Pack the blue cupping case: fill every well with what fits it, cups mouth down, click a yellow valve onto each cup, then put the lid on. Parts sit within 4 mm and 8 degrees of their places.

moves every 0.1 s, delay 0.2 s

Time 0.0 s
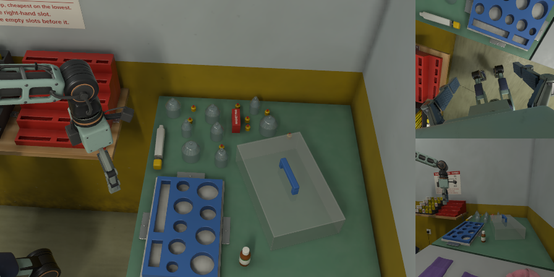C551 R436728415500600500550500414138e359637377

hold
R500498500
R500491500e500491500
R500482500e500482500
R500476500e500477500
R500474500e499478500
R500475500e499478500
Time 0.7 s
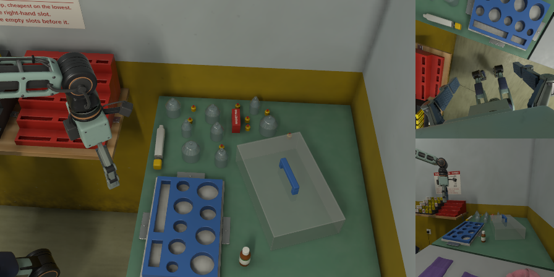C551 R436722415500600500550500414138e359634377

R500479500e500479500
R500480500e501479500
R500483500e501479500
R500491500e501484501
hold
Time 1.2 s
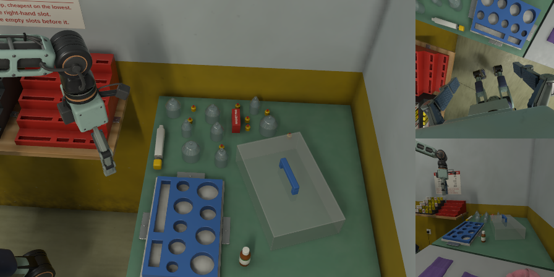C551 R436709415500600500550500414138e358622377

hold
hold
hold
R500499500
B504501498
B514502492
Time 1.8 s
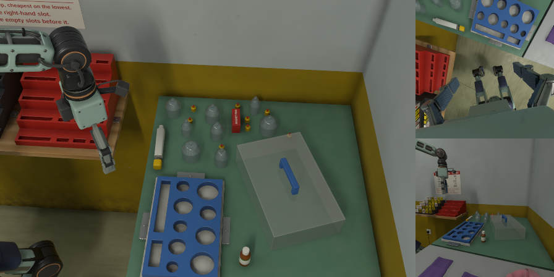C551 R436708415500600500550500414138e359618378

B528503484
B541505476
B551506470
B558507466
B561507464
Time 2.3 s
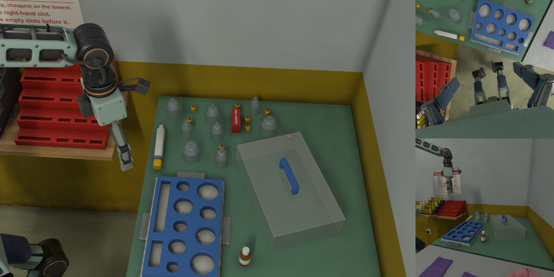C551 R449708417501600501546500411138e367618383

B561507464
B557506466
B550505470
B541504476
B529504483
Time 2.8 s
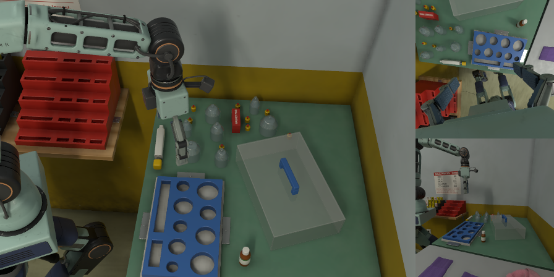C551 R481708421500600500534500406138e396618398

B516502490
hold
hold
hold
hold
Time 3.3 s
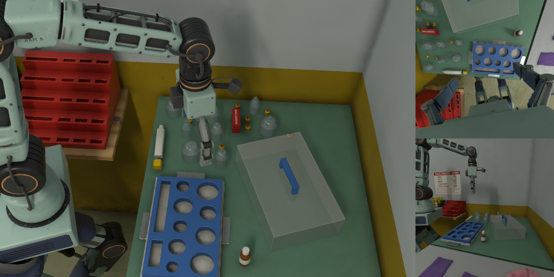C551 R492708421500600500529500404138e409618403

hold
hold
R504506509500501500460
R508513519500502500460
R512521531500504500460
R515526538500505500500
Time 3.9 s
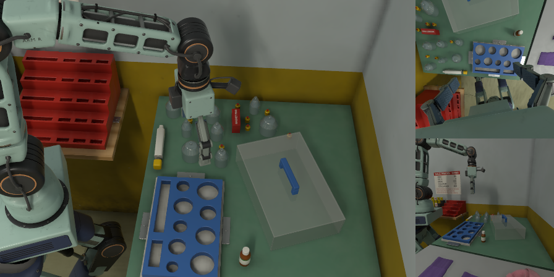C551 R492709422501600500529500404138e409618403

R517529542500505500500
R518530543501504499460
R518529544501505499460
R517529543501505499469
R517530543501505499500
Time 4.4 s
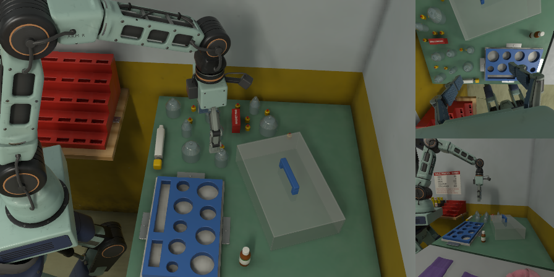C551 R501723442500600500521500402115e425622411

R517529542500505499500
R518529543500505499500
R518529543501505499500
R518529543501505499500
R517529543501505499500
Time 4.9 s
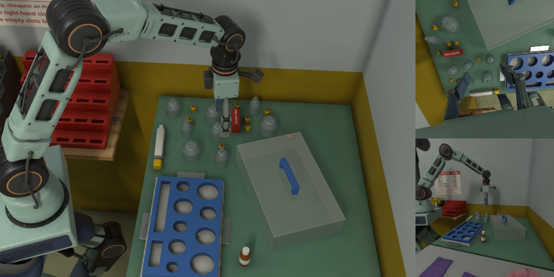C551 R510739466500600500511500401084e441633424

R517529542501505499500
R516526539501504499500
R513521531501503499500
R510515521501503499500
R505507511
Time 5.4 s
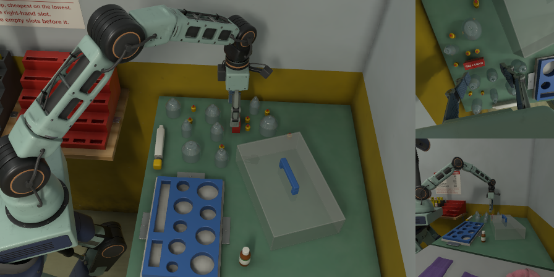C551 R519754489500600500502500400084e454651440

hold
hold
hold
hold
R500506500
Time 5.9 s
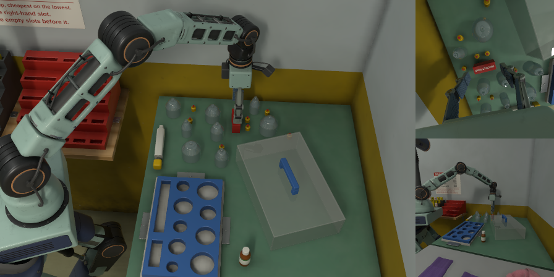C551 R521759495500600501499501400084e456656444

R500512500
R500518500
R500518500
R499517500
R499512500
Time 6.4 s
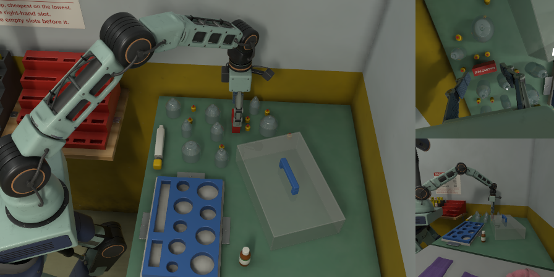C551 R521763495501600501499501400084e457658445

R500506500
hold
hold
hold
R500500500500500500476
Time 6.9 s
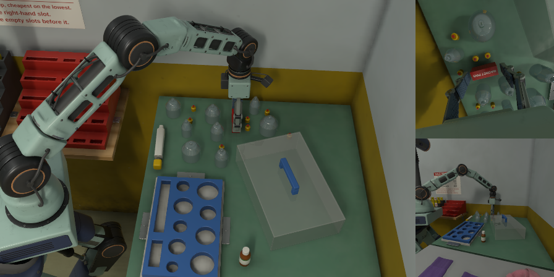C551 R521768495501600501499501400084e458660445

hold
hold
hold
hold
hold
R498495497
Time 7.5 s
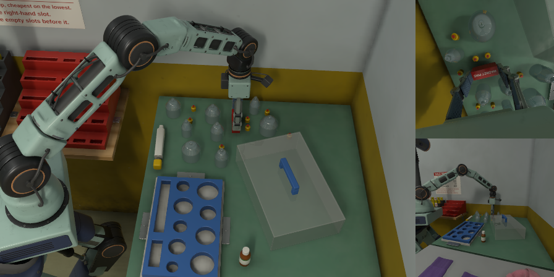C551 R521768495501600501499501400068e458660445

R496487492
R493475485
R490467478
R486465470
R482470464
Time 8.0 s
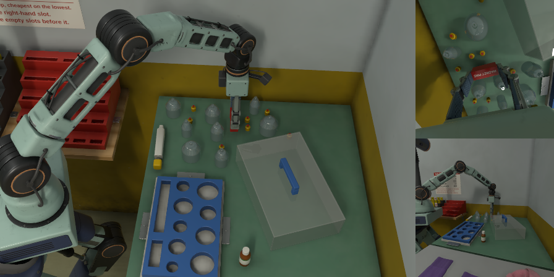C551 R519761490501600501499501400067e456654442

R480477458499501501500
R478485454
R477493453
R477499453500501501500
R478502453
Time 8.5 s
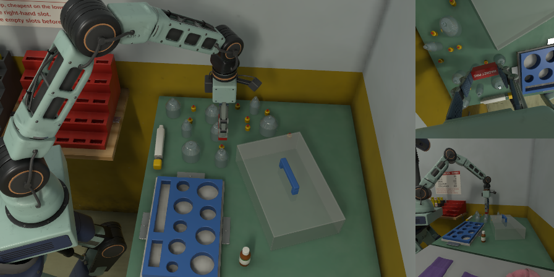C551 R508748468501600501498501400067e444636429

R477503452
R477504453
R477505454499501501500
R478506453
R478506453
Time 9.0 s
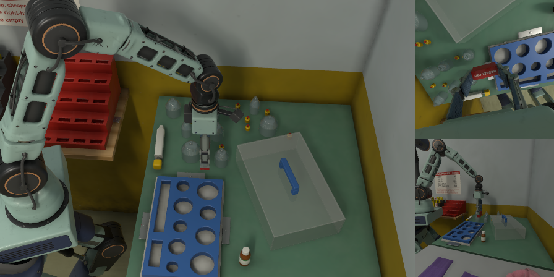C551 R496750443501600501497501400067e433627416

R478506453500501500500
R477506453
R477506454
R477507453
R478507453499501501500
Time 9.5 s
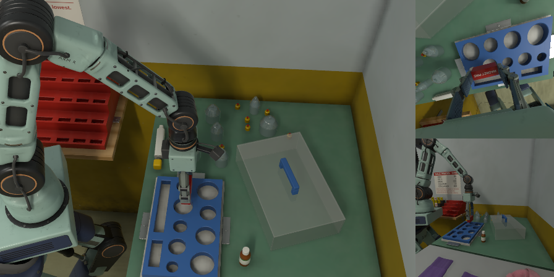C551 R484753417501600502496502400067e423622406

R477506453
R478506454
R479507456499501500500
R482507463
R486505472
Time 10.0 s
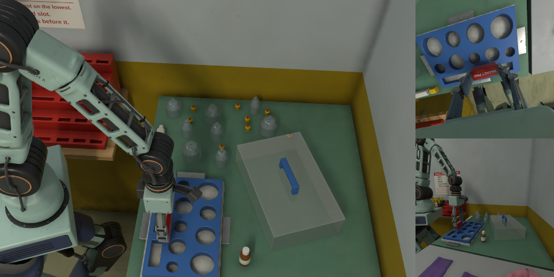C551 R472757392501600501495502400067e417619400

R492503482
R496501492
hold
hold
hold
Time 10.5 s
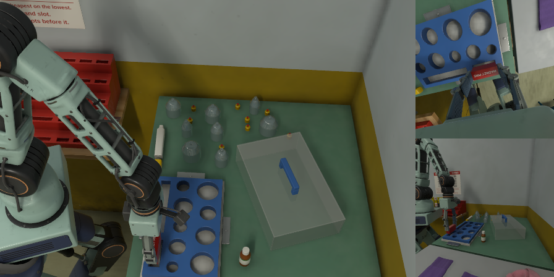C551 R467759381501600501494501400067e416619397

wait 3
R501503500
R501507500
R501512500500501500500
R500515500
R500516500
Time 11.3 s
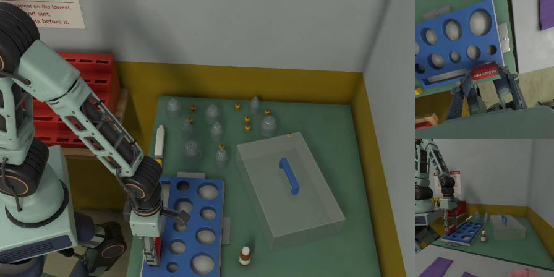C551 R468760381501600501494501400067e417620397

R500514500
R500508500
hold
hold
R500502500500500500515
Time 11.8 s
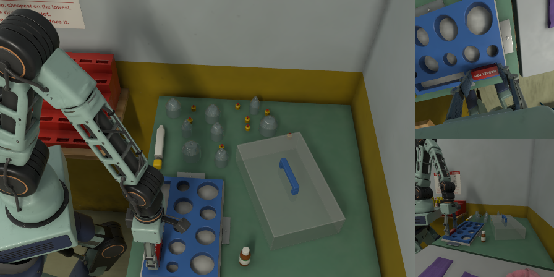C551 R467767381501600501493501400067e424622396

hold
hold
hold
R500494501500499500500
R500483503
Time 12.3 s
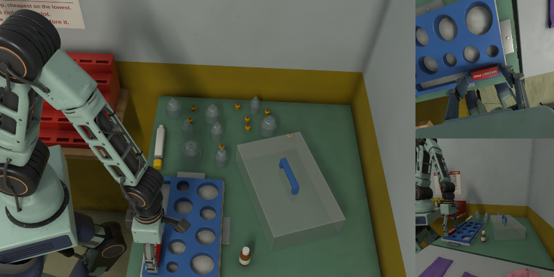C551 R468768381501600500493501400082e425622396

R500476510500495500500
R499476521500488500500
R499483530500484500500
R499492534500482500500
R498498535500481501500
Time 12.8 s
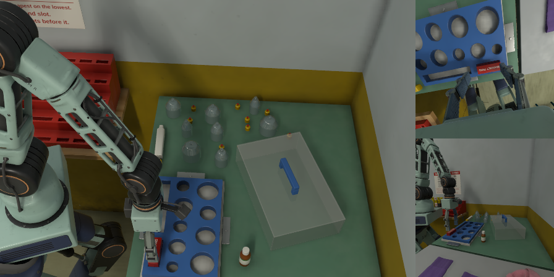C551 R467759386501600500503500400082e415619398

R498500535500482501500
R498500535501482500500
R498501535501482500500
R499501534501482500500
R499501535501481500500
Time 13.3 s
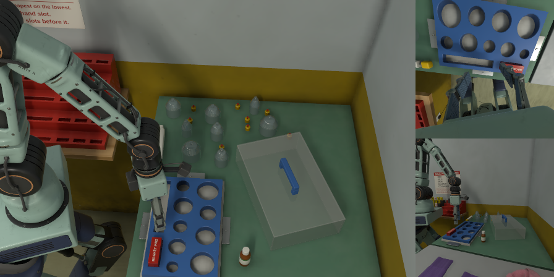C551 R466757405500600500536500407082e411618401

R498500535501481500500
R498500534501482500500
R499501535500482500500
R499501534500482500500
R498501534501482500500
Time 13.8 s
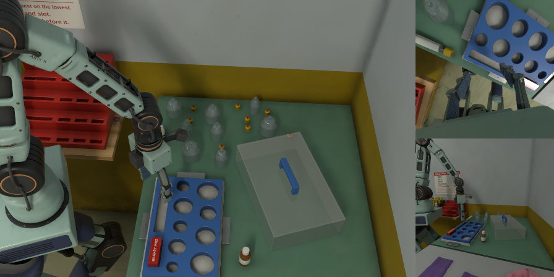C551 R465757423500600500566500425082e413619405

R499500535501482500500
R499500535501482500500
R499500534501482500500
R498501534501482500500
R498502535500482500500
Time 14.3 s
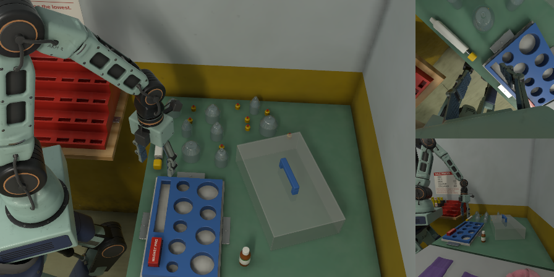C551 R464757442500600500587500451082e417620410

R499502535500482500500
R499503535501482500500
R499505532501483500500
R499506528500485499500
R499505520500489499500
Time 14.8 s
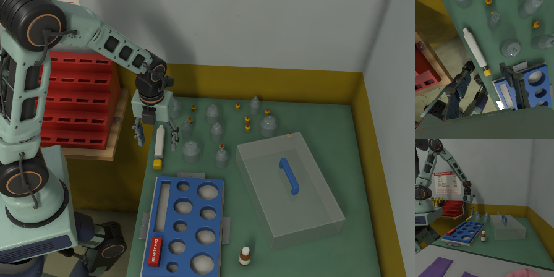C551 R463758461500600500599500484082e424623417

hold
hold
hold
R500500500
hold
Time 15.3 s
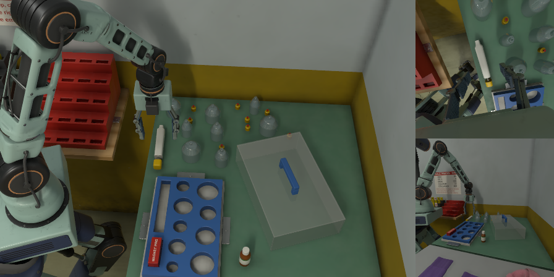C551 R463760470501600500600499500082e428625421

hold
R500500500500500500460
R500500500500500500460
R500500500500500500460
R500500500500500500461
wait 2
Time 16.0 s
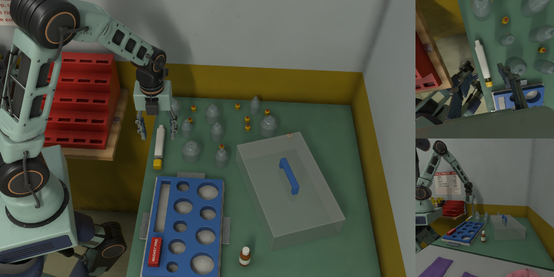C551 R463760470501600500600499499065e427625421

hold
hold
R500503500
R499509500
R499515501
R499518501
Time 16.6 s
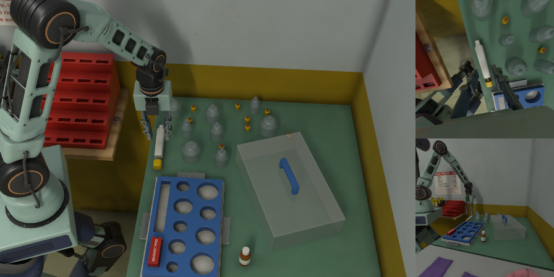C551 R463761470501600500600499499038e428626421

R500517500
R500514500
R500509500
hold
hold
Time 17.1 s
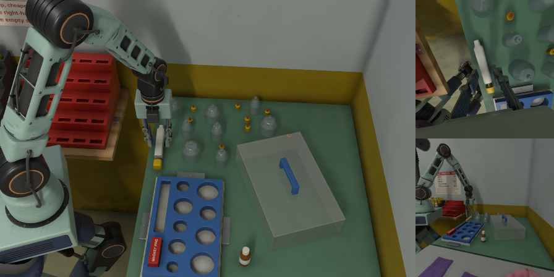C551 R463769470501600500600499499038e433629426

R500500500
hold
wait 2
R500500500500501500472
hold
hold
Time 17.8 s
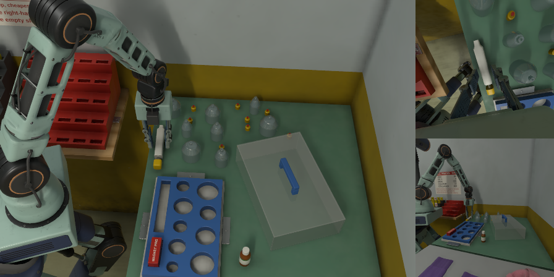C551 R462770470501600500600499499038e433629426

hold
hold
hold
R500495496
R501486489
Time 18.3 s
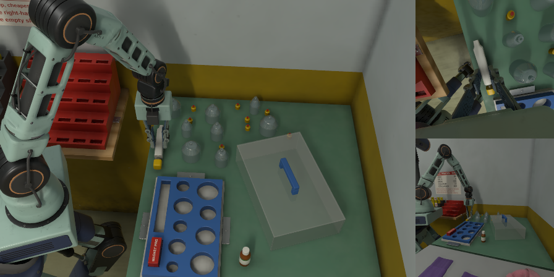C551 R463770470501600500600499498022e433629426

R503479477
R504477465501501501500
R505481454
R506489448500501500500
R506496446499501500500
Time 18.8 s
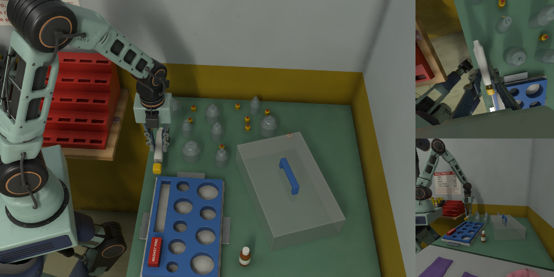C551 R464761458501600501600499498022e427624418

R506500446499502500500
R506501446
R506502448499501500500
R506502455499501500500
R504502466
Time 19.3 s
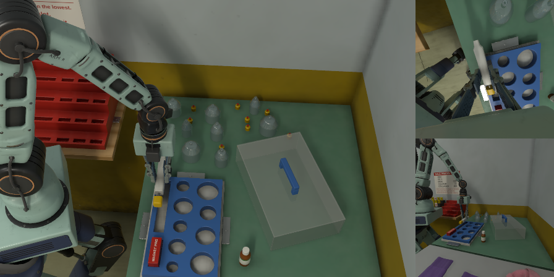C551 R468760429501600502600499495022e419620406

R502501479
R501501491499501500500
hold
hold
hold
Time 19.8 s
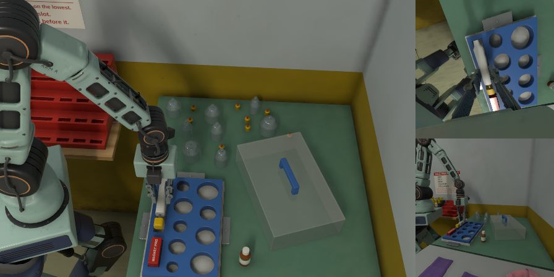C551 R469761416501600501600499494022e419620402

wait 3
R500502500
R499505499
R499509499
R500512500
R500513501
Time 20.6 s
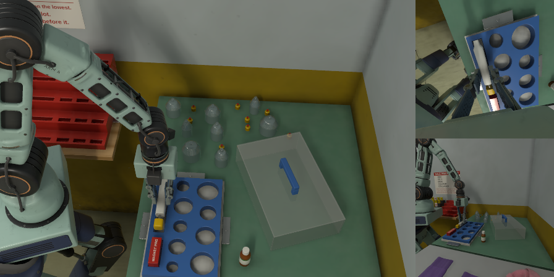C551 R469762416501600501600500494022e420620402

R500511500
R500506500
R500502500
hold
hold
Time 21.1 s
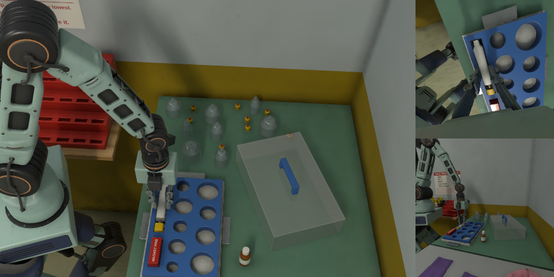C551 R469768416501600501600499494022e426622402

R500500500500500500540
R500500500500500500540
R500501500500500500540
R500501500500500500540
R500501500500500500529
hold
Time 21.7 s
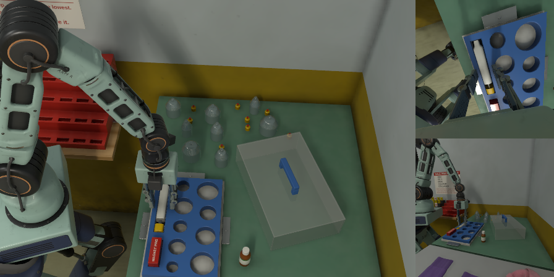C551 R469768416501600501600499494049e426622402

hold
hold
R502497505500502500500
R505492513500505500500
R509487524500509500500
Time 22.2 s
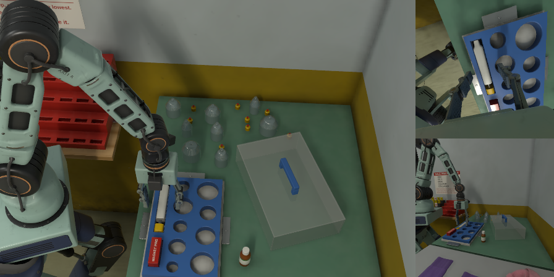C551 R469768416501600501600500494072e426622403

R513485534500513500500
R516485541500516500500
R517488545500517500500
R517490546501518500500
R517491545501518500500
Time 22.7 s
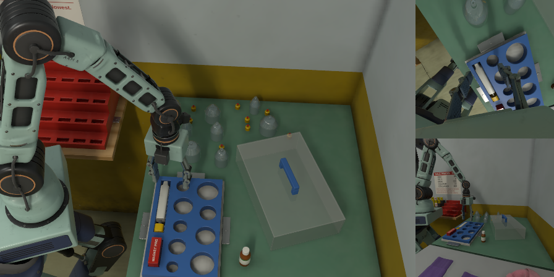C551 R475761433501600500596499472072e425622407

R517491544501518500500
R517491544501517500500
R515492539501515500500
R511494529500511499500
R507496518500507499500
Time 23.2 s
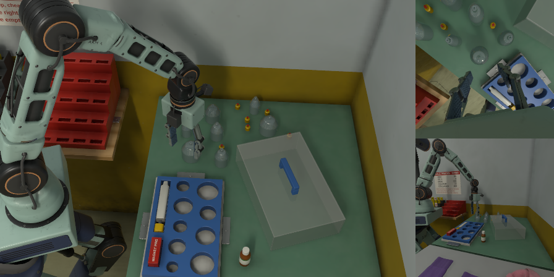C551 R484756457500600501582500443072e431626417

hold
R501500501
R500500500501500500500
R500500500
hold
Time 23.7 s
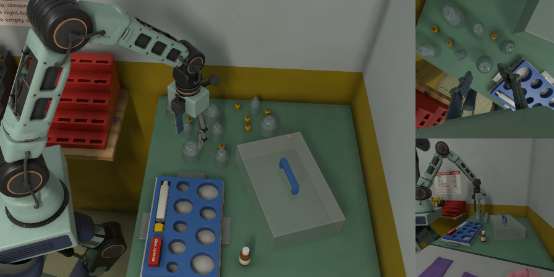C551 R487754463501600500576500436072e433628421

hold
hold
R500508500
R500517499
R500525499
R500527500
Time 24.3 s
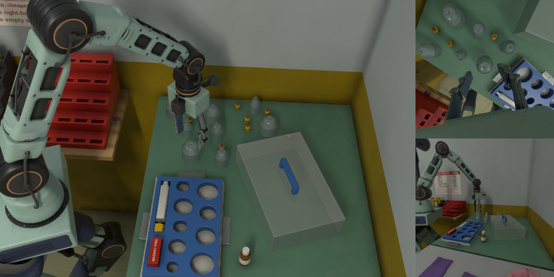C551 R487755463501600501576500436072e434628421

R500524500
R500518500
R500510500
hold
hold
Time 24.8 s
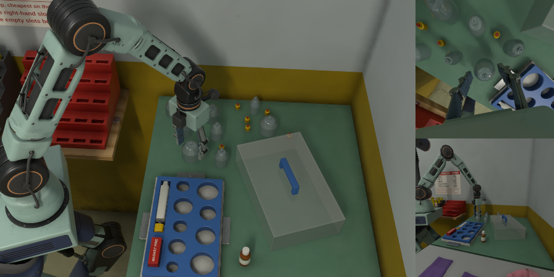C551 R487768463500600501576500436072e440633425

hold
hold
R500500500500500500476
hold
hold
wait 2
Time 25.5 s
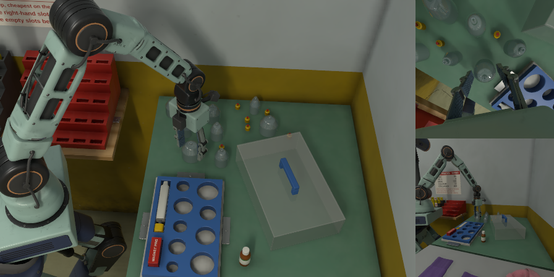C551 R487769463501600501576500436061e441633426

hold
R501496496500501500500
R504490489500503500500
R508484479500506500500
R511480470500508500500
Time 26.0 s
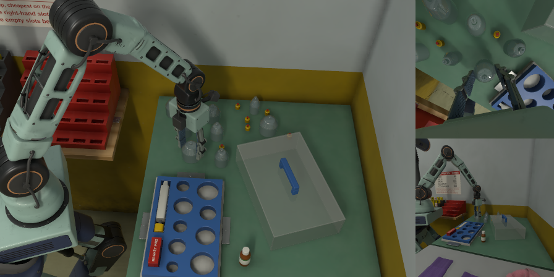C551 R487768463501600501576500435057e440633425

R513481463500510501500
R515486458500512501500
R516493456500513500500
R516499457499512500500
R514501463499510500500
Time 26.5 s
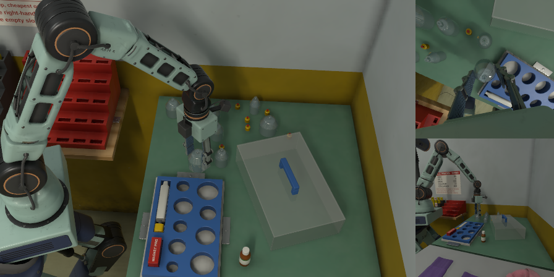C551 R493759446500600501565501424057e437628416

R511502472500508500500
R507501483500505499500
R503501493
R500500499499501500500
hold
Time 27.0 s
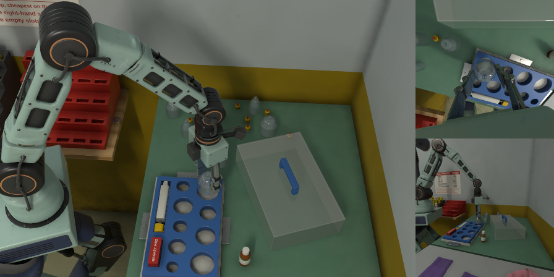C551 R500759428501600502551501414057e438628410

hold
hold
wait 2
R500502500
R499505500
R499511500
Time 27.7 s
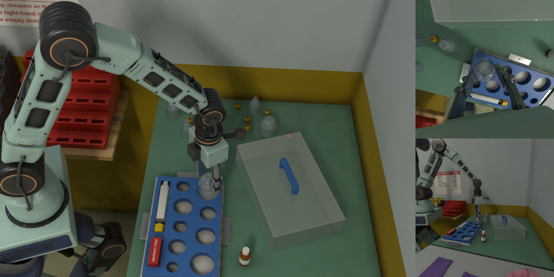C551 R500759428501600501550500413057e438628411

R499516500
R500517500
R500514500
R500508500
R500503500
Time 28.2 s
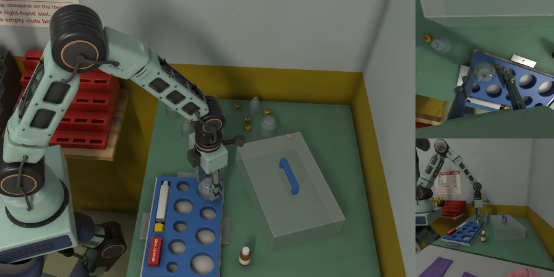C551 R500766428500600501550500413057e442631411

hold
hold
R500502500500500500515
hold
hold
hold
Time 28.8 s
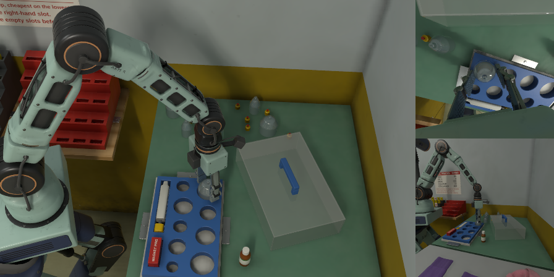C551 R500767428501600501550500413060e443631412

hold
hold
R501494502
R504483506
R510474514501500499500
R519470524501501499500
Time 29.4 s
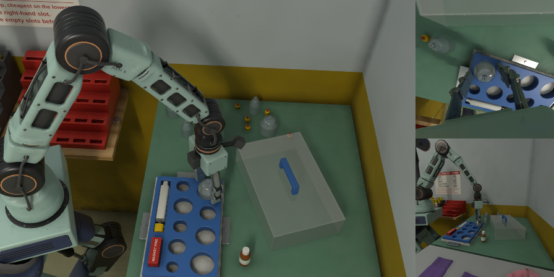C551 R500767429501600501550500413072e443631412

R526474532500501499500
R531481540501501498500
R533489543501502498500
R534493544501502498500
R534496544501501498500
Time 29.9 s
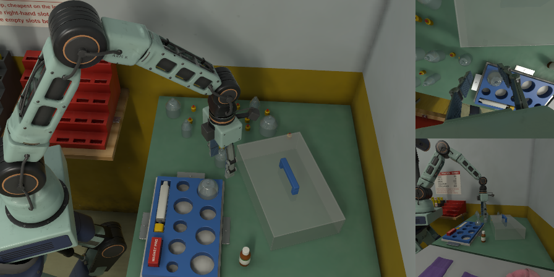C551 R510753442503600502549500413072e442631416

R534498543502501497500
R534500544502502497500
R535501545501502497500
R534503544501502497500
R533505543
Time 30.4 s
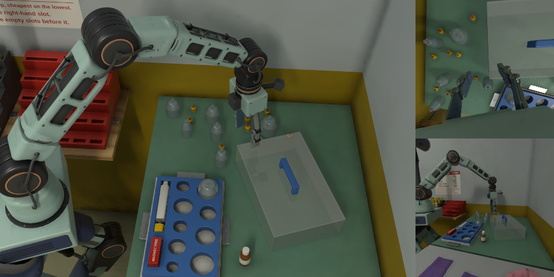C551 R528751466506600504546501411072e454644427

R529506536502501497500
R522506528
R513503517
R506501508
hold
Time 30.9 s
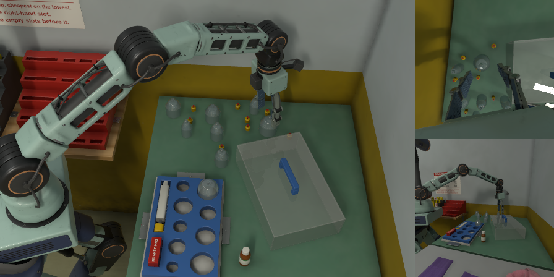C551 R544754487509599504544500410072e464663439

hold
hold
hold
R500508500
R500517500
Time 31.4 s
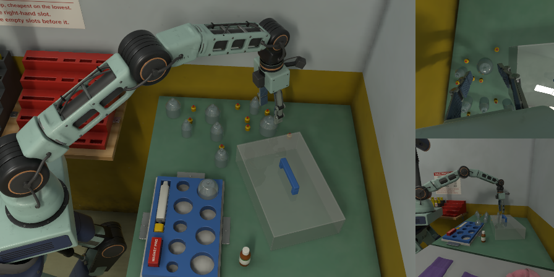C551 R545754489510599505544500410072e465666440

R500525500
R500527500
R500524500
R500518500
R500509500
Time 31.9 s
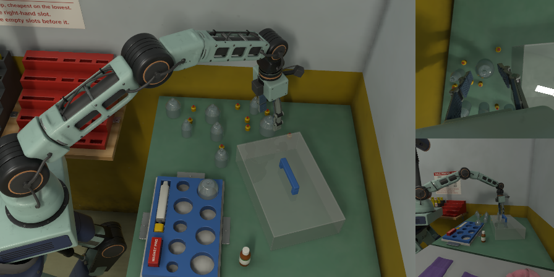C551 R545763489510599505544500410072e467669441

hold
hold
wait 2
R500500500500501500476
hold
R500500500500500500500
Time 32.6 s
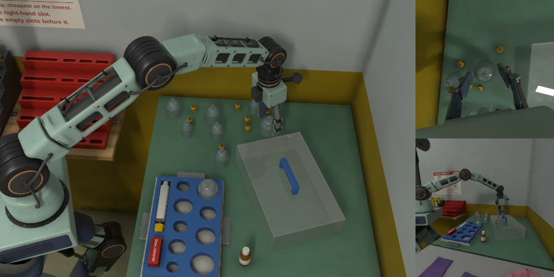C551 R545768489510599505543500410072e467671441

hold
hold
hold
R499494498
R498484495
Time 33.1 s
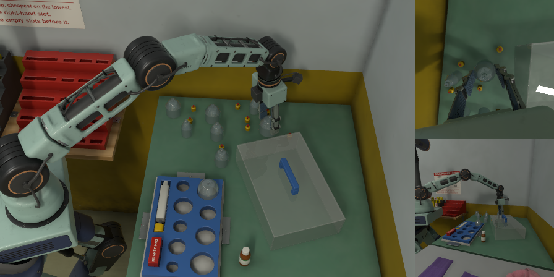C551 R545768489510599505543500410056e467671442

R495472488500501500500
R491464480500502500500
R488460472500503500500
R485462467500503501500
R483469461500503501500
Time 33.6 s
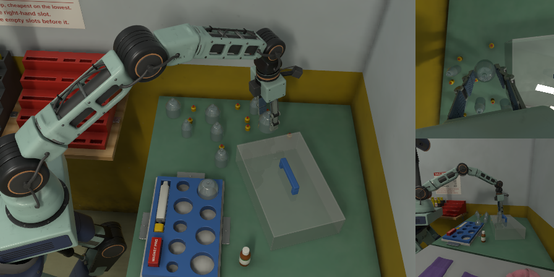C551 R543755482511599505541501409055e464661438

R480479456499504501500
R479489452499504501500
R478496452500504501500
R478499450500505501500
R478500450499505501500
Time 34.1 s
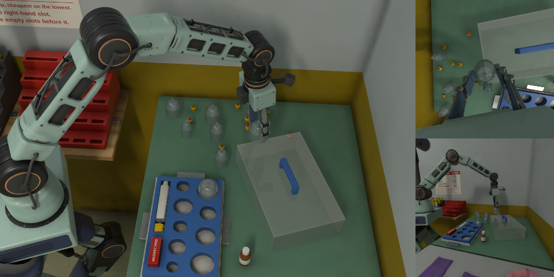C551 R533743460511599505535501406055e452641425

R478500450499504501500
R478500451500504501500
R478502451500504500500
R479505452499504500500
R479508452499504501500
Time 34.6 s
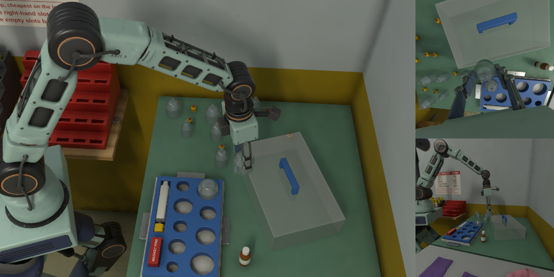C551 R521743433511599504527501404055e441630413

R479511452500504501500
R479513452500504501500
R478514452500505500500
R478513453499505500500
R478513452499504501500
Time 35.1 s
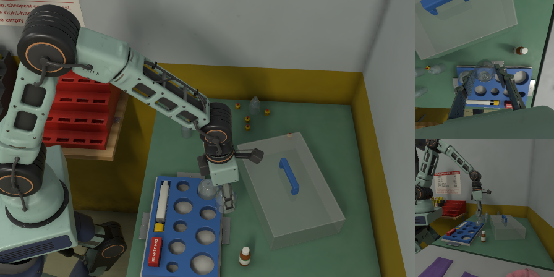C551 R510749406511599504520501402055e433625404

R480514453500504501500
R481515455500504500500
R482513462499503500500
R487510472499502500500
R493507483499502500500
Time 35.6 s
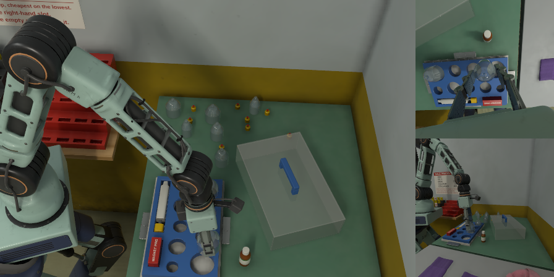C551 R499757381511599503512501401055e431624395

R497503493
hold
R500500500
hold
hold
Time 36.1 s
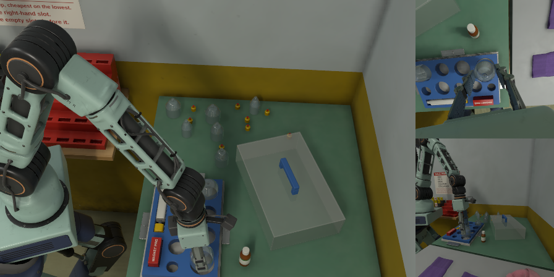C551 R496759375511599501510500401055e432625393

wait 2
R501502499
R502505499
R501511499
R500516500
R500516500
R500514500
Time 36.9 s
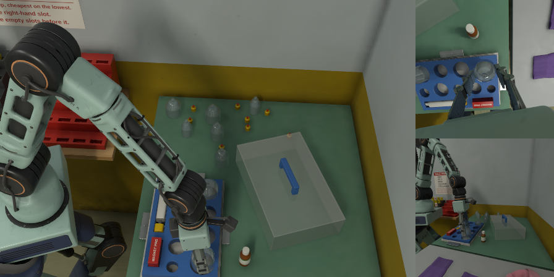C551 R496762374511599501510500401055e434626392

R500508500
hold
hold
R500502500500500500514
hold
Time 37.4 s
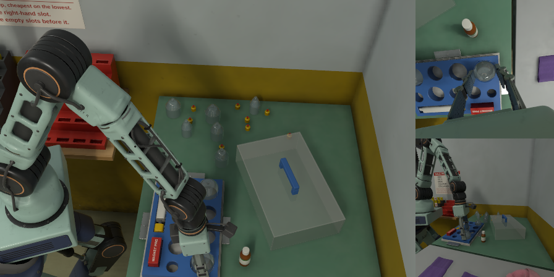C551 R496767374511599502510500401055e438628391

hold
hold
R499494501
R499483503
R498472511500500501500
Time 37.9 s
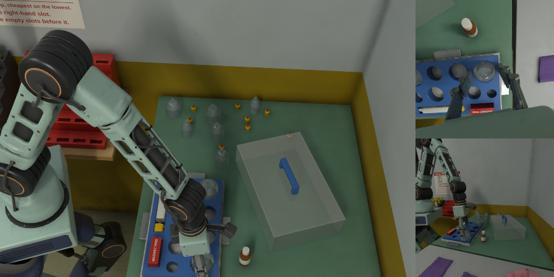C551 R496767375511599502510500401070e438628391

R496467524500499501500
R493473538500498501500
R491484549
R490495554500499502500
R490499555500498502500
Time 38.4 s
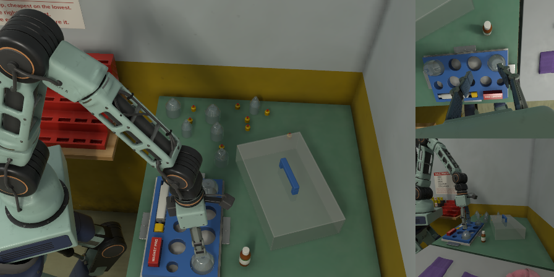C551 R494754387511599502512500401070e426622397

R490500555500498502500
R491501554501498501500
R491501555501498501500
R490501555500498501500
R490501554500498502500
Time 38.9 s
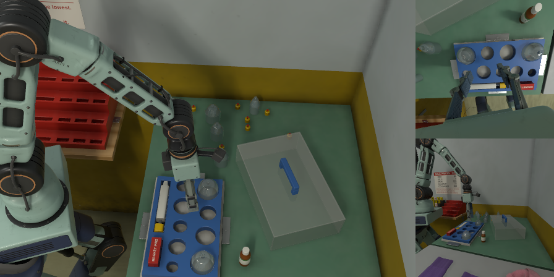C551 R488753417508600501515500401070e422621405

R491501554501498502500
R490500555501498501500
R490500554501498501500
R490501555500498501500
R491501554500498501500
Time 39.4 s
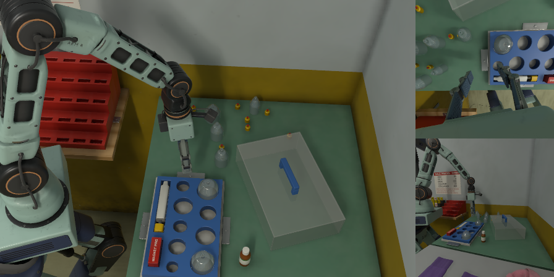C551 R483753447505600501518500402070e423622413

R490501554501498501500
R490501555501498501500
R490501556500498502500
R491501555500498501500
R491500554501498501500
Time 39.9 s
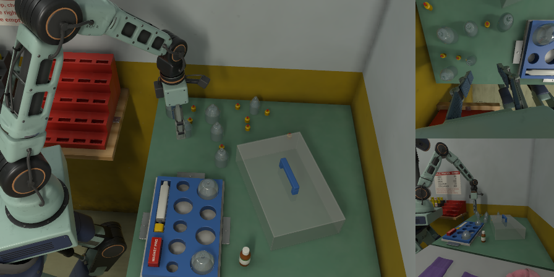C551 R477754476503600501522500402070e428627426

R490500553501498501500
R492501545
R494501535500499501500
R496500522
R499500509501499500500
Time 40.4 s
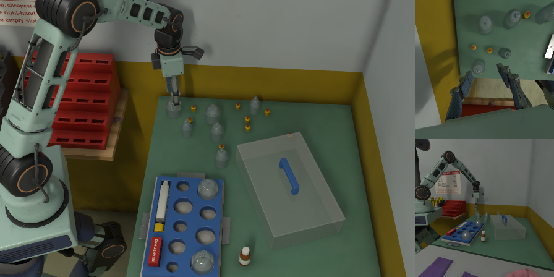C551 R472754503501600500525500403070e431635440

hold
hold
hold
hold
R499508500500500500494
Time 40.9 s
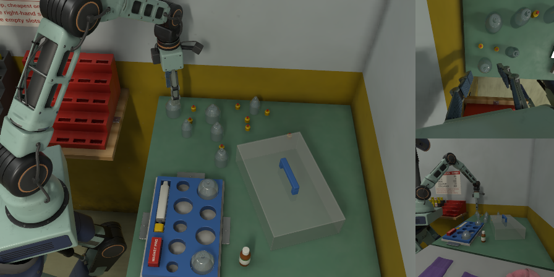C551 R471754507501600501526500403070e432637443

R498517499
R498525499
R499527499
R500524500
R500518500
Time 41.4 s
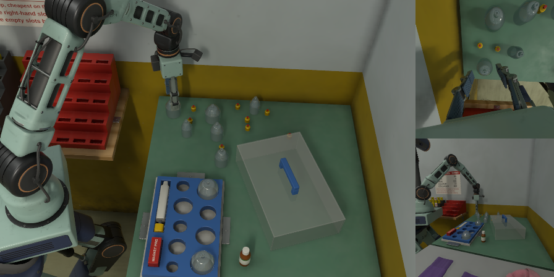C551 R471762507500600501526500403064e434639445

R500510500
hold
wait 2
R500500500500500500476
hold
hold
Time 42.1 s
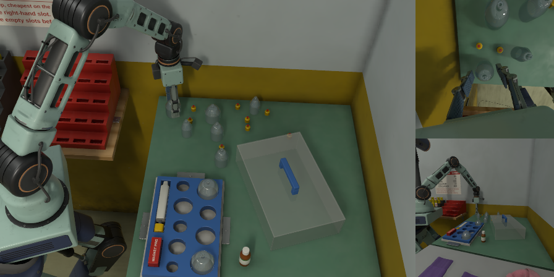C551 R471768507501600501526500403064e436642448

hold
hold
hold
R500495496
R501487490
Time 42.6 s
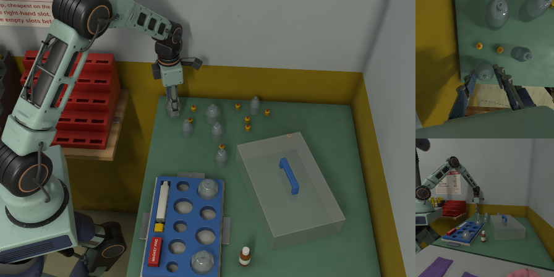C551 R471768507501600501526500403048e436642448

R503477482
R504469473500501500500
R504467465
R505470459500501501500
R506478454499502501500
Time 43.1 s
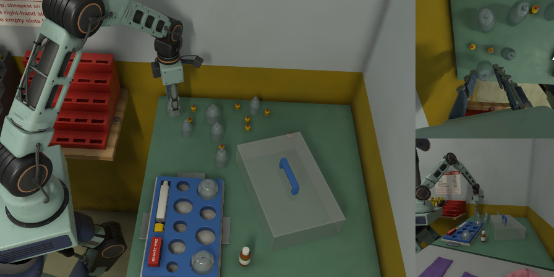C551 R472760500501600501525501403048e433636441

R507487450
R506495449499501500500
R506502449499501500500
R506506449500501500500
R507508448500502501500
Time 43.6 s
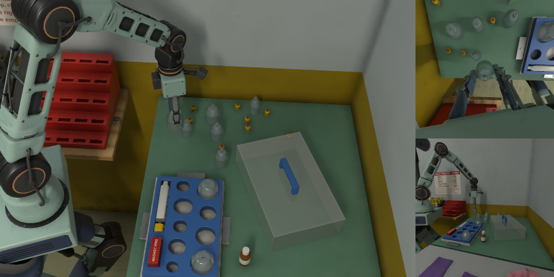C551 R475750474501600501523501403048e426626424

R507509449
R507509450499501500500
R506509449
R506508449499502500500
R506509449
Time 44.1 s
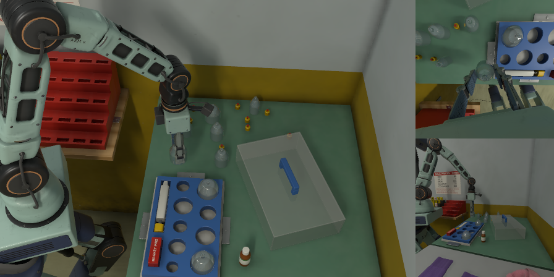C551 R479754447500600502521502402048e424623414

R506509452
R505508459499501500500
R504507468
R503504481
R501502492
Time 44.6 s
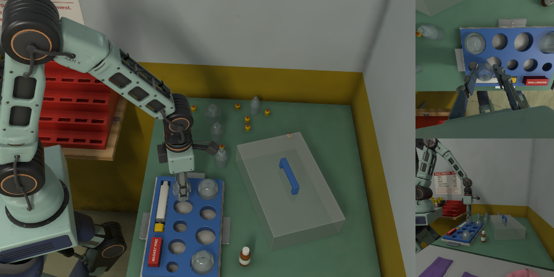C551 R482758421500600501518501402048e426622407

hold
R500500500
hold
hold
hold
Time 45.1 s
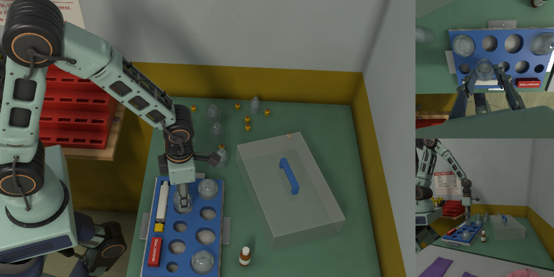C551 R483760416500600500518500402048e427623406

hold
R500501501
R501504502
R500510502
R500515501
R500516500
R500514499
R500508500
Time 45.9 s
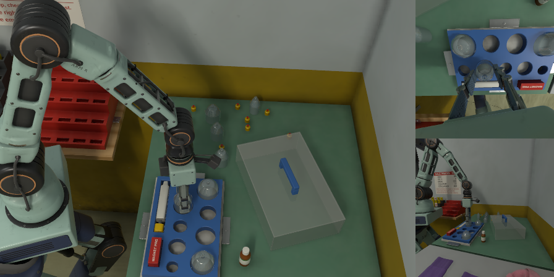C551 R483764416500600500518500402048e430624407

hold
hold
R500501500500501500516
hold
hold
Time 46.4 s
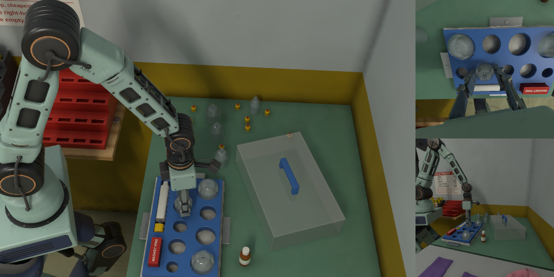C551 R483767416500600501518500402048e433625407

hold
R500498500
R500488501
R501477505500499500500
R504469517500497500500
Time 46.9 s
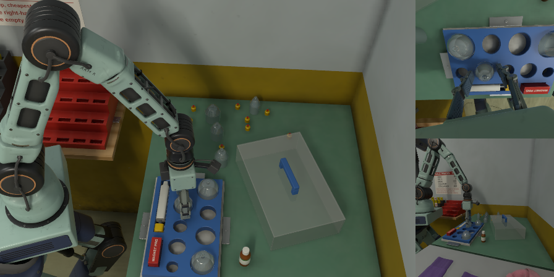C551 R483767416500600500517500401064e433625407

R508467531500495500500
R510478543500494500500
R512491551500493500500
R513500555500493500500
R513501555500492500500
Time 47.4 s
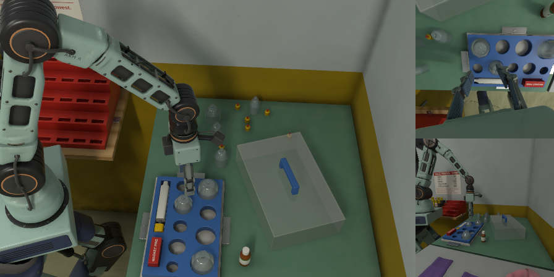C551 R486753428501600501523500403064e425622409

R513501555501492500500
R512502555501493500500
R512502554501493500500
R513501555501492499500
R513501554500492499500
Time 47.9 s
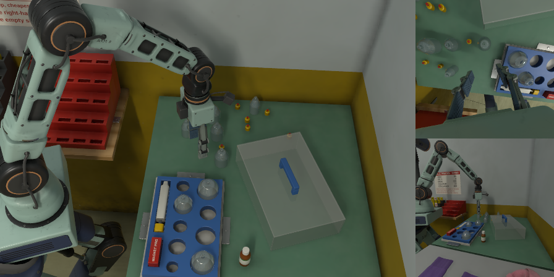C551 R493753458500600500537500407064e435628421

R513501554500493499500
R513502554501493500500
R512501550501493500500
R509501540501494499500
R506501529501496499500
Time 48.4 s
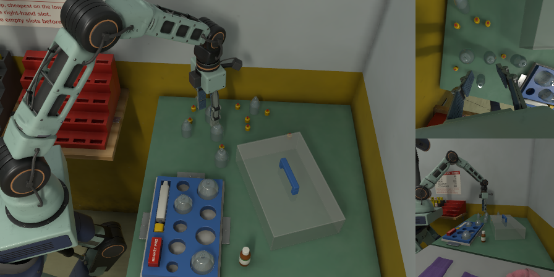C551 R499754488500600500550500413064e444640435

R503500515
R502500505
hold
hold
hold
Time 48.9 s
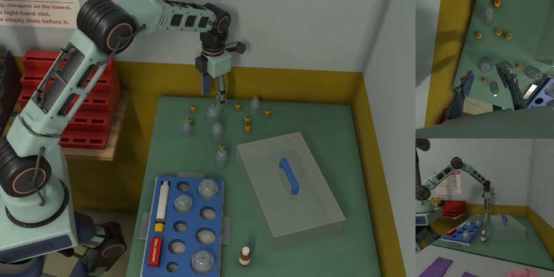C551 R502754501500600501555500416064e448647443

R500508499
R499517499
R500525499
R500528499
R500525499
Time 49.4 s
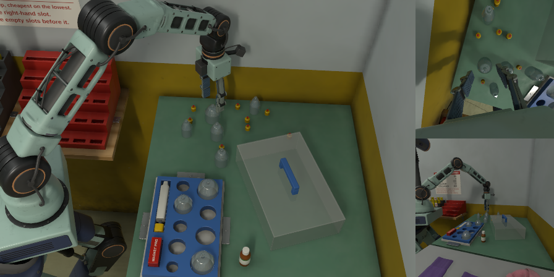C551 R502758501500600501555501416064e448648443

R500517500
R500509500
R500503500
hold
hold
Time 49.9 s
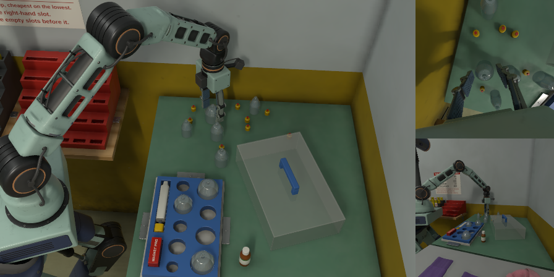C551 R502768501500600501555501416064e451652445

hold
R500500500500499500476
hold
R500500500500500500500
hold
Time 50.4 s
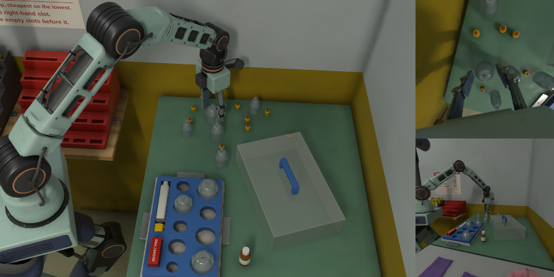C551 R502768501501600501555500417063e451652445

hold
hold
R500498500
R500489498
R500478495
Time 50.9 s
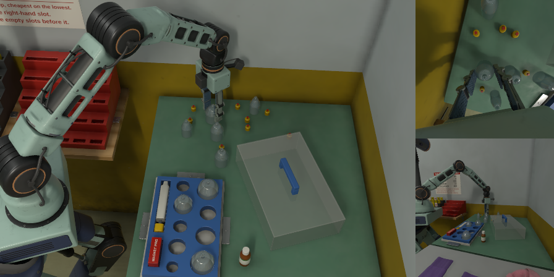C551 R502768501501600501555500417049e451652445

R499466489
R499460481
R499463470
R499471461
R498482453500501501500
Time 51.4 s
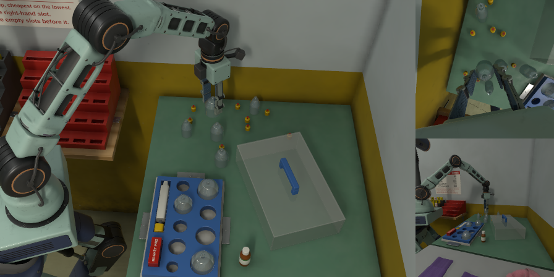C551 R502753494501600501555500417049e447644439

R497491450
R497497448
R498498447
R498498448499501500500
R498498448
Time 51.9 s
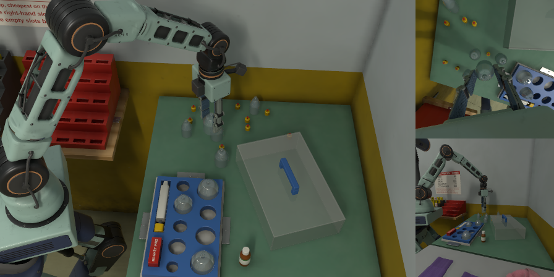C551 R501746468501600502555501416049e440632424

R497499447
R498499447
R498499448499501501500
R498499449
R497502448
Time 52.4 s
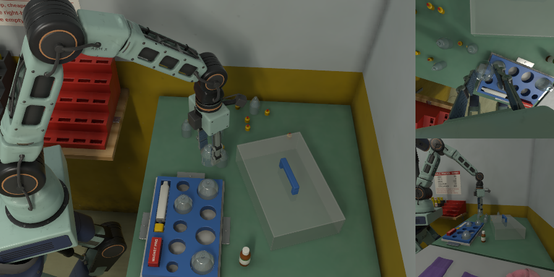C551 R500745439501600501554501416049e433626412

R497507448500500500500
R498514450
R498519452
R498522456499501500500
R498522459
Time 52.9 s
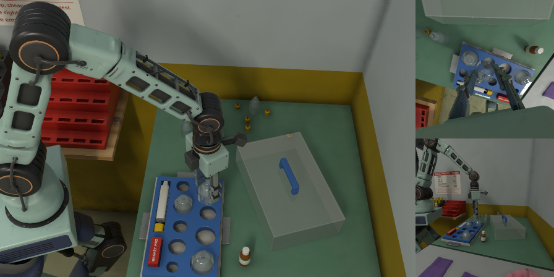C551 R499749412501600502553501415049e430624403

R498518467
R499512477
R500506488
hold
R500500500
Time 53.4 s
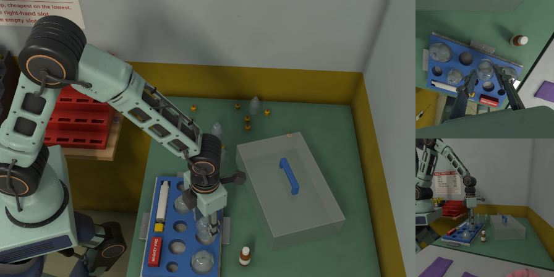C551 R498759394501600501552501415049e436626398

hold
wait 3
R500502500
R500506499
R500511499
R500515500
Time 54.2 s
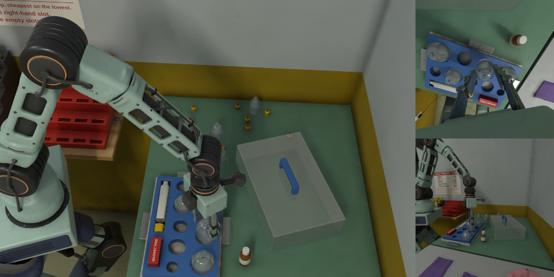C551 R498759394501600501552500415049e436627397

R499516500
R500514500
R500509500
hold
hold
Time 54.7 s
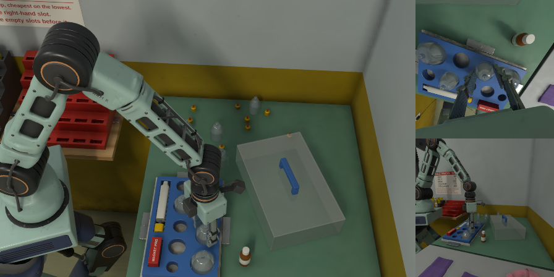C551 R498767393501600501552500415049e441629397

R500501500500500500513
hold
hold
hold
R500495501
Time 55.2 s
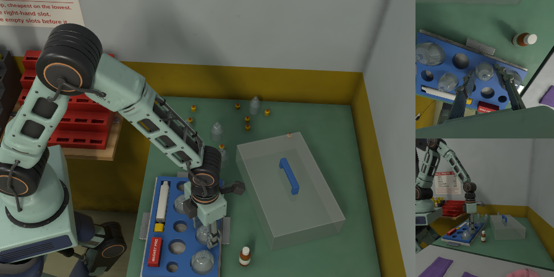C551 R498767394501600501552500415059e442630397

R500485502
R501475507
R503468517500501500500
R505472530
R507481541500502500500
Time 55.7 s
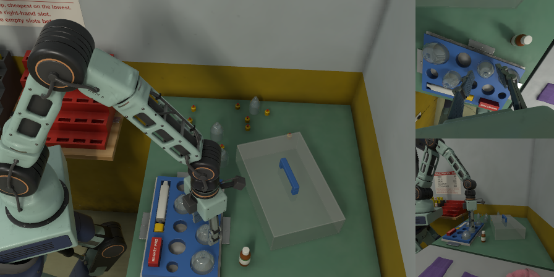C551 R498761395501600501552500415062e438627398

R508492547
R509498549500502500500
R508501551
R508501550501502500500
R509502550
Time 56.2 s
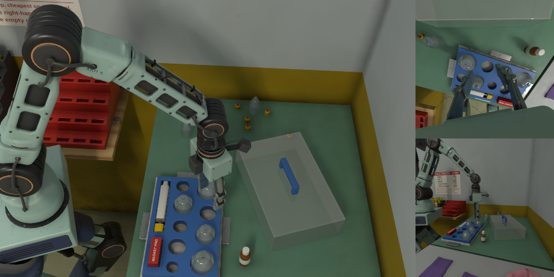C551 R502753416501600500550500413062e435626405

R509502549500502500500
R508502549
R508502548501501500500
R507502540501501500500
R505501530
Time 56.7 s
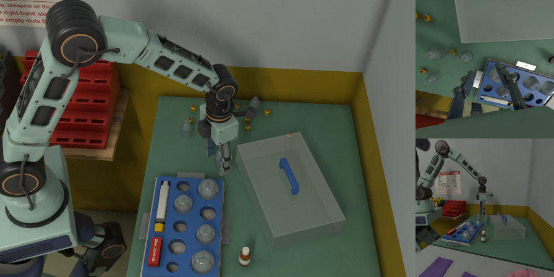C551 R506753443500600500547500412062e441631416

R503500518501501499500
R501500507
hold
R500500500500500500500
hold
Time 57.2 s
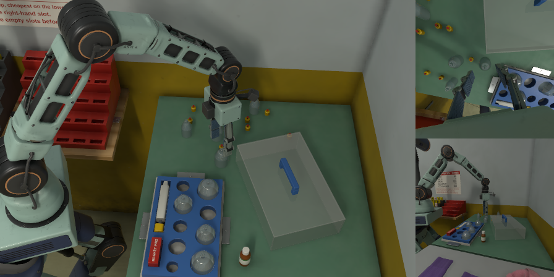C551 R508754457501600501545500411062e444634422

hold
R501508500500500500494
R502517500
R502526499
R501528499
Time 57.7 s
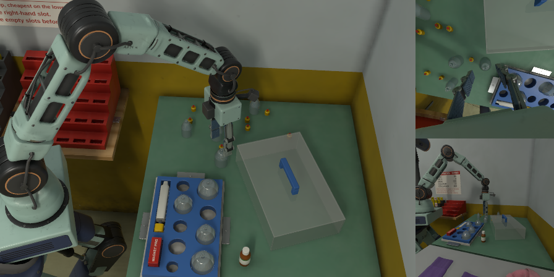C551 R508755457501600501545500411060e445635422

R500524500
R500518500
R500510500
R500502500
hold
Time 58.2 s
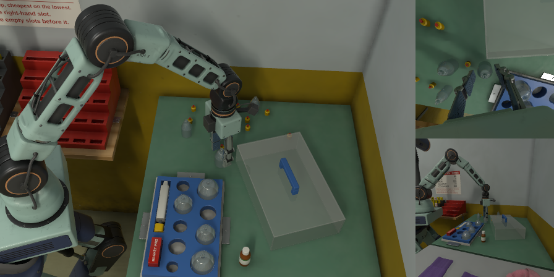C551 R509768457500600501545500411056e451640425

hold
hold
R500500500500500500476
hold
hold
hold
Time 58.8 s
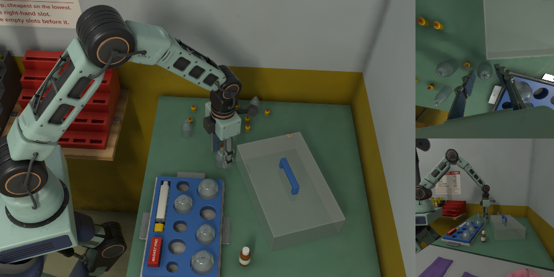C551 R509768457501600501545500411053e451640425

hold
hold
R499499499
R498491495
R496482489500501500500
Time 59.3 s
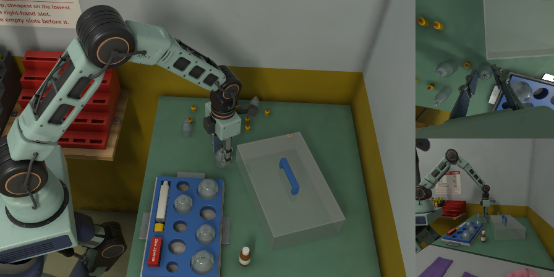C551 R509768457500600501545500411040e451640425

R492473479500503500500
R488468471500504500500
R486467466500504500500
R485471463500504501500
R483477458500505501500
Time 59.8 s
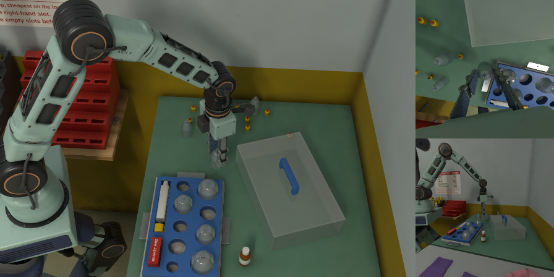C551 R505756447502600501542500409040e443632419

R482484454500505501500
R481492453499505501500
R481498453499506501500
R481503452499506501500
R481507452500506500500
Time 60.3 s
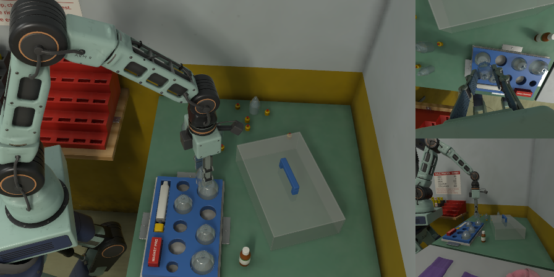C551 R496747423501600501533501406040e428623408

R481513454500505500500
R482517456499505500500
R483519457499505501500
R484519461499505501500
R488516470499504500500
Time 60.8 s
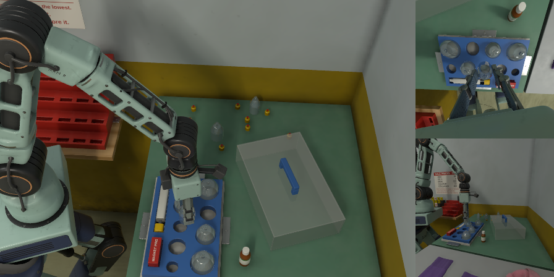C551 R486753398501600501523501403040e422621401

R492511480
R495505489500501500500
hold
hold
hold
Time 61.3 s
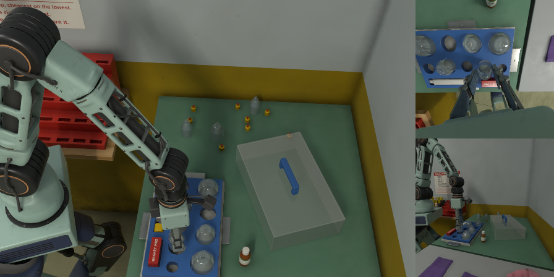C551 R481759386501600501518501402040e425622397

hold
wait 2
R500502499
R500505499
R499511499
R499516500
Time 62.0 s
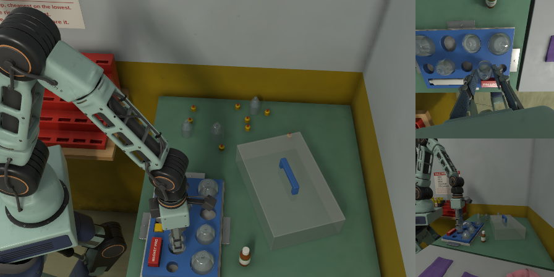C551 R481760386501600501518501402040e425622397

R500516500
R500514500
R500508500
R500503500
hold
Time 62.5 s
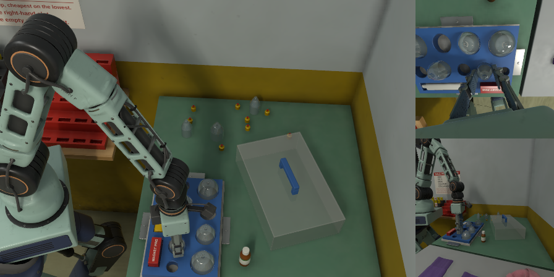C551 R481767386501600501518501402040e432624397

hold
R500502500500500500516
hold
hold
hold
hold
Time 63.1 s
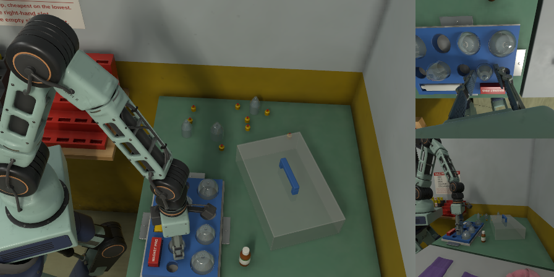C551 R481768386501600501518501402055e432625396

hold
R500494500
R500484501
R502473506500499500500
R504465515500497500500
R508468528499495500500
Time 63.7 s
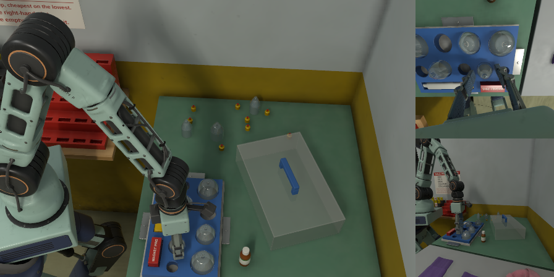C551 R481764386501600501518501402056e429624397

R511480540500492500500
R513492547500491501500
R514497550500490501500
R513500550500490500500
R513501550501491500500
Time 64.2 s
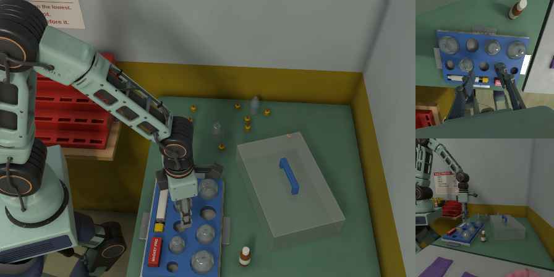C551 R485751402500600500529500404056e421621402

R513500550501491499500
R514500551501490499500
R513500550501490500500
R514502550500491500500
R514502550500491499500
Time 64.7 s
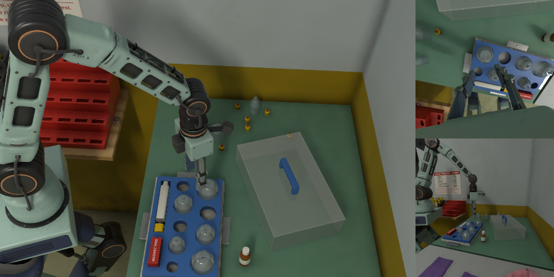C551 R492751430501600500546500411056e428624409

R513503550501490500500
R513503551501490500500
R514504549500491499500
R513503548501491499500
R513503548501491500500
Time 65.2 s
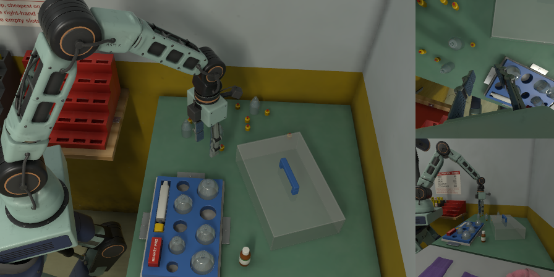C551 R499752457500600500561500421056e439630420

R511503540501492500500
R508503531501494499500
R505501519501496499500
hold
R501500501
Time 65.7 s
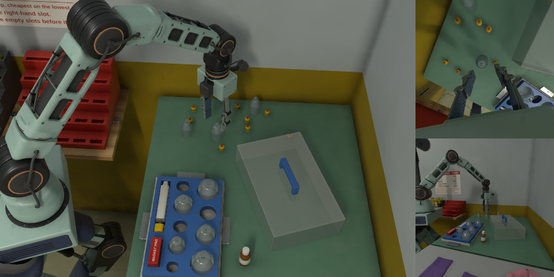C551 R505754480500600501572500431056e447639431

hold
hold
hold
R500508499
R500517500
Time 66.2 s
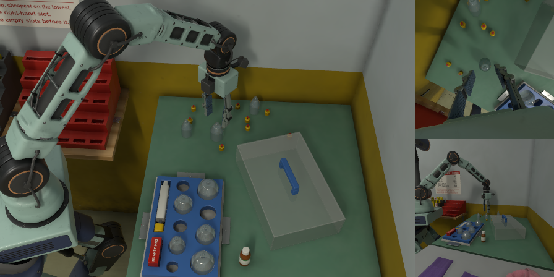C551 R506754482500600501573500432056e448640431

R501525500
R501527500
R500524500
R499518500
R499509500
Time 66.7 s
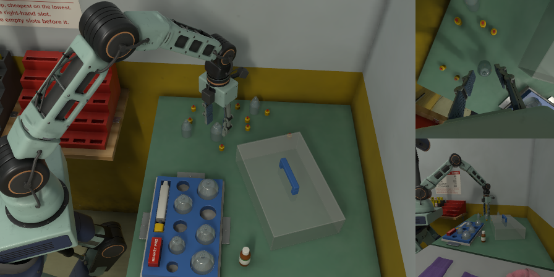C551 R506765482500600501573501432056e451644434

hold
hold
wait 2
R500500500500500500476
hold
hold
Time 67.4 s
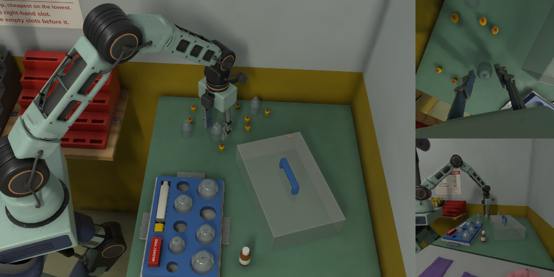C551 R506768482501600501573500432056e452646435

hold
hold
hold
R500495497500500500492
R500485491
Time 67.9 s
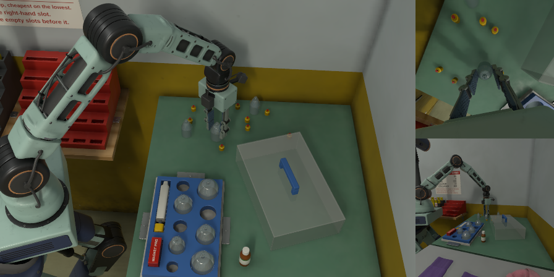C551 R506768482501600501573500432040e452646435

R498476480500501500500
R496473466500502500500
R496475456500502500500
R496479449499502501500
R495482446499502501500
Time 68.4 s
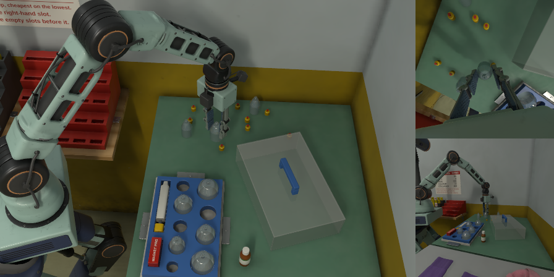C551 R505760474501600502572500431040e448639428

R495484446499503501500
R495485446
R495487446499502501500
R495491446500503501500
R495496445500503500500
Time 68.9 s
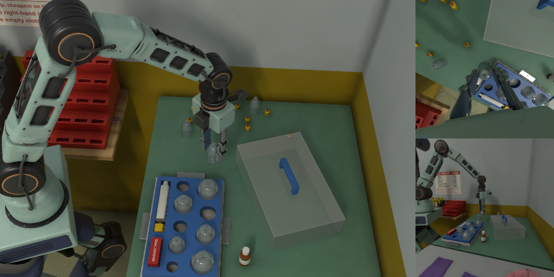C551 R503750445501600501569500428040e438628413

R496507449499502500500
R496520453499502500500
R497527463
R498525477
R498518488499501500500
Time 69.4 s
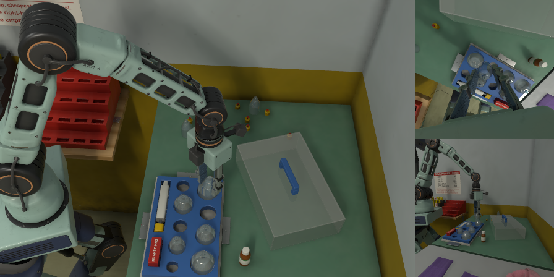C551 R500751417501600501566500425040e433625404

R499508495
R500501499
hold
hold
hold
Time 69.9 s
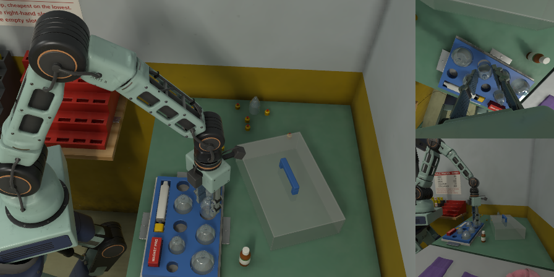C551 R500759410501600501565500424040e437627402

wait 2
R500502501
R500505501
R500510501
R500515500
R500517500
R500514500
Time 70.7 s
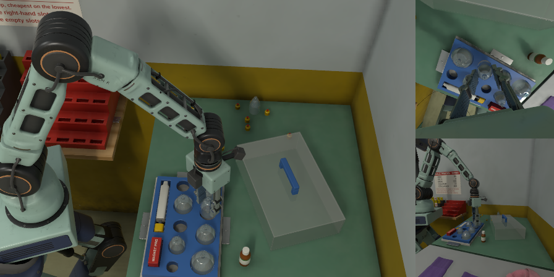C551 R500761411501600501565500424040e439628402

R500508500
hold
hold
R500501500500500500514
hold
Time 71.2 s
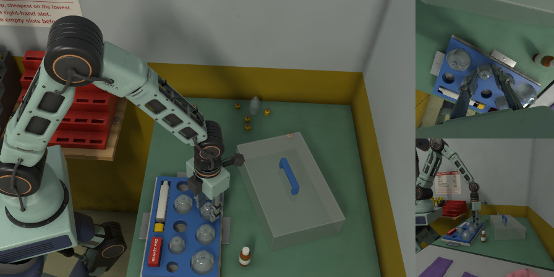C551 R500767411501600501565500424040e443630403

hold
hold
hold
hold
R500494500
R500484501
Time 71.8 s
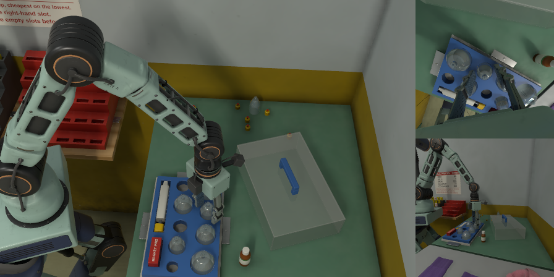C551 R500767411501600501565500424054e443630403

R499473506
R497465515500501500500
R494468527500502500500
R491479540500503500500
R490491547500504501500
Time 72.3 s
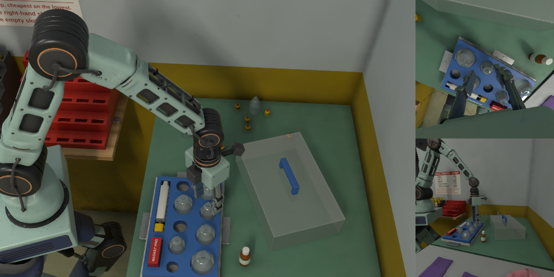C551 R499757413501600501565500424054e435626403

R489497550500504501500
R489501551500504500500
R489502550501504500500
R489502550501503500500
R489502550500503500500
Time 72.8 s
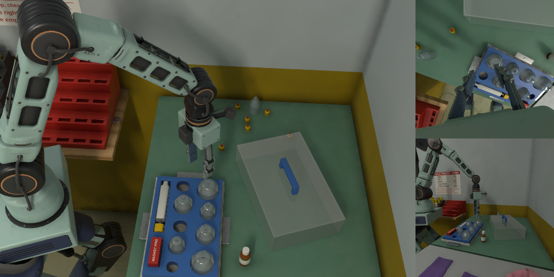C551 R493751438501600500559500419054e431625411

R488502552500504500500
R489502551501504500500
R490502549501504500500
R489504547501503500500
R491504540501503500500
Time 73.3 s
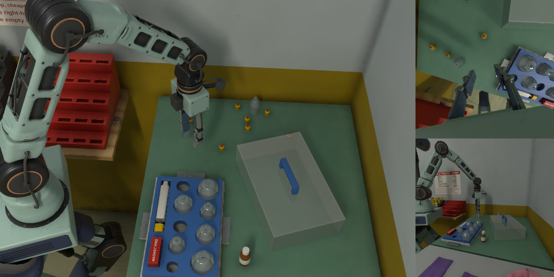C551 R487752465501600500553500415054e433628422

R493504531
R496503519500501500500
R498501508
hold
R500499499501500500500
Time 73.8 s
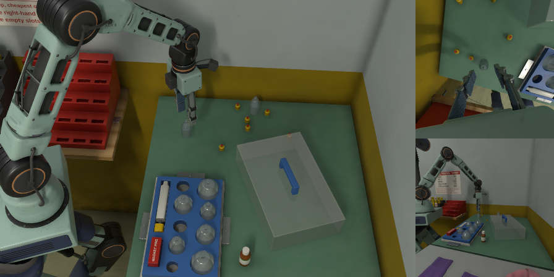C551 R483754485500600500549500413054e435632432

R500500500
hold
hold
hold
R500508499500500500494
R499517499
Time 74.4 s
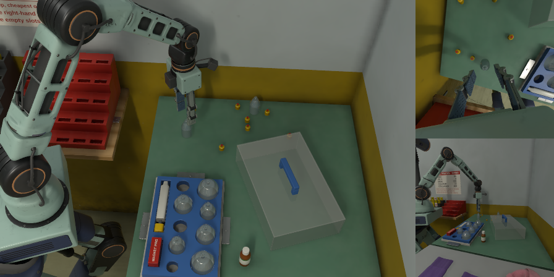C551 R482754485500600501549500413054e435632431

R499525500
R499527500
R500524500
R500518500
R500509500
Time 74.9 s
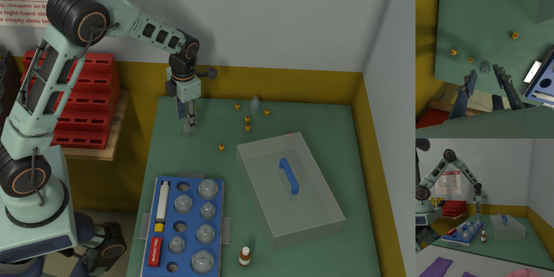C551 R482763485500600501549500413048e438635435

hold
hold
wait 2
R500500500500500500476
hold
hold
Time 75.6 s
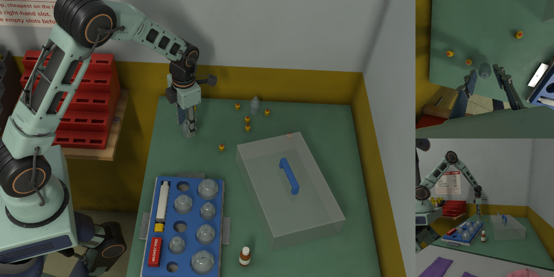C551 R482768485500600501549500413048e440637436

hold
hold
hold
R500497495500501500500
R500492486500503500500
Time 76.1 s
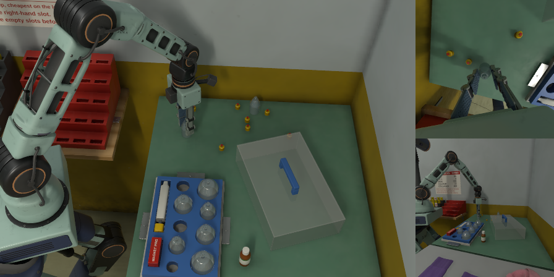C551 R482768485500600501549501413032e440637436

R500487474500506500500
R500484463500509500500
R500484454500511500500
R500487450500511501500
R499491449499512501500
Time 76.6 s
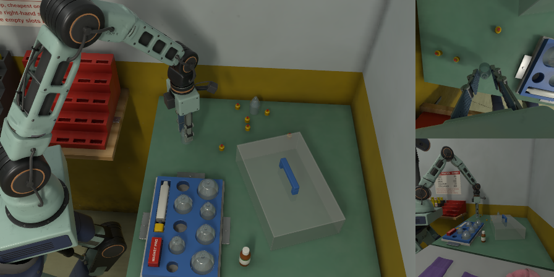C551 R482762472501600501540501408032e436632430

R500493448499512501500
R500495449499512500500
R500498450500511500500
R499501457500509500500
R500502468499507500500
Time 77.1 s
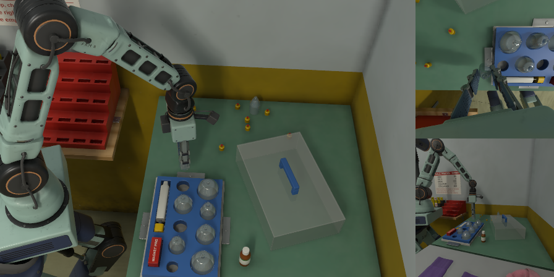C551 R482758444501600501519501402032e429625416

R500501481499505501500
R500500492
R500500498499500500500
hold
hold
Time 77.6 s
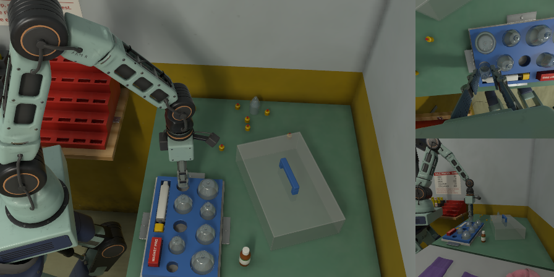C551 R482759432500600501509501400032e427623411

hold
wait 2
R499503501
R498507502
R499512501
R500515500
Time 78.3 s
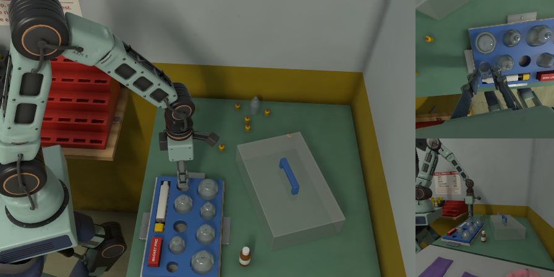C551 R482760432501600501509500400032e427623412

R500516500
R500514500
R500509500
hold
R500502500
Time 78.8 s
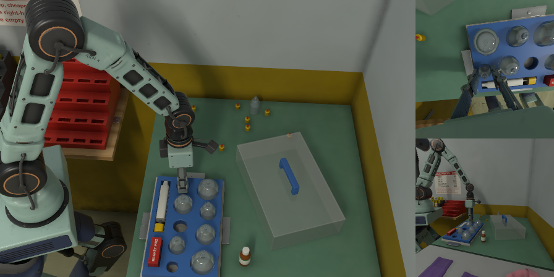C551 R482767432500600500509500400032e433626414

hold
R500502500500500500510
hold
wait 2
R500498500
R501488500
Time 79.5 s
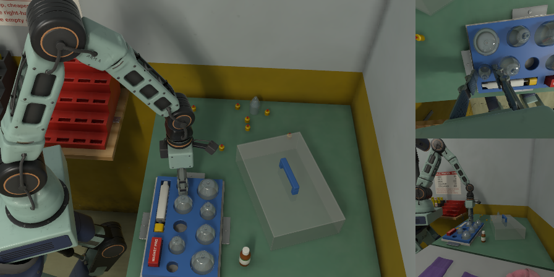C551 R482768432500600500509500400042e433626414

R502478503
R508469511501496499500
R515467521501492498500
R524476532500489497500
R528491540500486497500
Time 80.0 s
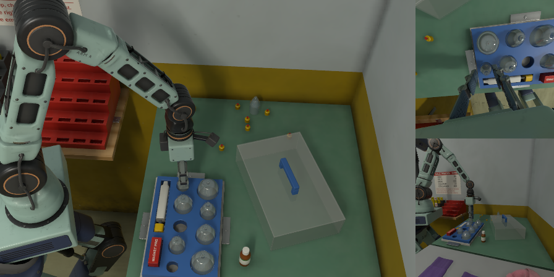C551 R483759434501600501512501401042e428624412

R531499545501485497500
R532501545501485497500
R532501545501484496500
R533501545502484496500
R532500545503485496500
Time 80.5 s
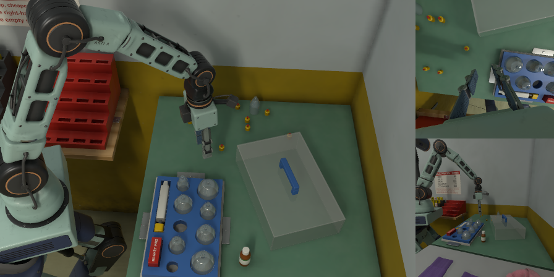C551 R498753455506600503536500407042e435628419

R531501544503485496500
R531501544502484496500
R531501544502484497500
R531501545503485497500
R531501544504485497500
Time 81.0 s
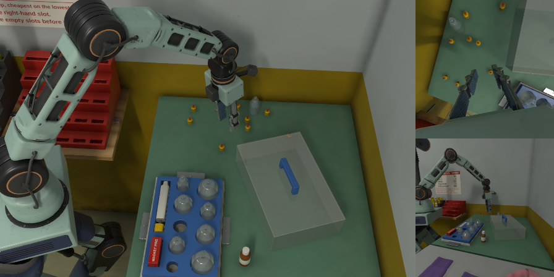C551 R515753479510599508561500421042e448639428

R531500544504485497500
R529501540503486497500
R523501533503489497500
R516501522502493498500
R508499511502496498500
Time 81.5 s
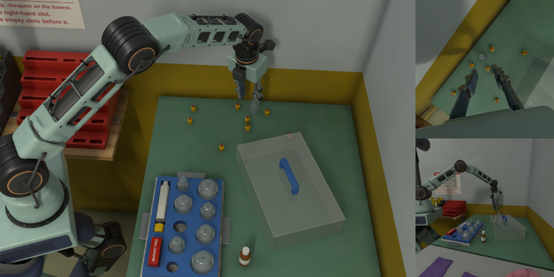C551 R531753503511598516581501441042e461656437

hold
hold
R500500500
hold
hold
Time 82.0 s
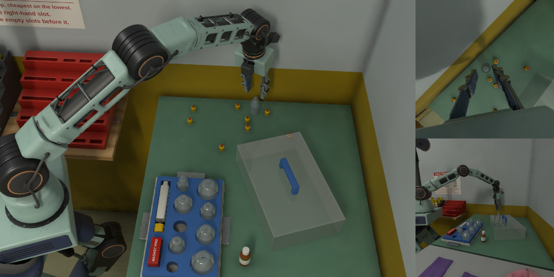C551 R535753509512598519585500447042e463662440

hold
R501508499500500500506
R501518499
R500526499
R500527500
R500523500500500500500
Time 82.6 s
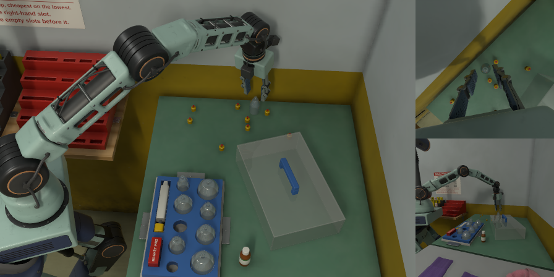C551 R536757509512598519585500447048e464663440

R500518500
R500509500
hold
hold
hold
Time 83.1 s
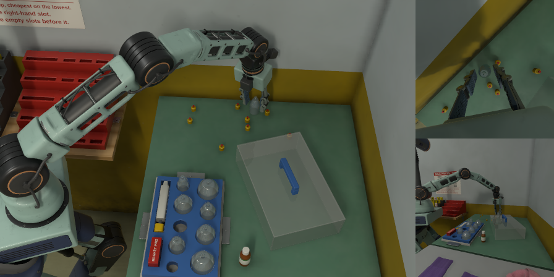C551 R536768509512598519585500447048e466668441

R500500500500500500476
hold
hold
hold
hold
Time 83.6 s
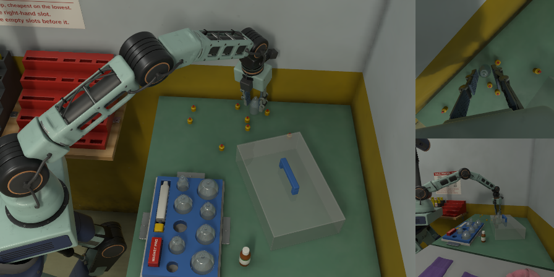C551 R536768508512598519585500447034e466668441

hold
R498495497
R495486492500501500500
R491477481
R485474468500502500500
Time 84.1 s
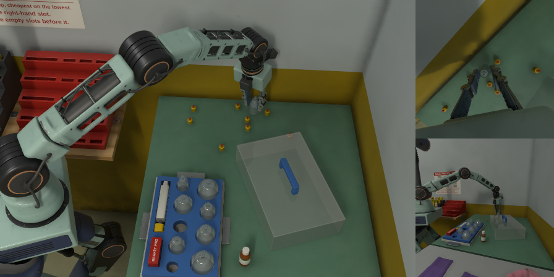C551 R535766508512598519585500447033e466667441

R479477458500502501500
R476483454500503501500
R475487452499503501500
R475489451499503501500
R475489451499503501500
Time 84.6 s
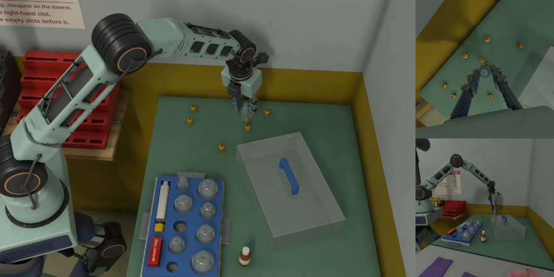C551 R525755488513597519582500443033e457647428

R475489451
R475490451499502501500
R475492451500503501500
R474494450500503501500
R475494451499503501500
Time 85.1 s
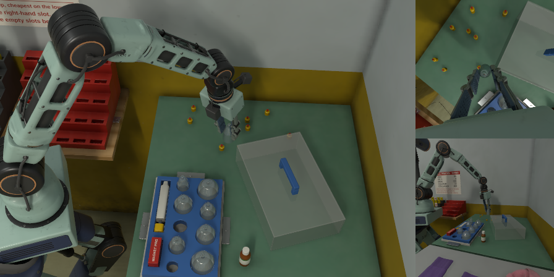C551 R512749461514597518580500439033e443631413

R475494451499503501500
R475495451500503501500
R475497450500503501500
R475498450499503501500
R474500451499503501500
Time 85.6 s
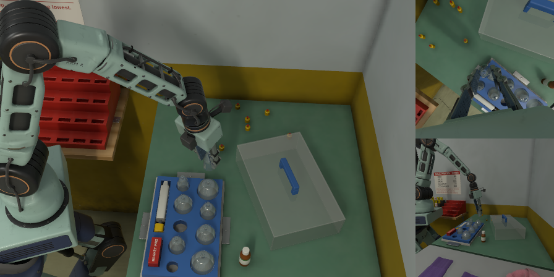C551 R498747434515597518576500435033e426622402

R475503452499503501500
R477512454500503501500
R479522459
R483527467499502501500
R488524477
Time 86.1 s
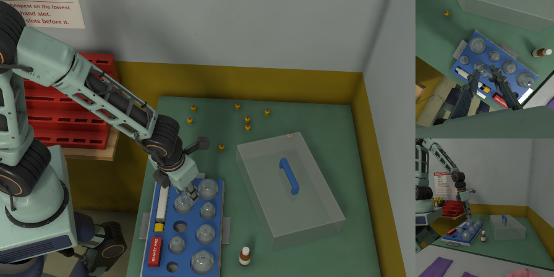C551 R485750409515597517572501431033e413619398

R494516487
R497507495
hold
hold
R501500500
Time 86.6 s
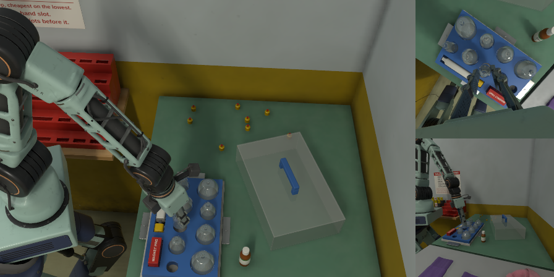C551 R481759400515598516571501430033e418620394

hold
hold
hold
R501502499
R501505498
R501510498
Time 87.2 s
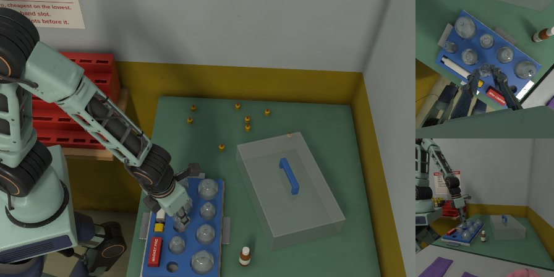C551 R481759400515598515571500430033e418620394

R500515499
R500516500500500499500
R500514500
R499509500
hold
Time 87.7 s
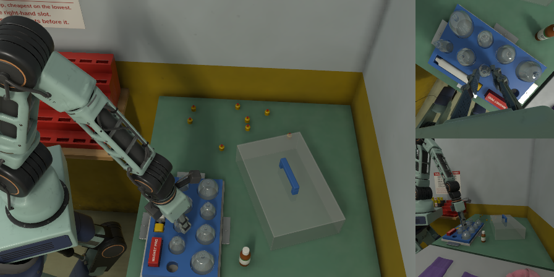C551 R481765399515598516571500430033e424622391

hold
R500501500500500501513
hold
hold
hold
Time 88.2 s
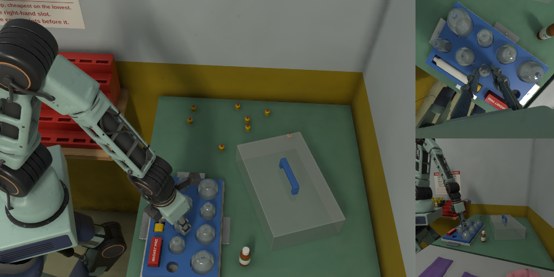C551 R481767399515598516571500430037e426623390

R500498500
R500489500
R502477499500501500500
R509467496499506500500
R518465492498511502500
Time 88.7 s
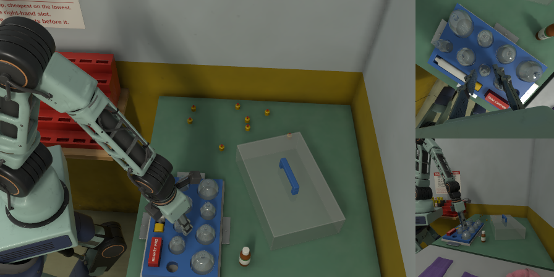C551 R481764399515598516571500430046e424622391

R524475488498514503500
R529487485498517504500
R530496484498518504500
R530500485498518504500
R530501485498518504500
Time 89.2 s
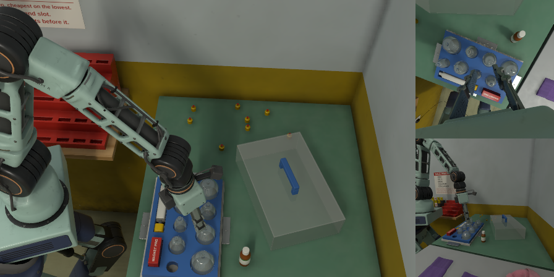C551 R493751393513599509552501415046e419620395

R530501485498518504500
R530501485498518504500
R529502485498518504500
R529503485499518504500
R529504486499518503500
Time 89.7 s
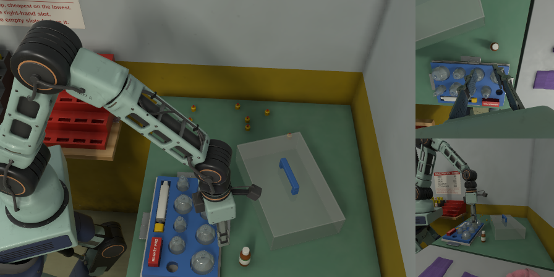C551 R509751385507600503521501402046e434626394

R526504487499516503500
R521504490500512502500
R513502494500507501500
R504501498
hold
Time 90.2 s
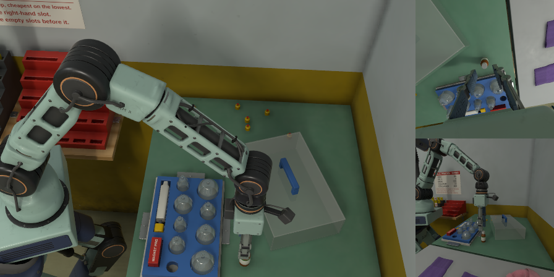C551 R522753379500600501493501400046e449635393

hold
hold
R501509500500500500495
R502518501
R502527501
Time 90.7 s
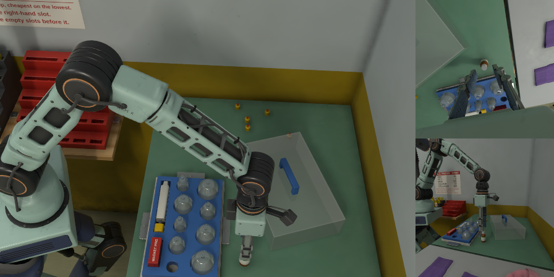C551 R522753379501600501492501400046e450635393

R501529501
R500526500
R500519500
R500510500
hold
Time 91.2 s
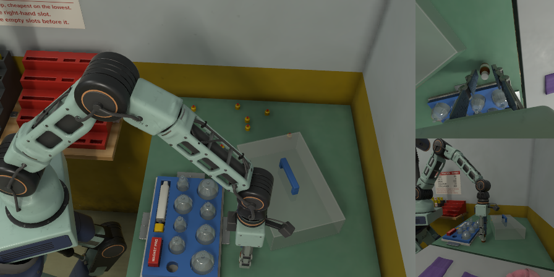C551 R523767379500600501492501400041e456641392

hold
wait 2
R500500499500500500476
hold
R500500500
hold
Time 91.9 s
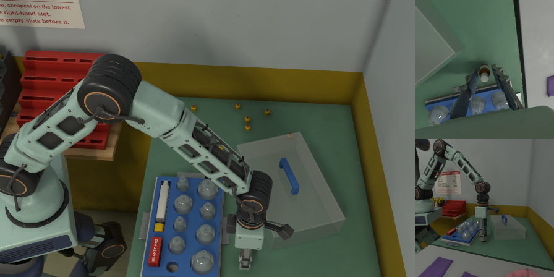C551 R523769379500600501492501400038e457642392

hold
hold
R499498500500501500500
R495491499500503500500
R490482499500506500500
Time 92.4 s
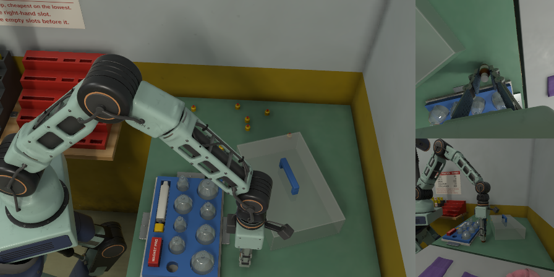C551 R523768379500600501492501400025e457642392

R482474498500510500500
R475469496500513500500
R471470495500515501500
R470473496501517501500
R469478496500518501500
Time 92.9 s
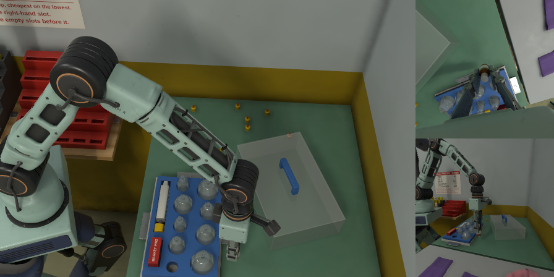C551 R514756377501600501475501403025e448634394

R469484496500517501500
R470491496500516501500
R469497495500517501500
R468504496500517501500
R469510496500517501500
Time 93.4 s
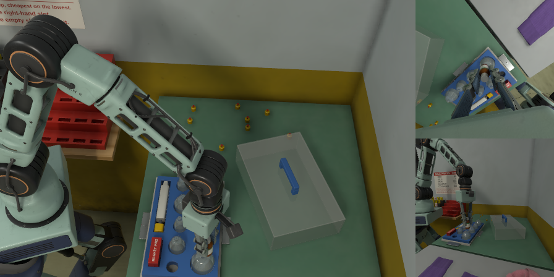C551 R498747375501600501446501416025e432625396

R471517496500516500500
R471523496500516500500
R476522496500513500500
R484517497500509501500
R492509499
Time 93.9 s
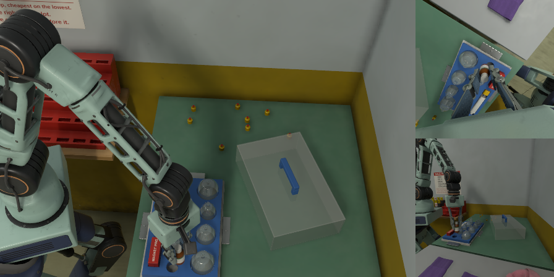C551 R481756373501600501423501436025e425622396

R497503500500501500500
hold
hold
hold
hold
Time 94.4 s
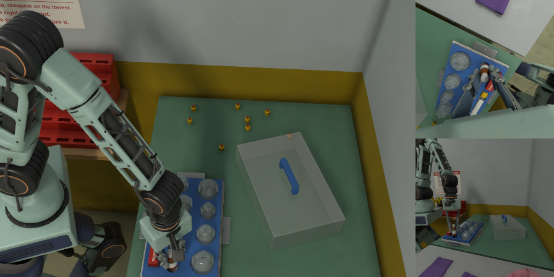C551 R478759372501600501419501441025e426622396

hold
R500502500
R500506500
R500512500
R500516500
R500516500
R500514500
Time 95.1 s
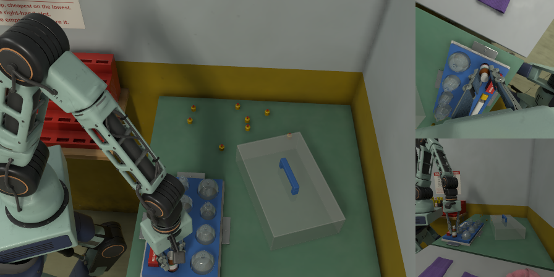C551 R478763372501600501420501441025e428623395

R500508500
hold
hold
R500501500500500500514
hold
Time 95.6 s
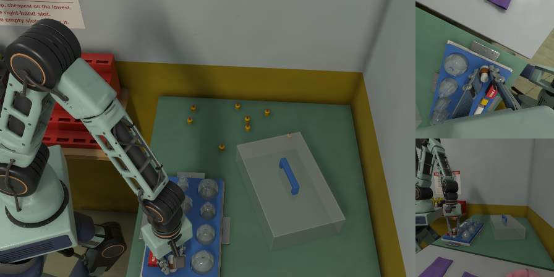C551 R478767372501600501419501441025e433625394

R500501500
hold
R500494500
R500483500
R502470505500499500500
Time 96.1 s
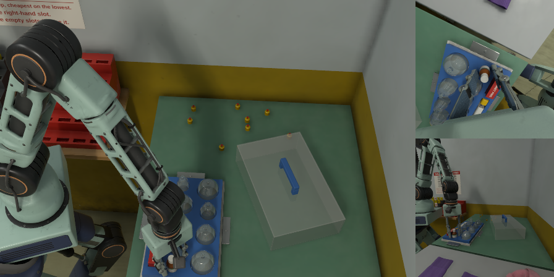C551 R478767372501600501419501441039e433625394

R505461513500497500500
R509466526500493500500
R513480540500490501500
R516492549500487501500
R517498553500486500500
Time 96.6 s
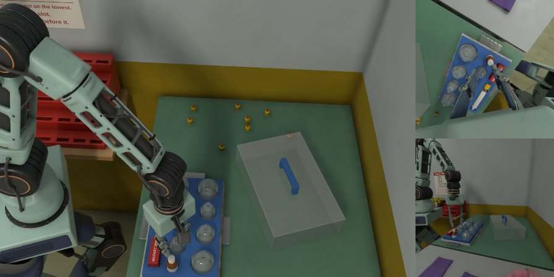C551 R481751380501600501424501435039e420621398

R517500553500486500500
R517501553500487500500
R518501553501487500500
R517501552501486500500
R517501552501486499500
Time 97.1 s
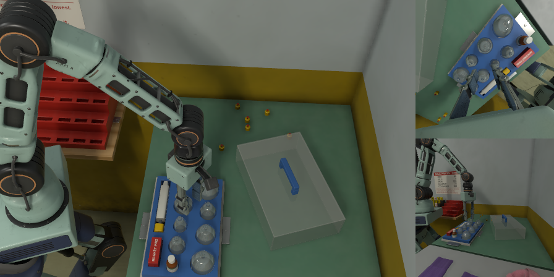C551 R490750409500600500442500418039e424622404

R518502552501486499500
R518504552501486499500
R517508552500487500500
R516512551500487500500
R517517549501487499500
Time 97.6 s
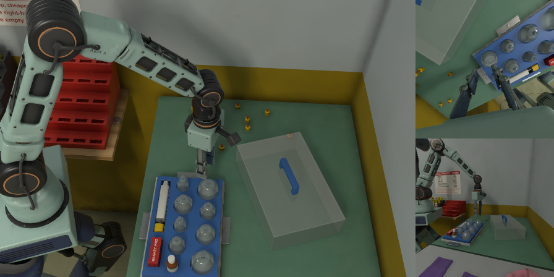C551 R499752437500600500466500406039e433626413

R516520548501487499500
R515520546501488499500
R513517540501490499500
R511513530500492499500
R507508519500495500500
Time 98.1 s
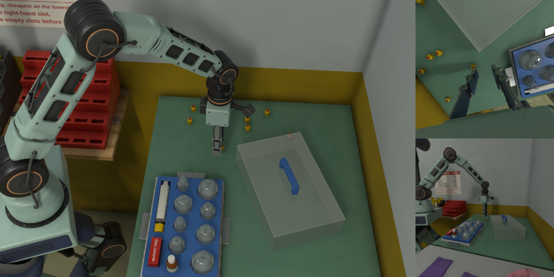C551 R507761463500600500488500401039e446637426

R503503508501498500500
R500500501
hold
hold
hold
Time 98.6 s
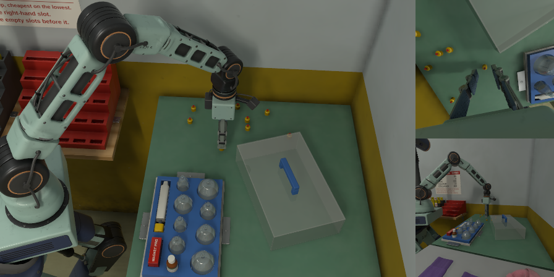C551 R509764470500600501494501400039e450642431

R500506500500500500490
R499512500
R499517500
R499519499
R500516500
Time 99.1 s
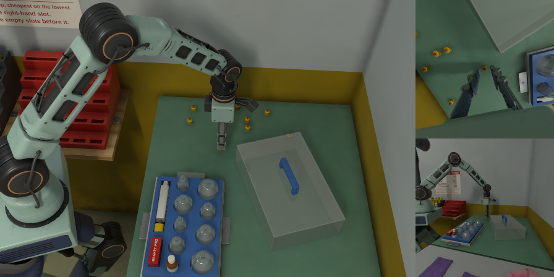C551 R509767470500600501494501400029e451643431

R500512500
R500506500
hold
hold
hold
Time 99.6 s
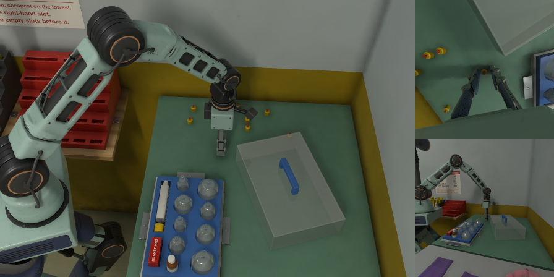C551 R509774470500600501494501400029e454646433

hold
R500500500500500500470
hold
hold
hold
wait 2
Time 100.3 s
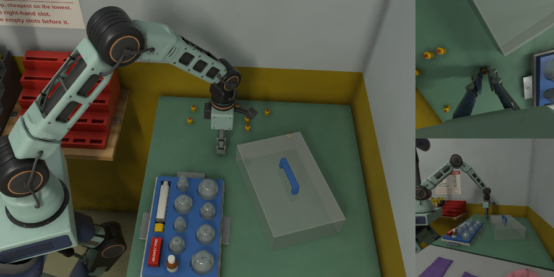C551 R509774470500600501494501400015e454646433

R499497497
R498491490500499500500
R496483481500498500500
R494476473500497500500
R492474467500497500500
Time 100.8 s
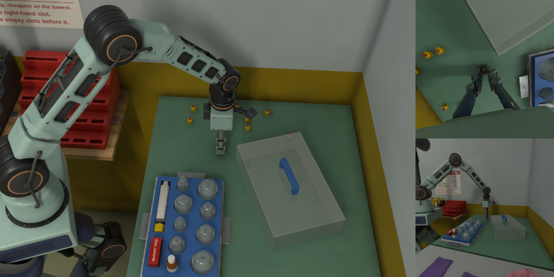C551 R509771467501600501495501400015e453644432

R491476462500496500500
R490478459499496501500
R490480458499496501500
R490483458499496501500
R491488459500496501500
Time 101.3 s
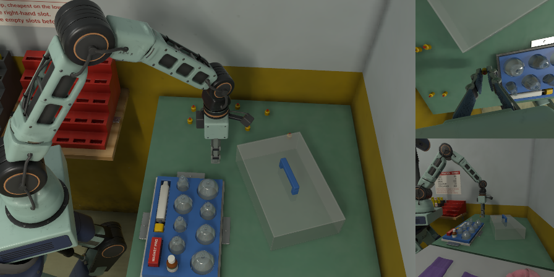C551 R504758448501600501502501400015e444633419

R492493464500496501500
R494497472
R496499483499499500500
hold
hold
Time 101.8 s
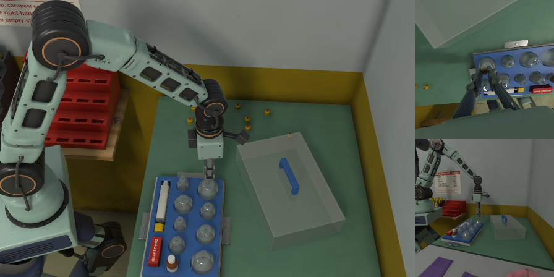C551 R500754429500600501508501400015e436627409

hold
R500500500
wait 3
R499502500
R499505500
R499509501
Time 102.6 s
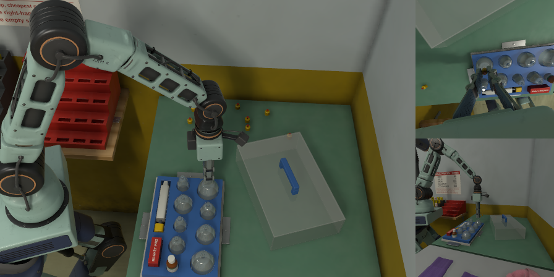C551 R500754428500600501509501400015e435627409

R500513500
R500515500
R500515500
R500514500
hold
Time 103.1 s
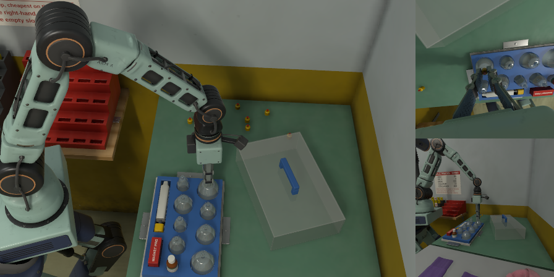C551 R499757428501600501509501400015e438628409

R500504500
R500500500
R500499500
hold
R500499500
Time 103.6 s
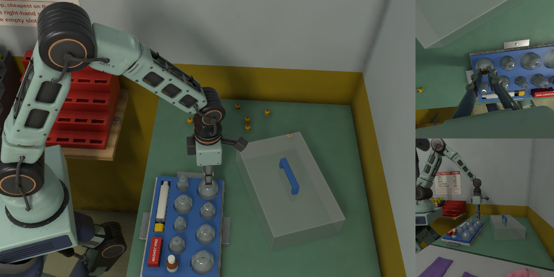C551 R499759428501600501509501400015e438628410

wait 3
R500500500500499500515
hold
R500500500500500500500
hold
R500494501
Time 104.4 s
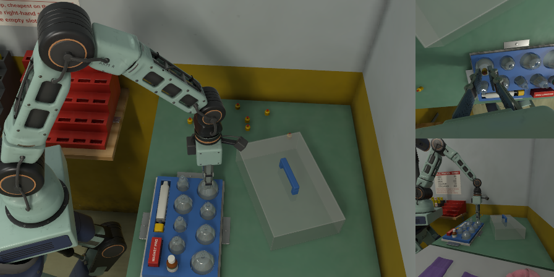C551 R499759428500600501509501400025e438628409

R500484503
R497478513500498500500
R494479528500495500500
R492488541500493500500
R490500549500492500500
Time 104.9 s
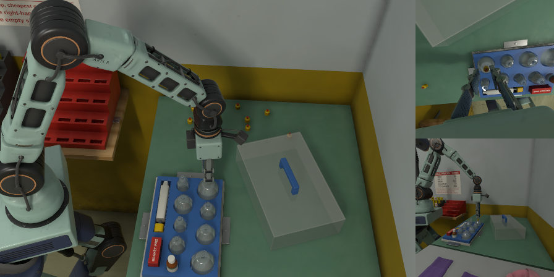C551 R499753431501600501510501401030e434626409

R490510550500492500500e509507516
R489514551500492500500e512509518
R490514551500492500500
R490513550500492500500
R490513550501492500500
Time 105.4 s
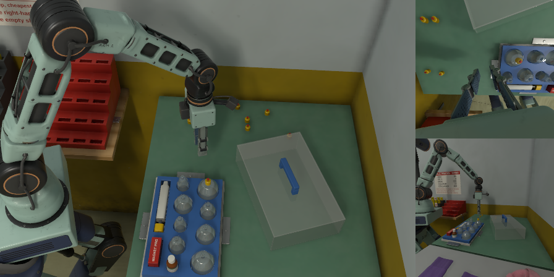C551 R494753456501600500524500403030e436628417

R489514550501491500500
R489514550501491500500
R490513549500492499500
R492511541500494499500
R493509531501495500500
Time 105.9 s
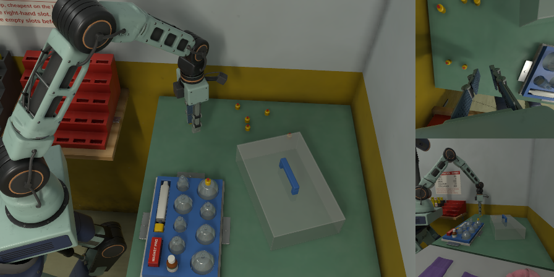C551 R488760483500600500539500408030e442636431

R496505518501497500500
R499502507
R500500502
hold
hold
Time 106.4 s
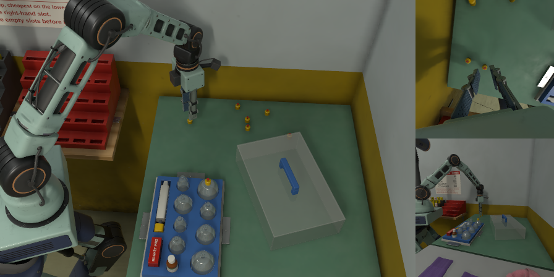C551 R485764497501600500546500411030e443641440

hold
R500510499
R500520499
R499524499500499500500
R500519500
R500511499
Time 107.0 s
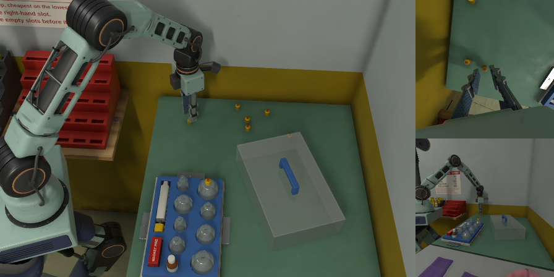C551 R485768497500600500546500411030e445643441

hold
hold
hold
hold
R500500500500500500470
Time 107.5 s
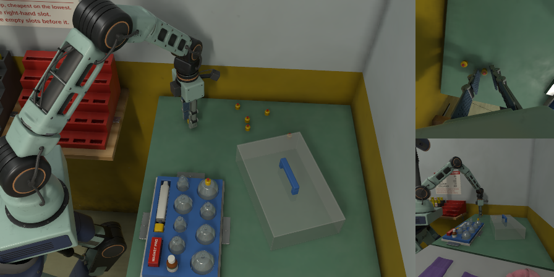C551 R484774497501600501547500412030e446645443

hold
hold
hold
hold
hold
R500496496
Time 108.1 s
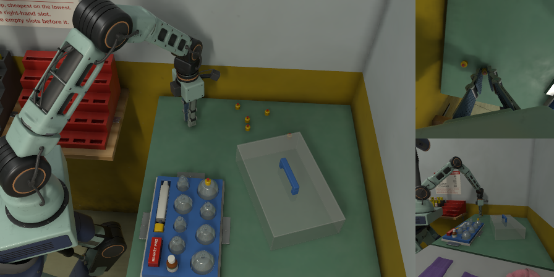C551 R484774497501600501547500412015e446645443

R499490487
R499483474500501500500
R498479463
R498478454500501501500
R498481450
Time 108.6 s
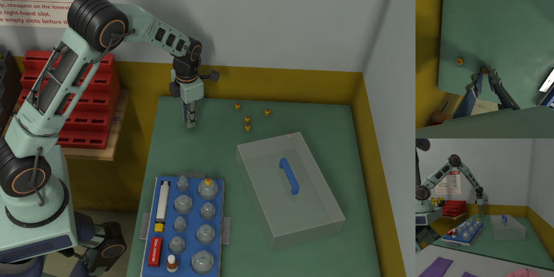C551 R484770491501600501546500411015e444641438

R498484448499501501500
R498485448
R498484448499501500500
R498484448
R497487449499501501500
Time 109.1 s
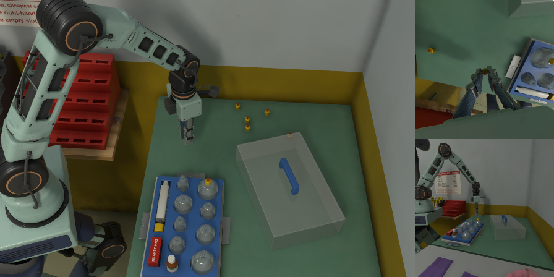C551 R483760464501600501545501411015e436629421

R498491450499501501500
R498494456
R498497467499501500500
R499499480
R500500491
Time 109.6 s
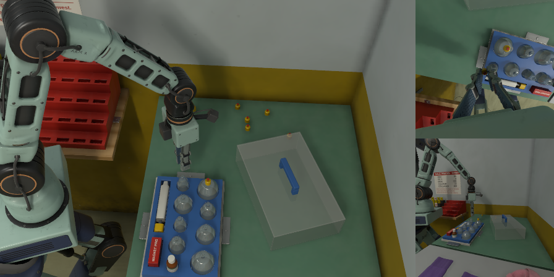C551 R482753437501600501544501410015e425622408

hold
R500500501500500500500
R500500501
hold
hold
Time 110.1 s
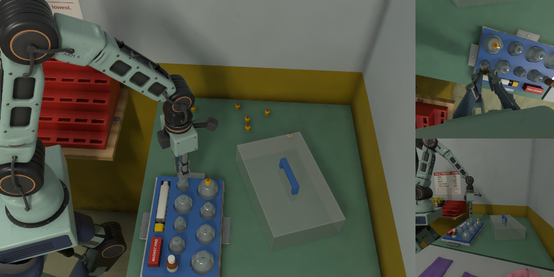C551 R482753432501600500543500410015e424622407

hold
R500502500
R500505500
R500510500
R500514500
R500515500
R499515500
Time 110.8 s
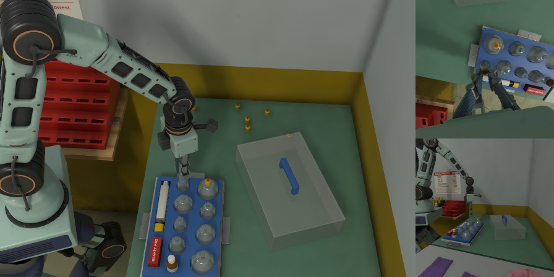C551 R482755432501600500543500410015e426622407

R500514500
R500508500
R500503500
R500499500
R499498500
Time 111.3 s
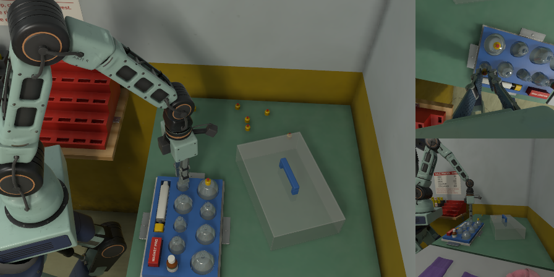C551 R482759432501600501543500410015e428623408

hold
R500499500
hold
R500500500500500500515
hold
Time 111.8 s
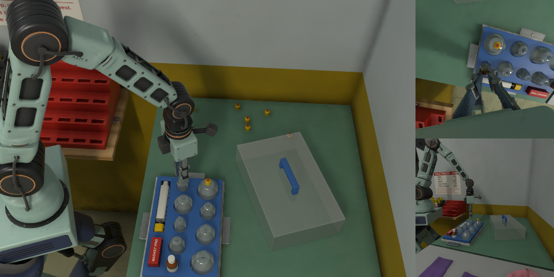C551 R482758432501600501543500410015e428623408

hold
hold
R501498501
R503489503500499500500
R507481509500497500500
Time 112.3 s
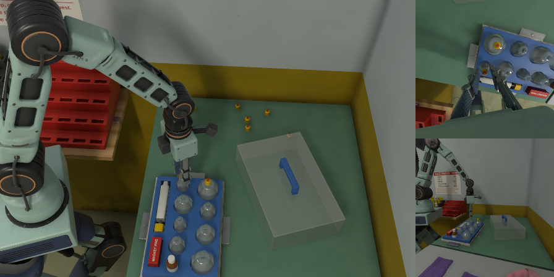C551 R482758432501600501543500410030e428623408

R517483520500494500500
R527490532500491500500
R533500539500489500500
R534508541500488500500
R534511541500488500500
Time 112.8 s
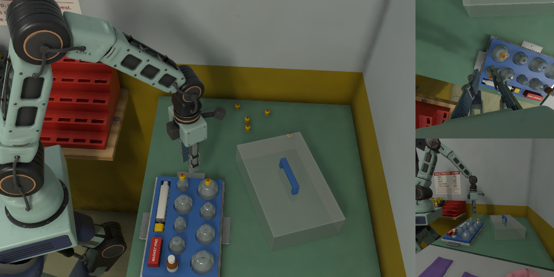C551 R489751441501600501550500414030e429624410

R535512541500488500500
R534511540501488499500
R534511541501488499500
R534511541501488499500
R534512541500488499500
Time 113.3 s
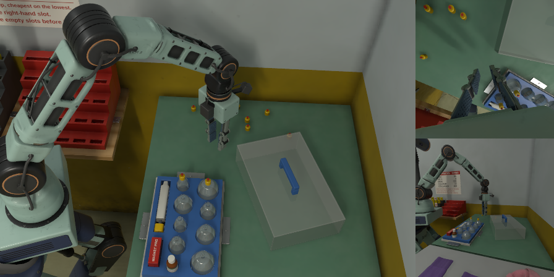C551 R507757463500600500569500427030e449637420

R533511539500489499500
R531510537501490499500
R526508530501491499500
R518506522501494499500
R509503511501497499500
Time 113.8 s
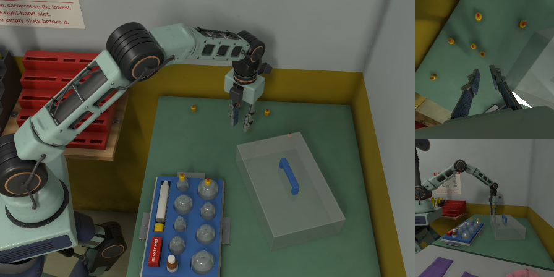C551 R525762484499600500582501443030e464657433

R503501504
hold
R500500500500500499500
hold
hold
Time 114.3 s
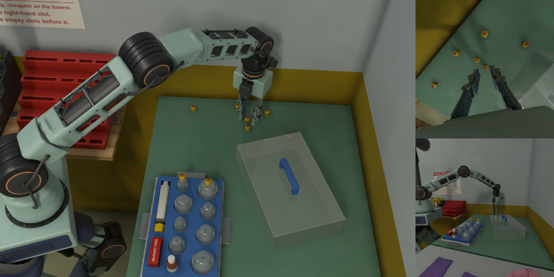C551 R530764490500600501586500449030e467664437

R501510499
R501520499
R500524499
R500520500
R500511500
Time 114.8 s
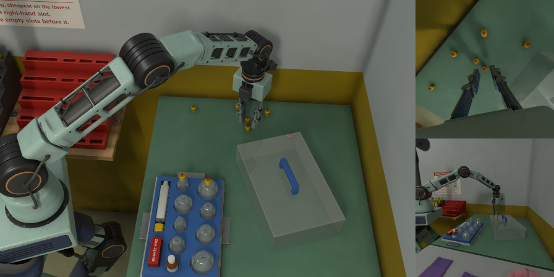C551 R530768490501600501586500449030e467666437

hold
hold
hold
hold
R500500500500500500470
hold
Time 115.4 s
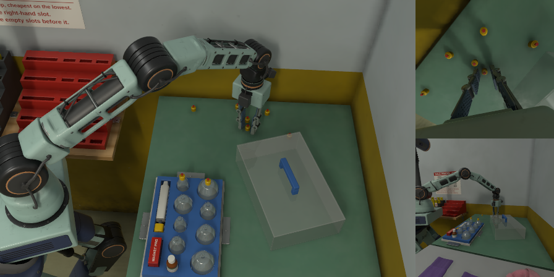C551 R530774490501600501586500448030e468668437

hold
hold
hold
hold
R499495497
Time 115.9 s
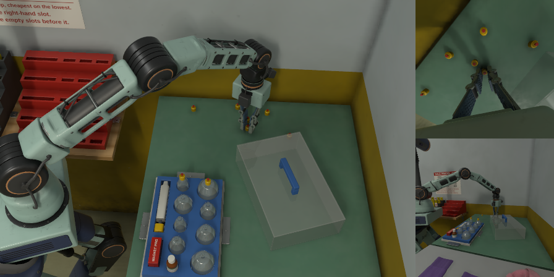C551 R530774490501600501586500448015e468668437

R496486491500502500500
R493475482500504500500e493475482
R490467473500505500500e489466476
R487465465500506501500e483462474
R484467461500507501500
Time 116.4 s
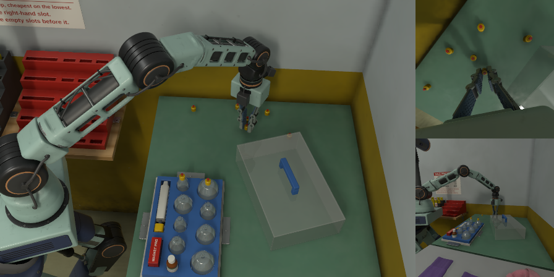C551 R528768486501600501584499446014e466662434

R483472456500508501500
R482478453499508501500
R481485450499509501500
R480492449500509501500
R479497448500509501500
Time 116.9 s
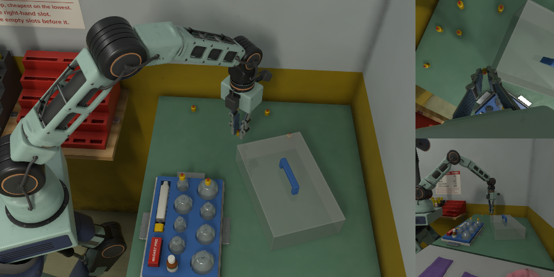C551 R520752464502600501577500436014e455642419

R480499449500509501500
R480500450499509501500
R480501449499509501500
R480502449500509501500
R481505451500509501500
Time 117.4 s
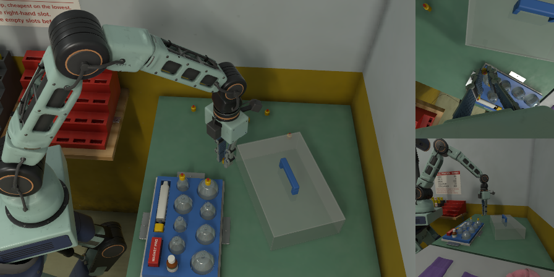C551 R510750437501600501565500424014e442630407

R484507458499508501500
R488507468499506500500
R492504481499503500500
hold
R499501499
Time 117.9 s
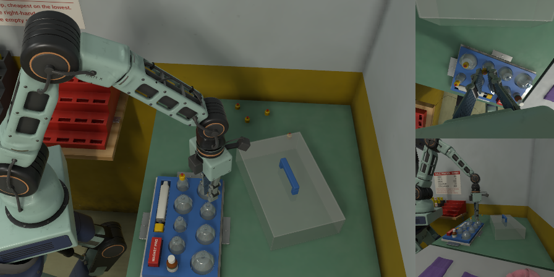C551 R500753413501600501552501415014e434626400

hold
R500500500
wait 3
R500501499
R500503499
R500509499
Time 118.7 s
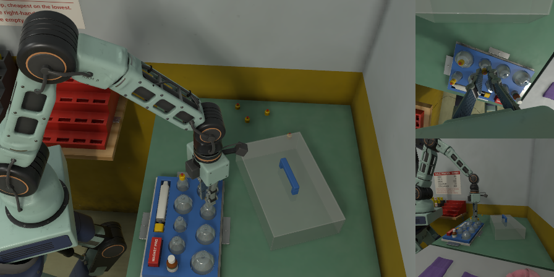C551 R500753411501600500552500414014e434625399

R500513499
R500515500
R500514500
R500512500
R500509500
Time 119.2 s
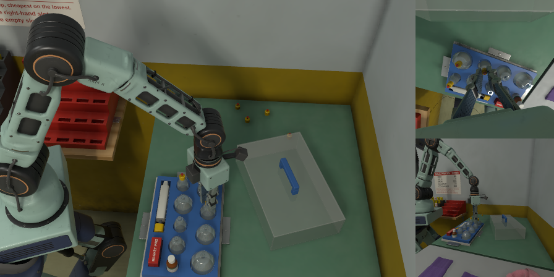C551 R500757410501600500552500414014e437627399

R499502500
R500497500
hold
R500497500
hold
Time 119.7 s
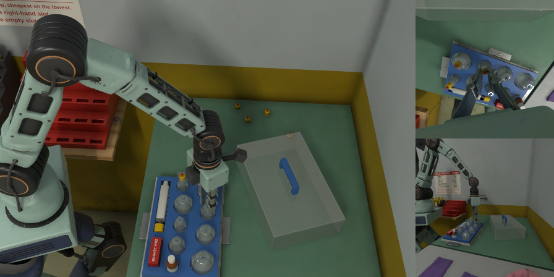C551 R500758410501600500552500414014e437627399

hold
R500500500500500500515
hold
hold
hold
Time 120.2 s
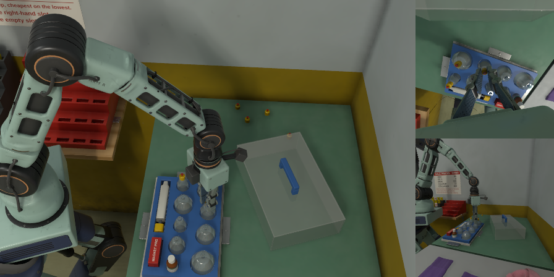C551 R500758410501600500552500414019e437627399

R500498501
R501490504
R503481510
R508479523500501500500
R513484536
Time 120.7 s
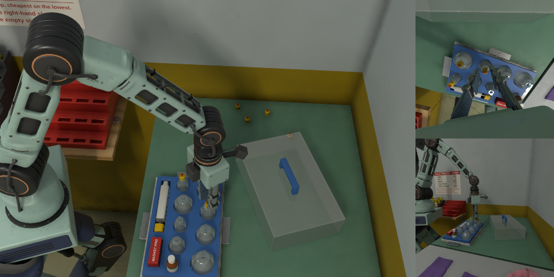C551 R500755412501600500552500414029e436626399

R517492545500501500500
R518498548500502500500
R518502550
R517502549500501500500
R518502550501501500500
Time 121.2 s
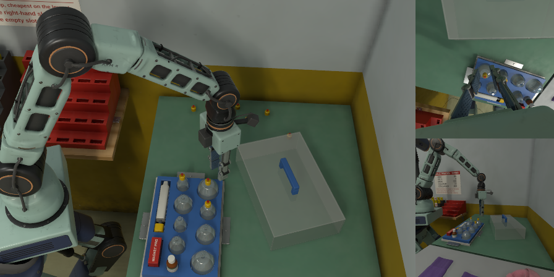C551 R507749433501600500549500413029e439628406

R518503550501501500500
R518504550
R517504549500502499500
R517508549
R517512549501501499500
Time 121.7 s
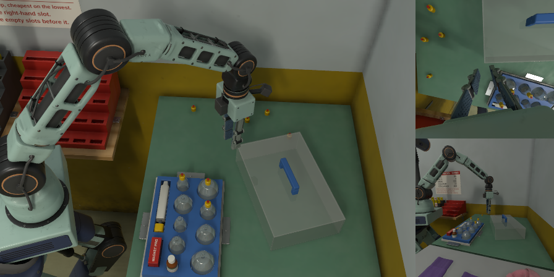C551 R517751460500600500548500412029e450637418

R517517546501501499500
R517519545
R516520545501501499500
R515518542
R512514533500501499500
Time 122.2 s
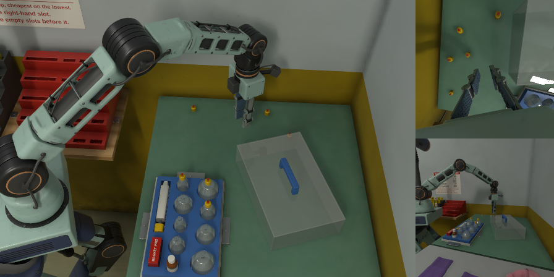C551 R526758486500600500546500411029e460653434

R509510523
R504505512
R501501503
hold
hold
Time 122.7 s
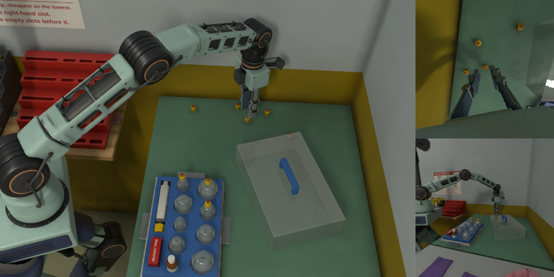C551 R530764499501600500545500410029e465670445

hold
hold
R500506500
R500513499
R500518499
R500519499
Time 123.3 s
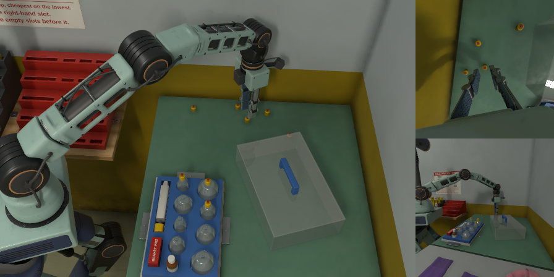C551 R530765499501600500545500410029e465669444

R500517500
R500512500
R500506500
hold
hold
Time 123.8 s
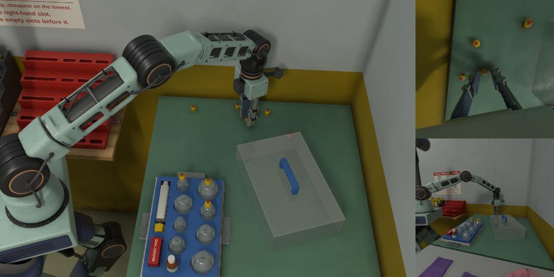C551 R530773498501600500545500410029e466673445

R500500500500500500470
hold
hold
hold
hold
hold
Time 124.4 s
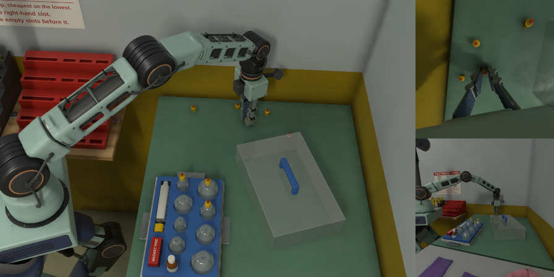C551 R530774498501600500545500410015e466673445

R500499499
R498491493500501500500
R495482484
R492473474501502500500
R489469465500503501500
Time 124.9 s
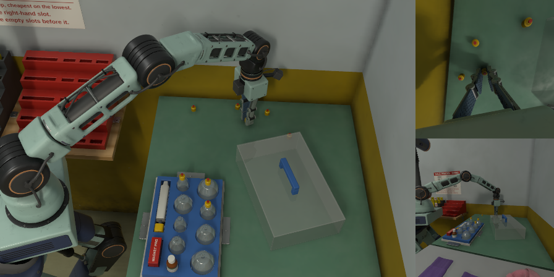C551 R530773497501600500544500410014e466671444

R487469458500503501500e488460469
R486472456500503501500
R486476453499503501500
R485479451499504501500
R484485450499504501500
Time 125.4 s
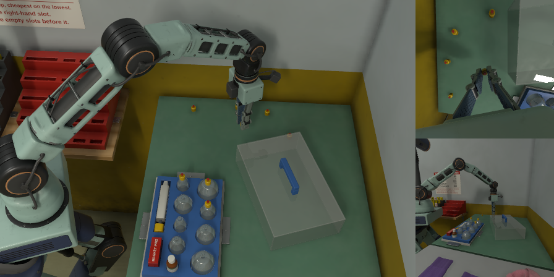C551 R524758478501600502540501408014e459650430

R484489448500504501500
R484494447500504501500
R484497448500504501500
R485498449499503501500
R484498448499503501500
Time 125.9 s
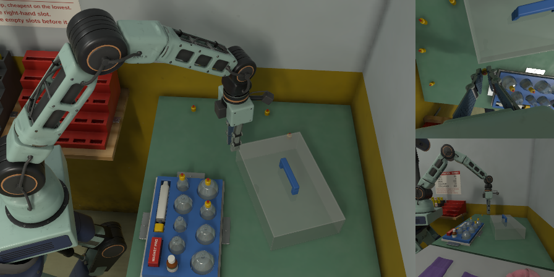C551 R516750451501600502533501406014e448635415

R484498448499504501500
R484499448500504500500
R484500448500504500500
R484501448500504501500
R484504450499504501500
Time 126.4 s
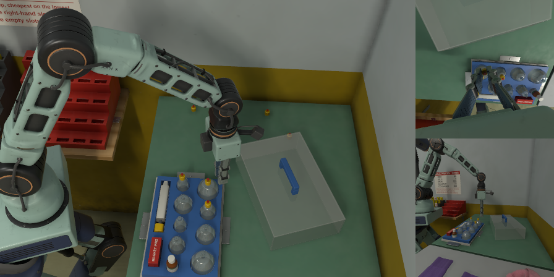C551 R507749423501600501527501404014e438627404

R485507452499503500500
R489508463499502500500
R492507474499502501500
R496504487
hold
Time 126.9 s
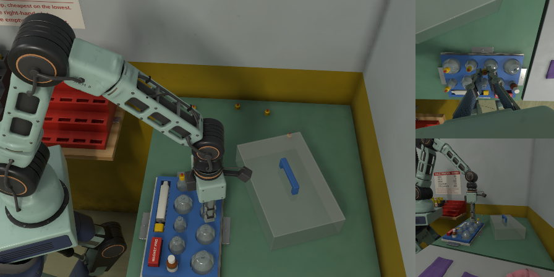C551 R500752397501600501521501402014e432625396

R500500500500500500500
hold
hold
hold
hold
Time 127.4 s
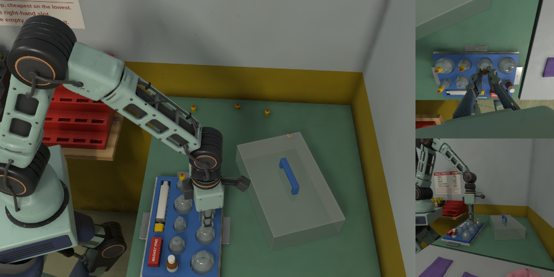C551 R499753394500600501520501402014e432625396

R500503500
R500507500
R500512500
R500514500
R500515500
R499514500
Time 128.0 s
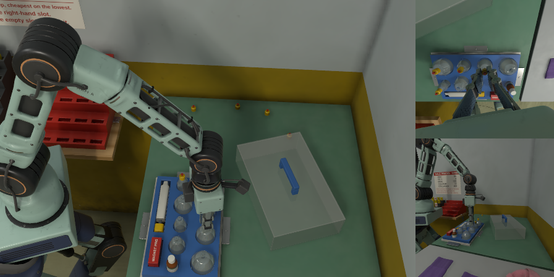C551 R499756394500600501520501402014e434626395

R499514500
R499510500
R499503500
R500499500
R499498500
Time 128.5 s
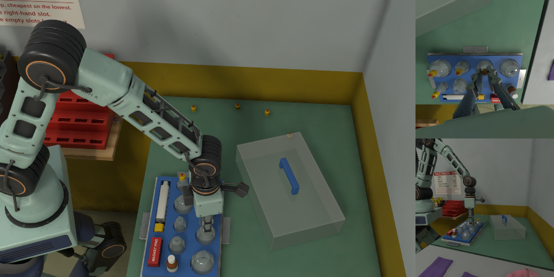C551 R499759394501600501520500402014e436627395

R500498500
hold
hold
R500500500500500500515
hold
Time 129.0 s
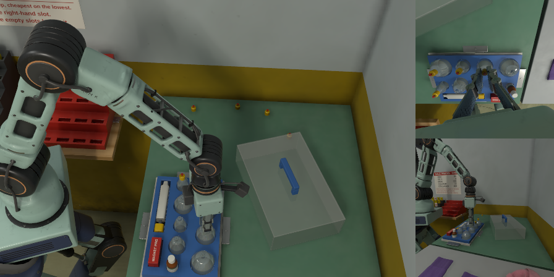C551 R499758394500600501520501402014e436627395

hold
hold
R500498501
R500489503
R499480507500498499500
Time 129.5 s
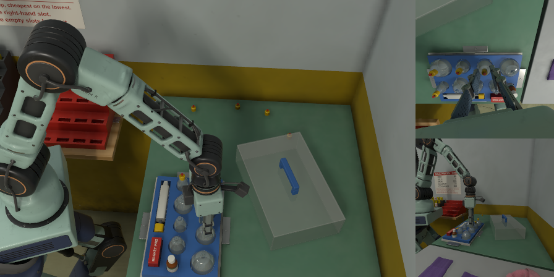C551 R499758394500600501520501402029e436627395

R498476521500494499500
R497479535500491499500
R496487546500489499500
R495496551501487499500
R495500552501486499500
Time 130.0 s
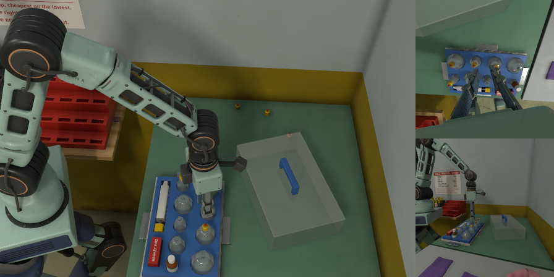C551 R498748405502600501529500404029e429623398

R496501553501486499500
R496502552501487499500
R495504553501487499500
R495506552501487499500
R495508553501487499500
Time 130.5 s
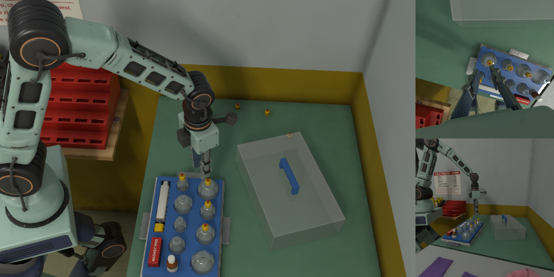C551 R495748433503600502552500415029e428623405

R496510552502487499500
R495511552502486499500
R495511551502486498500
R496511552501487498500
R496511552501487499500
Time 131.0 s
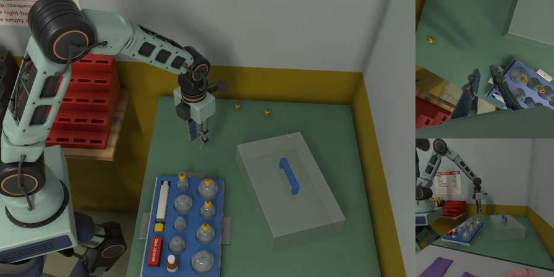C551 R492753462504600505572500431029e435627414

R495511551502487499500
R495511552502487499500e517517521
R495511551502487499500
R496511550502487499500
R495510548502488499500
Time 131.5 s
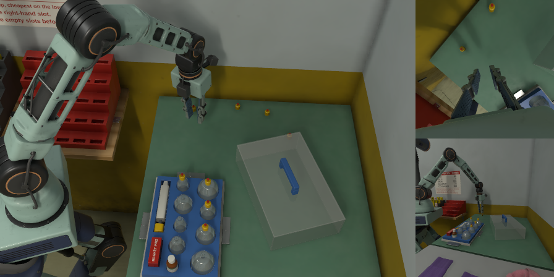C551 R489759490505600507587500450029e444635426

R496508538502490499500
R498506526501493499500
R499502513
hold
R500500499501500500500
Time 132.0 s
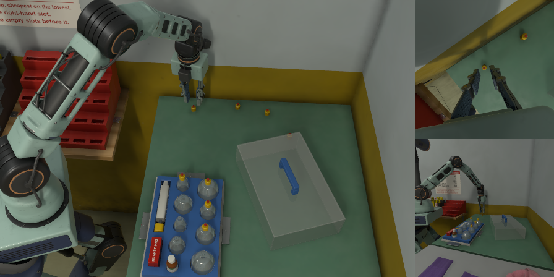C551 R487764510504599510594499467029e449645438

hold
R500500500
hold
hold
hold
R500506500
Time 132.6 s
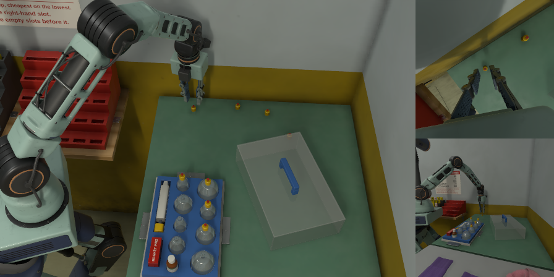C551 R487764510504599510594500467029e449645438

R500513500
R500518500
R500518500
R500516500
R500512500
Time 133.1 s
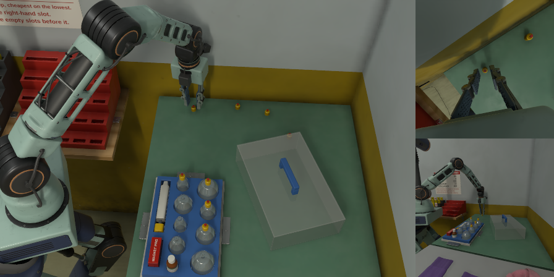C551 R487769510504599510594500467029e451647440

R500506499
hold
hold
R501500500500500500470
hold
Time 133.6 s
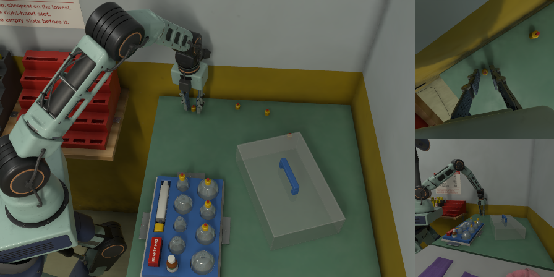C551 R487774510504599510594500467029e452650441

hold
hold
hold
hold
R499497496500501500500
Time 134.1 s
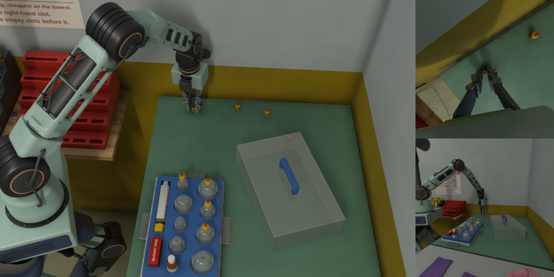C551 R487774510504599510594500467015e452650441

R499491487500502500500
R499484476500504500500
R498480465500506501500
R498481457500507501500
R498483452500507500500
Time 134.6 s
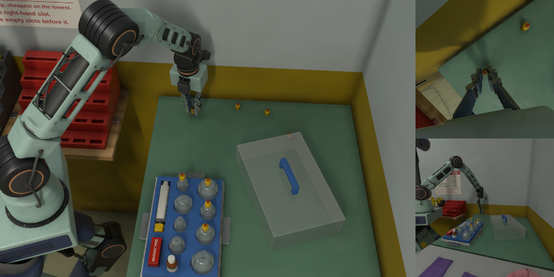C551 R487769503505599511593499462014e450645437

R497485450499508500500
R497486449499508501500
R497487451499508501500
R498487451499508501500
R498486450499508500500
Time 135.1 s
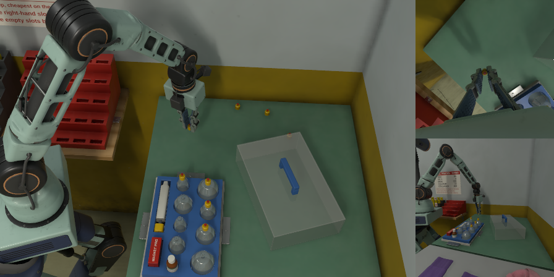C551 R485760476506599510586500450014e441632421

R497486449500508501500
R497486450500508501500
R498487451499508501500
R498490450499508500500
R497493449499508500500
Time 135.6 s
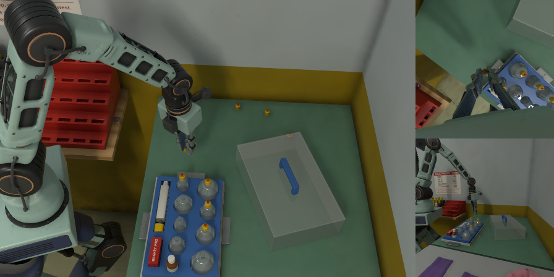C551 R484753449507599510578501437014e428623407

R497498449499508500500
R498503452499508501500
R499506459500507501500
R499507469500505500500
R499505481499503500500
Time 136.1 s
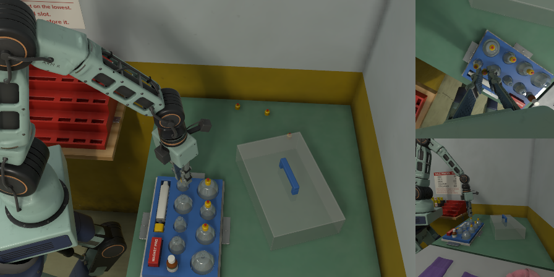C551 R483751422508599508568501426014e418620401

R499503492
hold
hold
hold
hold
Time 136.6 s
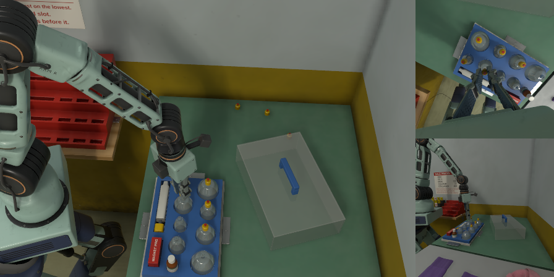C551 R483753416508599507565500424014e418620399

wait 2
R500501500
R501504500
R501509501
R500513501
R500515500
R500514500
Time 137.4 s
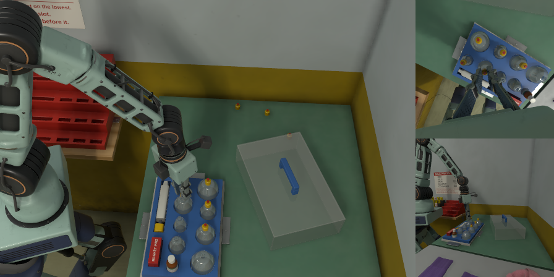C551 R483756416508599507565501424014e420620399

R500512500
hold
R500502500500501500500
R500498500
R500497500
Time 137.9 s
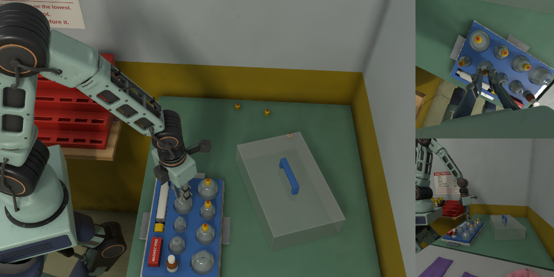C551 R483759416508599508565500424014e423621399

hold
hold
hold
R500500500500500500515
hold
hold
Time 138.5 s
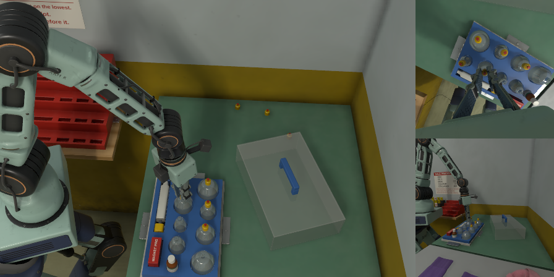C551 R483758416508599507564500423014e422621399

hold
R500494501
R502485505500499500500
R507480515500497499500
R512481528501494499500
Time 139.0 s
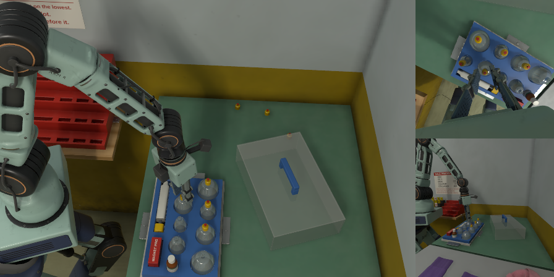C551 R483757416508599508564500423029e421621399

R516488539501492499500
R519497545501492499500
R520504547501491499500
R520507548501491499500
R520508547502491499500
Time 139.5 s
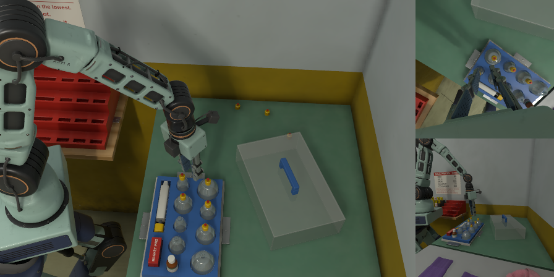C551 R490749432509599509572500431029e423621402

R520509548502491499500
R520509547502491498500
R520508547502491498500
R520508547502491498500
R520509547502491499500
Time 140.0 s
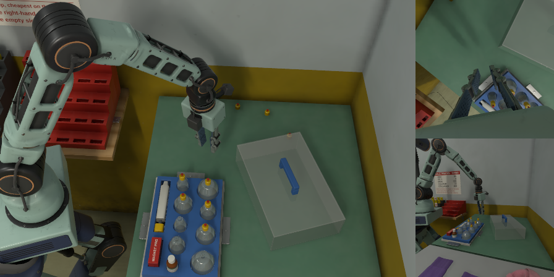C551 R500754458508599513583500444029e439629410

R520509547502491499500
R520509547502491498500
R520509548502491498500
R520508547502491499500
R520508546502491499500
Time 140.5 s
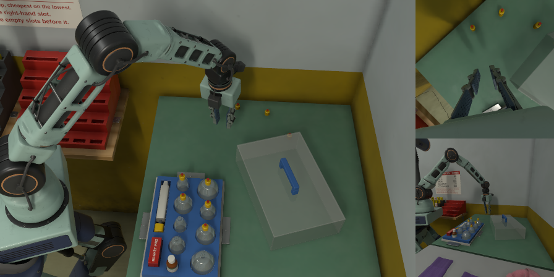C551 R511758484507598517591500459029e453641421

R519508545502492499500
R515507539502493499500
R512505529501495499500
R508503517501497499500
R503501507
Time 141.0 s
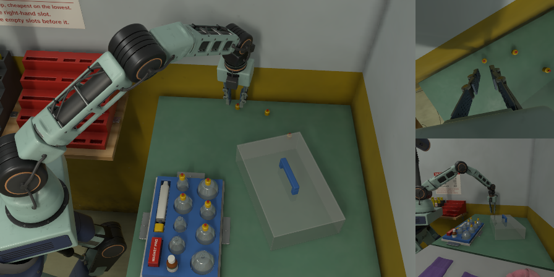C551 R521763508505598520597500474029e464658434

R500500501501499499500
hold
hold
hold
R500506501
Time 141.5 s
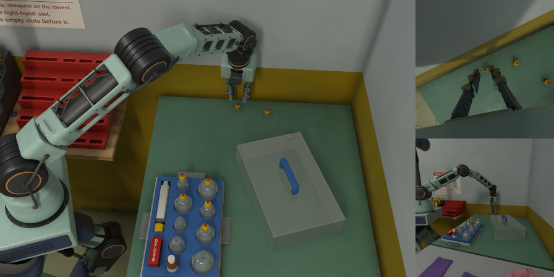C551 R523763512505598521597500477029e465662437

R501514501
R501520501
R500520500
R499518500e505509500
R500514500
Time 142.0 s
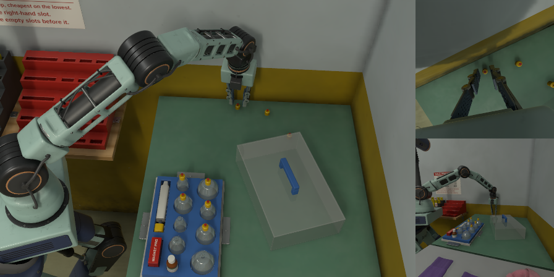C551 R523770513505598521597500477029e466664438

hold
R500504500
hold
hold
R500504500500500500470
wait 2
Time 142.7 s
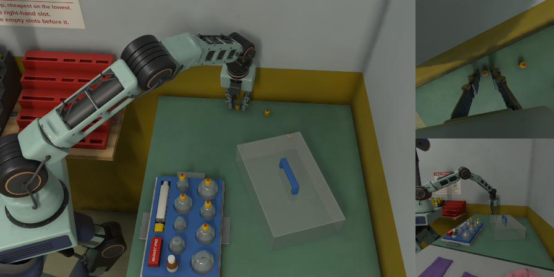C551 R523773513505598521597500477029e468667438

hold
R501503499
hold
R500499495499501500500
R499492487499502500500
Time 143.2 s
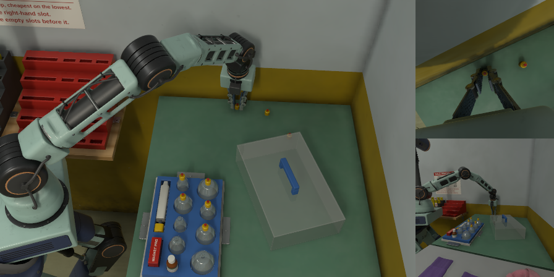C551 R523774513505598521597500477015e468667438

R496482478500504500500
R494474467501506500500
R491474459500507500500
R491477454500507500500
R490480453499508501500
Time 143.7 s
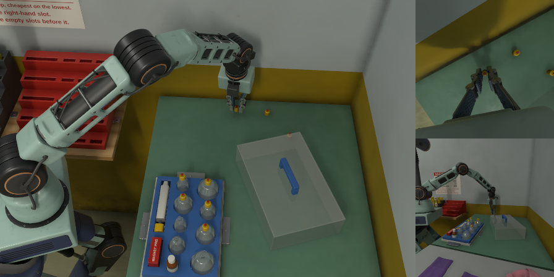C551 R521767504507598521596499472015e465657431

R490481452499508501500
R490481451499508501500
R490482451500508501500
R490485451500508501500
R490488450499508501500
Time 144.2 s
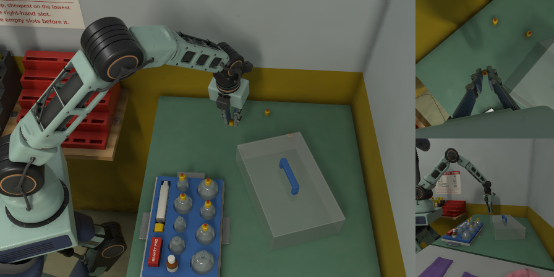C551 R516756478510597520591499458015e454639415

R490491450499508501500
R490495448499509501500
R490497448500509501500
R490498449500509501500
R489499449500508500500
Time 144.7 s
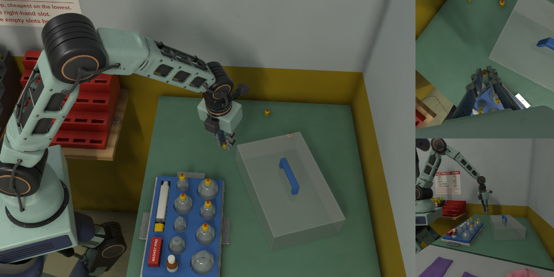C551 R511750451513598518583500444015e441629403

R489499448499508500500
R490499448499509501500
R490500448499509501500
R490500449500509500500
R490499449500509500500
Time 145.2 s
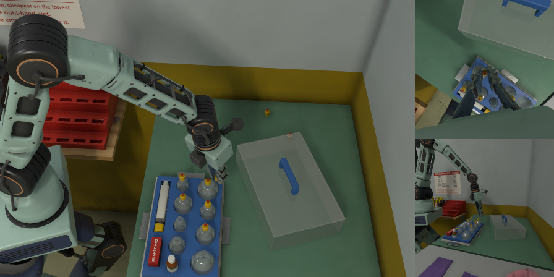C551 R505749422515598516573500431015e430624395

R490500449500508501500
R489502448499508501500
R489505450499508500500
R490507452499508500500
R492508458500508500500
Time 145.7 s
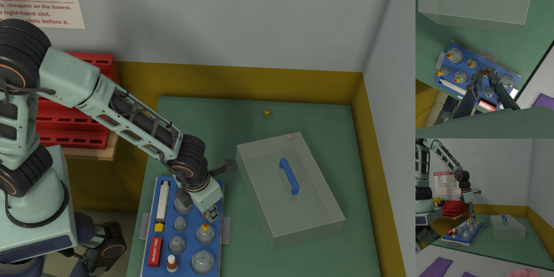C551 R500749394517598514561501421015e423622389

R494507469500506500500
R496505481
hold
hold
hold
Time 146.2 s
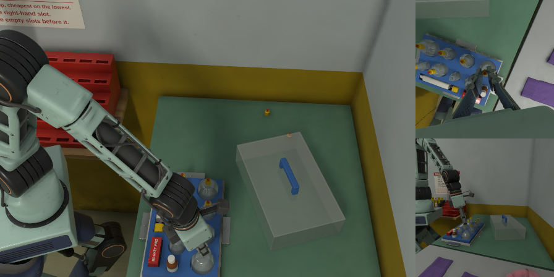C551 R496753375519597512552501414015e423623383

R500500500
hold
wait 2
R501503499
R502506499
R503511499
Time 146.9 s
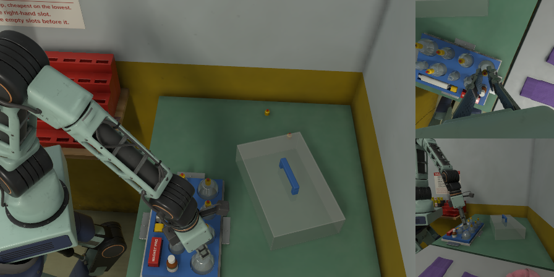C551 R496753375519598512552500414015e423623383

R502513500
R501515500
R500515501
R500514501
R500509500
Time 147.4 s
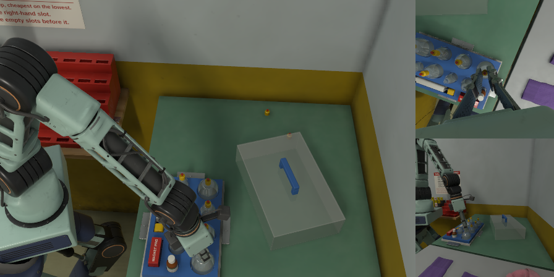C551 R497758374519597512552500414015e426625381

R500505500
R500500500
hold
hold
hold
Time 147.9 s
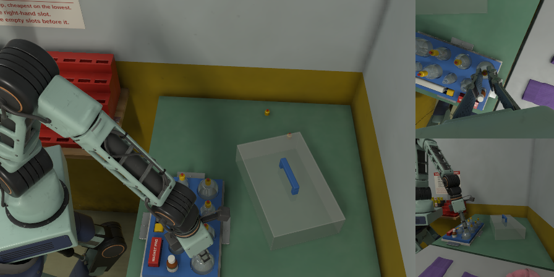C551 R497759374519598512552500414015e427625381

R499500500500500500510
R499500500500501500507
hold
hold
R501494501
R502484504
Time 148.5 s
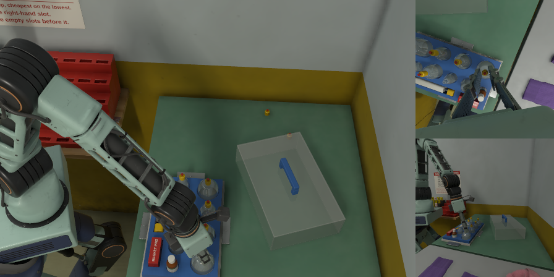C551 R497759374519598511551500414022e427625381

R506478514500499500500
R511480529
R516486541500498501500
R518494547
R519500549500498500500
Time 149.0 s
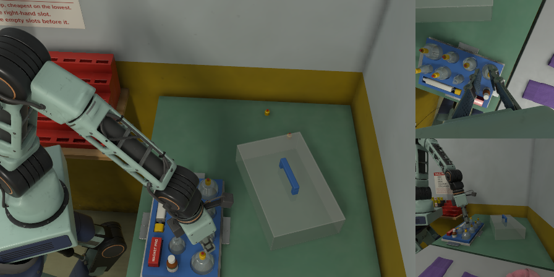C551 R499751381519598512551500414022e423622386

R520501550500498499500
R519501550500498499500e516505509
R519500550500498500500
R519501549501498500500
R520501550
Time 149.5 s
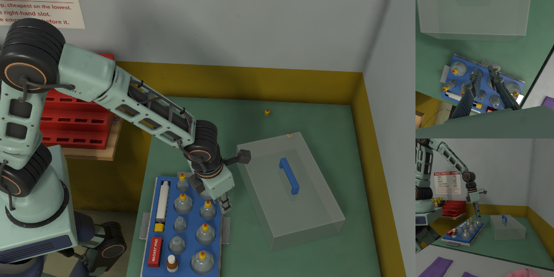C551 R509749407518598511555500416022e430624392

R519501550500498499500
R519501549500498499500
R519501550501498500500
R519501549501498500500
R520501551500498499500
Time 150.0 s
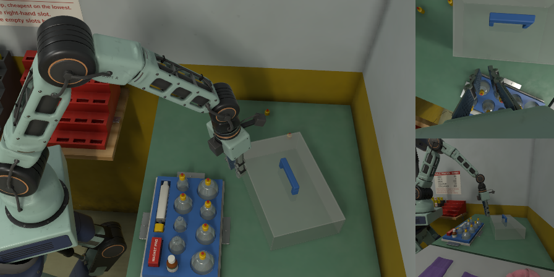C551 R519750435517598512557500418022e441629401

R520501550500498499500
R519501550
R519503550501498499500
R519507549
R519511549500498499500
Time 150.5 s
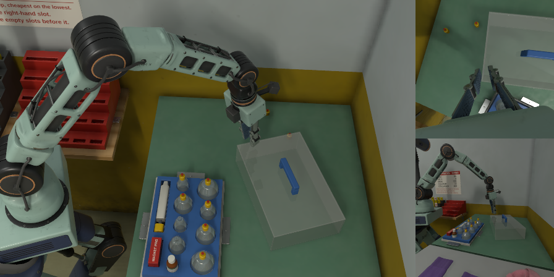C551 R530750462517598513560500420022e452638414

R518515548
R518517548501498499500
R518518546501498499500
R518517545
R515515539500499499500
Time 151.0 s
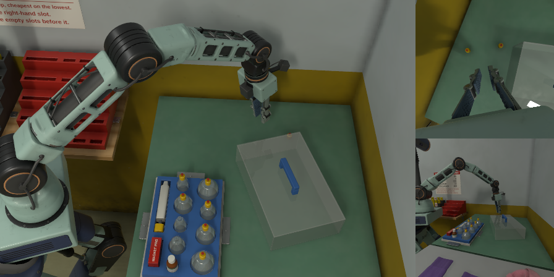C551 R539757488516598513563500422022e463654430

R512511529
R508506518501499499500
R503502507
R501500502
hold
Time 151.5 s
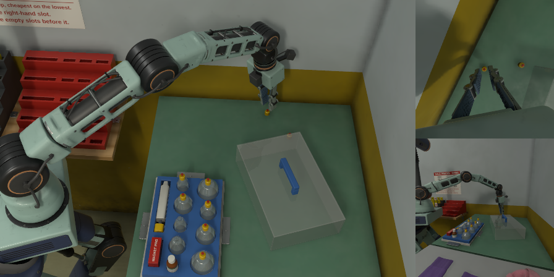C551 R546764506516598513564500423022e468674443

hold
hold
hold
R500506500500500500508
R499513500
R499519500
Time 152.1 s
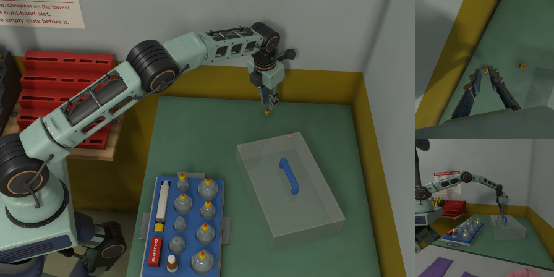C551 R546764506517598514564500424022e468674443

R499520500
R500517500
R500512500
R500507500
hold
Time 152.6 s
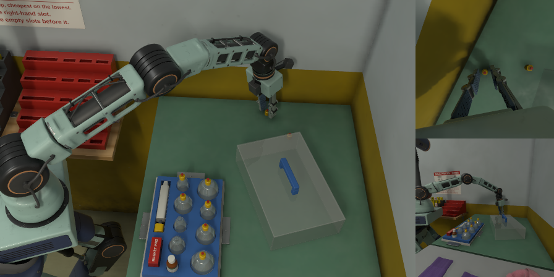C551 R546773506517598514564500423030e470678443

hold
R500503500500500500470
hold
hold
hold
hold
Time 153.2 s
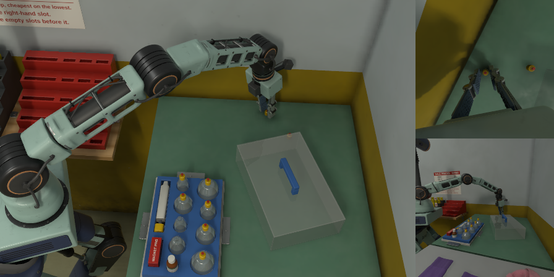C551 R546773507517598515564500424020e470678443

hold
R498497495
R493490488
R487480479500502500500
R481473469500504501500
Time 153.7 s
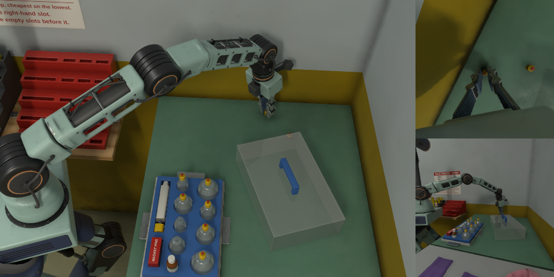C551 R546773506517598514564500423015e470677443

R477472462500504501500
R475475458500504501500
R473478457499504501500
R473479457499504501500
R472480455499504501500
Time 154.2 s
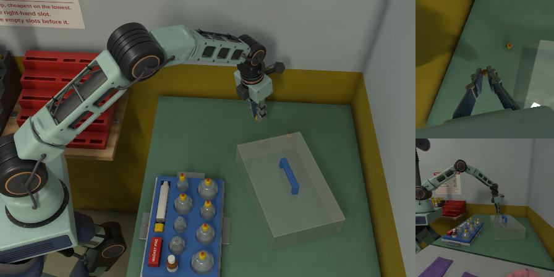C551 R536761489518597514560500420015e461653431

R472482455499504501500
R472487455500505501500
R471491453500505501500
R470495452499504502500
R471497454499504501500
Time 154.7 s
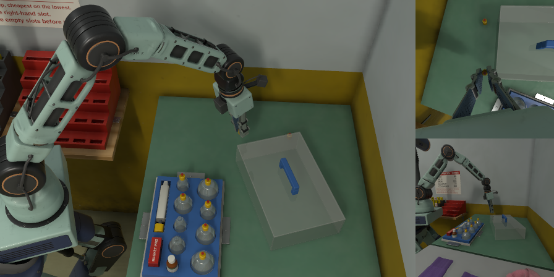C551 R521751465519597512553500415015e446634417

R471499454499505501500
R471499453500505501500
R471499453500504501500
R471499453499504501500
R471500453499505501500
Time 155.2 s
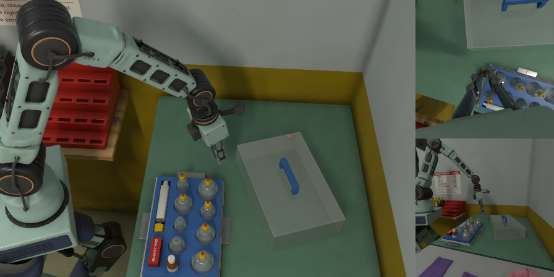C551 R505749439520597511546500411015e430624406

R471501453500505501500
R471503454500504501500
R472507455499504501500
R476509461499504500500
R482508472499503500500
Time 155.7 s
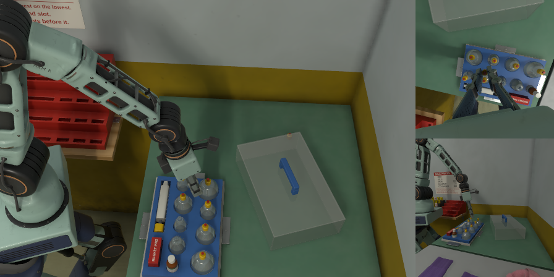C551 R490750413520597509538501408015e414619400

R489505482499502501500
R496502492
hold
hold
R500500501
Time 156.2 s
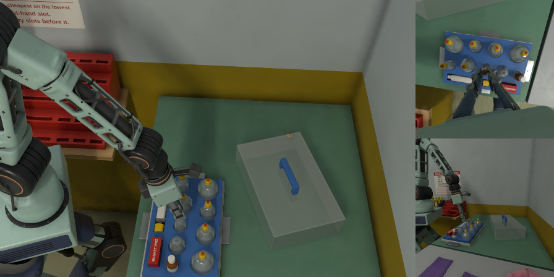C551 R481753400520598508534500406015e410618398

hold
hold
hold
R500502500
R500505499
R500509500
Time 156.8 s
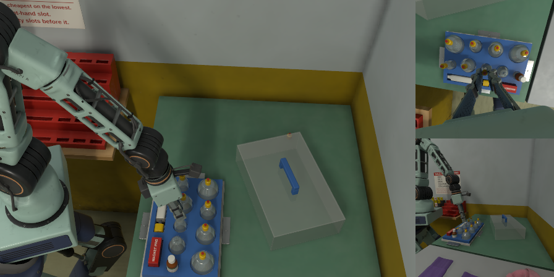C551 R481753400520598507534500406015e410618398

R501513500
R501515500
R500514500
R500511500
hold
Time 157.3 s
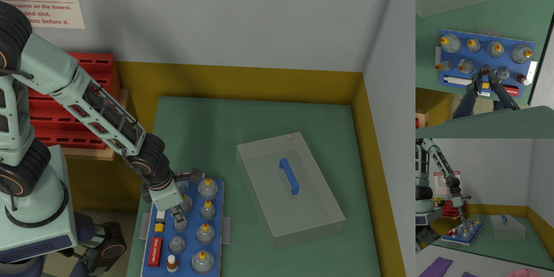C551 R482758400520598507534500406015e415619397

R499503500
R499499500
hold
hold
R500499500
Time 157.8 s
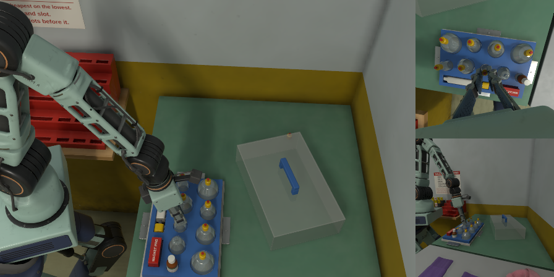C551 R481758400520598507534500406015e415619397

hold
hold
R500500500500500500515
hold
hold
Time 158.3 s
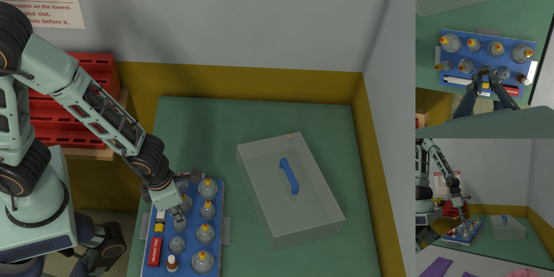C551 R481758400520598507534500406015e415619397

hold
hold
R502492502
R505482505
R514478515500501499500
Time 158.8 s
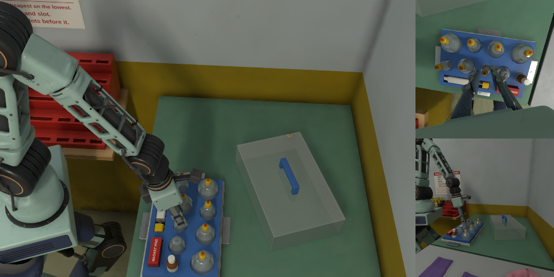C551 R481758400520598508534500406030e415619397

R526481526501503499500
R535488534501503499500
R538496538500503499500
R539500540500503498500
R539500540501503498500
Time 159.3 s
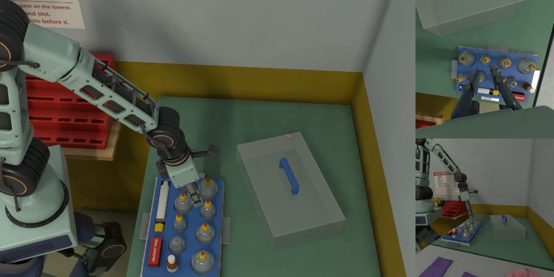C551 R494749412522597507531500405030e414619399

R539500540501504498500
R540501540501504498500e532513512
R540501540501503498500
R539501539501503498500
R539501540501503497500
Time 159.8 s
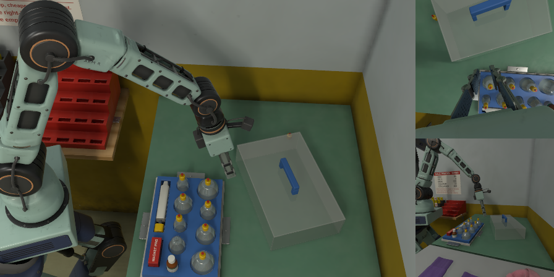C551 R515749434524597506524500403030e432625406

R539501540501503497500
R539501539501503497500
R539501539500503498500
R540501540500503498500
R540501540501504497500
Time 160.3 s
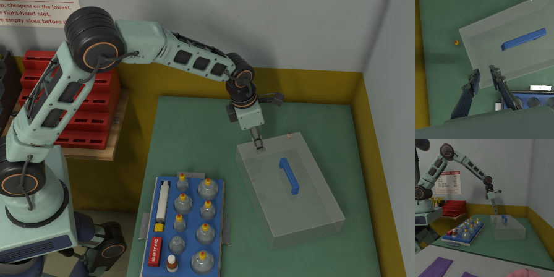C551 R535749456527596506518501402030e448635417

R538501538501503497500
R537501537501503497500
R532501531
R523501524500502498500
R513500513
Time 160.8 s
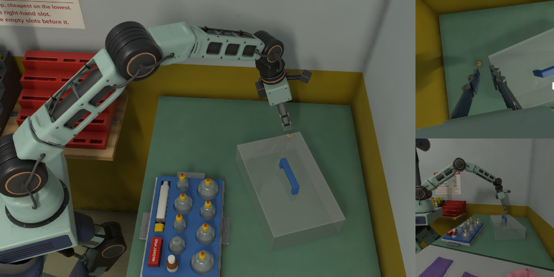C551 R556750477530595504512500401030e462653431

R505500506
R502499500501500499500
hold
hold
R501508500
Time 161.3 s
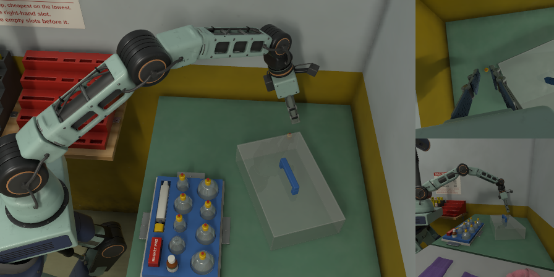C551 R561750482531595504511500401030e466662436

R501518501
R501529501
R500534501
R500536500
R500533500
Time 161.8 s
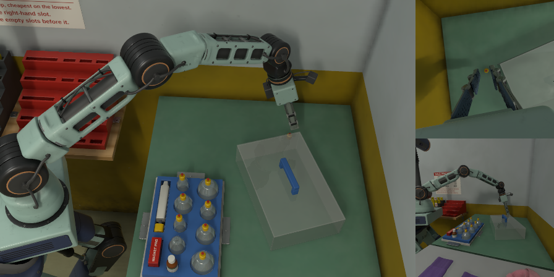C551 R561759482531595504511501401030e467665436

R500527500
R500519500
R500509500
hold
hold
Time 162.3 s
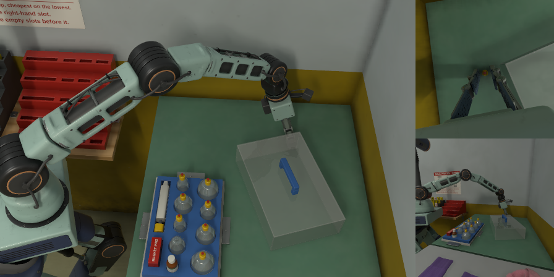C551 R561773482531595504511501401030e470672438

R500502500500500500490
R500502500500500500490
R500502500500500500490
R500502500500500500479
hold
hold
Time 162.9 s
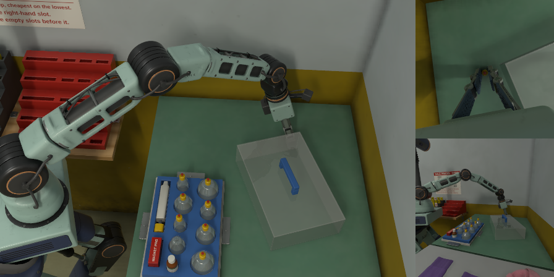C551 R561773482532595504511501401019e470672438

hold
hold
R500495500
R499484499
R497468497500499500500
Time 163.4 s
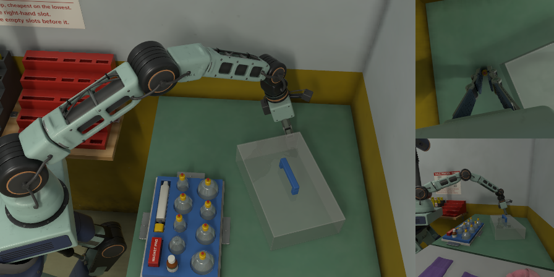C551 R561773482532595504511501401014e470672438

R493455493
R487452485500498501500
R480458475500496501500
R472471466500495501500
R467485461499494501500
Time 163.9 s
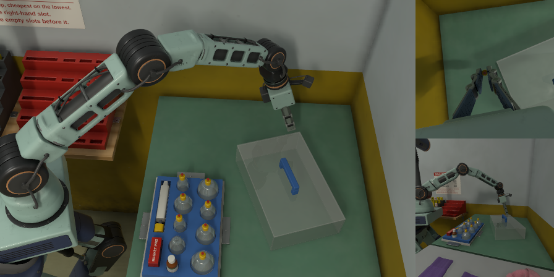C551 R558756479532595505513501401014e464659434

R465495459499494501500
R464499457500494501500
R463499457500494501500
R463500458500494501500
R463500458499493501500
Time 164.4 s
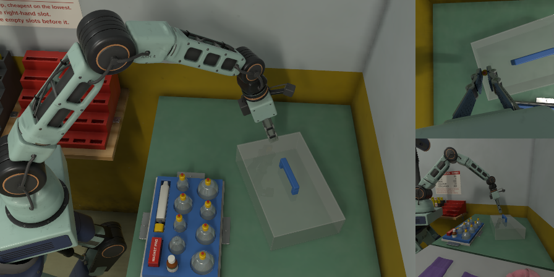C551 R541748458532595508523501403014e450638418

R463499457499493501500
R463499457500494501500
R463499458500494501500
R464500458500493501500
R464500457500493501500
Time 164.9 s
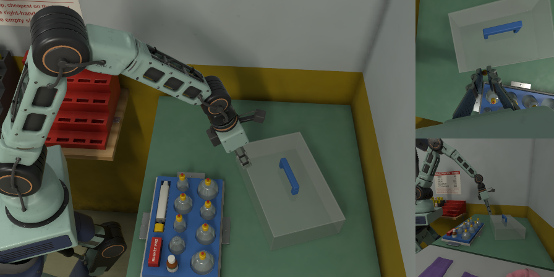C551 R521747434531594512535500406014e435626404

R464499458500494501500
R464499459499494501500
R463500458499493501500
R464501458500493501500
R464504458500493501500
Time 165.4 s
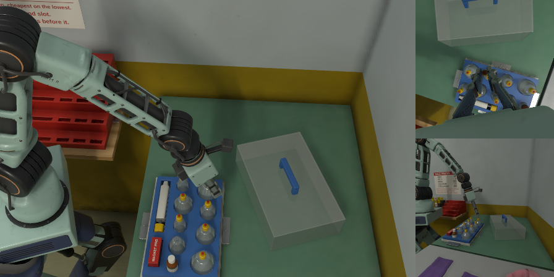C551 R501747411529595515546500411014e418620395

R466509460499493501500
R470512466499494501500
R478512474499496500500
R487509485499497500500
R495504493
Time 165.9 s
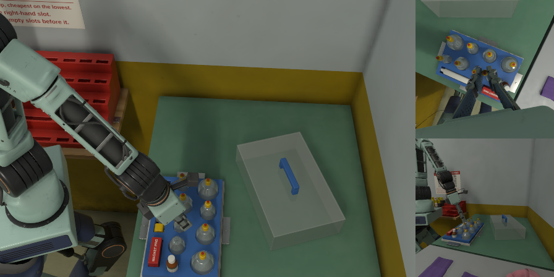C551 R483750390527595519556500417014e409618393

R499501499
hold
hold
R500500500
hold
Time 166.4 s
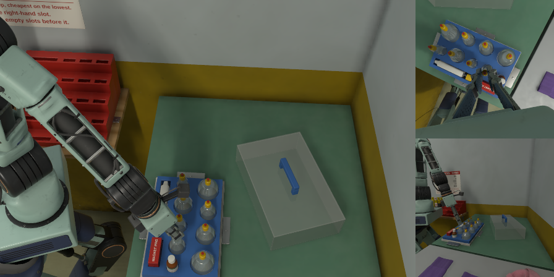C551 R480753386526595518558500419014e409618392

hold
R501503499
R502507498
R502511498
R501513500
R500515501
R500514501e510505485
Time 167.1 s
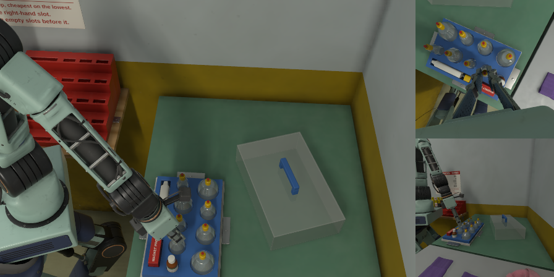C551 R480756385526595518558500419014e412619390

R501512501e508504488
R500508501
R500504500
R500500500
R499499500
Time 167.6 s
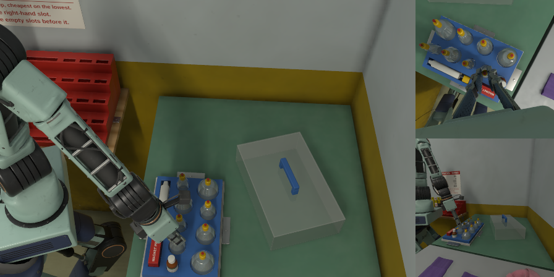C551 R480758385527595518558499419014e414620386

hold
R500499500
hold
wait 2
R500500500500500500515
hold
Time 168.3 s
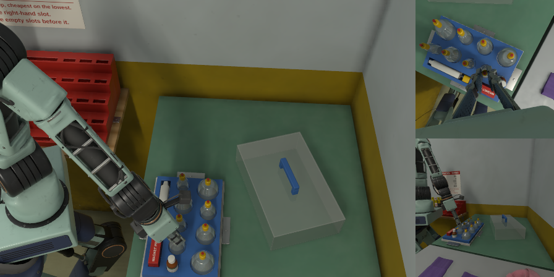C551 R480758385526595518558500419014e414620387

hold
hold
R503495502500499501500
R509486505500496501500
R519480511499491502500
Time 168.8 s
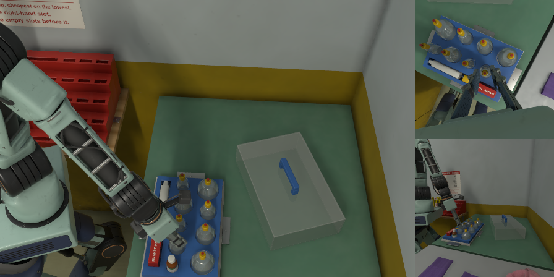C551 R480758385526595518558500419030e414620387

R528480517497486503500
R535485520497483503500
R537490521497483503500
R538494522497482502500
R537496523496482502500
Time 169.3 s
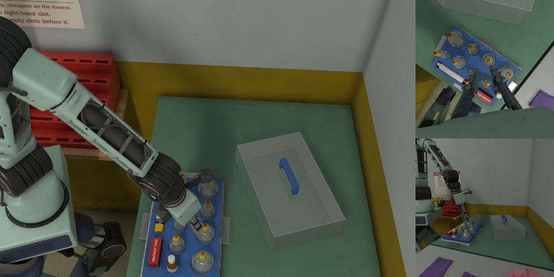C551 R492749392518596519573500431030e417620389

R537496523496482502500
R537495522496482501500
R538495522496482501500
R537495522496482501500
R538495523496482500500
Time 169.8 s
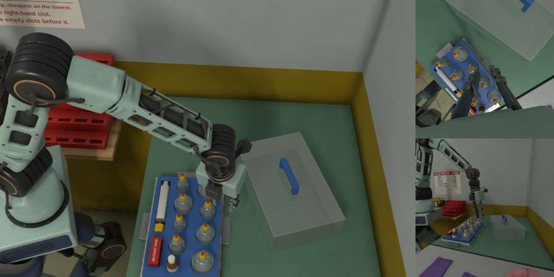C551 R512746404507598516592500460030e435627386

R538495523496482500500
R538496522495483500500
R538496522495482499500
R538496523496482499500
R537495522496482499500
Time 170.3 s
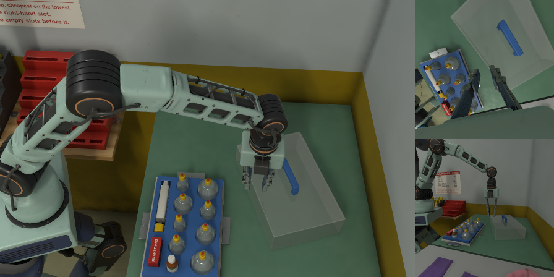C551 R532744416501600509600500492030e454639390

R535497520496484499500
R528498517496487498500
R518498510498492498500
R509498504
R503500500500499499500
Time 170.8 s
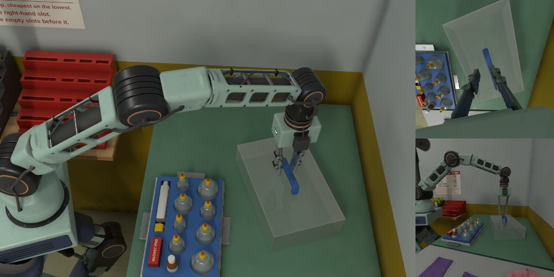C551 R550742428499600501597500523030e469654400

R500500500
hold
hold
hold
R501506500
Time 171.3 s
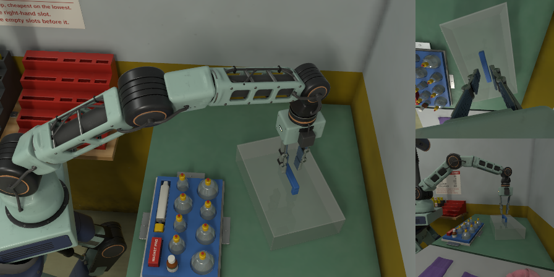C551 R553741429501600501596499527030e470656401

R502512500
R502517500
R502519500
R501517500
R500512500
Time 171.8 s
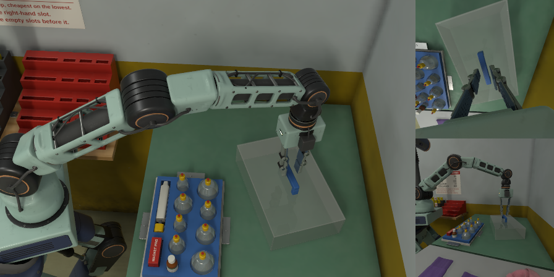C551 R553746429501600501596499526030e471657401

R500505500
hold
hold
R500500500500500500470
hold
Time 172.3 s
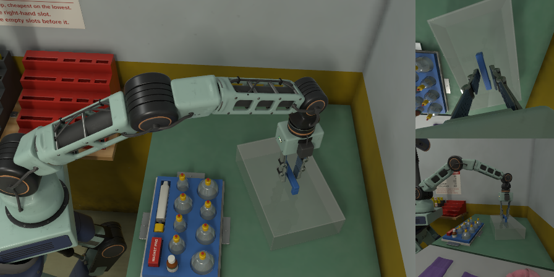C551 R553751429501600501596499526030e472659401

hold
hold
hold
hold
R500498500
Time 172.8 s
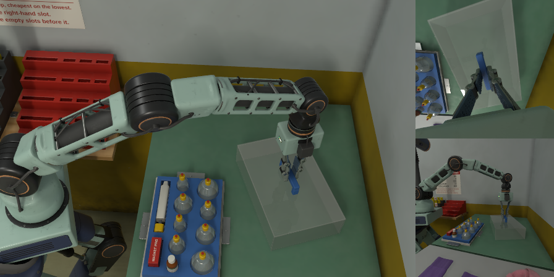C551 R553751429501600501596499526015e472659401

R498490500
R496479499
R494466498
R492457496500501500500
R486455494500504500500
R478458491500506500500
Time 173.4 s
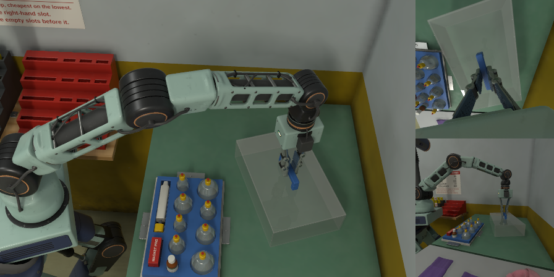C551 R552743428501600501596499526015e470655400

R466468487500507500500
R458479483500507501500
R453489481500507501500
R450496480500508501500
R449499480500508501500
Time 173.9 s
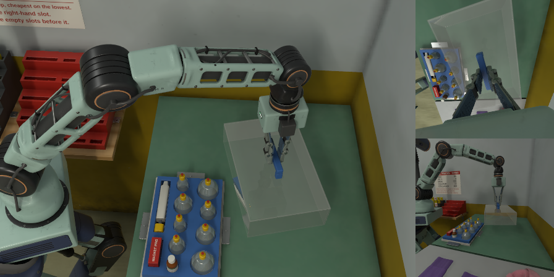C551 R538725423501600501599498516015e454638396

R449499480500508501500
R449499480500507501500
R450499481499507501500
R455502483499506502500
R460505484500505502500
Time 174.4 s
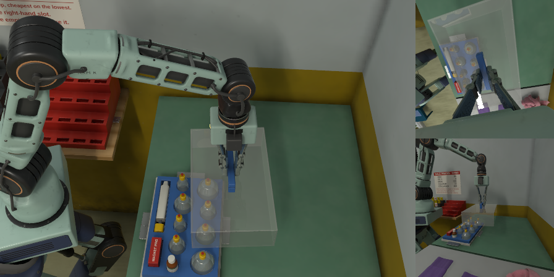C551 R510724412502600501600498502015e428623395

R466512486500503501500
R472518489
R480525492
R486529495
R491528497
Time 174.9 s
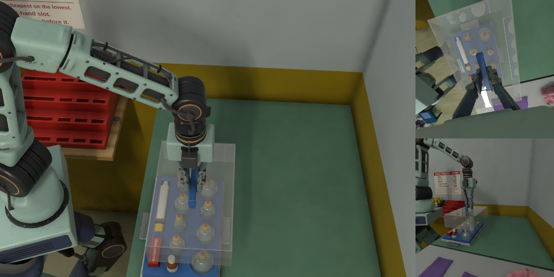C551 R490729403501600501600499494015e411618398

R494521498
R497511499
hold
hold
R500499500
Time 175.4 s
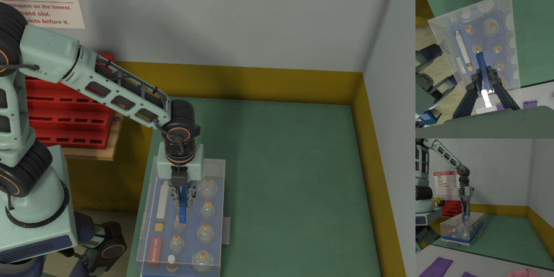C551 R485742402501600501600499494015e414619397

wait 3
R500501501
R499504502
R499509502
R500512501
R500512500
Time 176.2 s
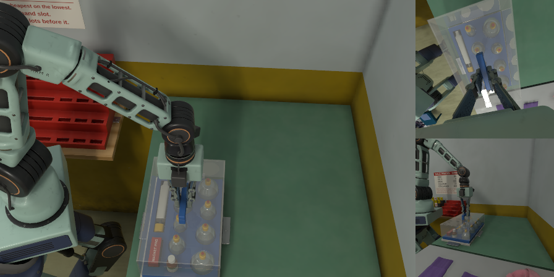C551 R485743402501600501600499494015e415619396

R499510500
R500506500
hold
hold
R500501500500500500530
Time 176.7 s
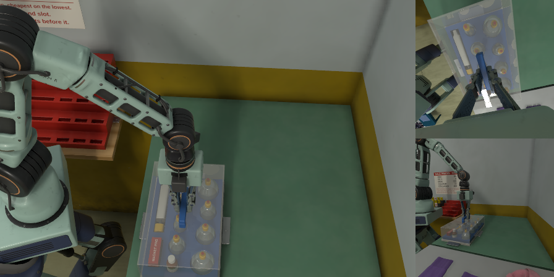C551 R485748402501600501600499494015e419620395

hold
hold
R500501500
hold
hold
R500494500
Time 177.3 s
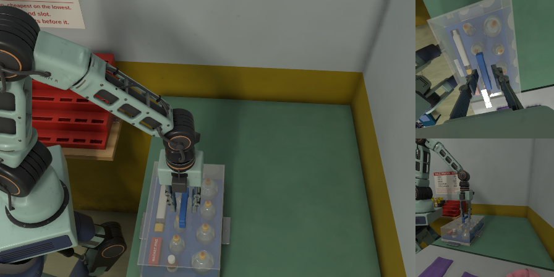C551 R485749402501600501600499494045e419620395

R500484500
R498472500
R496461500
R491456500
R483458499
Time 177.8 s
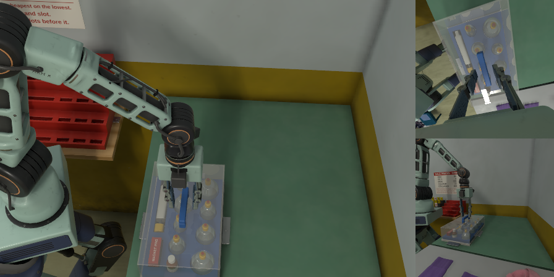C551 R485742402501600500600499494045e414619397

R479467499
R481476499
R487486500
R494494500
hold
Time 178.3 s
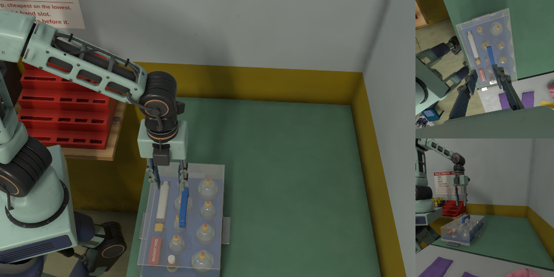C551 R476723402502600500600498494045e395617404

hold
hold
hold
hold
hold
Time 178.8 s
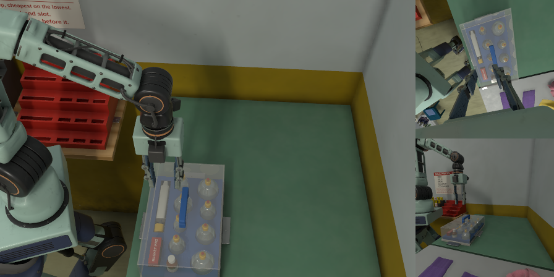C551 R475721402501600500600499494045e393617404

hold
hold
hold
hold
hold
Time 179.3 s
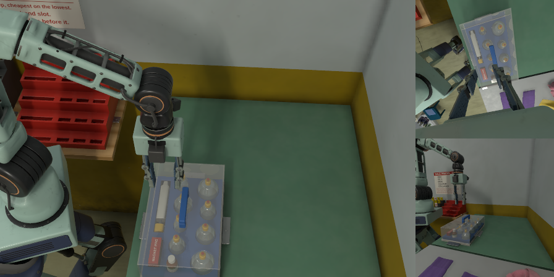C551 R475721402501600500600499494045e393617404

hold
hold
hold
hold
hold
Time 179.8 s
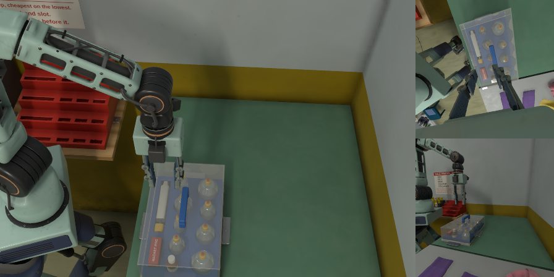C551 R475721402501600500600499494045e393617404

done
